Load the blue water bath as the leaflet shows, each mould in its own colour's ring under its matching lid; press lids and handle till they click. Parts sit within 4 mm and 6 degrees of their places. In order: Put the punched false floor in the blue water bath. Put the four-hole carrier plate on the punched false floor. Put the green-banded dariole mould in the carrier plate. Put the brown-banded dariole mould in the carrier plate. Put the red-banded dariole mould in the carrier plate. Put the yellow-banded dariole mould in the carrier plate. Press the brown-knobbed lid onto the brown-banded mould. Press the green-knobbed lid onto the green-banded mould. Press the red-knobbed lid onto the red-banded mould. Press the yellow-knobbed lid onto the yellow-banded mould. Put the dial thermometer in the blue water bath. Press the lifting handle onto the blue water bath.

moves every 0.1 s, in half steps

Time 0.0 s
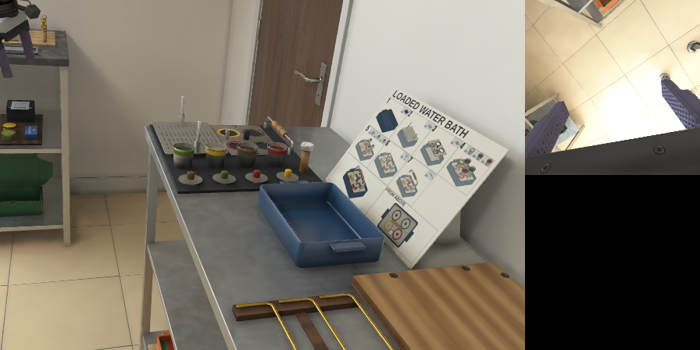C523 R361596596516598513491514401110e263554578

hold
Re501510508
Re503526522
hold
hold
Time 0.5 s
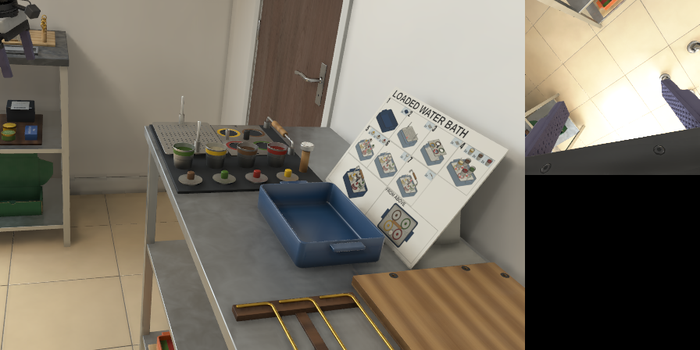C523 R361596596517598513491514401110e263557581

hold
hold
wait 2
B506497500
B519491499
B535483499
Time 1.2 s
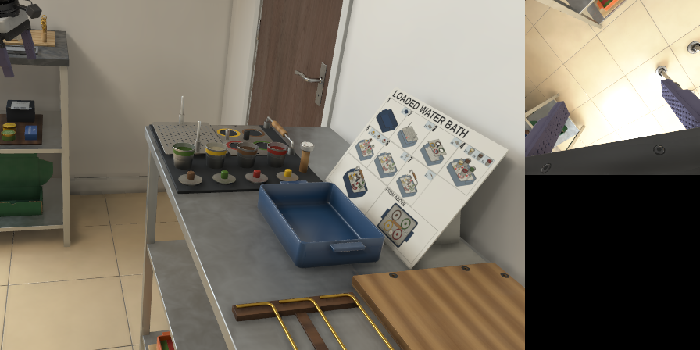C523 R363595596517598513491514401110e266557581

B546478499
B550476499
B547478499
B537482499
B522489499
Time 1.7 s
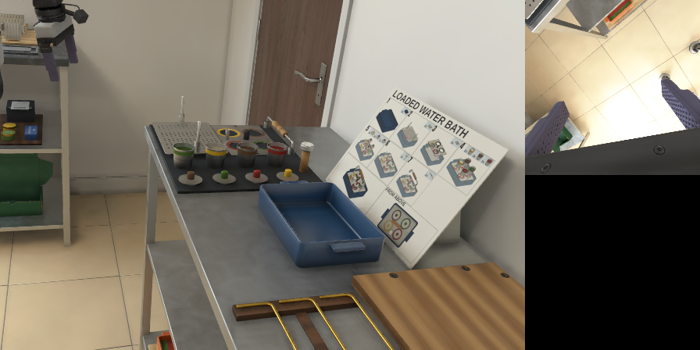C523 R389596601516598512490514401110e291557586

hold
hold
hold
hold
hold
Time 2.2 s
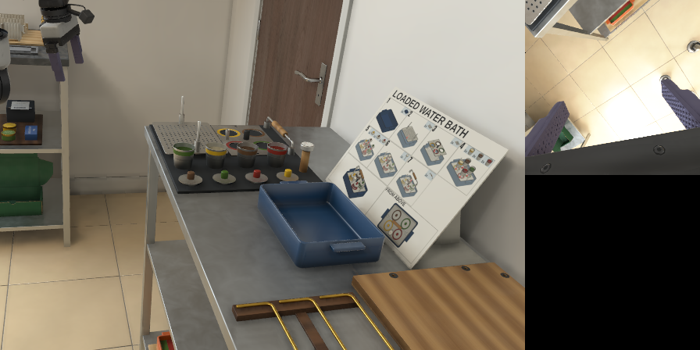C523 R391596601517598512490514401110e293557586

hold
hold
R514500514500498498460
R532500532497496494460
R551502552497492488460
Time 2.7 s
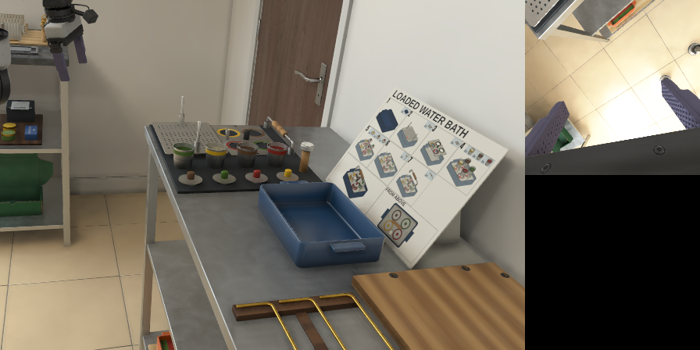C523 R394596603518598512492514401110e295557588

R562502565496490484500
R576500575495486478464
R583498582497482472500
R587500588496480468500
R588498590496480466500
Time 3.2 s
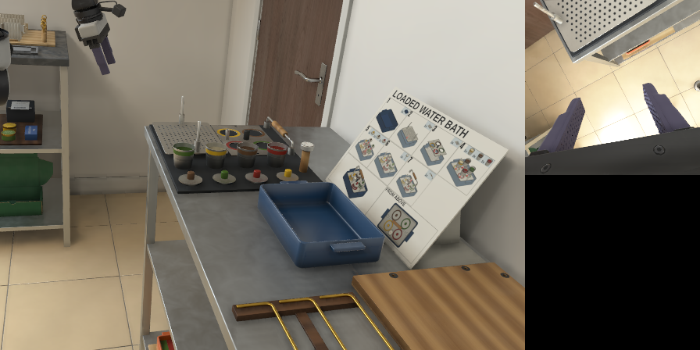C523 R413596622535593511507509401070e305560600

R590498590498478466500
R590500590500478466500
R587506588500480466500
R585512584500482470500
R578522573501484476500
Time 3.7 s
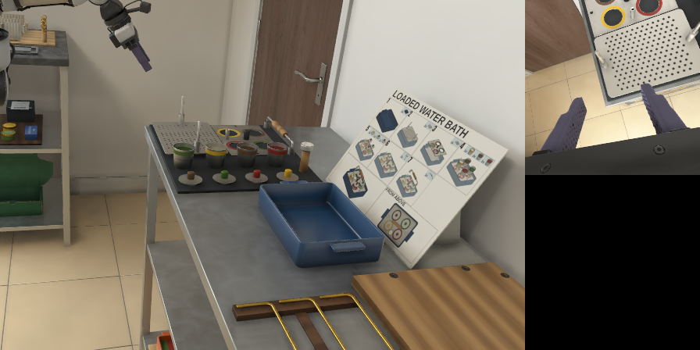C523 R435597644556581516525502403066e316568611

R570530560503488479500
R556538545502492486500
R544540533503494492500
R533538520501496496500
R522532511
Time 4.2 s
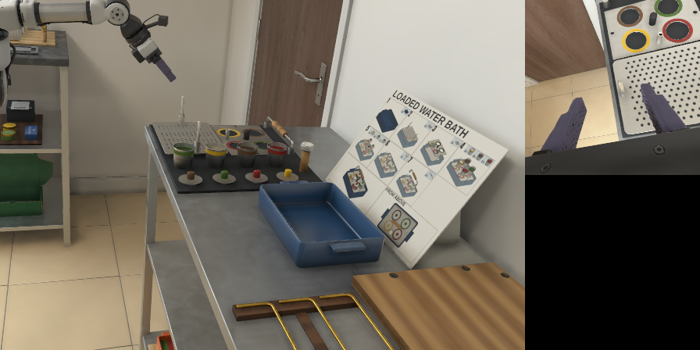C523 R448606654563575521532500405066e325574617

R511518505
hold
hold
hold
hold
R508512499500500500470
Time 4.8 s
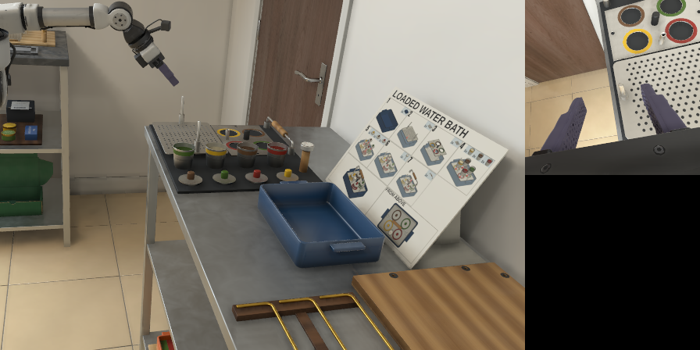C523 R450609655563575522532500405066e325575618

R516526498
R526542497500502498500
R530550498498502498500
R530554500
R529552503500502500500
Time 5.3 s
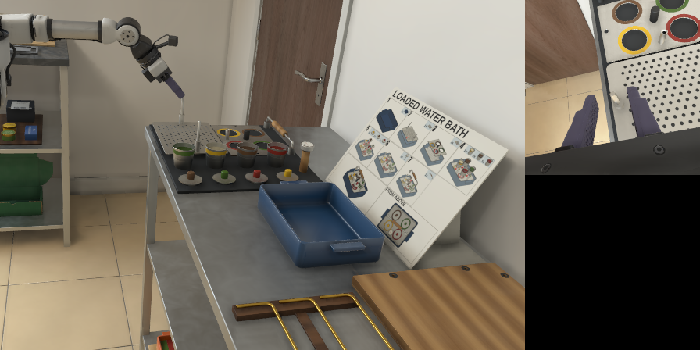C523 R456620654564574520531499405036e330580621

R523544505
R521534505
R515528504
R511520505
R504510503
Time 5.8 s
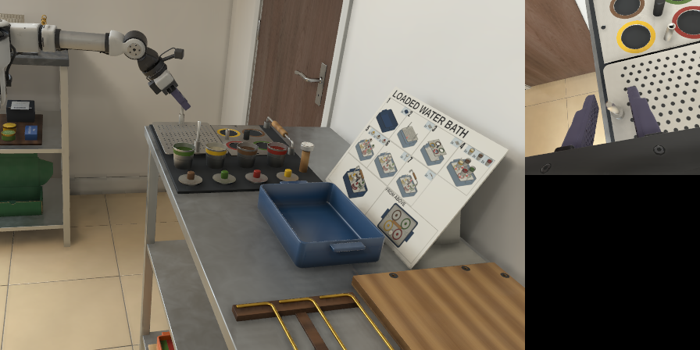C523 R460627655564574520531499405036e334584622

hold
hold
hold
R500500500500500500464
hold
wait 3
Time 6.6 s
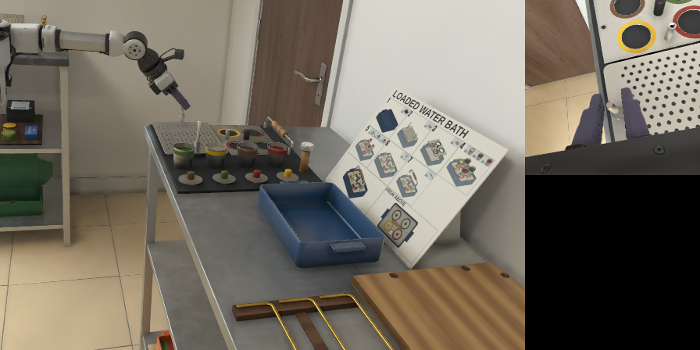C523 R460627655564574520531499405015e334584622

hold
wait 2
R500498500
R500484500
R502466498
R505442491
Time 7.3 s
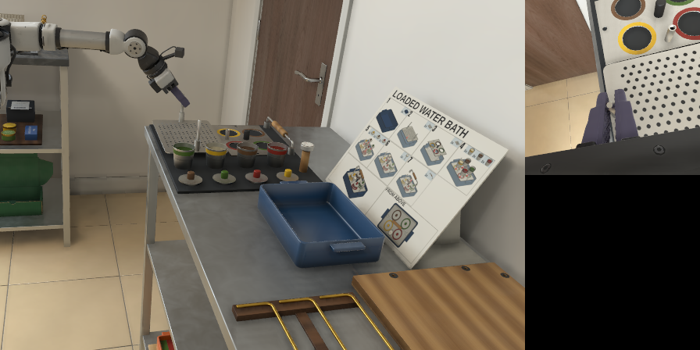C523 R460625655564574521530501405008e335583622

R510426481496500499500
R529432458
R548448436
R564470415
R567484409498500498500
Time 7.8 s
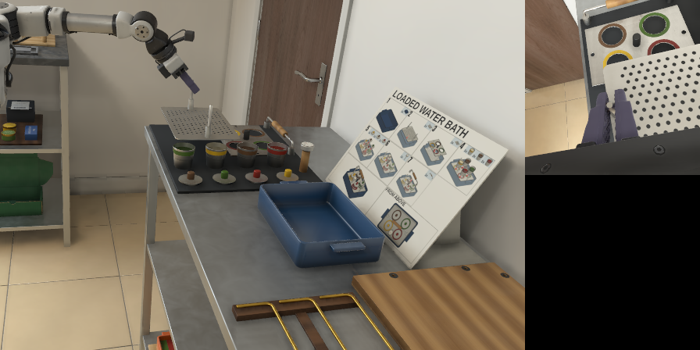C523 R469611644564574520531500405008e341573623

R567492407
R567494407
R567492407
R569492407
R569492405
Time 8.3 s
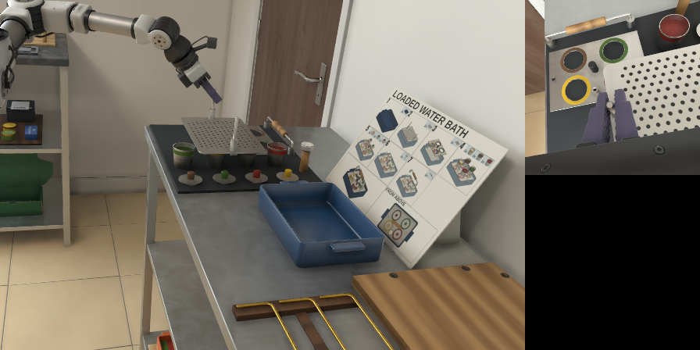C523 R486610621564574521531500405008e359567624

R567494405
R567492407
R567492407
R567492407e594480476
R567492405e591482473
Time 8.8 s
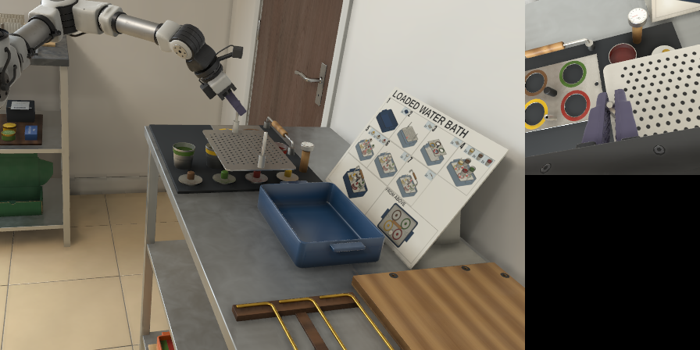C523 R503609597563575521531500405008e382563621

R567490407
R567492407
R567492407
R567492407
R565492407
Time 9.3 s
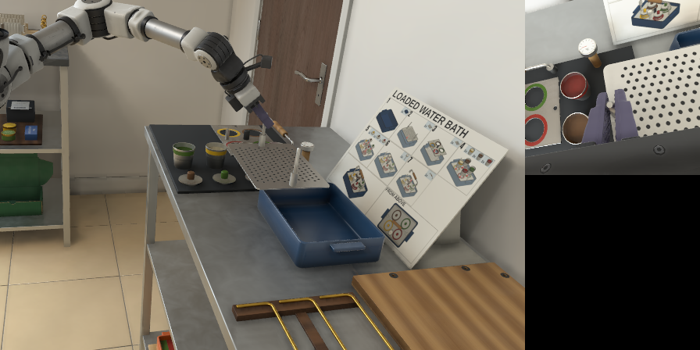C523 R520607574563575521531500405008e406560611

R565492407
R563492410
R562492414
R555494425
R546494434
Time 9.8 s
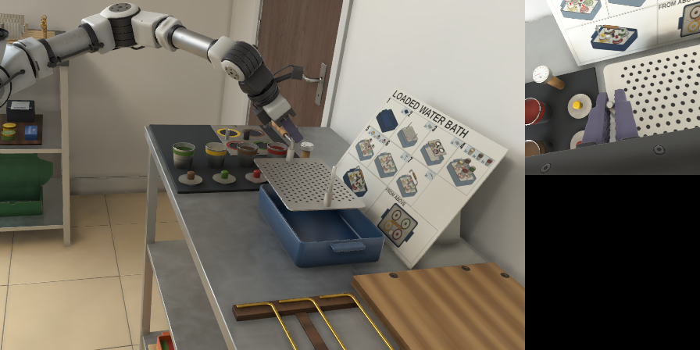C523 R535606553563575521531501405008e426561595

R538502445
R529512458
R517522476
R507524489
hold
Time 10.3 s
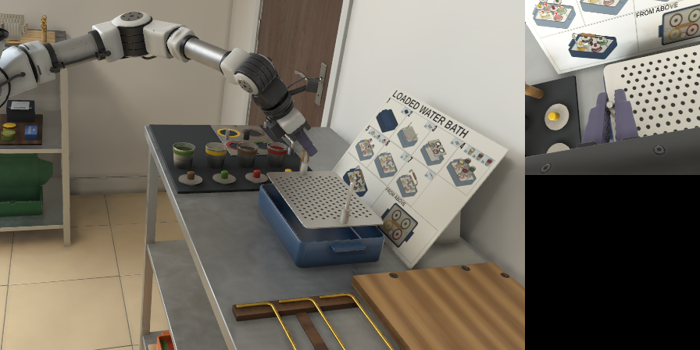C523 R542610544563574521531501405008e433564588

R500504498
hold
R500498500496500499500
hold
hold
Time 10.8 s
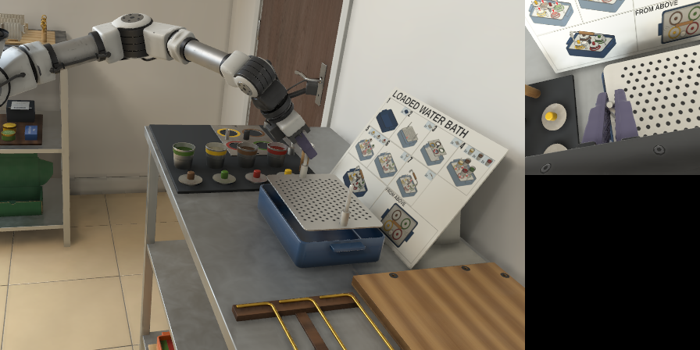C523 R542611544564575520531500405008e433564588

R496504500
R496514500496498497500
R496520502
R498522500
R498524500
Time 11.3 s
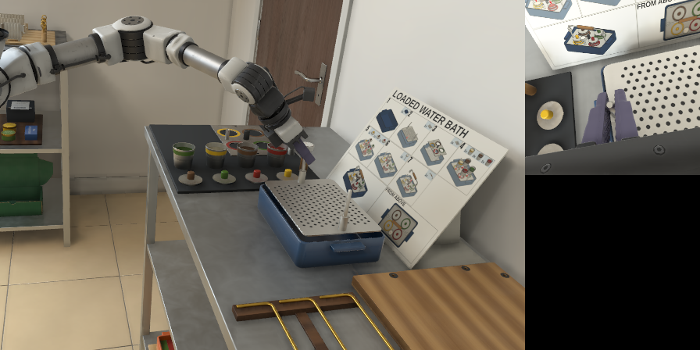C523 R541615544564574520532498405008e433566589

R500526498
R500530498
R500532498
R500534500
R500532500
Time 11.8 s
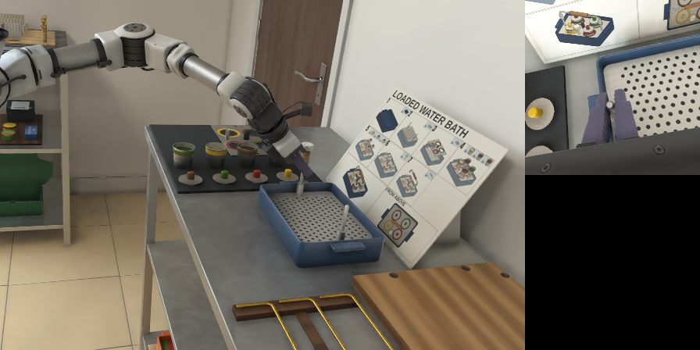C523 R541624544564574520532498405008e433570589

R498526500
R498520500
R498514500
R500510498
R500504498
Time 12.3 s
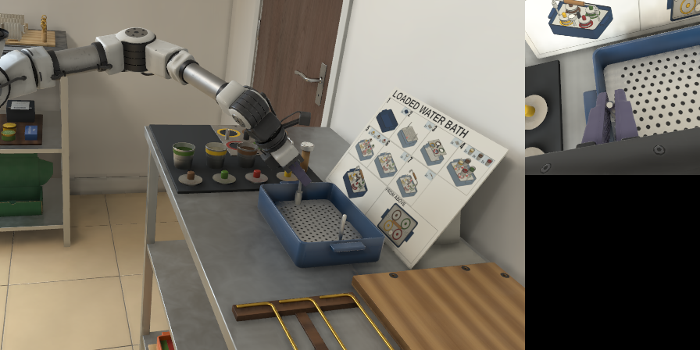C523 R541628544564574520532498405008e434573590

hold
hold
R500502500500500500528
hold
hold
hold
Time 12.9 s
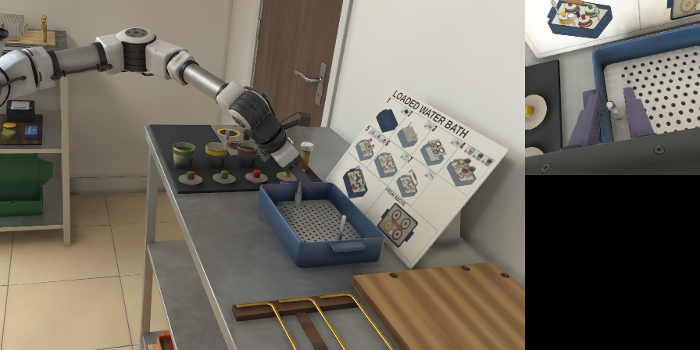C523 R541629544564574520532499405035e434573589

hold
hold
R500488498
R498470498
R494444501e490464501
R487424506
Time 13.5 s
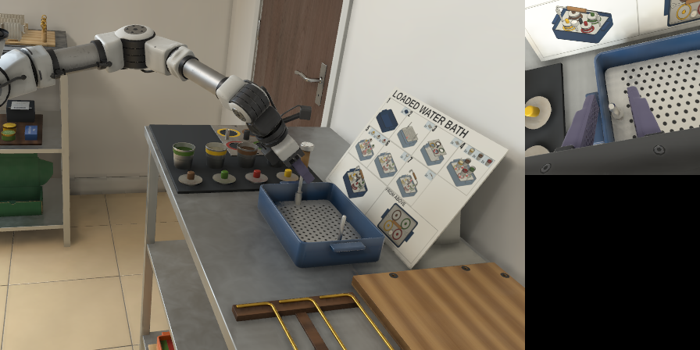C523 R541623544564574520532498405036e433570590

R479414523
R470420550500502500500
R463444579
R458476598500502500500
R459504606500502502500
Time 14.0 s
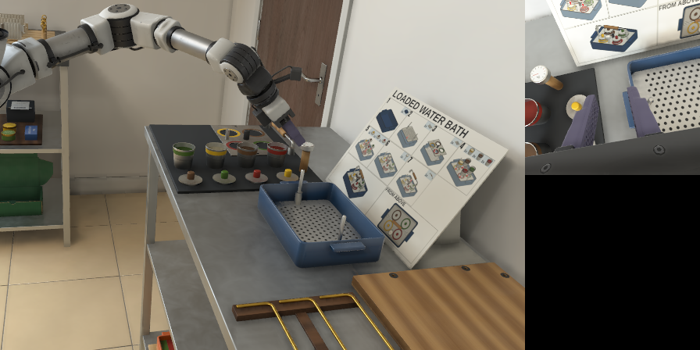C523 R533607558565574519530498405036e421562600

R459516608500504502500
R461522608
R459524608500504500500
R459524608500504500500
R459522610500504500500
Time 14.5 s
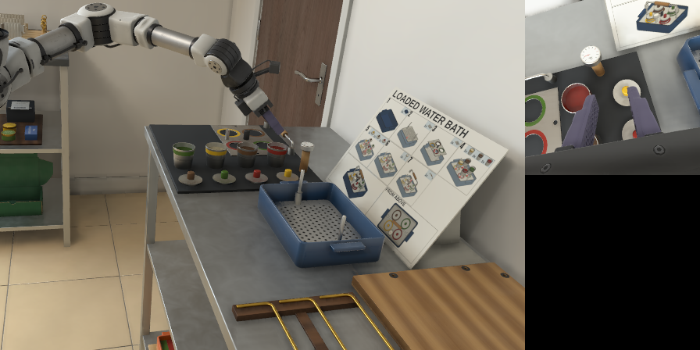C523 R523612585565574517527499404036e403566614

R459522608500504502500
R459524608e431514531
R459524608500502500500
R459522610500502500500
R459522608500504500500
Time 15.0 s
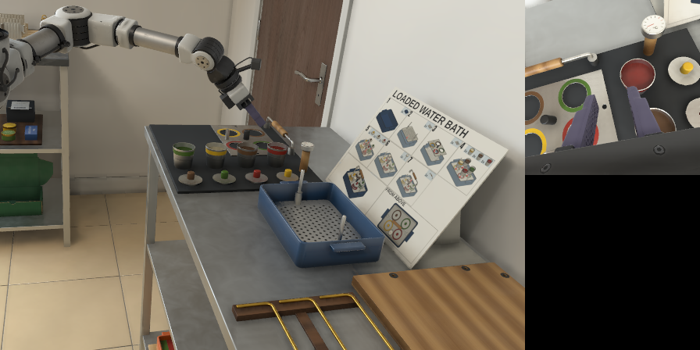C523 R514617609565574516525498403036e386571622

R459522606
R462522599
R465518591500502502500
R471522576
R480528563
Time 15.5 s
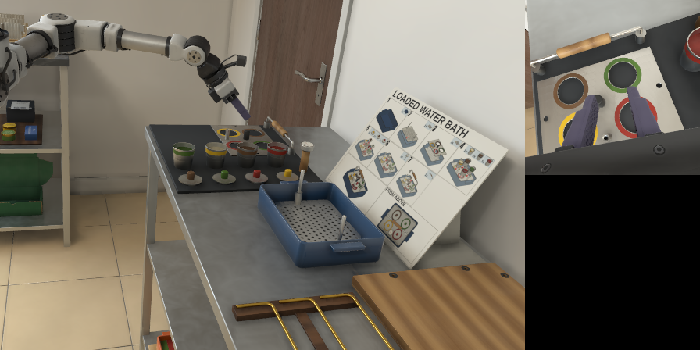C523 R504623636565575514522499403036e375577625

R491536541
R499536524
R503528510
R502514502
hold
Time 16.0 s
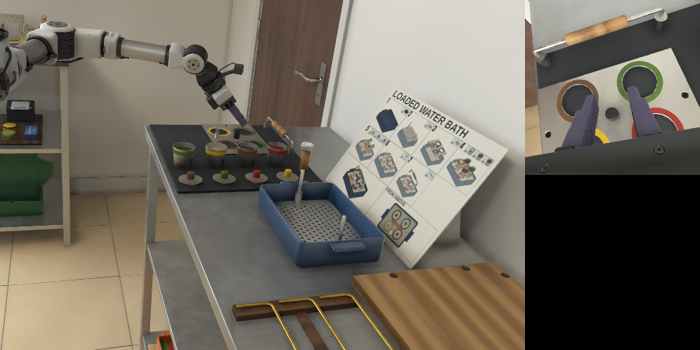C523 R503630642565575514522499403036e375582626

hold
hold
R496488500
R488476499
R468474500
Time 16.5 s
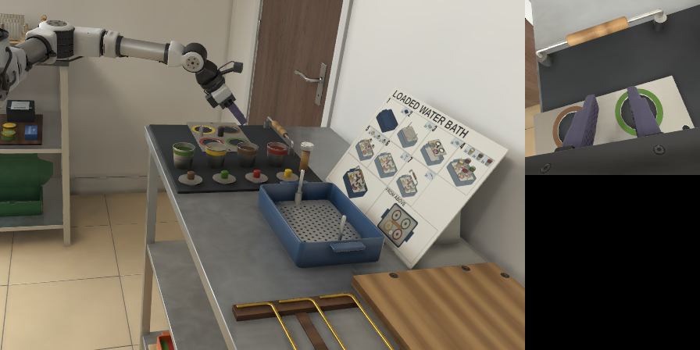C523 R502628642565575514522499403036e374581626

R446486501
R434506504502500498500
R438524506
R464542504500500500500
R493550505
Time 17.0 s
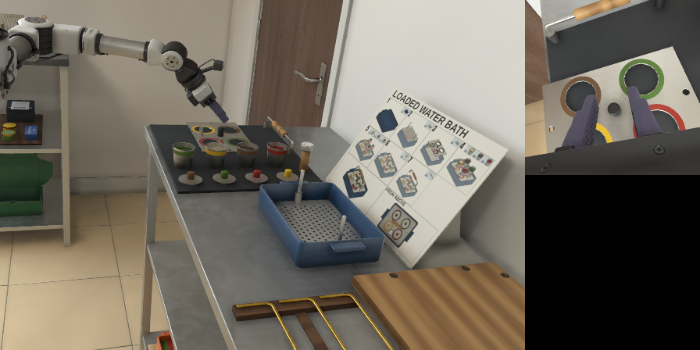C523 R490629642566574515523499403036e360582627

R511550505
R513542504
R510530503
R508522501
hold
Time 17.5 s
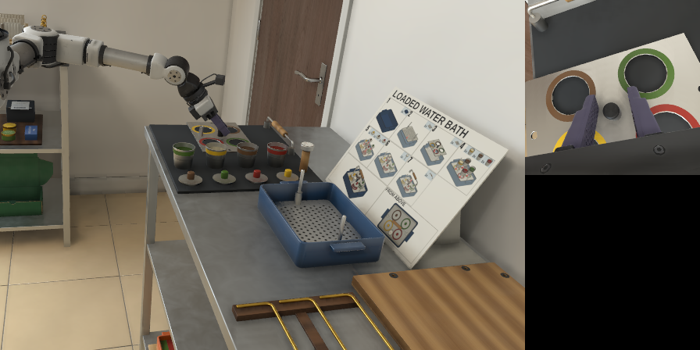C523 R492640643565574514522499403036e363587627

R502504502
hold
hold
hold
R490488497
R479480497
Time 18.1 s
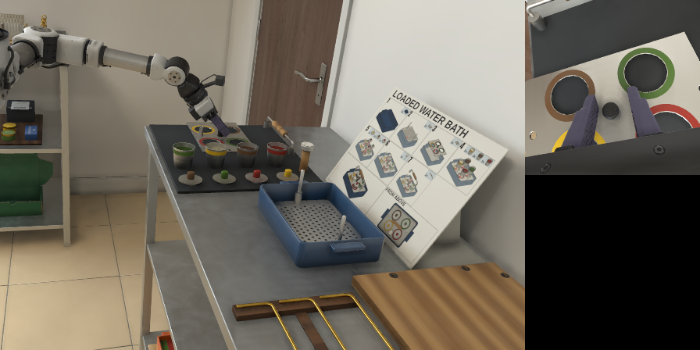C523 R492640643565574514523499403036e363587627

R480484498
R490500499
R500514502
R506518503
hold
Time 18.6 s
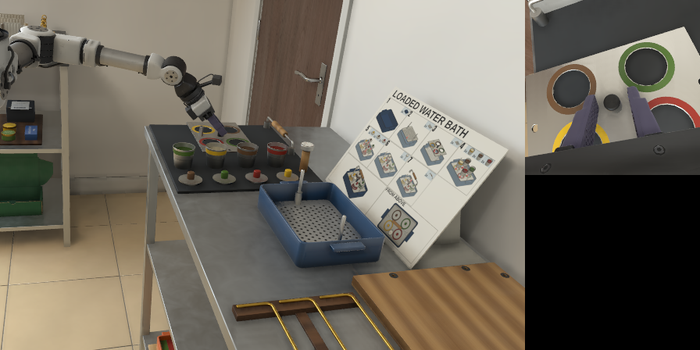C523 R490640643565574514523499403036e361587627

R502504500
hold
hold
hold
R500500500500500500464
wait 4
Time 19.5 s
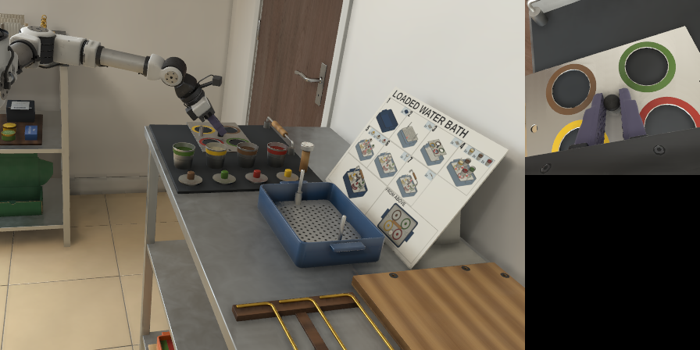C523 R490640643565574514523499403018e361587627

hold
R500490500
R500474500
R502450498
R505430491
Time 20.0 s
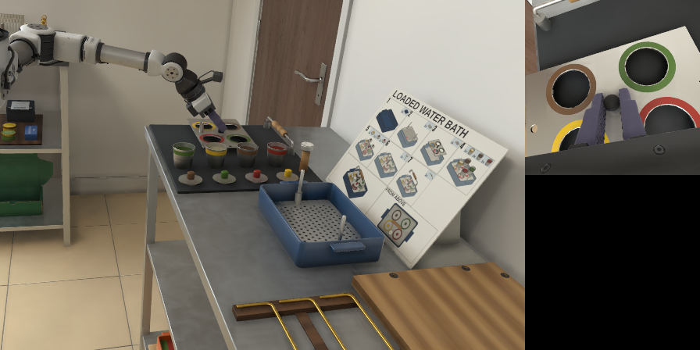C523 R490636643565574514523499403017e361585627

R513420472
R525418444
R537434421
R545458406
R550476397e555466491
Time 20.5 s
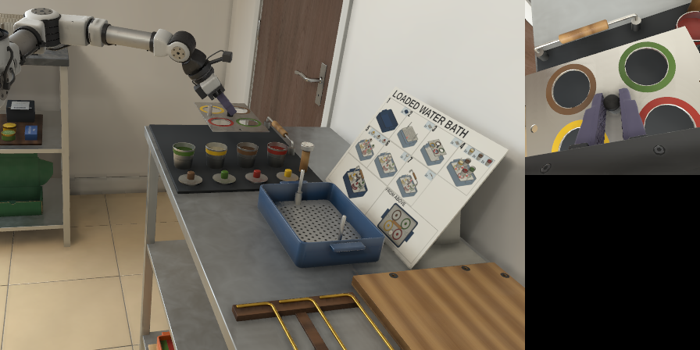C523 R496619629565575515523499403017e367574626

R551484393e563470488
R551484393e567474486
R551486393e570480483
R551484395e574480479
R549484393e575482475
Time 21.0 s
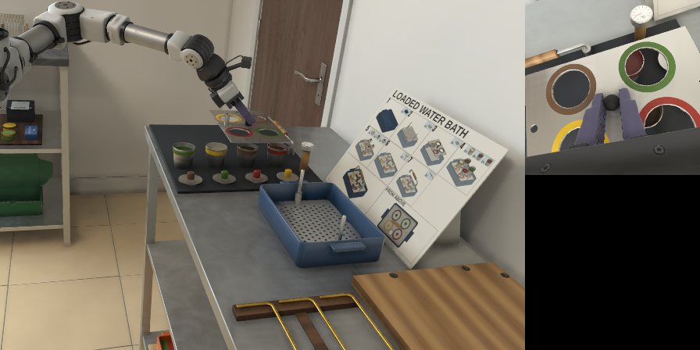C523 R509616602565575515523499403017e384568622

R549484393e577484470
R549484393e580484466
R551486393e584486459
R551486393e581486456
R549484395
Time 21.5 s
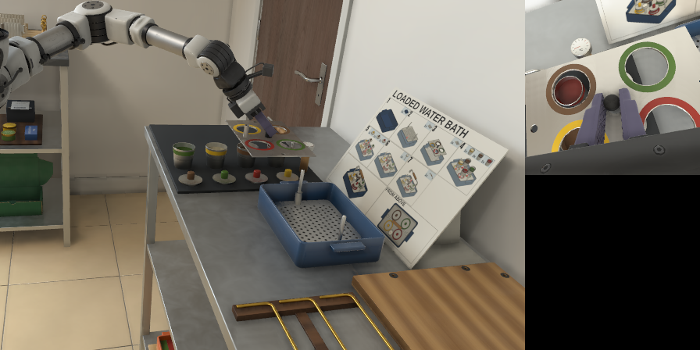C523 R520613578565575515523500403017e405564613

R549482395
R549484393
R549486393
R549486393
R547484393
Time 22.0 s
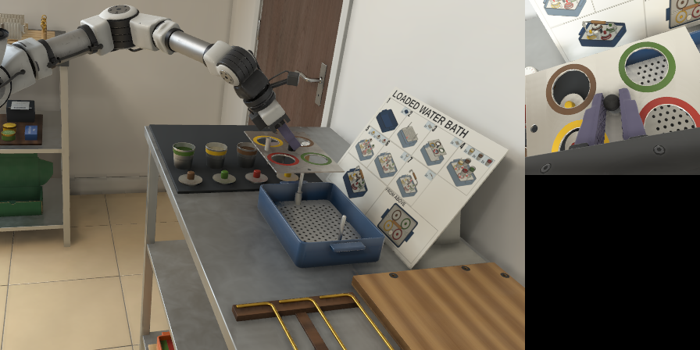C523 R534609549565575515523500403017e425562597

R547484395
R546484398
R543488406
R538494415
R532508434
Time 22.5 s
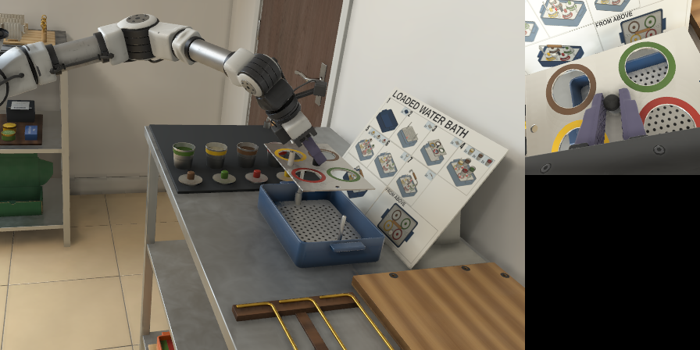C523 R545606525565575515523500403017e439563577

R522524453
R513534472
R504534487
R501524496
hold
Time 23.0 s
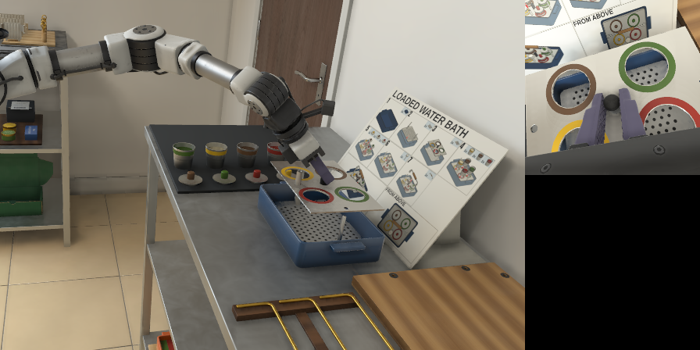C523 R548614518565575515523500403017e443567571

hold
hold
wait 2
R498504500
R498508500500498500500
R498512502
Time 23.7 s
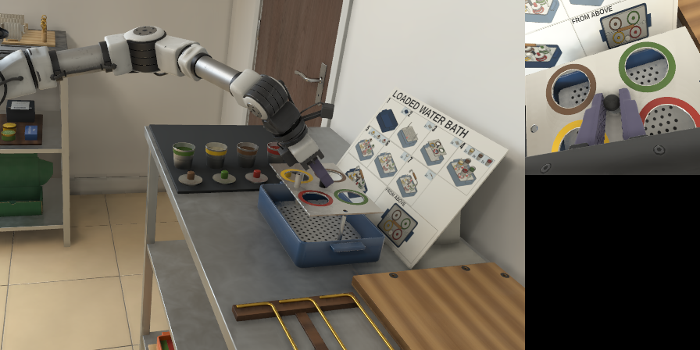C523 R548615518565575515523500403017e444568571

R500512500
R500514500
R500514498
R500516500
R498522500
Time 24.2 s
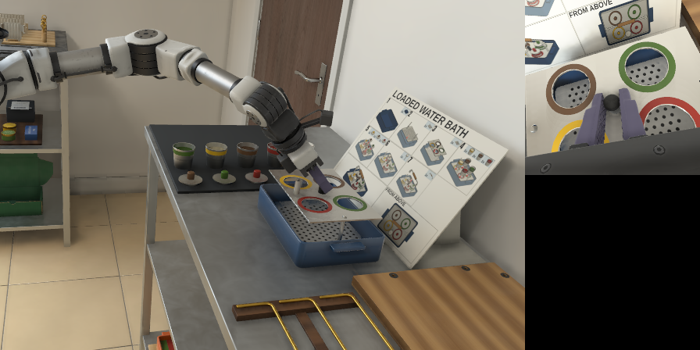C523 R548619518565575516523500403017e444570571

R498528500
R500534500
R500534500
R500534500
R500528500
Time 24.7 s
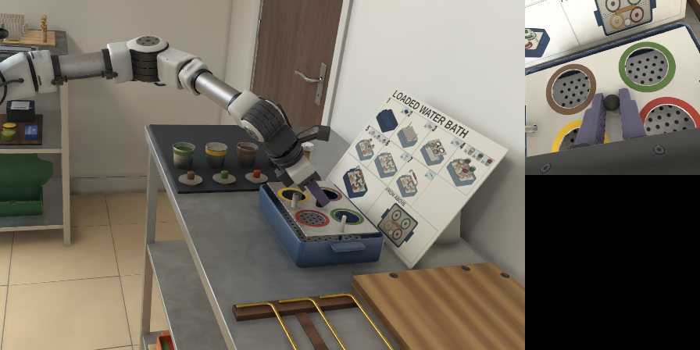C523 R548627518565575516523500403017e445574571

R500520500
R498512500
R498510500
hold
R500502500
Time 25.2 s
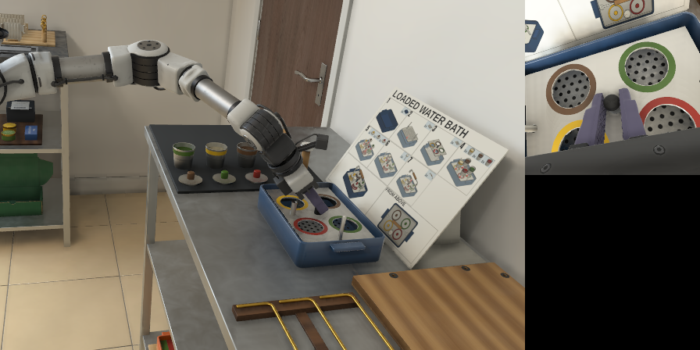C523 R548631518565575515523500403017e445576571

R500500500
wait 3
R500500500500500500540
R500500500500500500540
R500500500500500500540
R500500500500500500540
R500502500500500500540
R500502500500500500535
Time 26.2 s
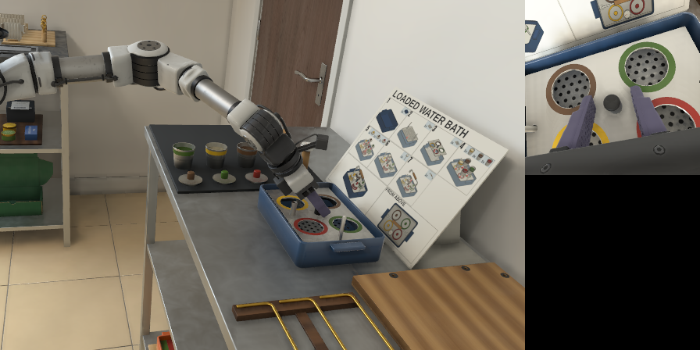C523 R548631518565575516523500403043e445576571

hold
hold
hold
hold
R498496500
R494480499
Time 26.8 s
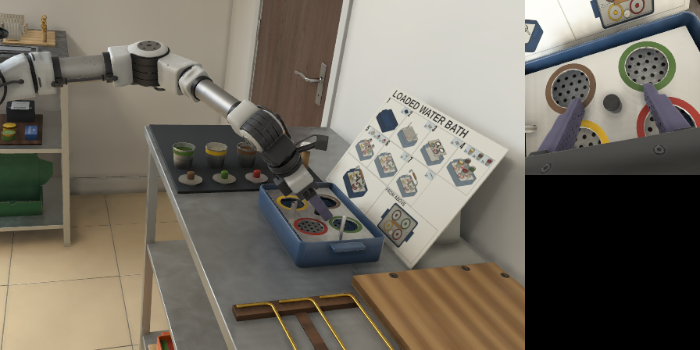C523 R548631518565575516523500403071e445576571

R486460502
R467446512e479458527
R447446527
R427462545
R415482563
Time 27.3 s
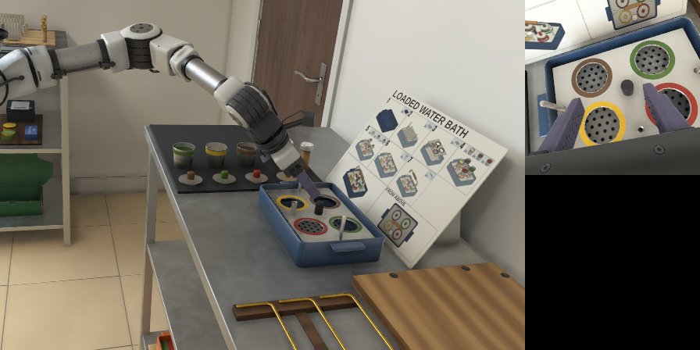C523 R540621521565574515523500403071e439567580

R408496572
R406498572498500502500
R404500572
R406500574
R406502574500500504500e410480570
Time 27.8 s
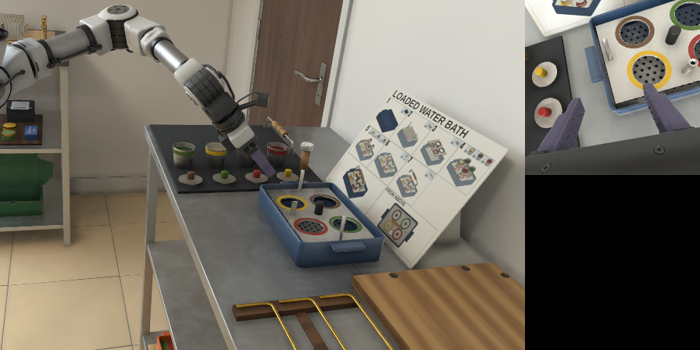C523 R515619541565575515523499403071e420562601

R406500574
R404500572
R404500574498500502500
R406500574
R406500574e376494544
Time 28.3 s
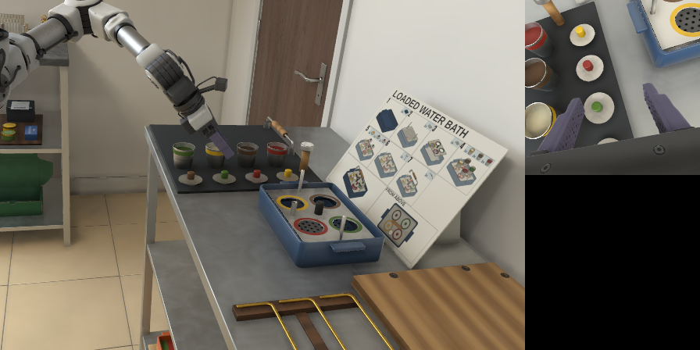C523 R491619559564576514523499403071e393560616

R406500572500500504500
R408500570
R415500565
R427502559
R440510550e405506502
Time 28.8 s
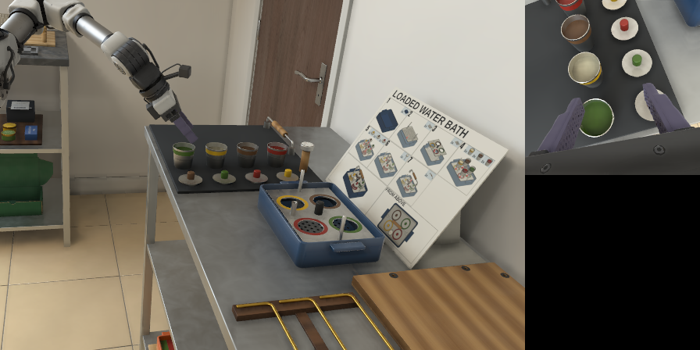C523 R471619574563577514523499403071e362560622

R455518540
R475526525
R490530513
R500522504
R500510502
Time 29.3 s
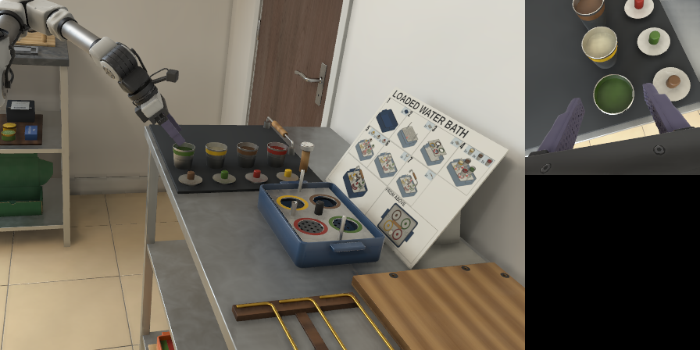C523 R464624581562577514523499403071e353563623

hold
hold
hold
R508512501
R514524502
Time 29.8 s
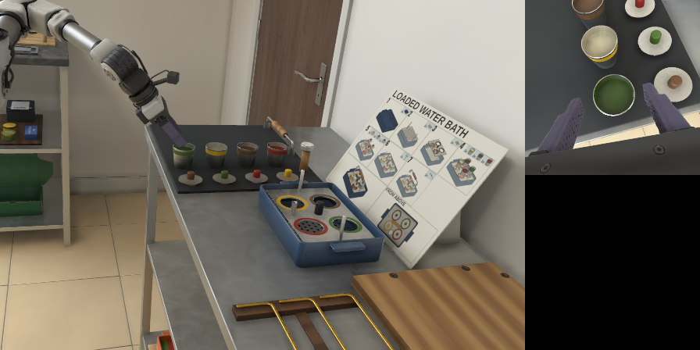C523 R464626581562577514523499403071e353564623

R517534504498502502500
R517534504
R515528504
R510518503
R504510501
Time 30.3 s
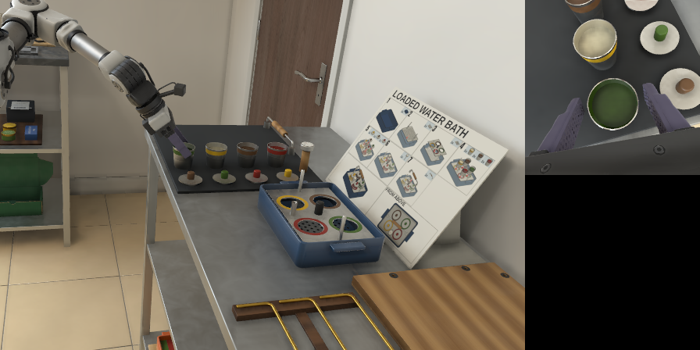C523 R468632582562578513522499402071e358569625

hold
hold
R500500500
hold
R500500500500500500479
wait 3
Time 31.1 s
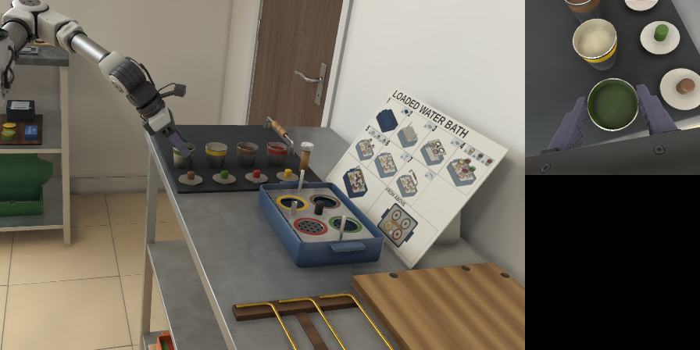C523 R468633582562578513522499402055e358569625

hold
hold
R500492500500500500493
R500476500500500500504
R509456493
R524444481e529460490
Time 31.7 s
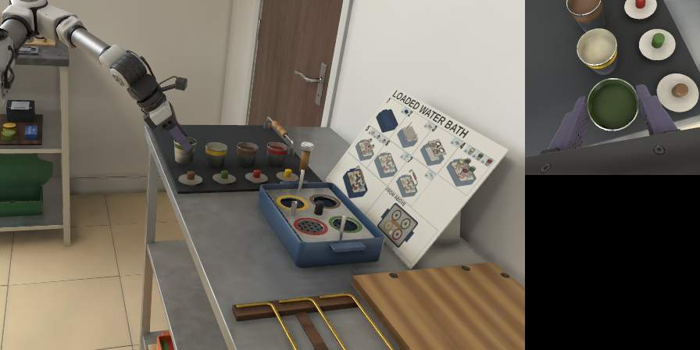C523 R469627581562578513522499402055e358567624

R548448462e563462490
R571462443500504498500e595476488
R588476431500506498500e617488483
R594480426500508500500
R594482426500510500500
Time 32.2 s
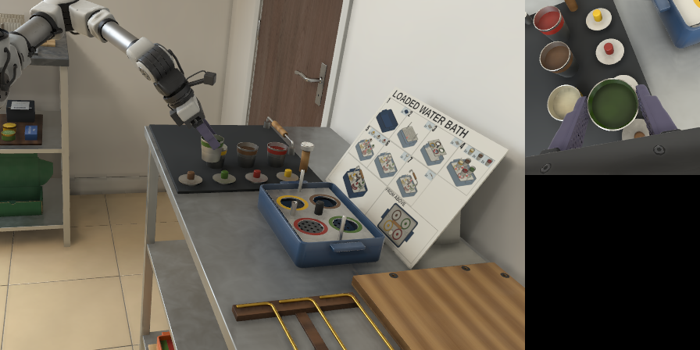C523 R488619567562578511518499402055e381561621

R592480426500512498500
R592482426500512498500
R592482426500512500500
R592482426500512500500
R592482428500514498500
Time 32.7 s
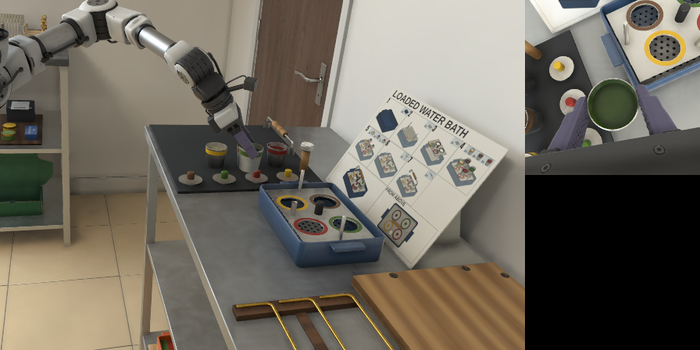C523 R511615548563578504508499400055e407561610

R592482428500514498500
R592482428500514498500
R594480426500514498500
R592482428500512500500
R592482428500512500500
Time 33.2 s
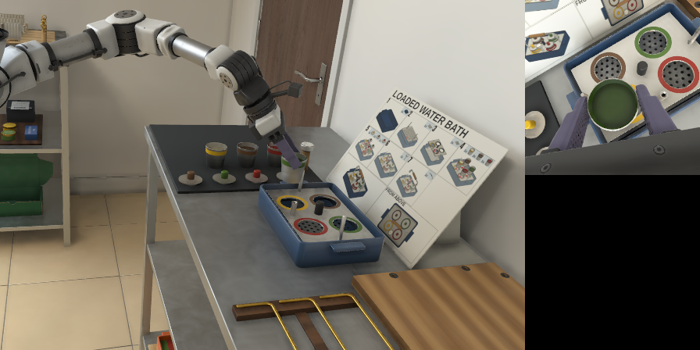C523 R534611529563578497496499400055e428564594

R592482428500510498500
R590482430500510498500
R588486433500508498500
R581498440500506498500
R570516449502504498500
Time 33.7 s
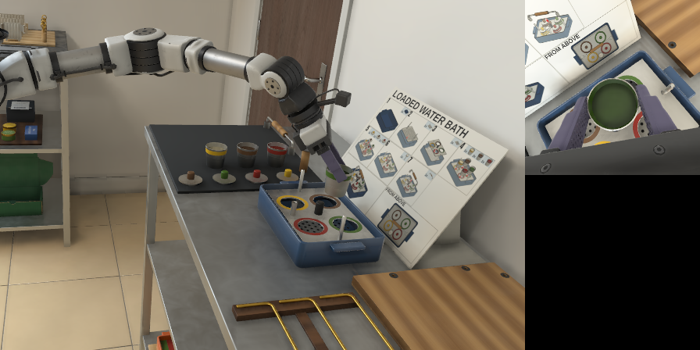C523 R556608512563578492489498401055e444568571

R552534463
R532548480
R515548492
R506542499
R502526502
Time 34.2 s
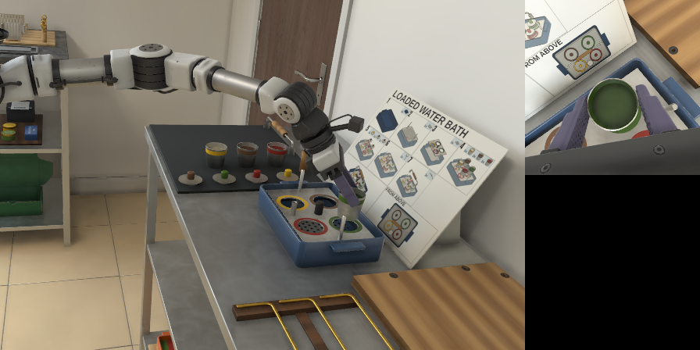C523 R562619508563577492489499401055e448575561

hold
hold
hold
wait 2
R500508500498500500500
R500518500
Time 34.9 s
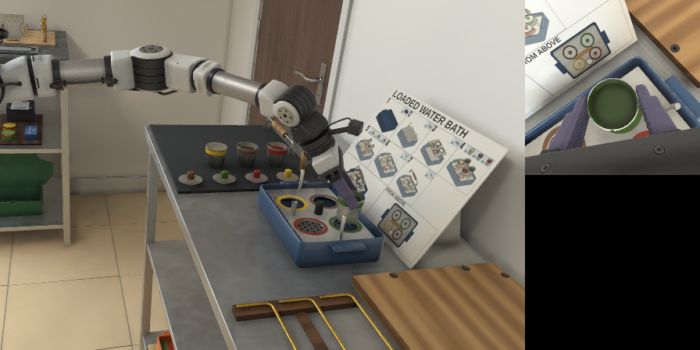C523 R562620508563577492489499401055e448576561

R500528500
R500530498
R500530498
R500528500
R500526500
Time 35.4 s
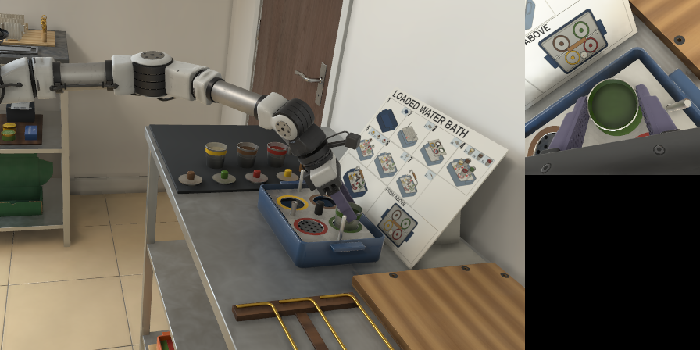C523 R562627508563577492489499401055e449579562

R498522500
R498516500
R500510500
hold
R500502500
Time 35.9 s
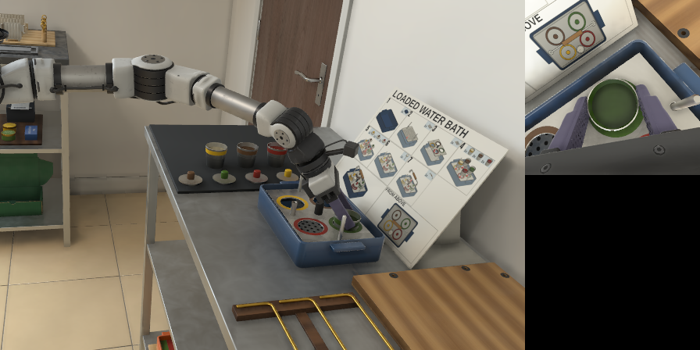C523 R562631508563577492489498401055e449581562

hold
hold
hold
R500502500500500502516
hold
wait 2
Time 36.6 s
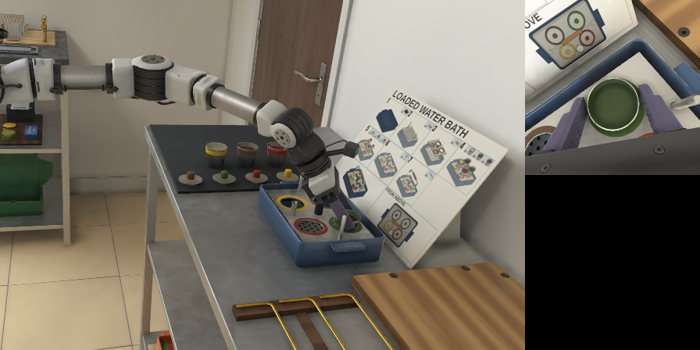C523 R562631508562578492489499401062e449581562

hold
hold
R500496500
R498482500
R494462503
R485440508
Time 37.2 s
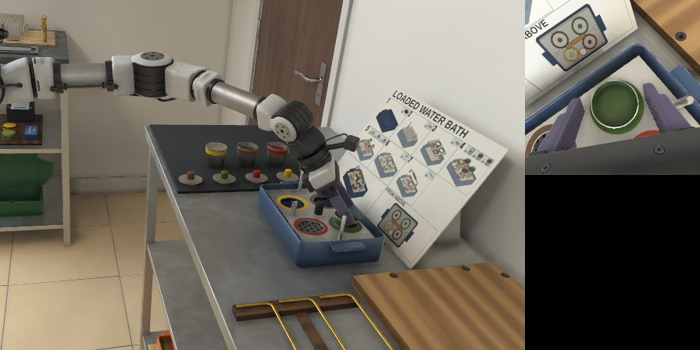C523 R561626508562578492489499401071e448580562

R476430519500498500500
R465430541500494498500
R453440562500490498500
R443464580500486500500e454456580
R439486590500484500500
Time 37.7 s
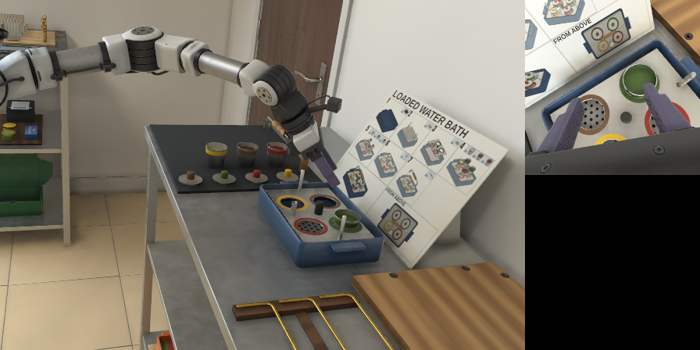C523 R550613522564577497496499400071e441569576

R439502594500482500500
R439508596500482500500
R439510594500482500500
R437510596502480500500
R437510596502480500500
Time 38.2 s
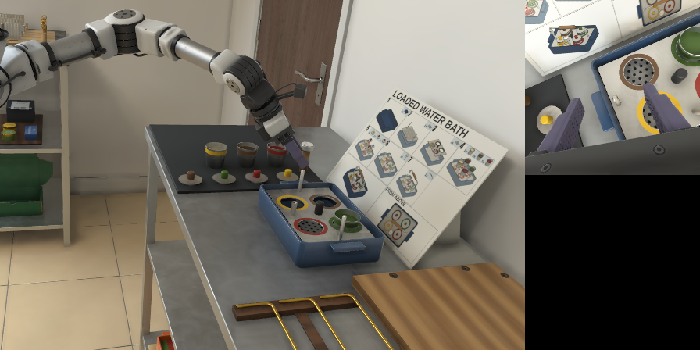C523 R535614545564576507512499401071e427564595

R439510596500480500500
R439510596500480500500
R439510594500480498500
R437510594502482498500
R439508594502482500500
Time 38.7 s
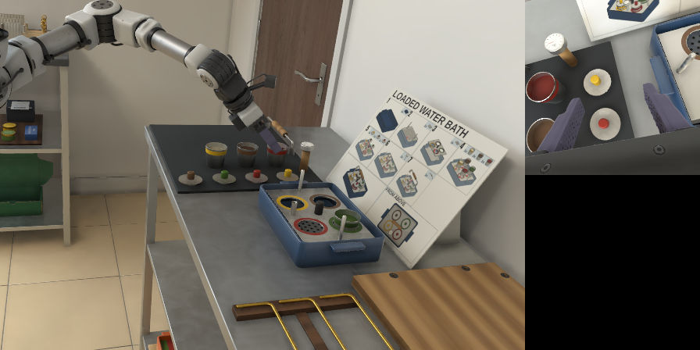C523 R519617569564575518528499404071e410562609

R441508592500484500500e430488537
R442508588500486500500
R447508579500490500500
R454510568500492502500
R465516557
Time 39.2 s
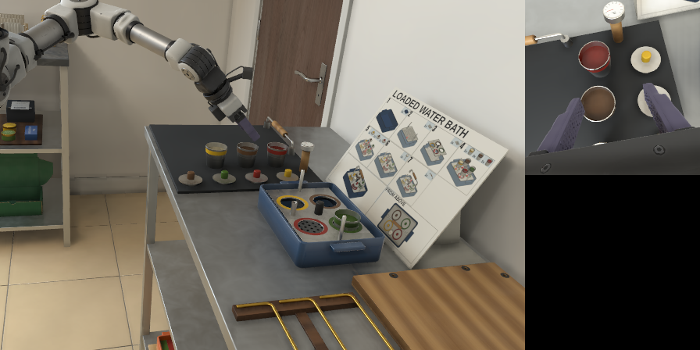C523 R507618588562575524537499407071e393561617

R475524545500498500500
R487530528
R496532515
R500522504
R502508502
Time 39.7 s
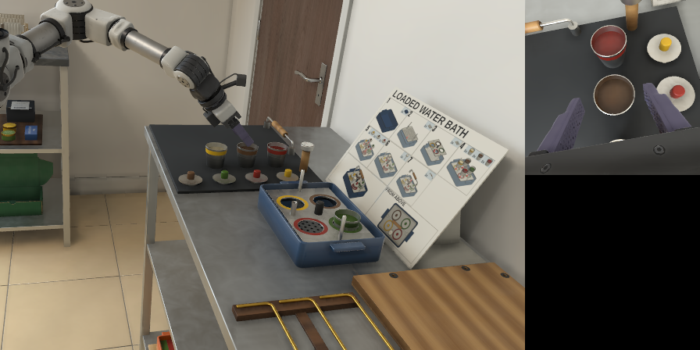C523 R504625594561575524538499408071e388565620

hold
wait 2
R506512503
R513524504
R517534506
R517534506
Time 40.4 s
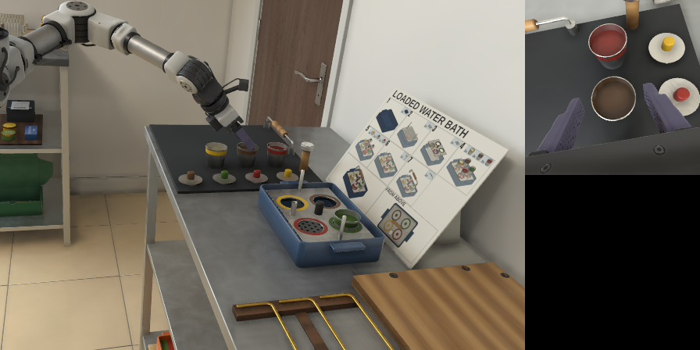C523 R506629595561575524538499408071e390568620

R513526506
R509520505
hold
R502504500
hold
hold
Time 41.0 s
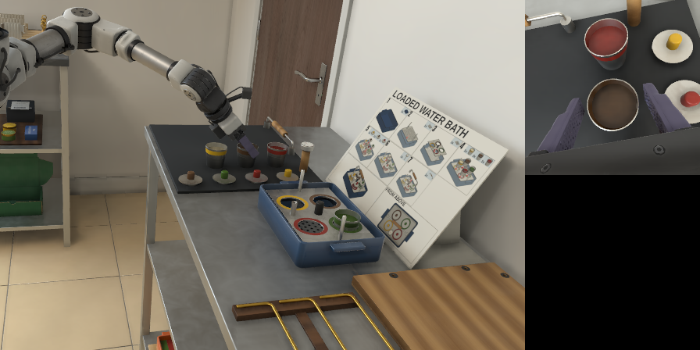C523 R509633596561575524538499408071e392571620

R500500500500500500479
hold
hold
hold
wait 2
R500490500
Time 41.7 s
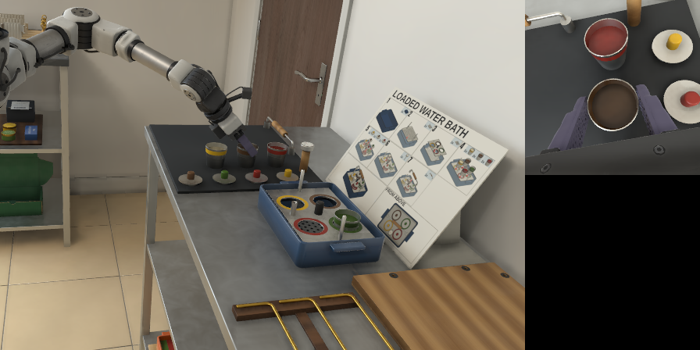C523 R509633596561575524538499408055e392571620

R500474500500500500493
R501450496500500500504e499466492
R507432489500502500500
R521420471500506500500
R538420447500512500500
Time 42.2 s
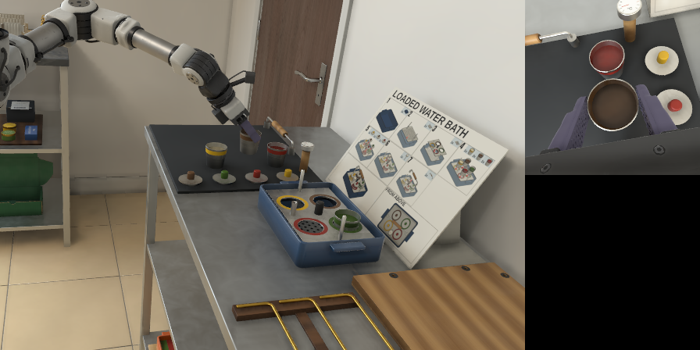C523 R510621594562575523537499407055e392564618

R553434425500516500500
R564454411500520500500
R569470405500524500500
R573476402500526498500
R572478400500526498500
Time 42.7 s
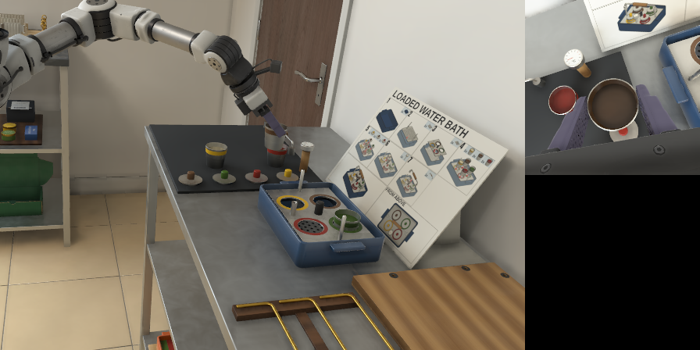C523 R524610575564576513521499402055e408561609

R570478401500526498500
R568478401500526500500
R569478403500526500500
R569484403500524498500
R567494405500522498500
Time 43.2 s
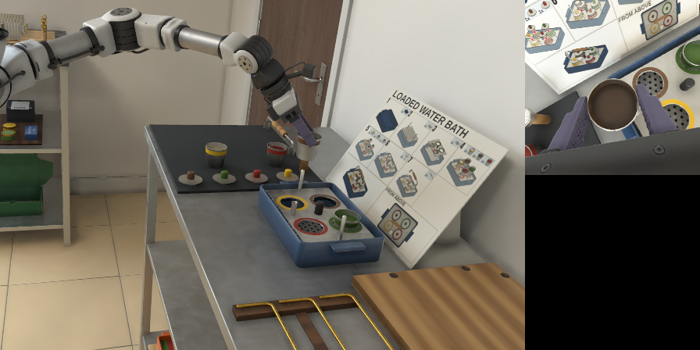C523 R543604548566575497497499400055e426564595

R558514418500518498500
R546538436500512500500
R531556460500506500500
R517558478
R507552491
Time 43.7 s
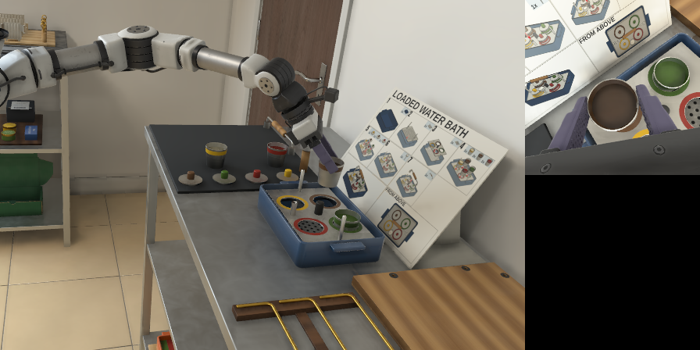C523 R554613533565575491488499401055e437571584

R501542496500500498500
R500528500
hold
hold
hold
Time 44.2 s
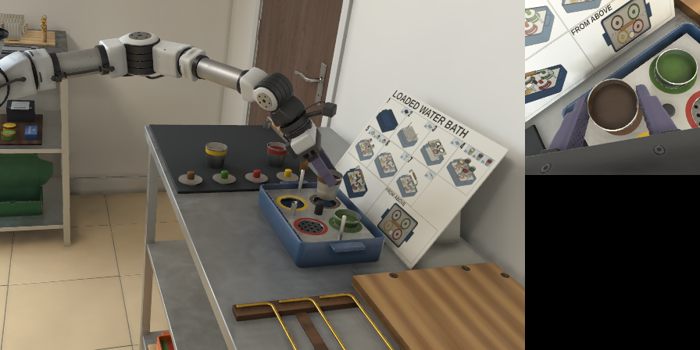C523 R554619533566575491487499401055e437574585

R498508498
R498518498
R500528500
R500530502
R500530500
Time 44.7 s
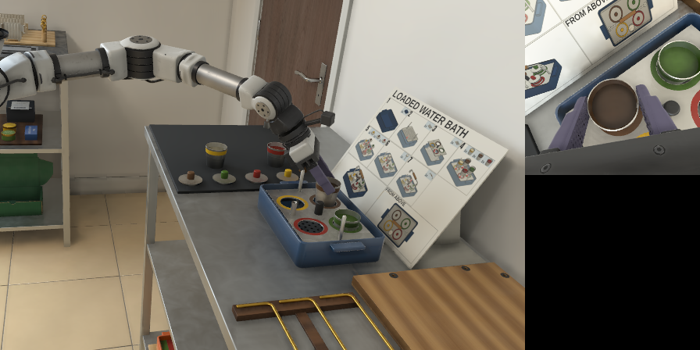C523 R554625532566575491488499401055e438576585

R500528500
R500524500
R500522500
R500516500
R500510500
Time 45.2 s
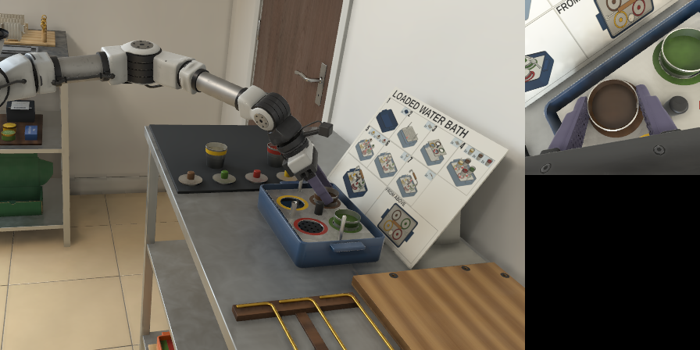C523 R554631532566575491488499401055e438579585

R500504500
hold
hold
R500500500500500500516
hold
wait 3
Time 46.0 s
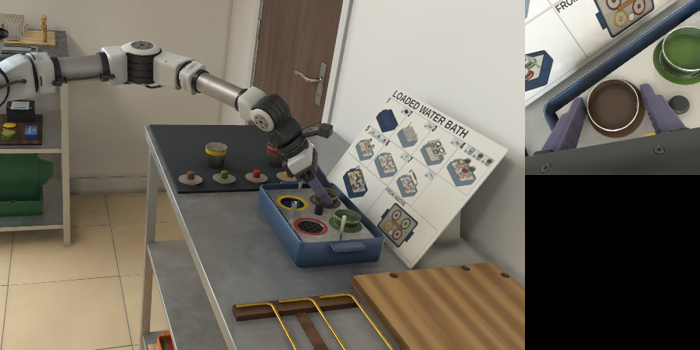C523 R554631532566575491488499401071e438579585

hold
R498498500
R496482500
R491462505
R484442516500498500500
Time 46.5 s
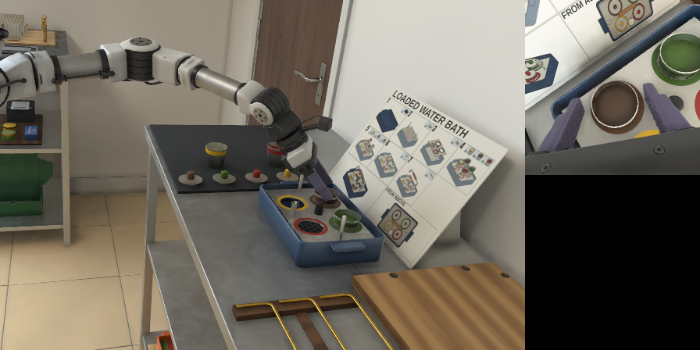C523 R553626533566575491488499401071e437578586

R474436531500494500500e475456525
R465444561500486500500e464454537
R458460584500482502500
R456480602500476502500
R457492608500474500500
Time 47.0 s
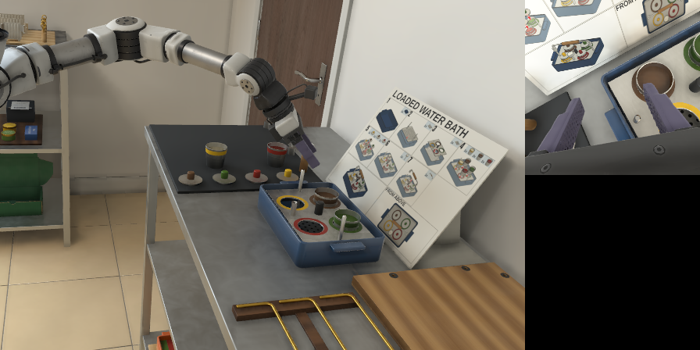C523 R543616552566575501502499400071e427568596

R457500610500472500500
R455500610500472500500
R455500610500472502500
R455500608500472502500
R457498606500474500500
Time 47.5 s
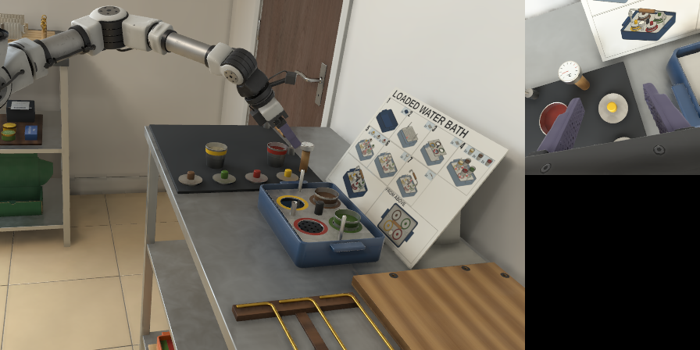C523 R532616579564575516526499403071e414565607

R458500602502476500500
R461504592500482500500
R468512581500486502500e462496521
R477526561500490500500
R489536542
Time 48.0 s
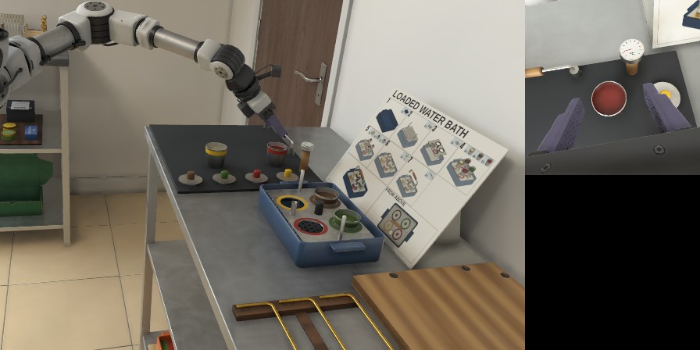C523 R525619599561575525539499408071e403565613

R497542521
R501536512
R502522504
hold
hold
hold
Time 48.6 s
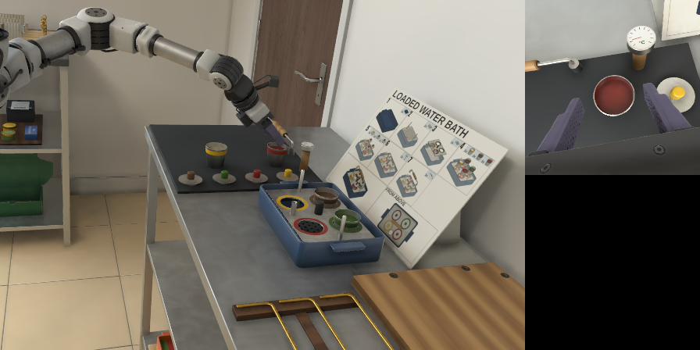C523 R525625601561575525539499408071e403569615

R506512503
R513524504500498502500
R515534506
R517532506
R513528506
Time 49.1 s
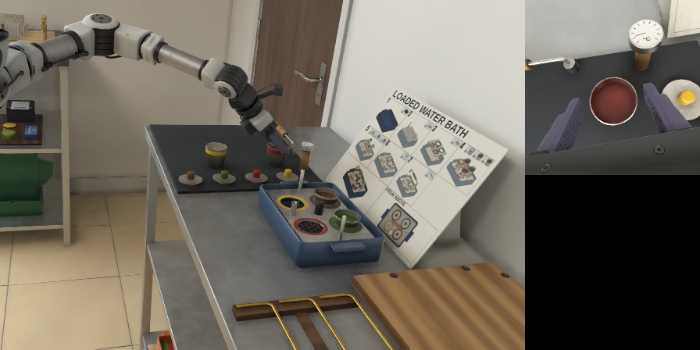C523 R528631602560575526540500408071e406572614

R510520503
R504512501
hold
hold
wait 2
R500498500500500500478
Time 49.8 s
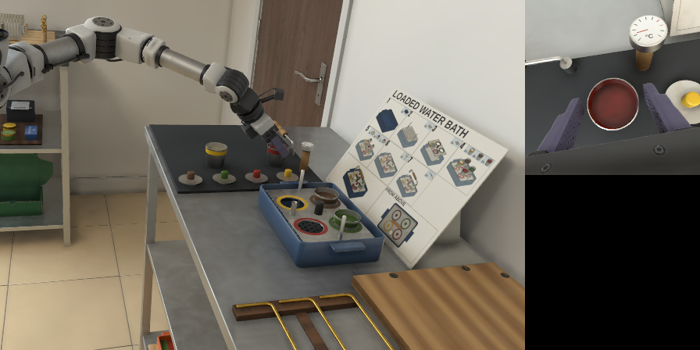C523 R529633603561575526539500408071e407574614

hold
hold
hold
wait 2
R500498500500500500493
R500486500500500500504
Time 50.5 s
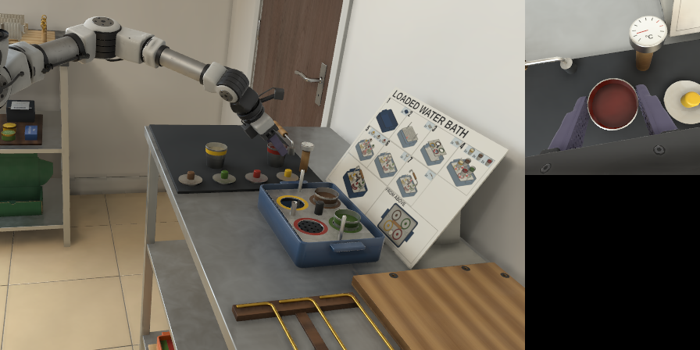C523 R529633603560575526539500408055e407574614

R500468500
R501444496
R501428488
R504416467500504500500
R507416447500510500500
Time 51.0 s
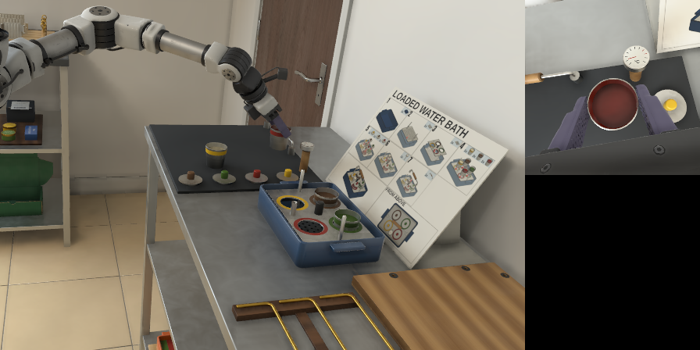C523 R529619600561575525539500408055e407567612

R512428422500514500500
R514448405500516500500
R517470391500518500500
R518480387500520500500e533484472
R518488385500522500500e535488470
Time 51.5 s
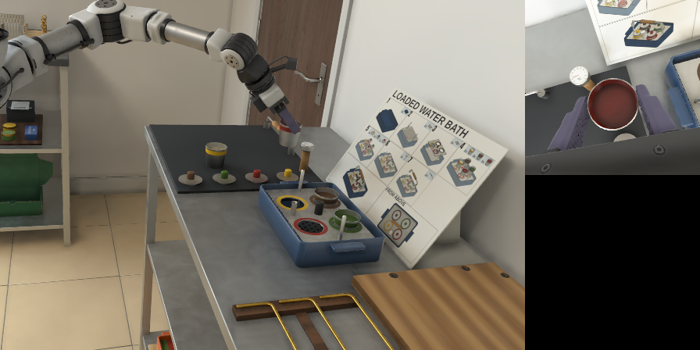C523 R533607574564575515523500403055e413561606

R518490385500524500500
R518492385500524498500
R516488385500524498500
R516488385500524500500
R516488385500524500500
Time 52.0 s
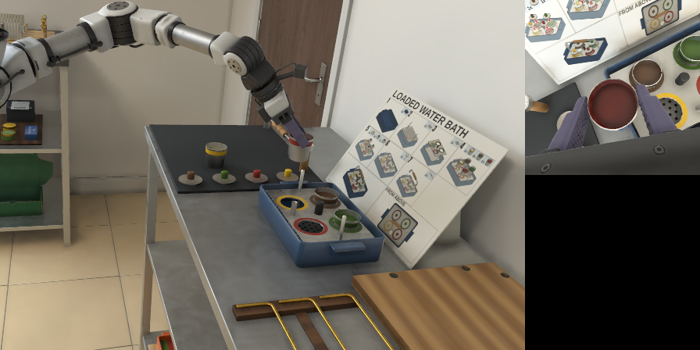C523 R536605548566575503505500400055e423560597

R516490385500522500500
R516490385500522500500
R516490387498520500500
R514494387498520500500
R515508393500516500500
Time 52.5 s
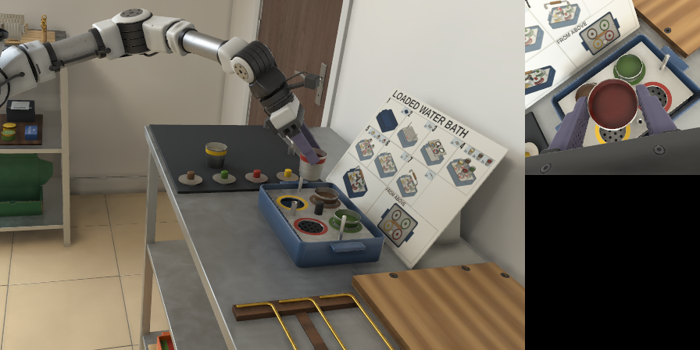C523 R541603516565576489485499401055e434561585

R514522404500514498500
R511542426
R506552449500504500500
R503556471500502500500
R502552486
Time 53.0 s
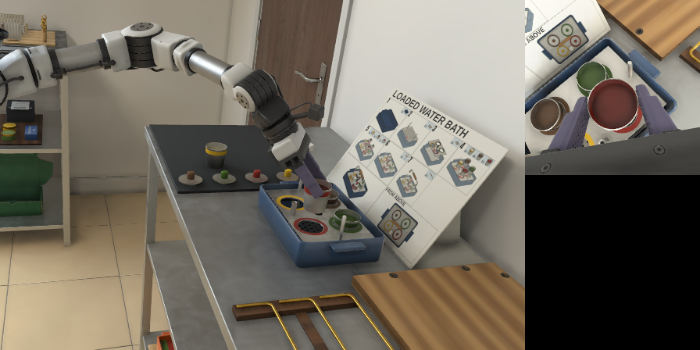C523 R543614502564575486479500402055e441566575

R500544496
R500532498
R498516500
R500506500
hold
hold
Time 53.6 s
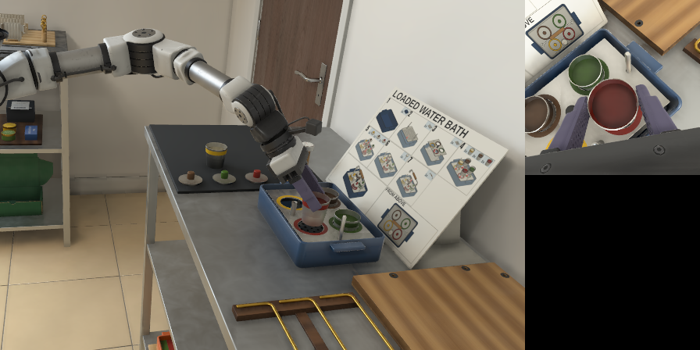C523 R543620501564575486479499402055e442570575

hold
R498506500
R498516500502502500500
R500526500
R500530500
R500530500
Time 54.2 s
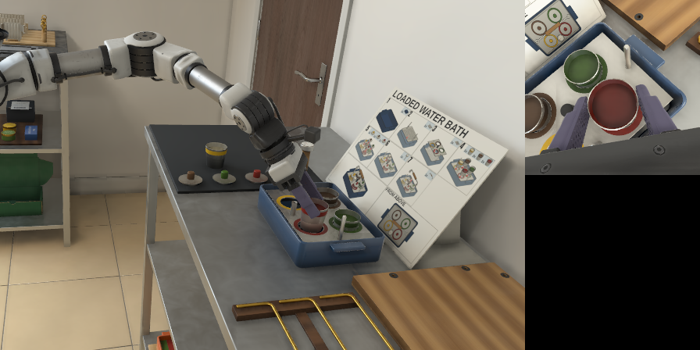C523 R543624502564575486479500402055e442572575

R500528500
R500524500
R500522500
R500516500
R500510500
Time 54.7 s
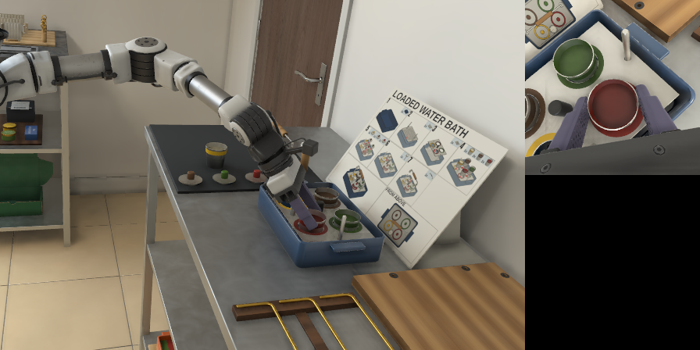C523 R543630501564575486478500402055e443575575

R500504500
hold
hold
R500502500500500500516
hold
hold
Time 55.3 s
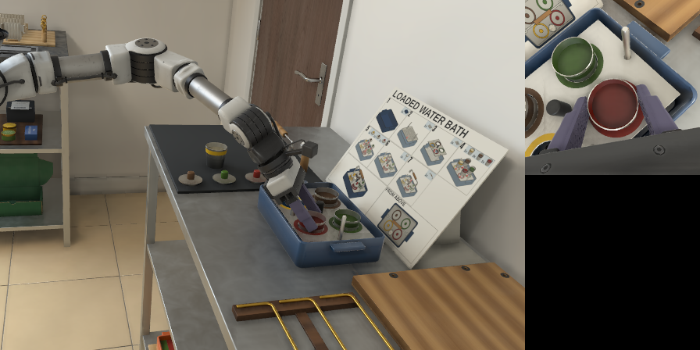C523 R543631502564575486479500402063e443576575

hold
R498496500
R494480501
R489462505
R474448521500498500500e479464527
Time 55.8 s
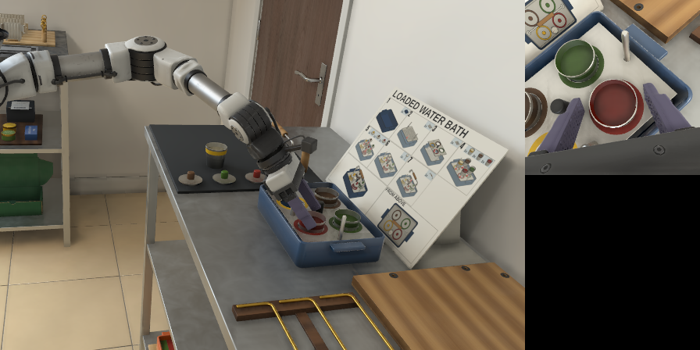C523 R542628502564575486478500402071e442574576

R461446541500494500500e467456542
R448460565500490500500e455460560
R440482584500486500500e446470569
R437496596500482502500e440476572
R436500599498478502500e436478568
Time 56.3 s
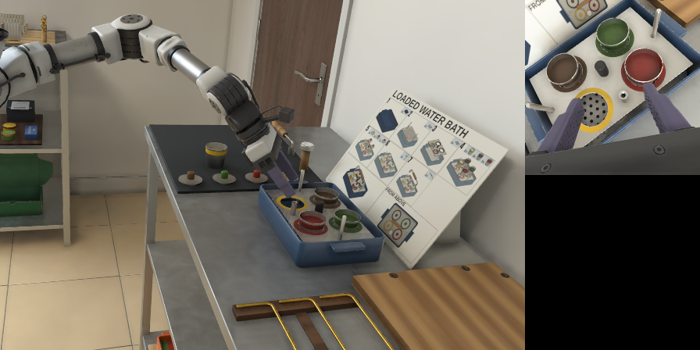C523 R529620518565575492488500401071e431565591

R436498599498476502500
R434500601500474502500
R434500601500474502500
R434502601500472502500
R434502601500472504500
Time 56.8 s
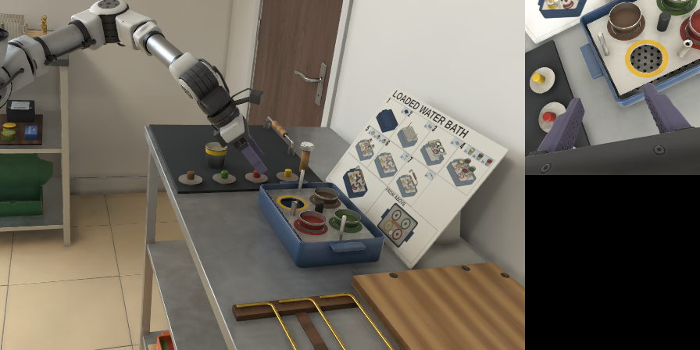C523 R514619541565576504507499400071e413560606

R434500599500474504500e428512551
R434500601500474502500e424520552
R434502601498476502500
R436500599500478502500
R437500592500480502500
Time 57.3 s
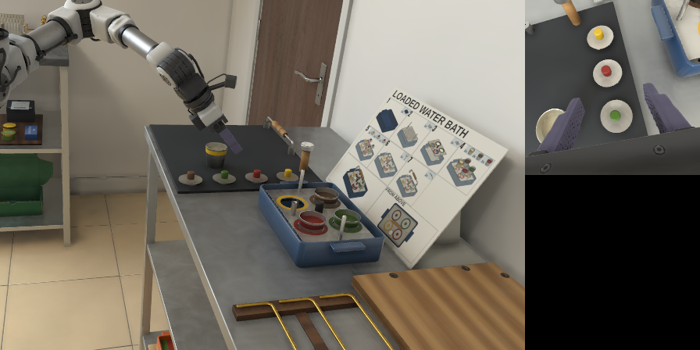C523 R496619568561577519530499405071e393562617

R442500584500484502500
R449502577500488502500
R460508563500492500500
R470518550
R486528530
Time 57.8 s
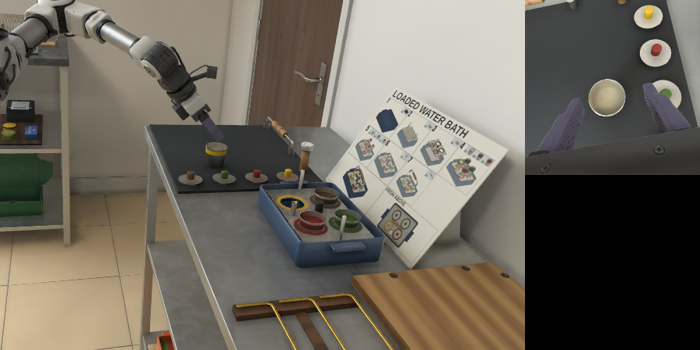C523 R484620586559577524539499408071e376564623

R496530517
R501522506
hold
hold
hold
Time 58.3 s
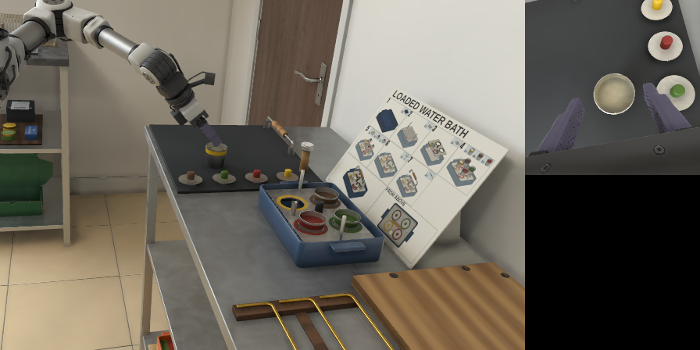C523 R484625588559577524539499408071e375566623

R506512503e508496497
R513524506e514506498
R517532506
R517532506
R513526506
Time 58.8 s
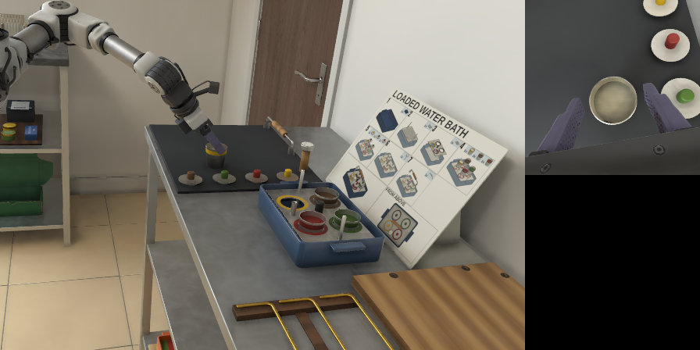C523 R487630589559577524539499408071e377569623

R511520505
hold
R502504500
hold
hold
hold
R500500500500500500479
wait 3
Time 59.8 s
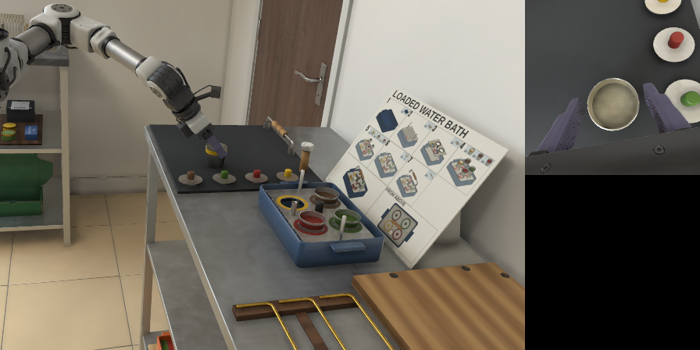C523 R488633589559577524539499408071e379571624

hold
hold
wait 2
R500498500500500500493
R500486500500500500504
R502468498
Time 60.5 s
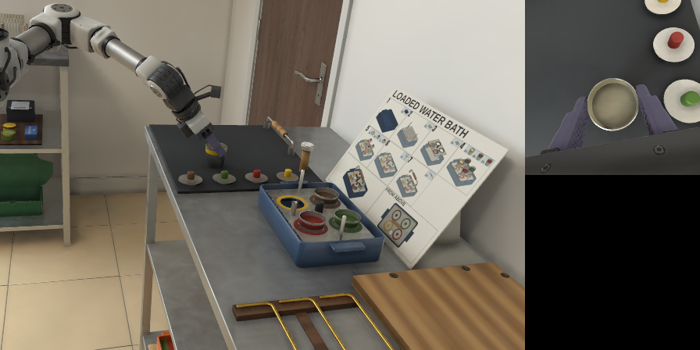C523 R488633589559577524539499408055e379570624

R508452487500502500500
R519446471
R538454449500506500500
R556468429500512500500
R566478415500516500500
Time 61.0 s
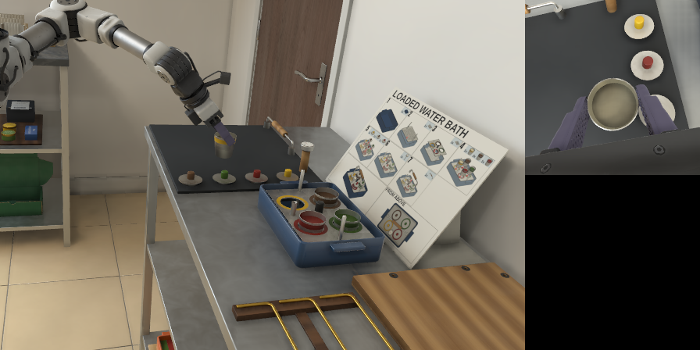C523 R493622582559577523537499407055e387565620

R568480411500520500500e581490468
R566480411500522498500
R566480411500522498500
R566482411500522498500
R565482409500524500500
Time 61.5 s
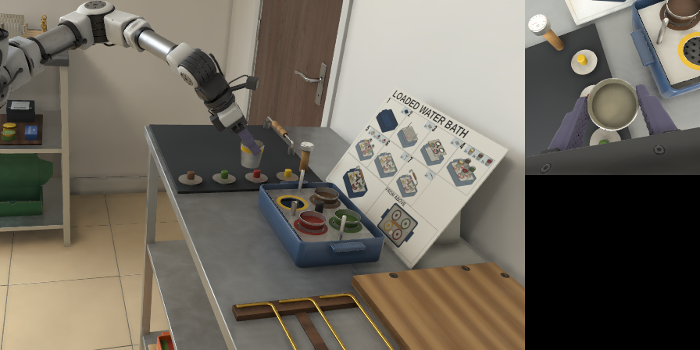C523 R512617558563577511518499402055e407564611

R565480409500524500500
R564480411500522500500
R560482416500518498500
R557484422500514498500
R552490431500512498500
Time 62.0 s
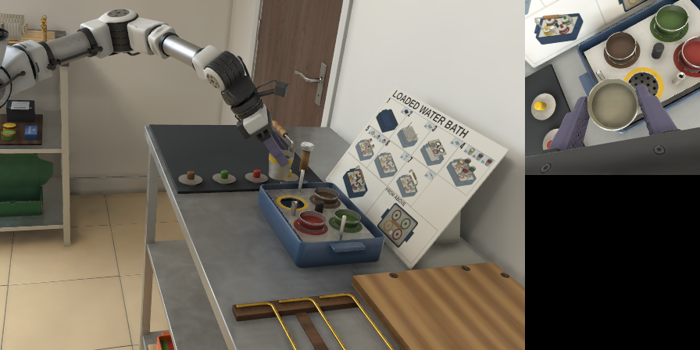C523 R527613537563577500501500400055e424565599

R545500440500508500500
R531518458
R519532473
R509536489
R503528496
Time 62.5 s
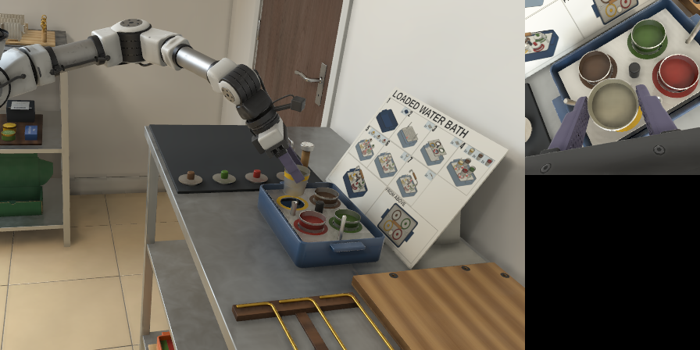C523 R534617527563577498497500400055e432569591

R500516498
hold
R500500500
hold
hold
R500508500
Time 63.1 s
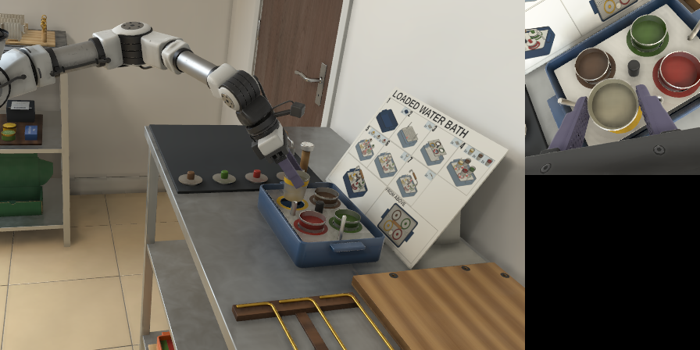C523 R535620527563577498497500400055e432570591

R500516498500502498500
R500526498
R500528500
R500532500
R500530500
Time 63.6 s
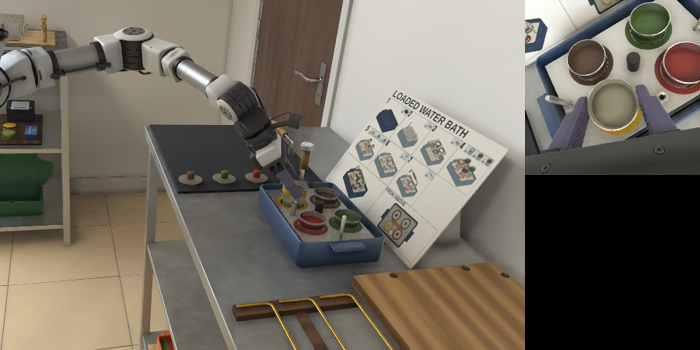C523 R535627526564577497496499400055e432573592

R500526500
R498520500e500500500
R498516500e502498498
R500510500e500500500
Re502508500
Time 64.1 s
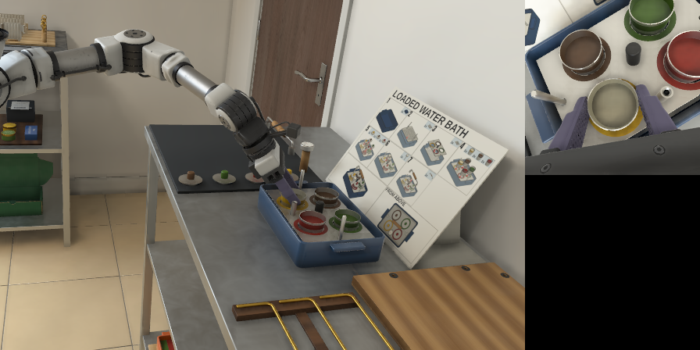C523 R534631526564577497496499400055e433574591

R500502500
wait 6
R500502500500500500516
hold
hold
hold
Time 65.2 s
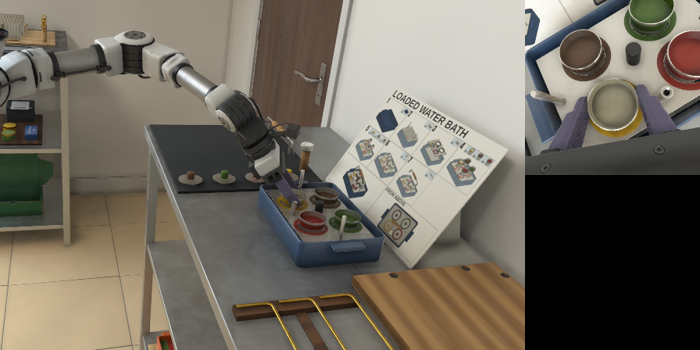C523 R535631526564577497496499400062e433575592

hold
hold
R494490501
R486472502
R469462510500498500500
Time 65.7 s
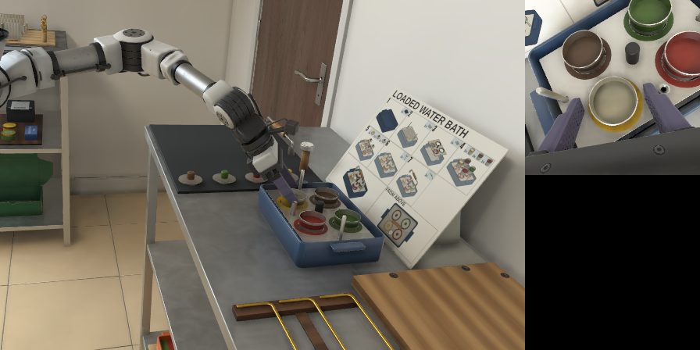C523 R533628527564577497496499400071e432574592

R446464521500496502500
R422478536500494502500
R407492546500490502500
R398502553500486502500e430478557
R396504555500484502500e426476554
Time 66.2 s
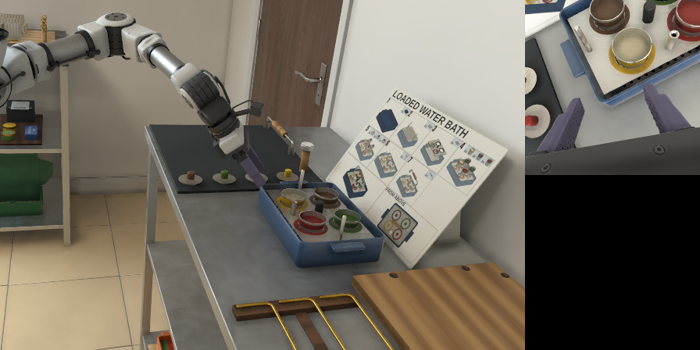C523 R512624537563577502504499400071e419568604

R394506555500484504500e424476550
R394506557500484504500
R394506555499484504500
R396506555499484504500
R403504550500486504500
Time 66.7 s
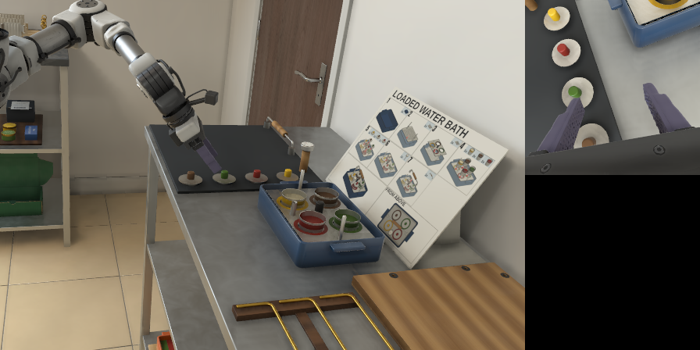C523 R485625551561579510518499402071e399564616

R411504547500488502500
R424508540500492502500
R440516534e436498518
R461526525500498502500
R482532516
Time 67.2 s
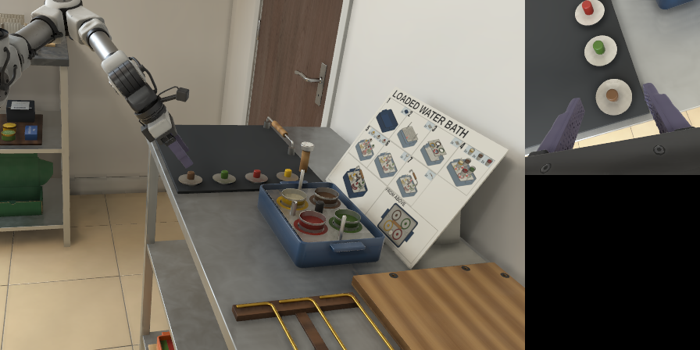C523 R471628559559579513522499402071e381564621

R495528507
R500516502
hold
hold
R506512501500500500463
R512524502
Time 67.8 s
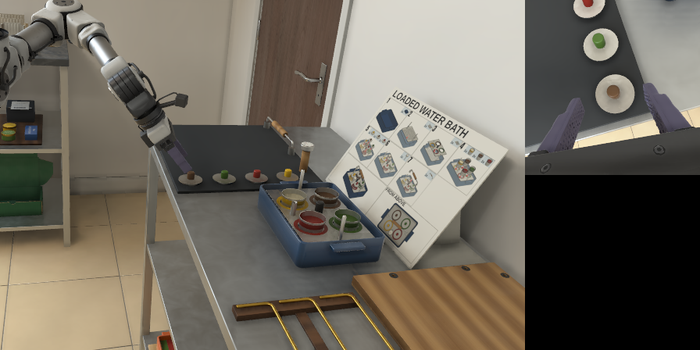C523 R470632559559580513522499403071e381567622

R517532504
R517530504
R515524504
R510518503
hold
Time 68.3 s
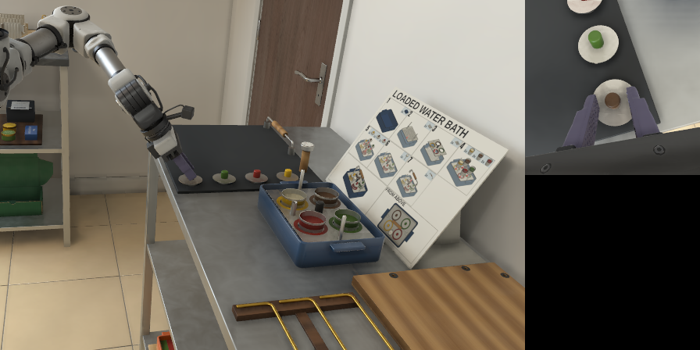C523 R474639560559580513522499403034e385571622

R500504500
R500500500500498500500
hold
R500500500
hold
R500500500500500500466
R500500500
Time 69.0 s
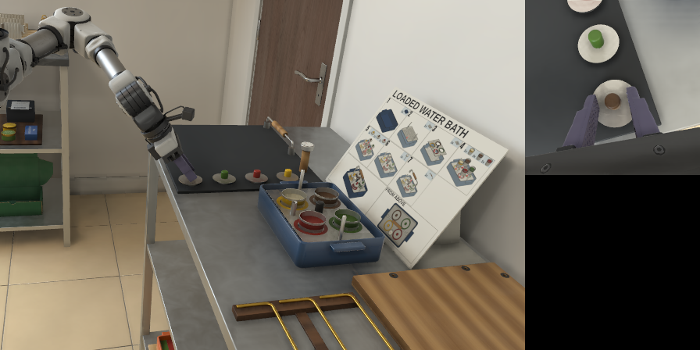C523 R474639560559580514523499403034e385572622

hold
hold
hold
hold
R500492500
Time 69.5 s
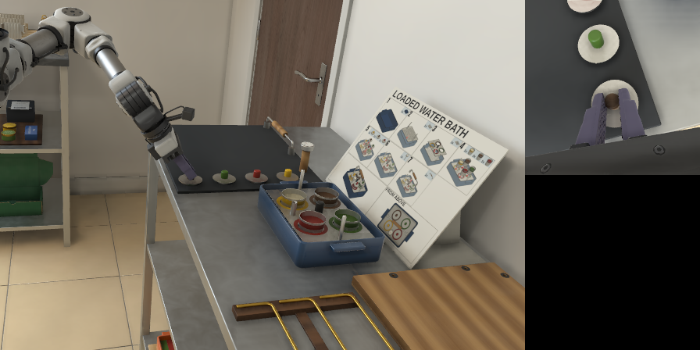C523 R474639560559580513523499403016e385572622

R500478500
R506458497e497468494
R515442494e505462489
R537438487500502500500e522462483
R564444478500506500500
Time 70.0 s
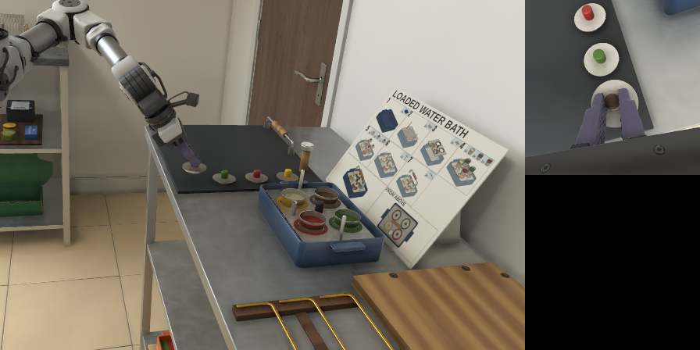C523 R477629559559580513523500403016e386565621

R587454469500508500500
R599464466500510498500
R601470465500510498500
R601474465500512498500
R600474463500512500500
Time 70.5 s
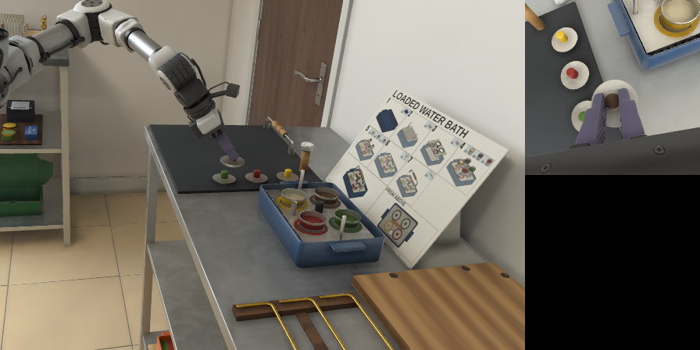C523 R501620551560580509515500401016e404563612

R602474463500512500500
R602472463500512498500
R602474465500512498500
R601474465500512498500
R601474465500512498500
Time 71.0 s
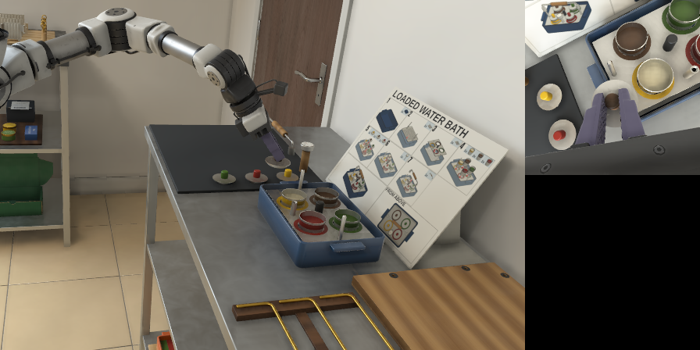C523 R526614542560580502504499400016e422565600

R599476466500510498500
R595480468500510498500
R585496471
R572516479500504500500
R553536485502502500500
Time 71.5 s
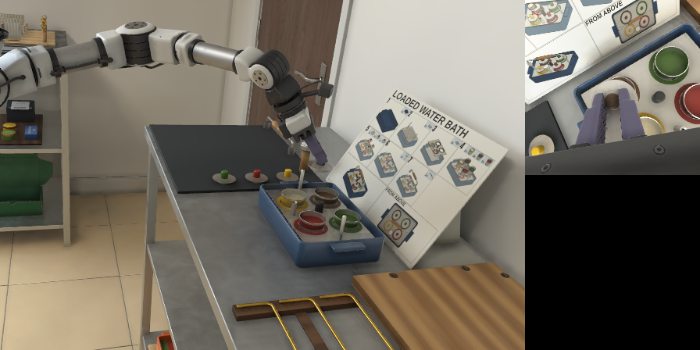C523 R547610534561580498498499400016e437569584

R531546492
R514544496
R504538500
R500526502
hold
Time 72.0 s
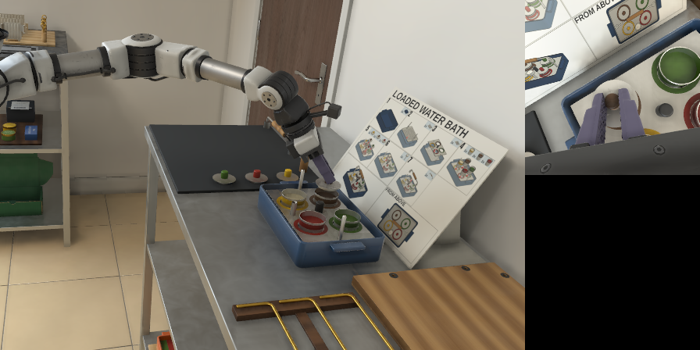C523 R553620533561580498497500400016e440574581

R500502500
R500500500
hold
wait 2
R500506500
R500514500498500500500
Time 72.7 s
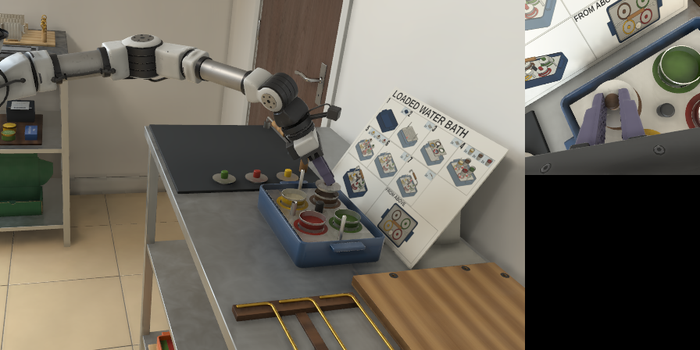C523 R553621533561580498497500400016e440574581

R500518500
R500516500
R500512500
R500512500
R500514500
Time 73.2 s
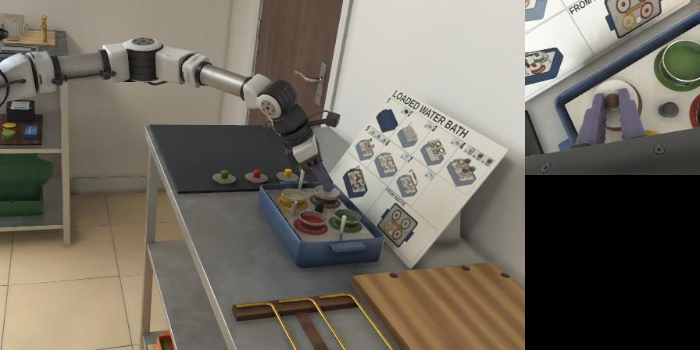C523 R553625533561580497497499400016e440576581

R500516500
R500518500
R500524500
hold
hold
R500516500
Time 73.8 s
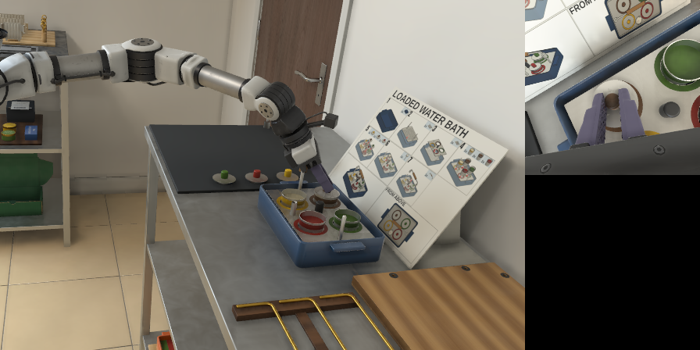C523 R553625533562578497497499400016e440577582

R500510500
R500504500
R500500500
hold
hold
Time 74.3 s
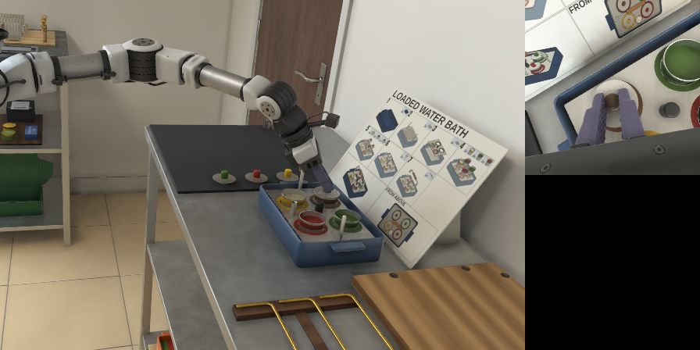C523 R553625533561579497497499400016e440577582

R500500500500500500518
hold
hold
hold
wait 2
R498498500
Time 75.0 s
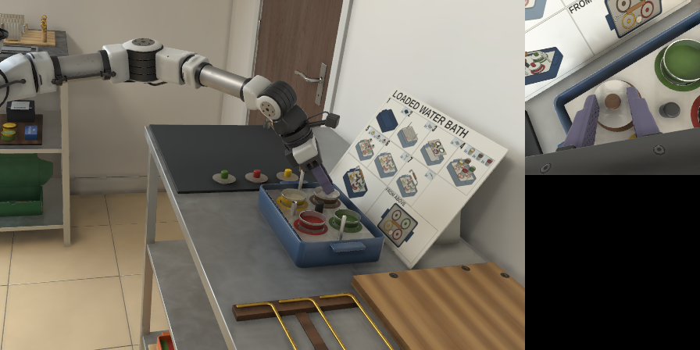C523 R553625533561579497497499400034e440577582

R496482499
R490464501
R477446507
R460442515500496500500
R437456528500494498500
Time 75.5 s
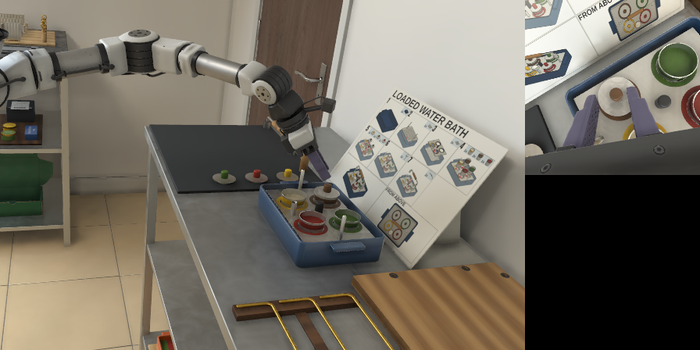C523 R549616534561579498498499400034e437571585

R416480541500490498500
R407504550500488498500
R405518550500488498500
R406526552501486496500e429484563
R404526552501486496500
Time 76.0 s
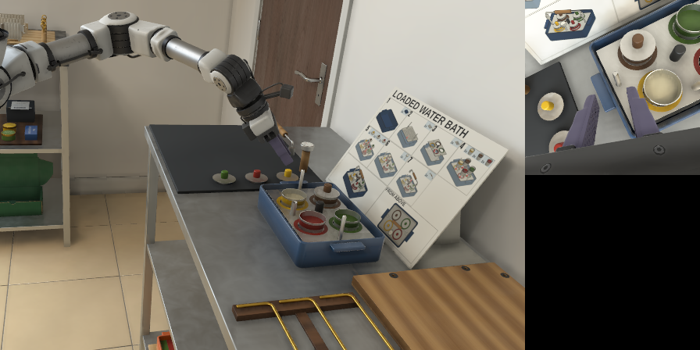C523 R526616546563577504508499400034e420566602

R404526552500486498500
R406526552500486498500
R410526552502486498500
R411526547502488498500
R419522542500490500500
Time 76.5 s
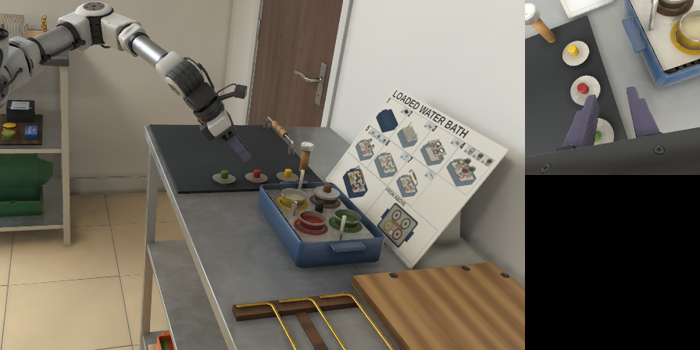C523 R505622557565575511518500402034e401565615

R428522539500492500500e435500528
R446526533e448504521
R461532525e460508517
R480536515
R493534507
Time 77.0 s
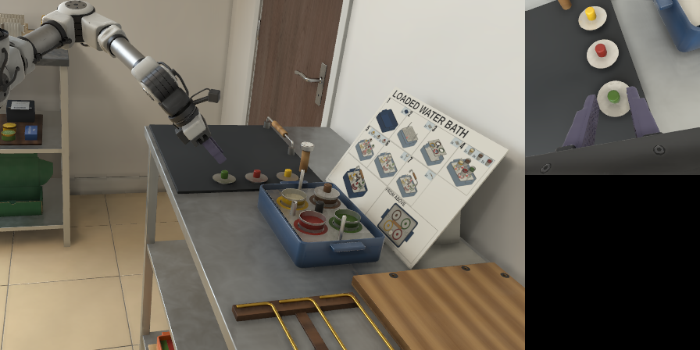C523 R491628565564575514522499403034e389567620

R500522502
hold
hold
hold
hold
R506512503
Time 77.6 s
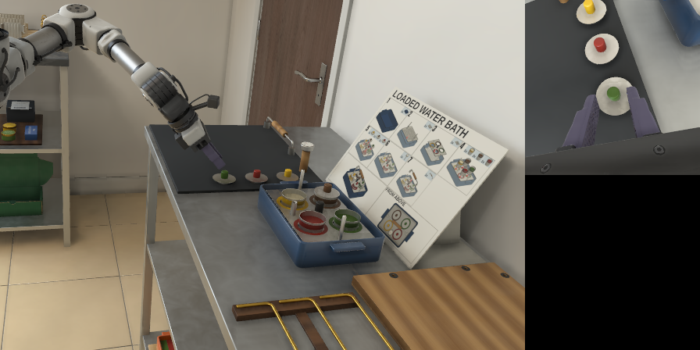C523 R490632566564575514522499403034e390569620

R513524504
R517532504
R517530504
R514524502
R510520503
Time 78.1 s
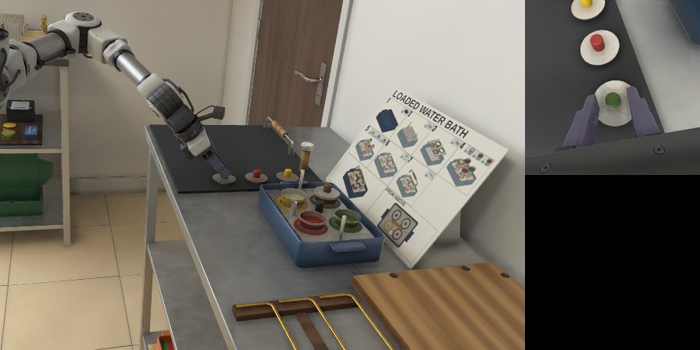C523 R494639567564575514522499402034e393574620

hold
hold
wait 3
R500500500500500500466
hold
hold
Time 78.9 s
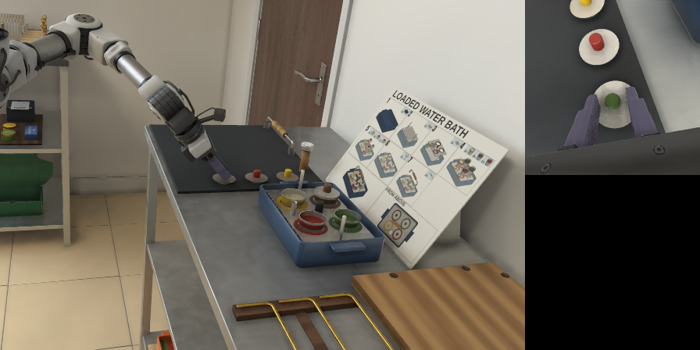C523 R495639567564575514522499402025e393575620

hold
hold
hold
R500492500
R502478500
R505458495
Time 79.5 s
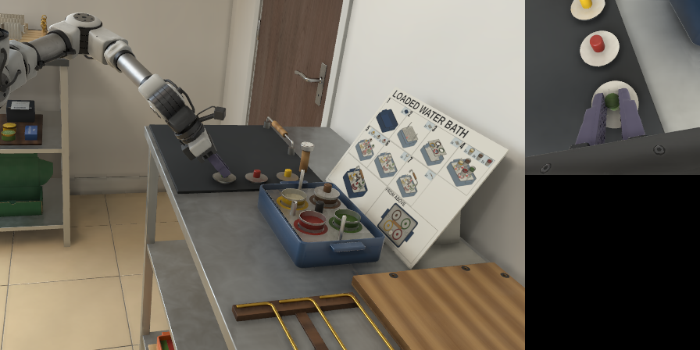C523 R495638567564575514522499402016e393574620

R513442488e509462489
R531440472500502500500e530464480
R555448453500506500500e557474469
R572462435500510500500e576486460
R580472428500512498500e581492454
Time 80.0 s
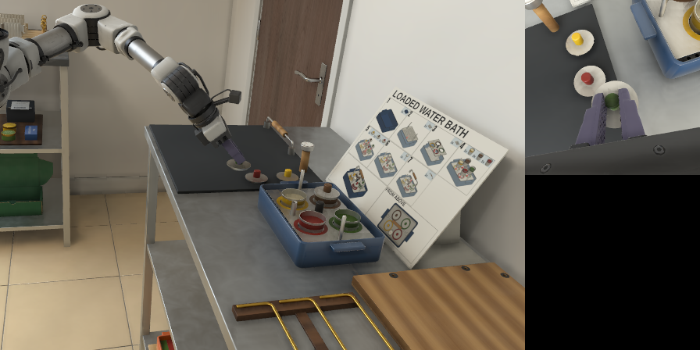C523 R504625559564575512519500402016e403567614

R581478425500514498500
R583480425500514498500
R583480425500516500500
R583480425500516500500
R582480427500516500500
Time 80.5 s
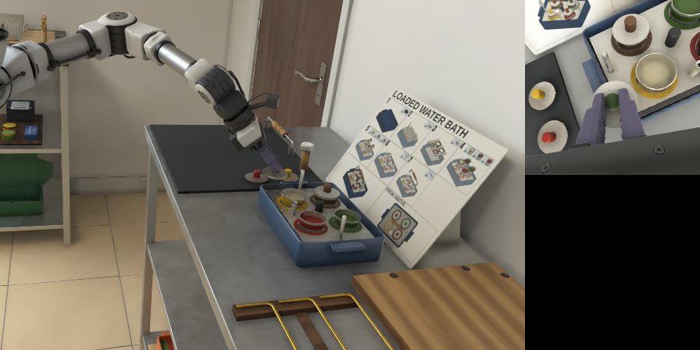C523 R523621542566575505508500400016e422567601

R582480427500516498500
R582480427500516498500
R581480425500516498500
R580482428500514500500
R576482432500512500500
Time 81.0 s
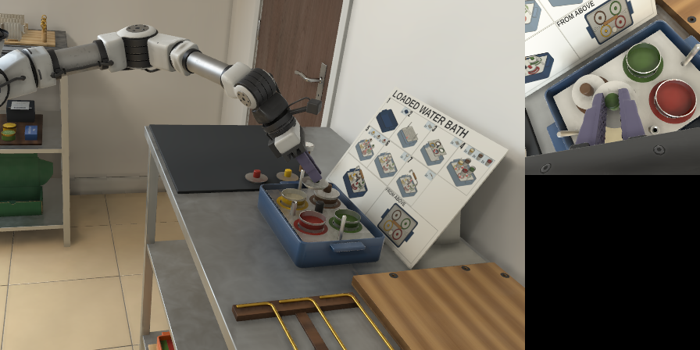C523 R546615521566575495493500400016e438570583

R571486439500510498500
R564494448500506498500
R549510460
R535526472
R520536485
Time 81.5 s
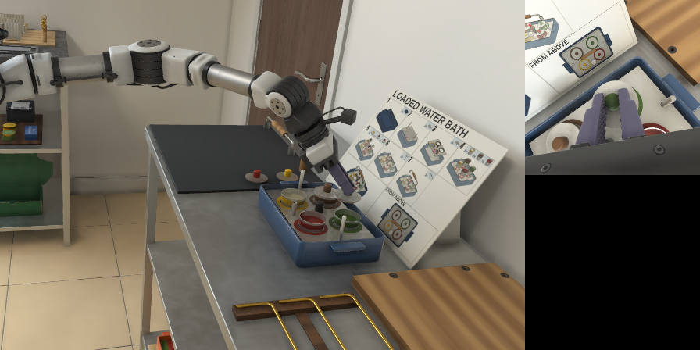C523 R560616509565575492488500401016e447574565

R509534495
R502524498500502500500
R500510500
hold
hold
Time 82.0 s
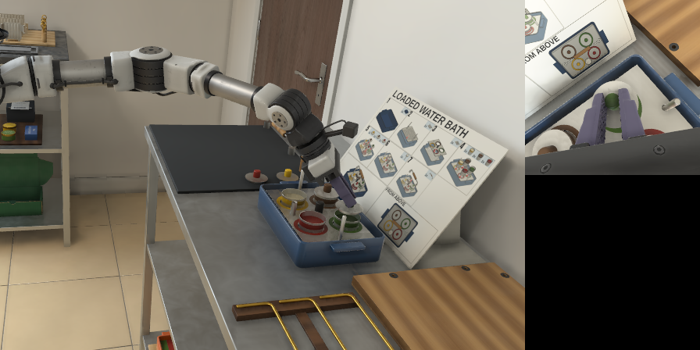C523 R561621508565575491487500401016e448577564

hold
R500508500500498500500
R500514500
R500518500
R500516500
R500514500
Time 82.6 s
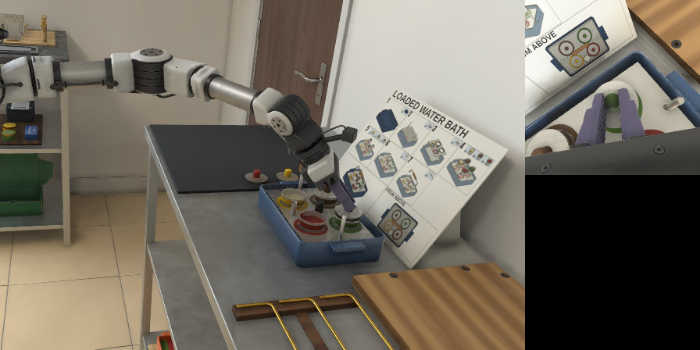C523 R561624508565575492488500401016e448578564

R500512500
R500512500
R500514500
R500518500
R500522500
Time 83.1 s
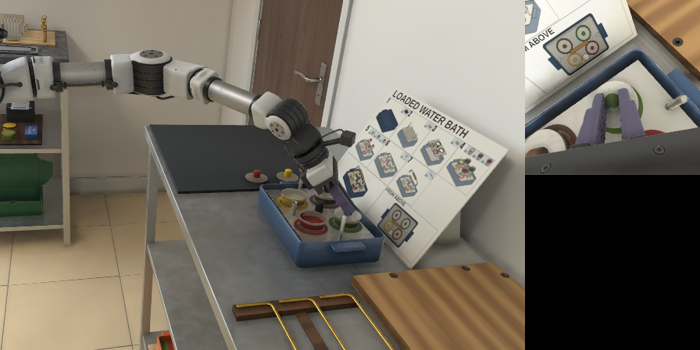C523 R561625508566574492488500401016e448579564

R500524500
R500522500
R500516500
R500510500
R500504500
R500500500
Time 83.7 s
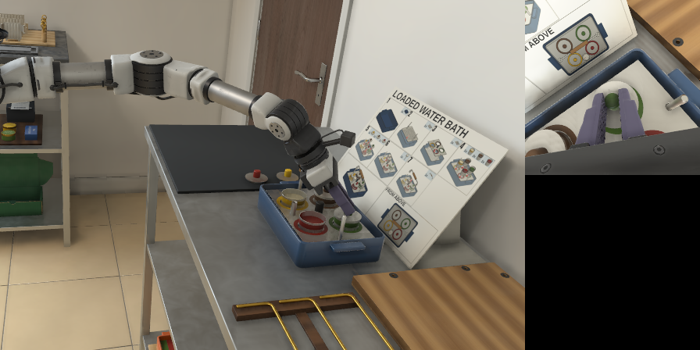C523 R561625508566574492488500401016e448579564

hold
hold
R500500500500500500518
hold
hold
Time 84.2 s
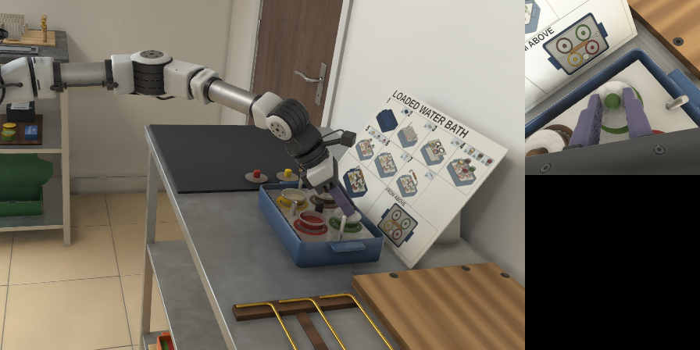C523 R561625508566575492488500401033e448579564

hold
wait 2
R498490500
R494472501
R485452508
R472438520500498500500
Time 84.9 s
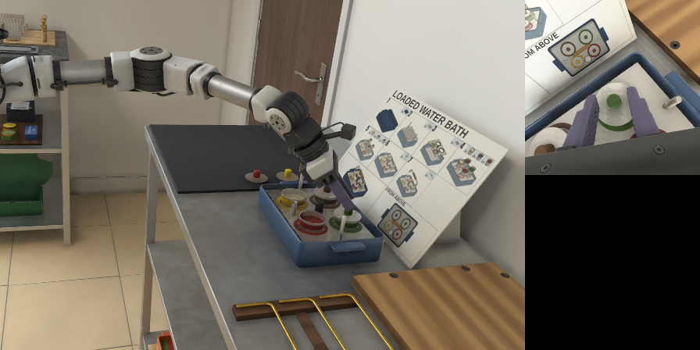C523 R560620508566575492488500401034e447577566

R457442542500494500500
R443458563500492500500e461458573
R434482583500488502500
R431500591500486502500
R429510593498486500500
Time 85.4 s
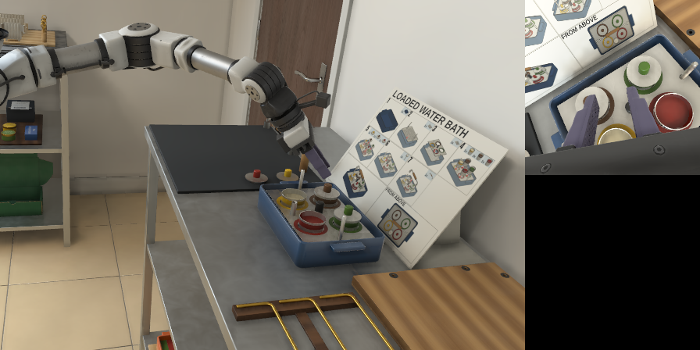C523 R546612524566575497496500400034e437568584

R431512593500486500500
R431512593500484502500
R431512593500484502500
R429514593500484502500
R429512593500484500500
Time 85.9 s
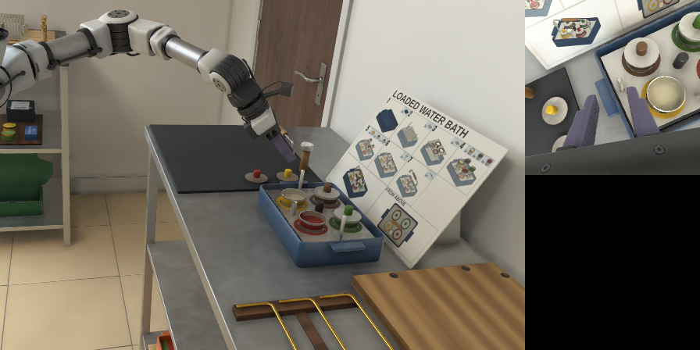C523 R530614545566575505508499400034e420565602

R431512591500484500500e424490554
R432514589500486500500e424494550
R441524580500490502500e431500543
R452538568500492502500
R468552550500494502500
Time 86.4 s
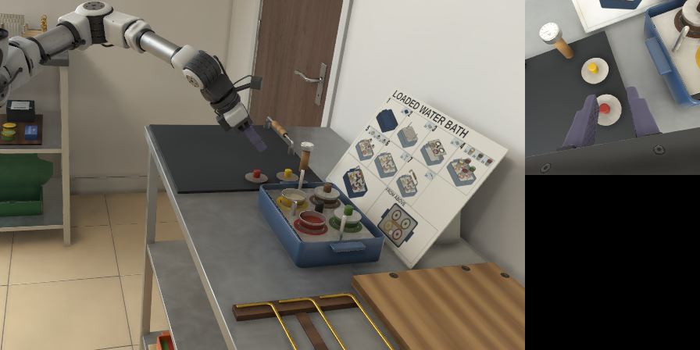C523 R513619568565575513520499402034e402565614

R482558530500496500500
R492554515
R499544506
R500530504
hold
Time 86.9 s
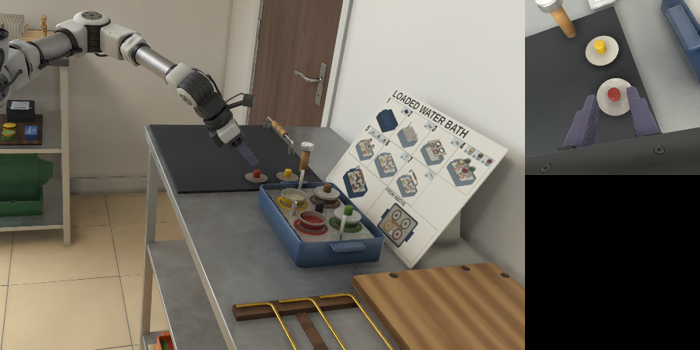C523 R511631572565575514521499402034e400572617

R500504500
hold
hold
R506512501
R512524502
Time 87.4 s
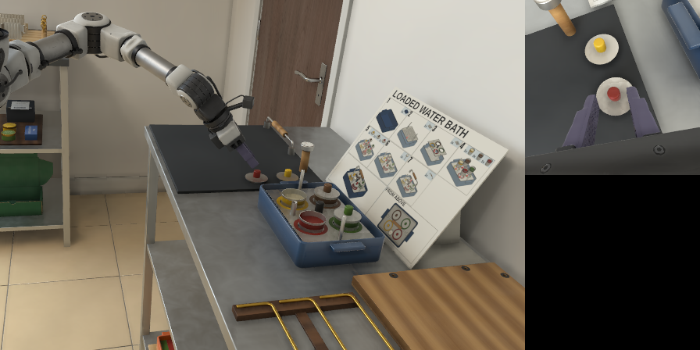C523 R511632573565575514521499402034e400573617

R519532504
R519530504
R515526504
R508520501
R504510501
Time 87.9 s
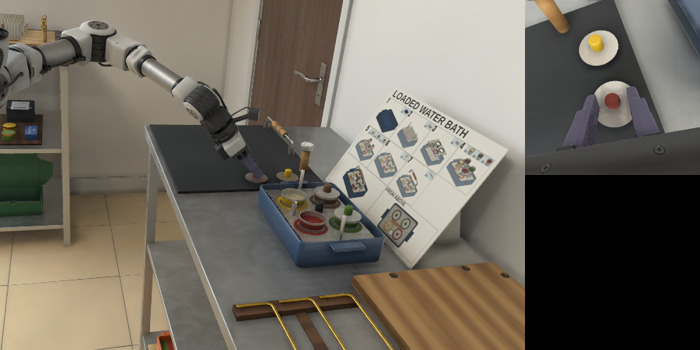C523 R515639573565575514521499402034e403577616

hold
hold
hold
R500500500500500500466
hold
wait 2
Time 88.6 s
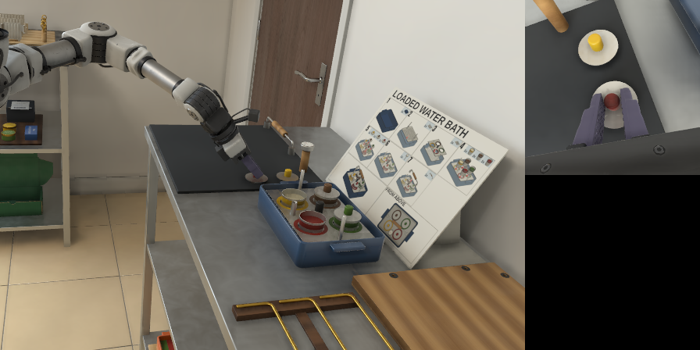C523 R515640573565575514521499402020e404578616

hold
hold
R500492500e500486498
R500476500
R503454492
R509438479500502500500
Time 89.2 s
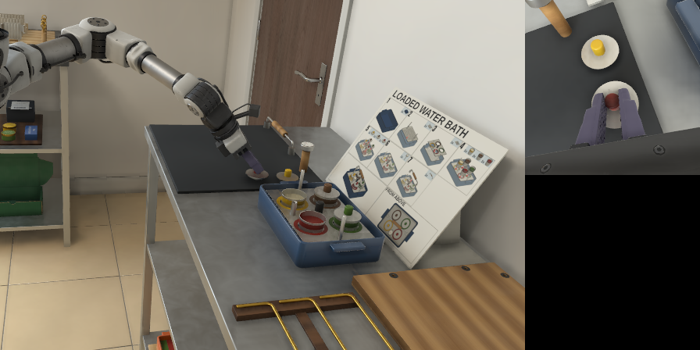C523 R515635573565575514521499402016e403574616

R518436451500506500500
R531450422500512500500
R540466398500518500500
R543476390500522500500
R543480388500524500500e564492450
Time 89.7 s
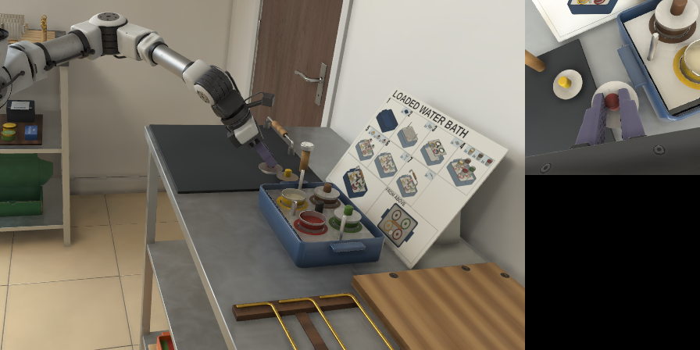C523 R523624554566575506510500401016e414570608

R542482386500524500500
R542482386500526498500
R542482386500526498500
R543482390500524498500
R539482392500522500500
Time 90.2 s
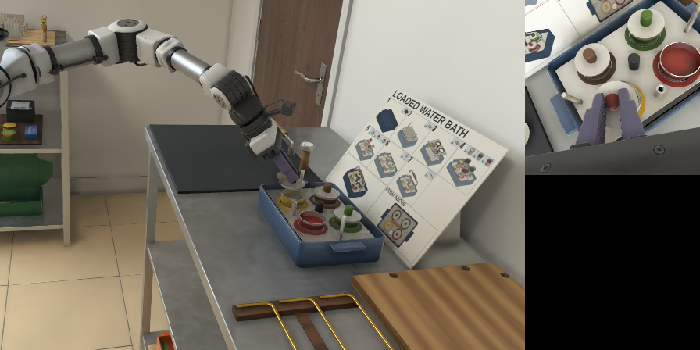C523 R532620528566575494490500400016e430569594

R536484401500518500500
R533484411498514500500
R529492426
R523502441500504498500
R515514460
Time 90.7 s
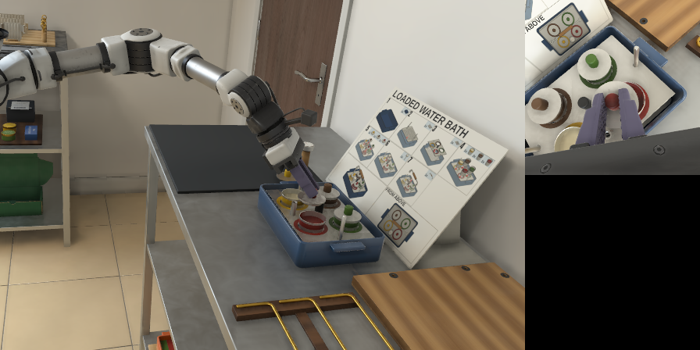C523 R541617504565575485478499402016e440571579

R507522479
R503522492
hold
hold
hold
hold
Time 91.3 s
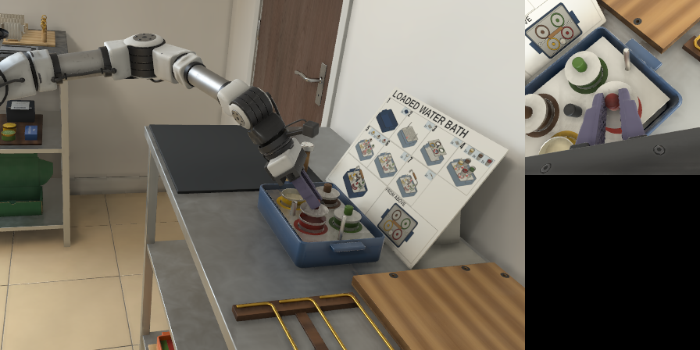C523 R542621502565574485478500402016e442573577

hold
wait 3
R500506502
R500512502500500502500
R500516500
R500516500
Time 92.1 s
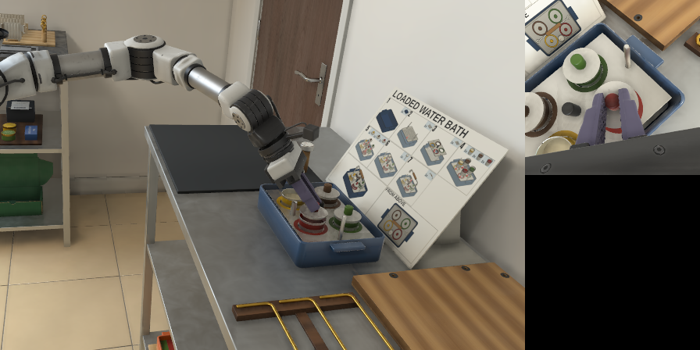C523 R542623502564575485478499402016e442574577

R500514500
R500514500
R500514500
R500514500
R500516500
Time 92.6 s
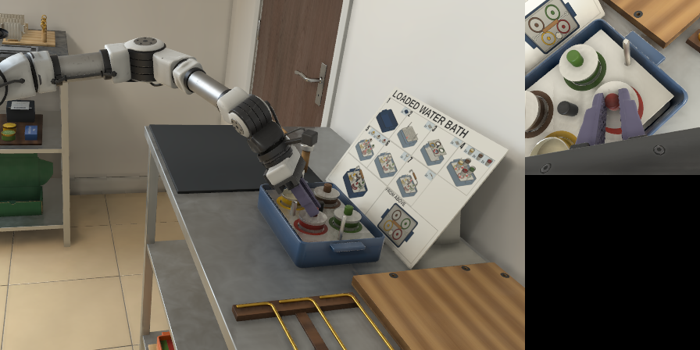C523 R542625502565574485478500402016e442575577

R500522500
hold
hold
R500514500
R500508500
R500502500
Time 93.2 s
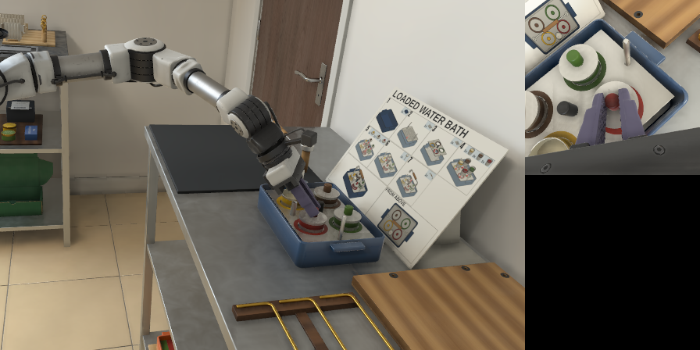C523 R542625502565574485478500402016e442575577

R500500500
R500498500
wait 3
R500498500500500500518
hold
hold
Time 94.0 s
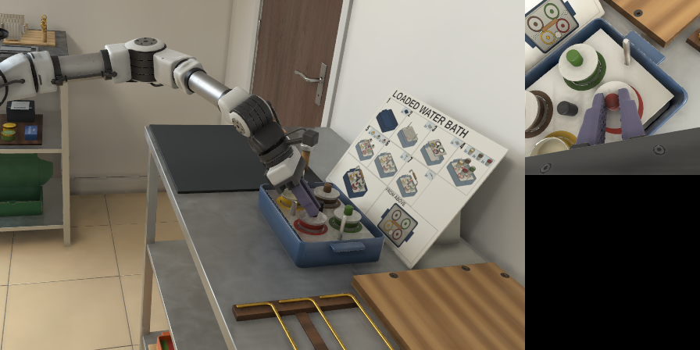C523 R542625502564575485478499402016e442575577

hold
hold
hold
R498492502
R492472503
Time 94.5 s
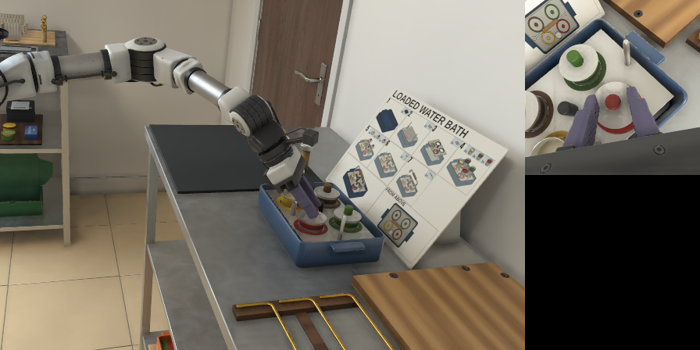C523 R542625502564575485478499402034e442575577

R486454518e484468518
R479446541500496500500
R479456573500490500500
R482478599500486500500
R486498617500482500500
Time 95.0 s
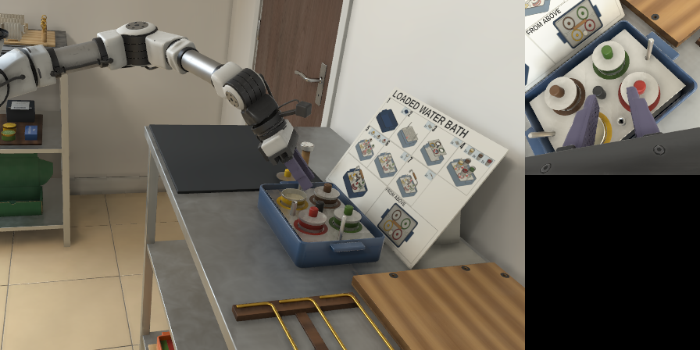C523 R538614515565575489484500401034e435568586

R487504621500480500500
R485504621500478500500
R483506621500476500500
R485506623500476500500
R485506623500476500500
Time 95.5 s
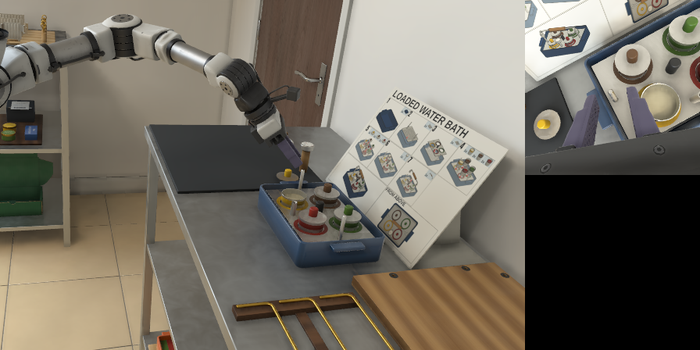C523 R534616545567575501503499400034e423568600

R485506621500478502500
R484508617500478502500e458496533
R487518608500482500500e463500529
R489532594500484500500e469512526
R494546569500490500500
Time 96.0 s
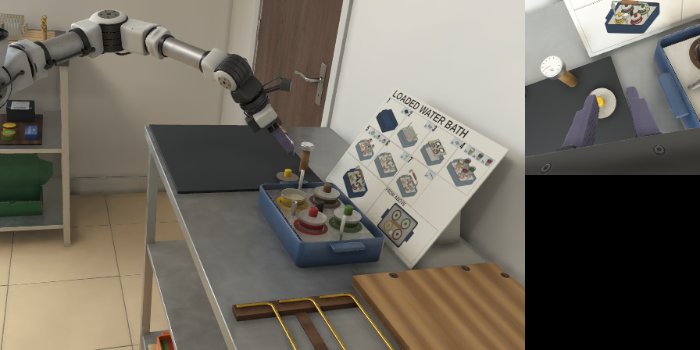C523 R531619573565575512520499402034e413568609

R499554544500494500500
R501554524
R503546510
R502532502
R502514498
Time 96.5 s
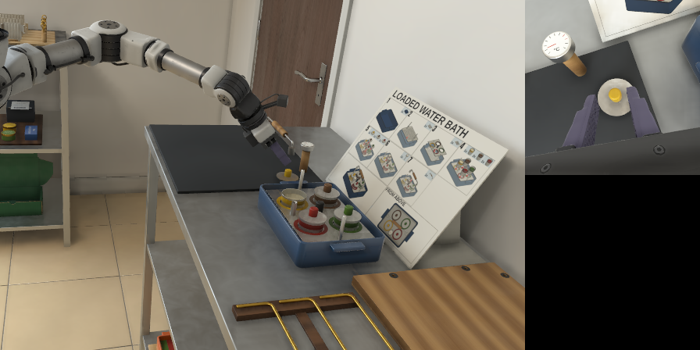C523 R531631579565575514522499403034e412575611

R500504498
hold
hold
R506512501
R513524504
R517532504
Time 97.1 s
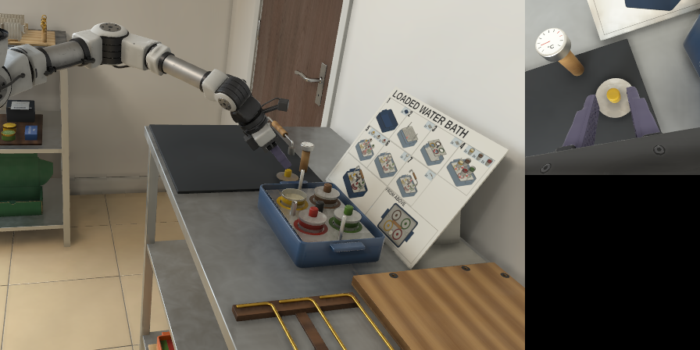C523 R532634579565575514522499402034e413577610

R517530506
R514526502
R510520503
hold
hold
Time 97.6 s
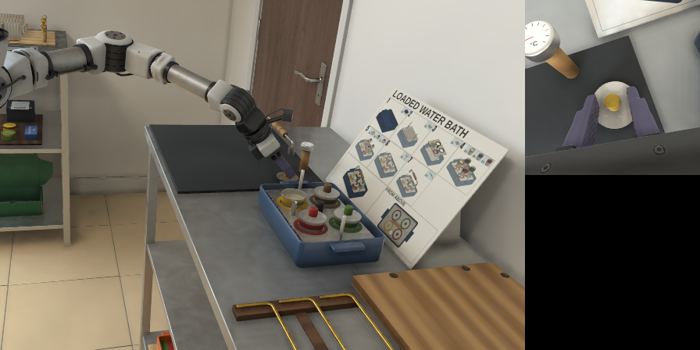C523 R535640580565575514522499403034e416581609

hold
R500500500500498502466
hold
R500500500500500500500
hold
hold
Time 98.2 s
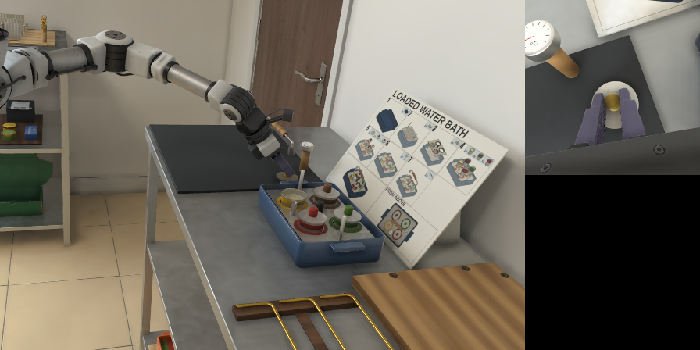C523 R535639580564575514523499403017e416580609

hold
R500498500
R500484500
R500466498
R501442490500502500500
R499426478500504500500
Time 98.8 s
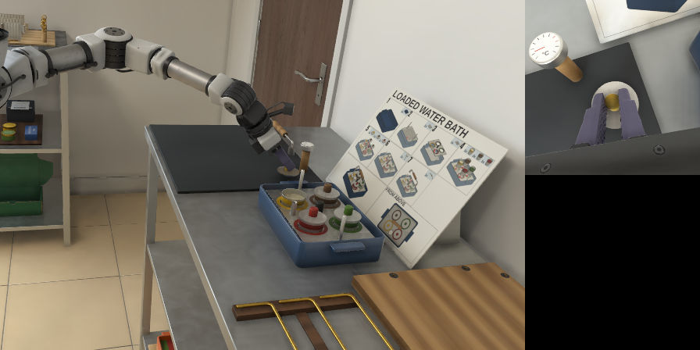C523 R535635580564575514523499403016e415577609

R498420454500508500500
R499422428500510500500e512452480
R500438403500514500500
R501452391500516500500
R498466385500518500500
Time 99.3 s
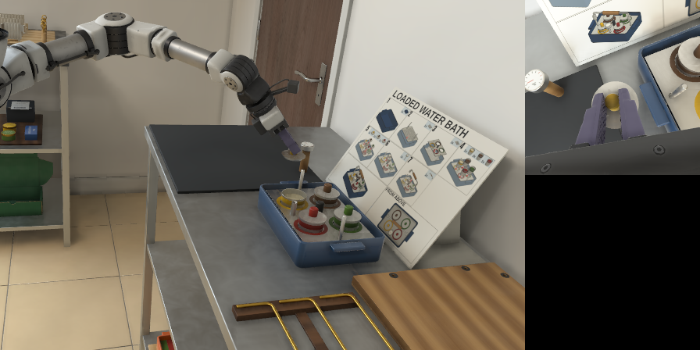C523 R535617561565575508513499401016e419568604

R500466385500518500500
R498470387500516500500
R499476391500514500500
R498494403500512500500
R500512421498510500500
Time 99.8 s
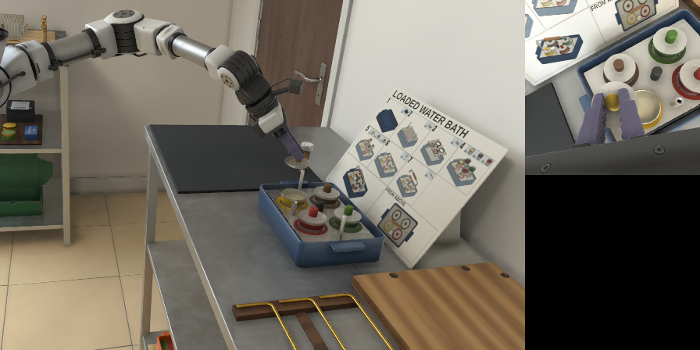C523 R534610536566575500501499400016e427564594

R500534448
R501546472
R499546488
R500536496
R500518500
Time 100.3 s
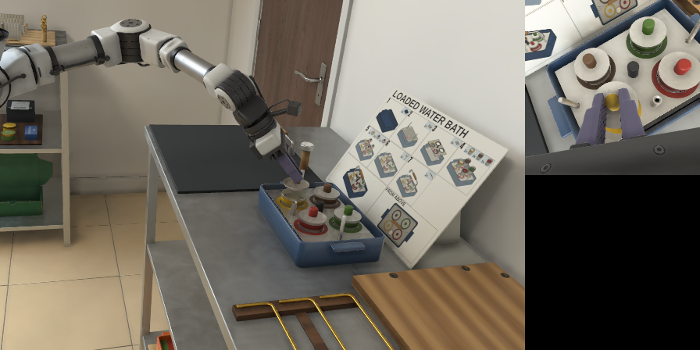C523 R534620526566575497497499400016e431569592

hold
hold
hold
R500506500502500500500
R500512500
R500516500
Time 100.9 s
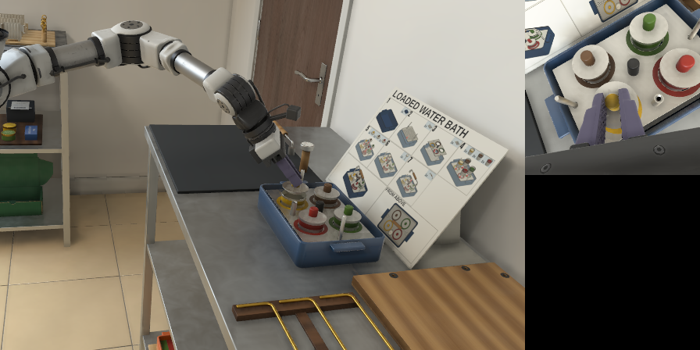C523 R534622526566575498497499400016e431570592

R500516500
R500514500
R500514500
R500512500
R500514500
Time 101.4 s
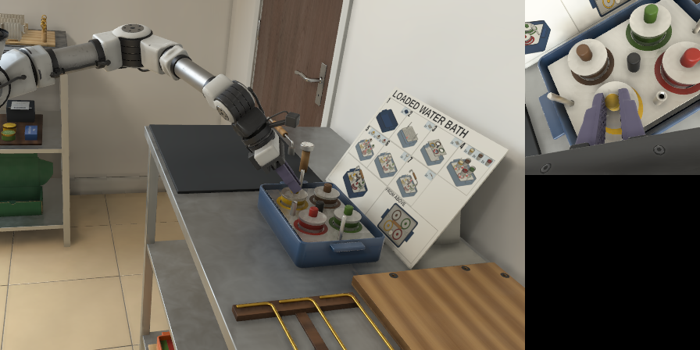C523 R534625526566575498497499400016e432572592

R500518500
R500522500
hold
hold
R500514502
R500508500
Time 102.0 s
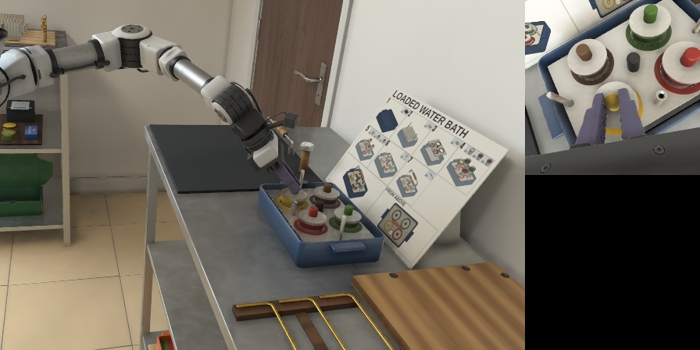C523 R534625526567574498497499400016e431572592

R500504500
R500500500
hold
R500498500
hold
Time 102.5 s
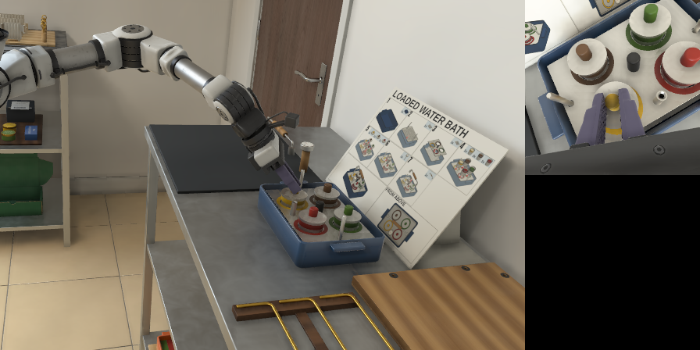C523 R534625526566575498497499400016e432572592

hold
hold
R500500500500500500537
hold
hold
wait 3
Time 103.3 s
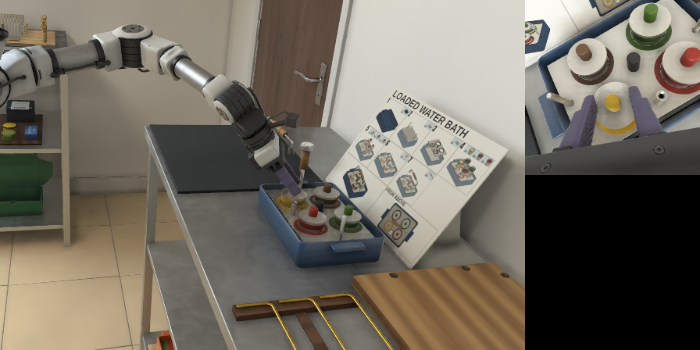C523 R534625526566575498497499400046e432572592

hold
hold
R498490500e496488500
R494474501e492480503
R489456511e487474508
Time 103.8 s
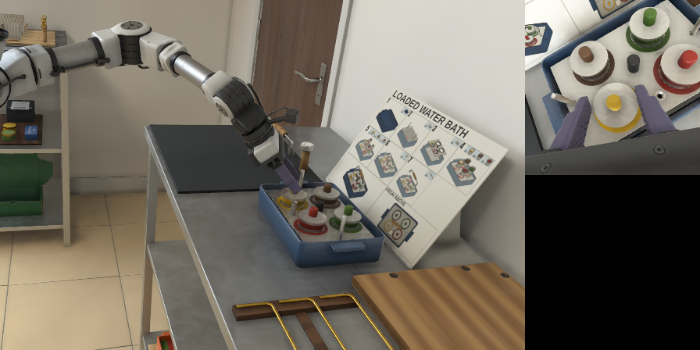C523 R533622527566575498497499400053e431570592

R489446528e478472517
R495452555500498500500
R504468582
R511488601500496500500
R516496609500496500500
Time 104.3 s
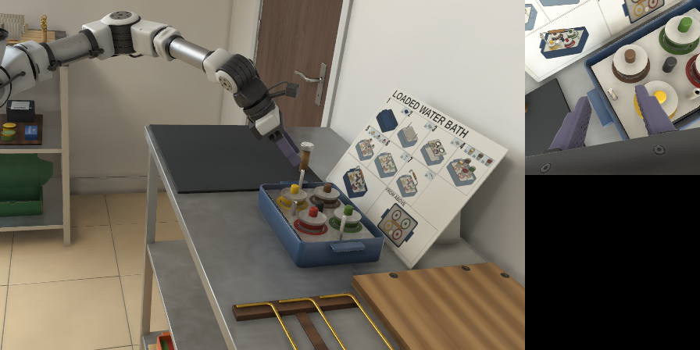C523 R534614544566575499499499400053e424566599

R515498607500496500500
R516498609500496500500
R516498609500494500500
R515500607
R513500605500496500500
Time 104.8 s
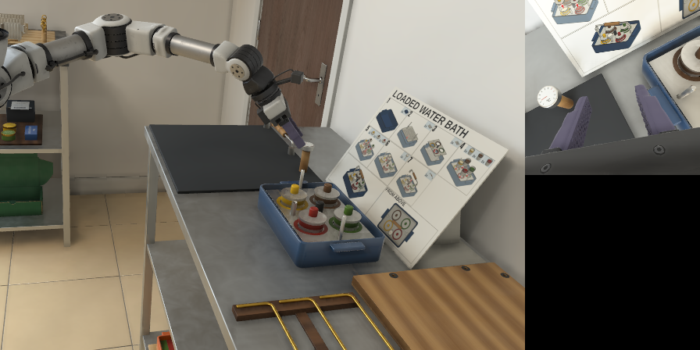C523 R538613568566575501502499400053e416569606

R513500603500496500500
R514498593
R513500585502496498500
R511506571
R509514557500498500500
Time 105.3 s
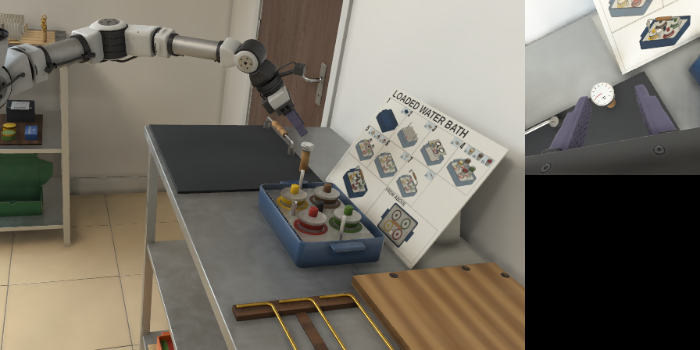C523 R541614593566575503505499400053e413573610

R511524537
R510530519
R507524507
R502512502
R500504500
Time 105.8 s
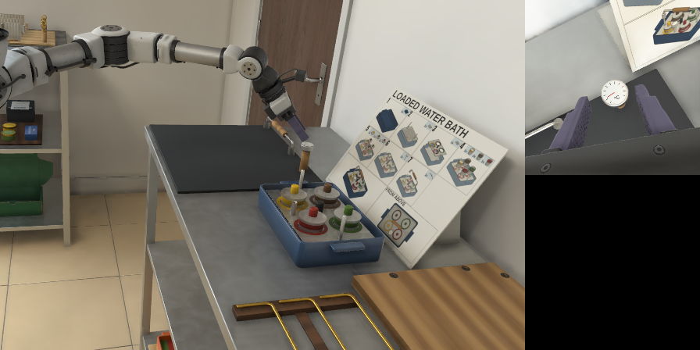C523 R543619596566575503505499400053e414577610

hold
hold
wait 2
R508512499
R514526500
R520536500
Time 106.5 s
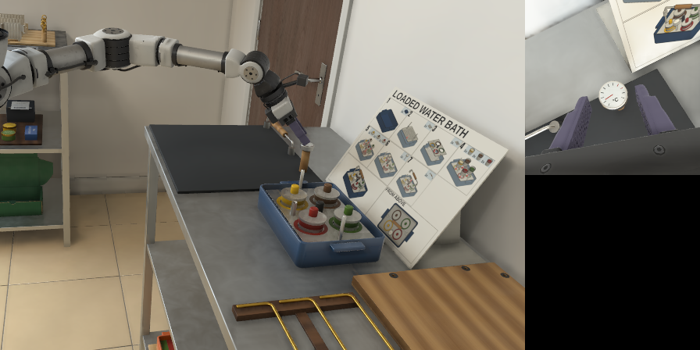C523 R545622596566575503505499400053e416578609

R518534502
R516528500
R510522501
R506512501
hold
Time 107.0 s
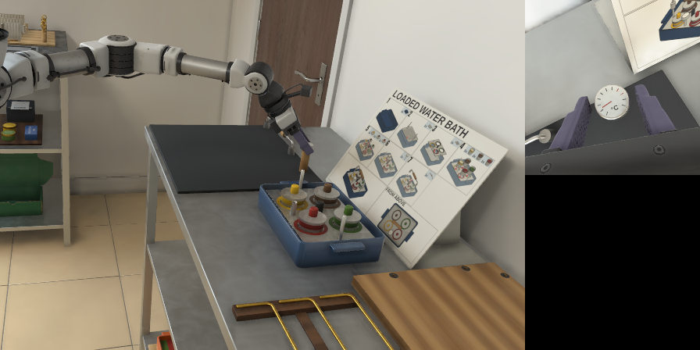C523 R548628596566575503505499400053e419582607

hold
hold
R500500500502500500478
hold
R500500500500500500500
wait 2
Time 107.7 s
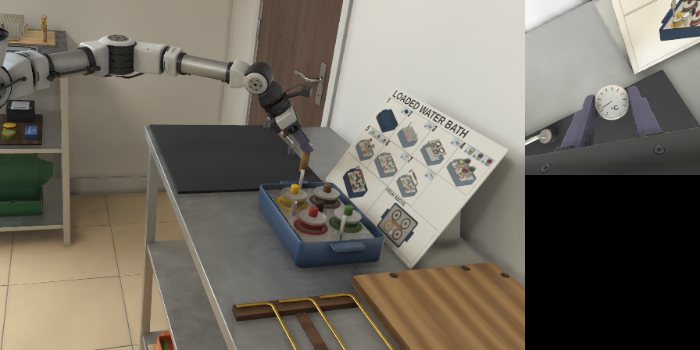C523 R548628596566575503505499400037e419582607

hold
R500492500500500500494
R500478500
R500456500
R498438500
R498420496
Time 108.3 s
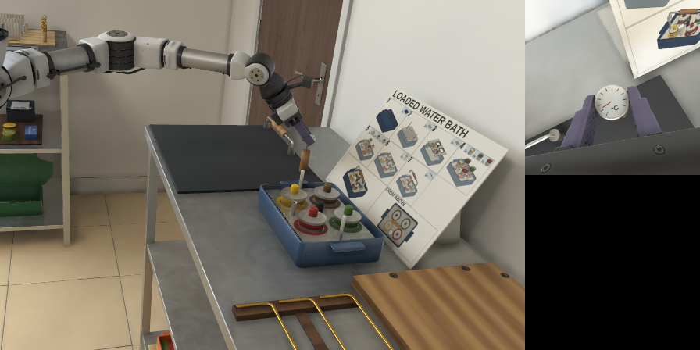C523 R548620596566575503505499400037e419578606

R497406494
R495408472
R491426443
R487454413
R485478397
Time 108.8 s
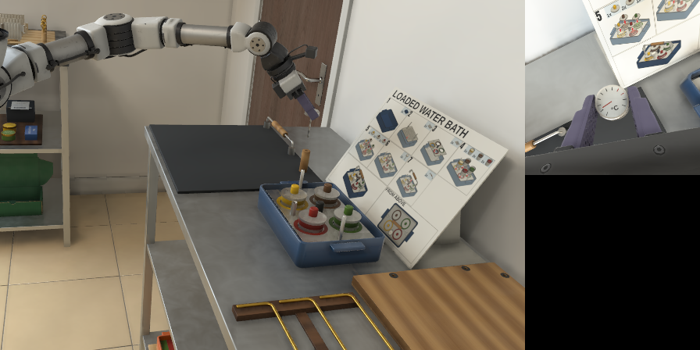C523 R546601587566575503505500400037e419567604

R485494393
R484498391
R484500391
R484498389
R482500391
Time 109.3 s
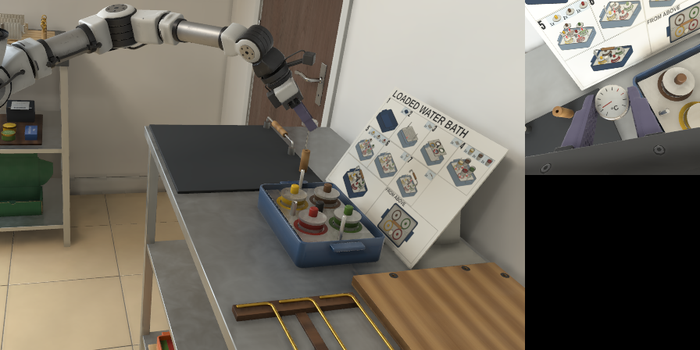C523 R541600560566575504506500400037e422562599

R482498389
R482498391500502500500
R484498391
R485498395e533498460
R483498397e537512459
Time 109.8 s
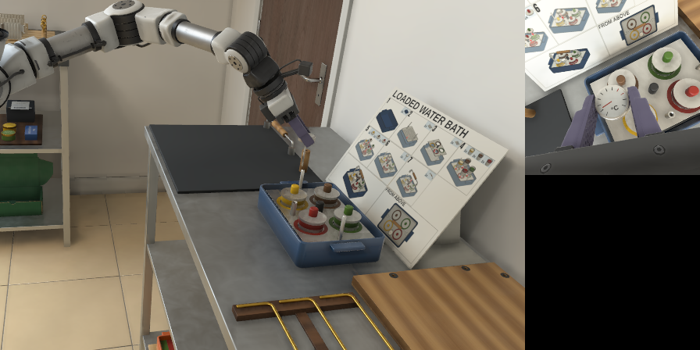C523 R537600535566575503505500400037e429558590

R485504409498500500500
R488510421
R490520439
R493532457
R497538476
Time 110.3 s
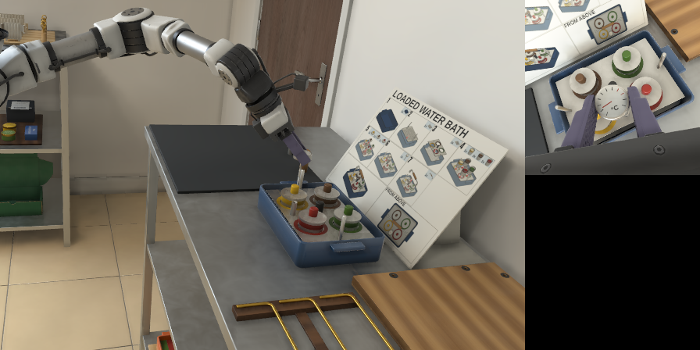C523 R534603514566575503505500400037e436560581

R499536490
R500524498
hold
R500502500
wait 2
R500504498
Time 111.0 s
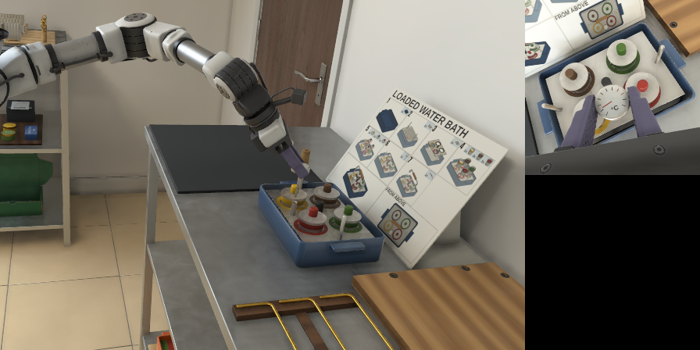C523 R534609513566575503505499400037e437563581

R498510498500500502500
R498514498
R500514500
R500512500
R500514500
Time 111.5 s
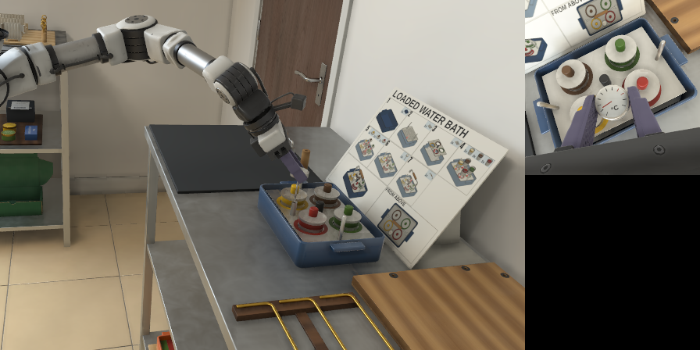C523 R533611513565576503505499400037e437564581

R500518500
R500522500
R500528500
R500534500
R500536500
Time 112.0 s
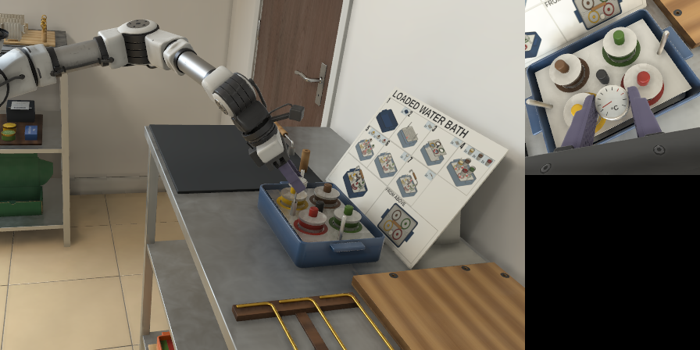C523 R533618513565576503505499400037e438567582

R500536500
R500528500
R500522500
R500516500
R500512500
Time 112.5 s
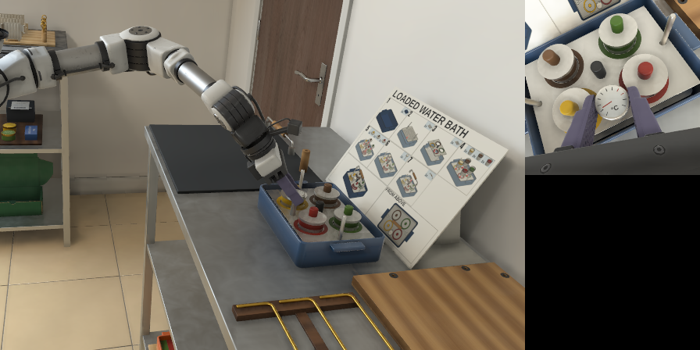C523 R533624513565576503505499400037e438570582

R500506500
hold
hold
R500502502500500500517
hold
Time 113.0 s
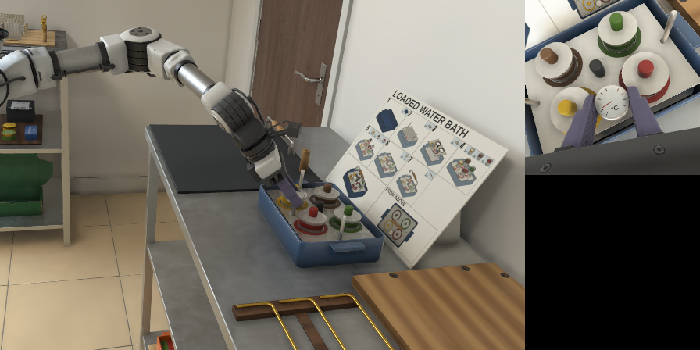C523 R534625513565576503505499400037e439571582

hold
hold
hold
hold
R498490500
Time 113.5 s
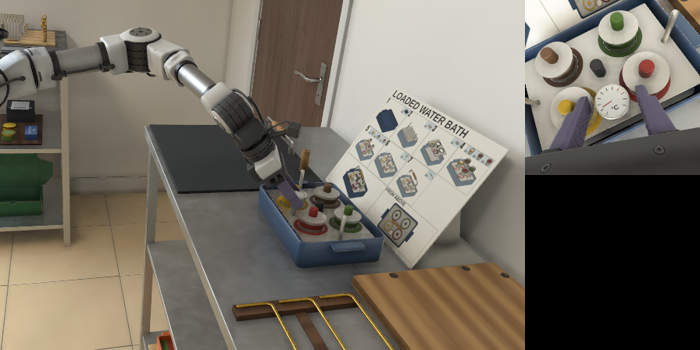C523 R534625513565576503505499400054e438571582

R492472501
R487454512
R484444532500502500500
R484454562504506503500
R487476590511512507500
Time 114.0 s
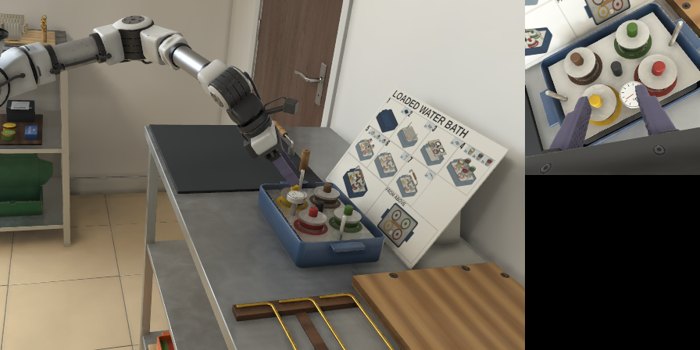C523 R530615521565576502502501400054e434566587

R491496608515516510500
R492504614517520510500
R492504614522522511500
R492504614524524511500
R494504612526526511500
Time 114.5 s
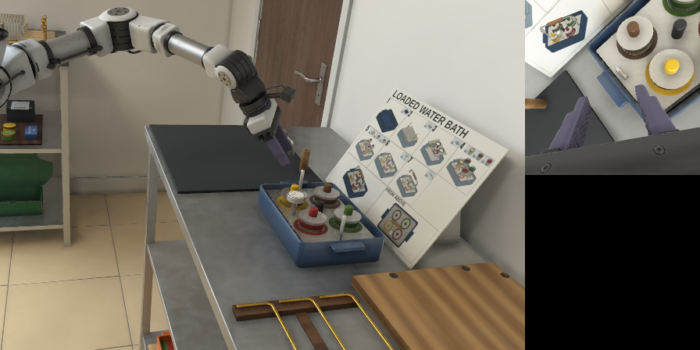C523 R529615547559581504485516402054e422564600

R493504608526528511500
R493504604528528511500
R492504600527526509500
R494504597527526507500
R496502597529526504500
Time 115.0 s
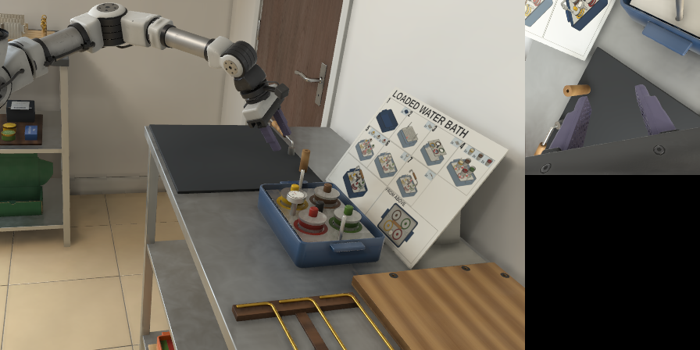C523 R527616572554584510461535415054e414563607

R496502599529526503500
R496500597529528503500
R494502599529528503500
R494502599528526501500
R496502601528526499500
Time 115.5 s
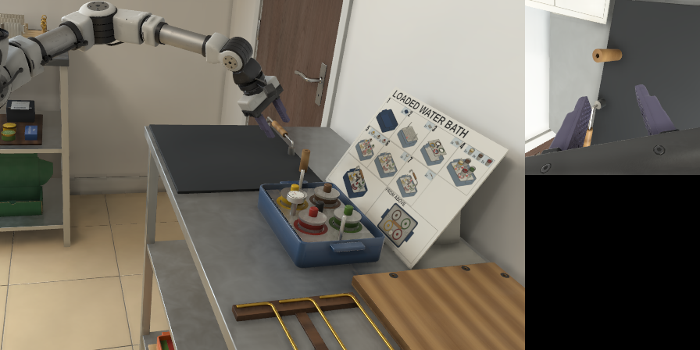C523 R526617600556581517441554440054e406564612

R497500607528526497500
R496500611528526495500
R496500613528526495500
R496500611524524495500
R495502609521520493500
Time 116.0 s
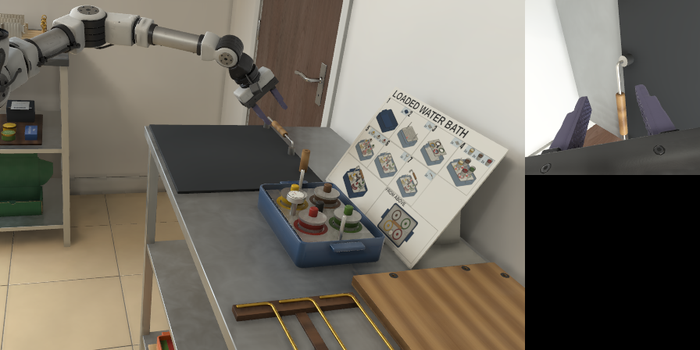C523 R526617627564574521434567467054e398568617

R495502603517516494500
R495504593514512496500
R498508579508508497500
R503522560
R507530539
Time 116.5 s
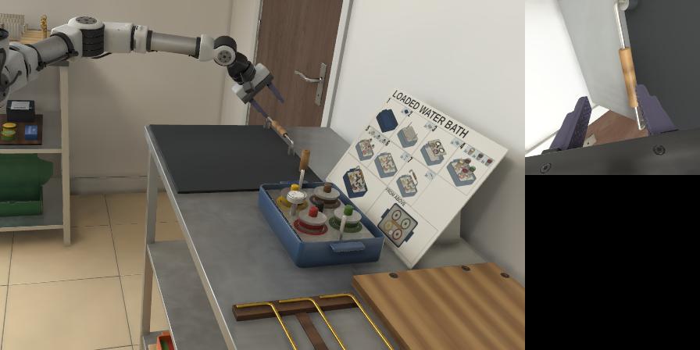C523 R526620647568570521434572478054e395576620

R509534521
R505526509
hold
hold
hold
hold
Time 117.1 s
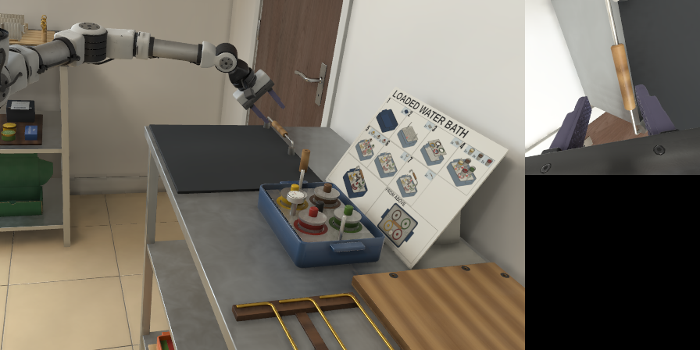C523 R526624649568570522434572478054e397579619

R506514501500500500483
R515526504
R521540505
R523544509
R521542507
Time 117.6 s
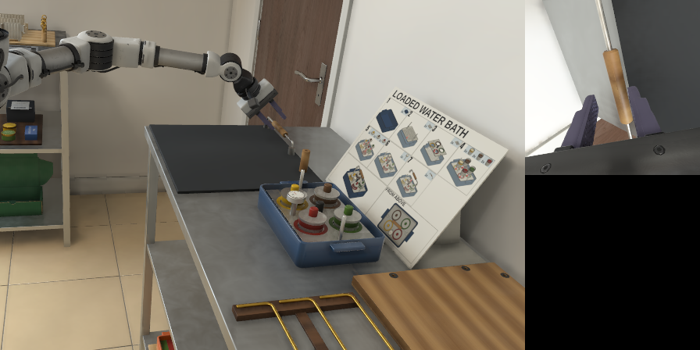C523 R531632650568570521434572478037e401584618

R519536506
R515526504
R510520503
hold
R502504500
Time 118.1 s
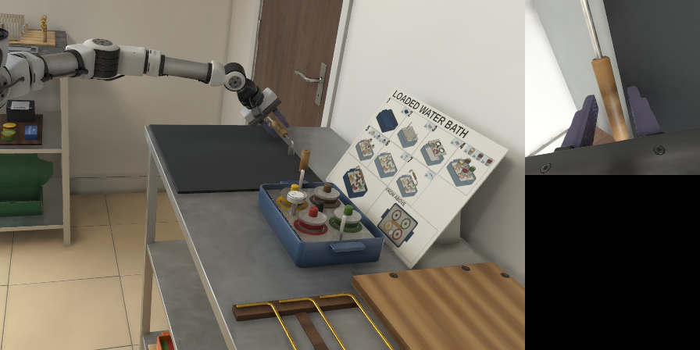C523 R533637651568570521434572478037e406588616

hold
hold
R500500500500500500464
hold
hold
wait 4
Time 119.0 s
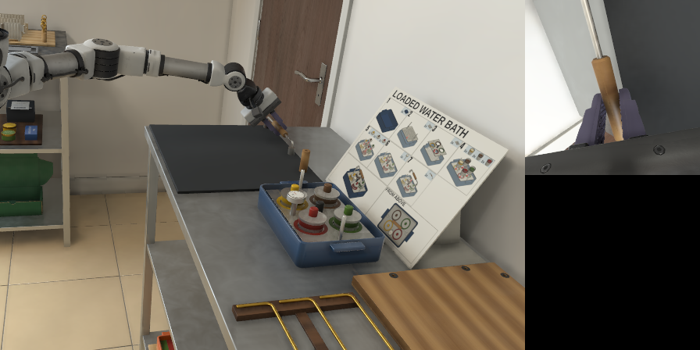C523 R533637651568570521434572478017e406588616

hold
R500492500
R500476500
R500454498
R501434492
R503426471
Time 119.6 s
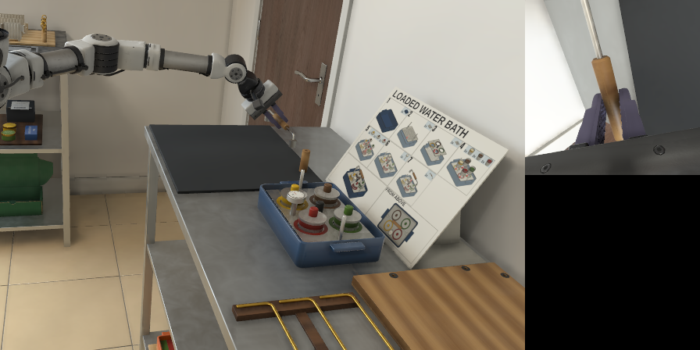C523 R533629651568570522434572478017e405584616

R507424445
R510438418
R514458402
R515478391
R514488387
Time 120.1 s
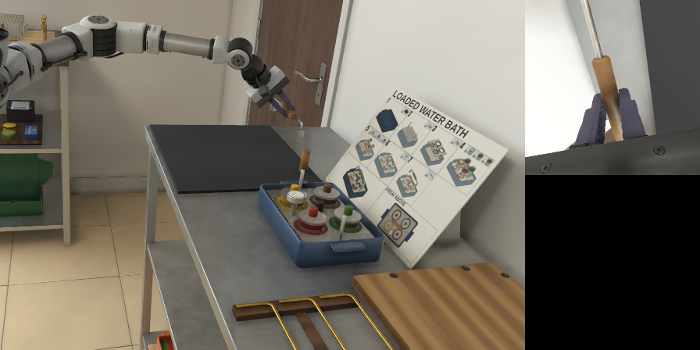C523 R536616631568570522434572478017e405572615

R514490387
R514488387
R514488389
R514488387
R512490388
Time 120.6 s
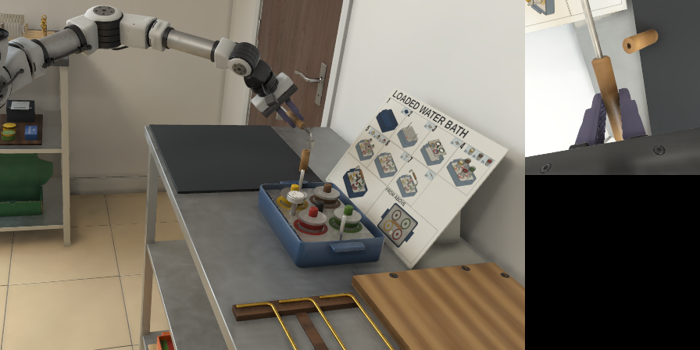C523 R539614603568570522434572478017e410566610

R512488388
R514488389
R514488387
R514490387
R512488388
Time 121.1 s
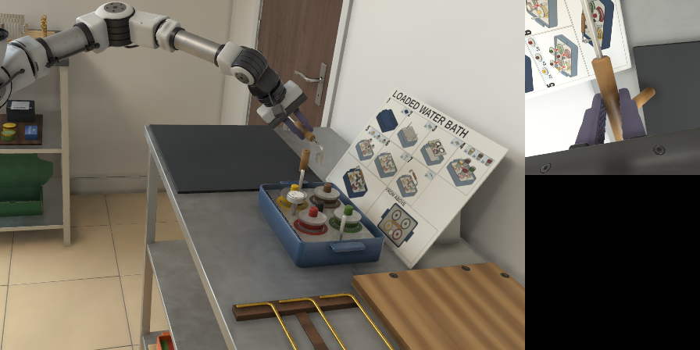C523 R542611575568570522434571478017e420562601

R513488390
R514488387
R514490387
R512488388
R513488392
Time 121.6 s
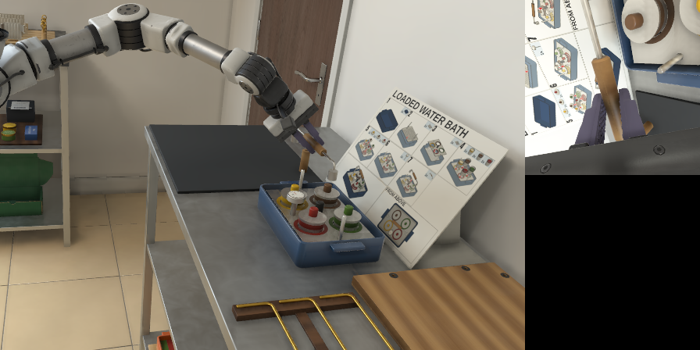C523 R545608547568570522433571478017e432559587

R511488394
R510490404
R509492412
R509498428
R507508441
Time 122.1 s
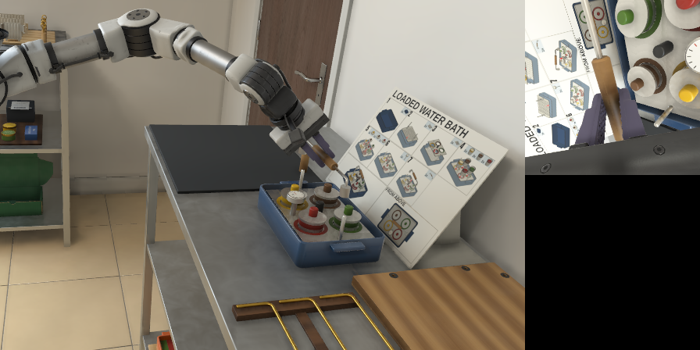C523 R548606524568570522434571478017e440559572

R505518461
R502524480
R501520492
R500510498
hold
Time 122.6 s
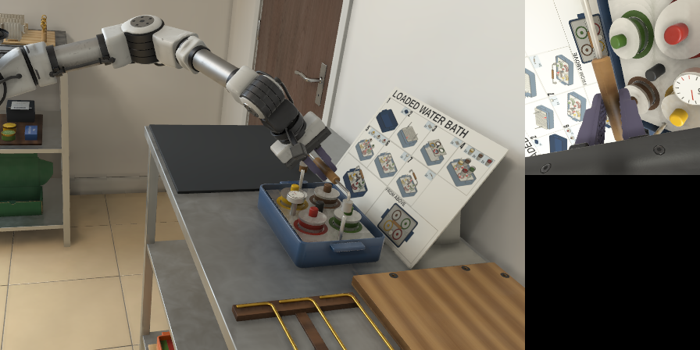C523 R548611518568570522434572478017e443562568

hold
R500500500
hold
R500506498
R500510498
R500514500
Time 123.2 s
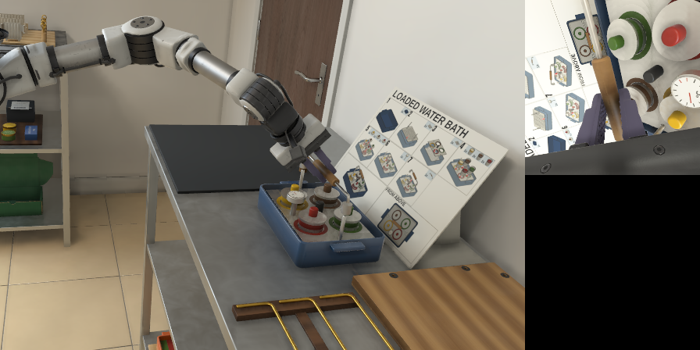C523 R548612518568570522434572478017e443562568

R500514500
R498516502
R498518500
R500518502
R500518500
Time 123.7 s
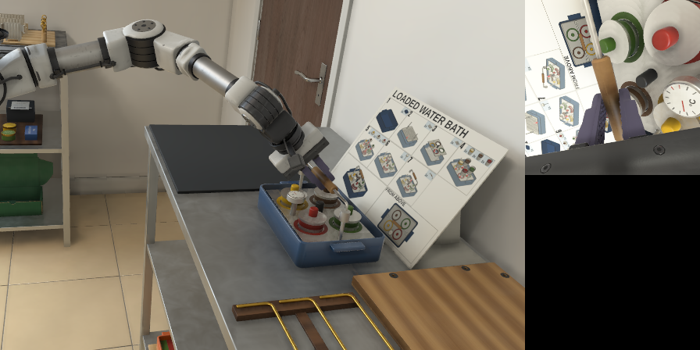C523 R548616518568570522434572478017e443564568

R500520500
R500524500
R500530500
R500536500500502502500
R500538500
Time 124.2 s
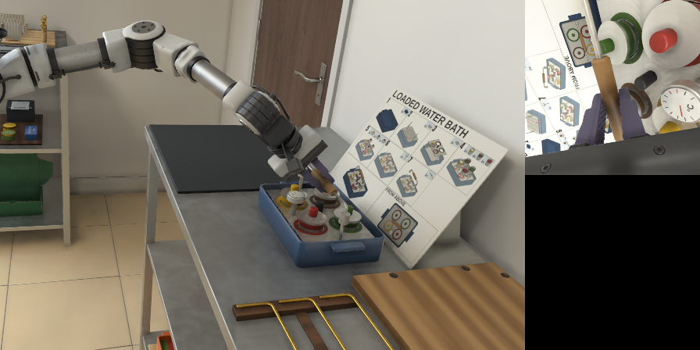C523 R548617518570567522436574479017e444565568

hold
R500528500
R498518500
R498508500
R498498500
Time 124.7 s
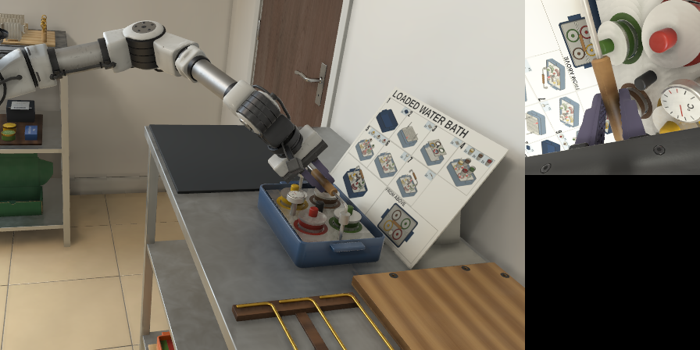C523 R548617518570569522435573479017e443565569

hold
hold
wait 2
R500496500500500502519
hold
hold
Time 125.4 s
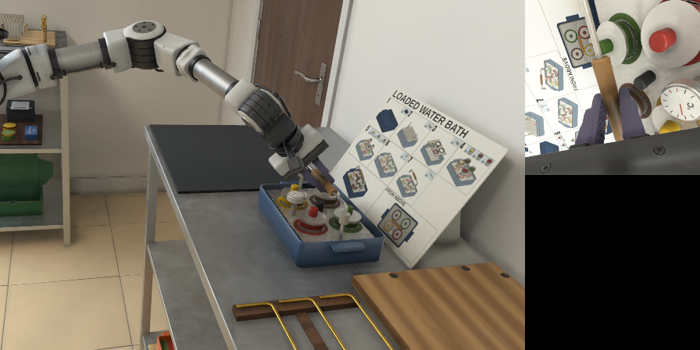C523 R548617518568570521434572479017e443565569

hold
R498500500
hold
R494498499
R485486496
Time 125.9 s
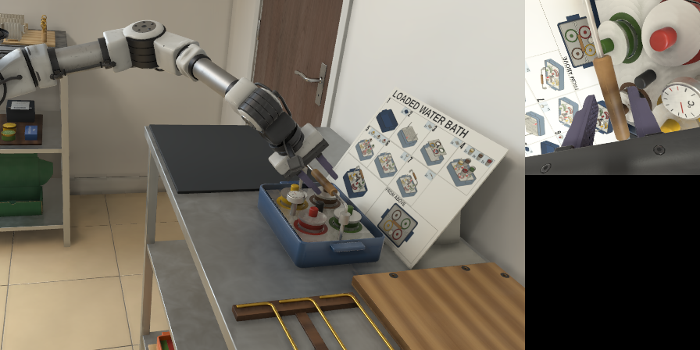C523 R548617518568570522433572479036e443564569

R471472492
R460462489
R450454488
R440450491e479478527
R439450493500500498500e482496534
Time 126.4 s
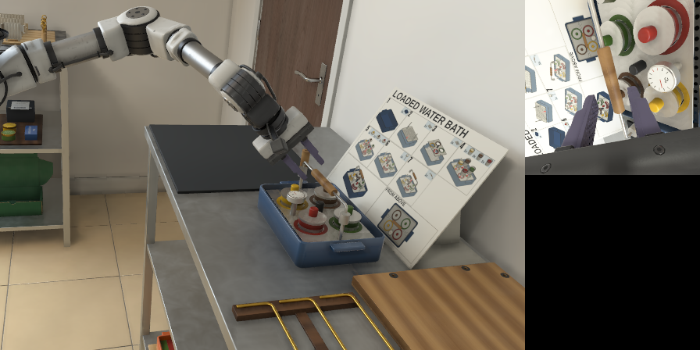C523 R537607516568570521433572479036e439558573

R441454499e484506536
R448460500e485496526
R454464500e488496520
R462470499e494508517
R470478502e498514514
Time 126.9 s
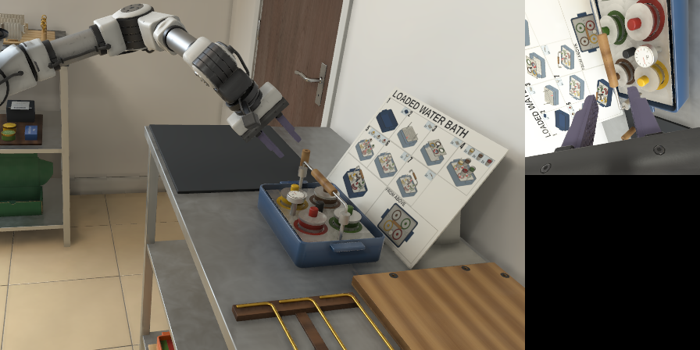C523 R525597515569569521434572479036e436558580

R480486500e497508508
hold
hold
hold
hold
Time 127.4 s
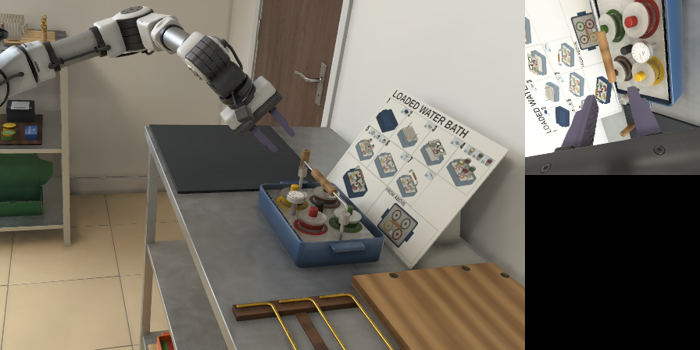C523 R522595515569569521434572479036e435559581

hold
hold
hold
hold
hold
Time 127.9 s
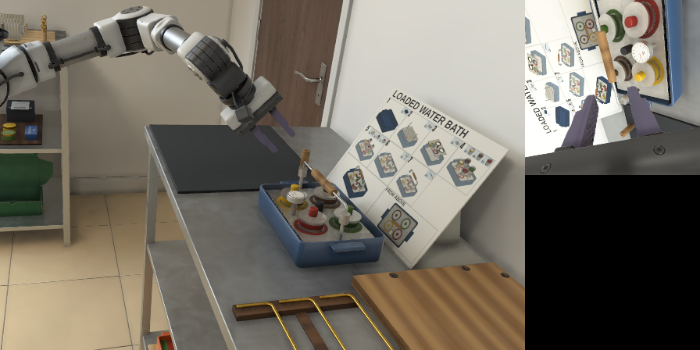C523 R522595515569569521434572479036e435559581

done
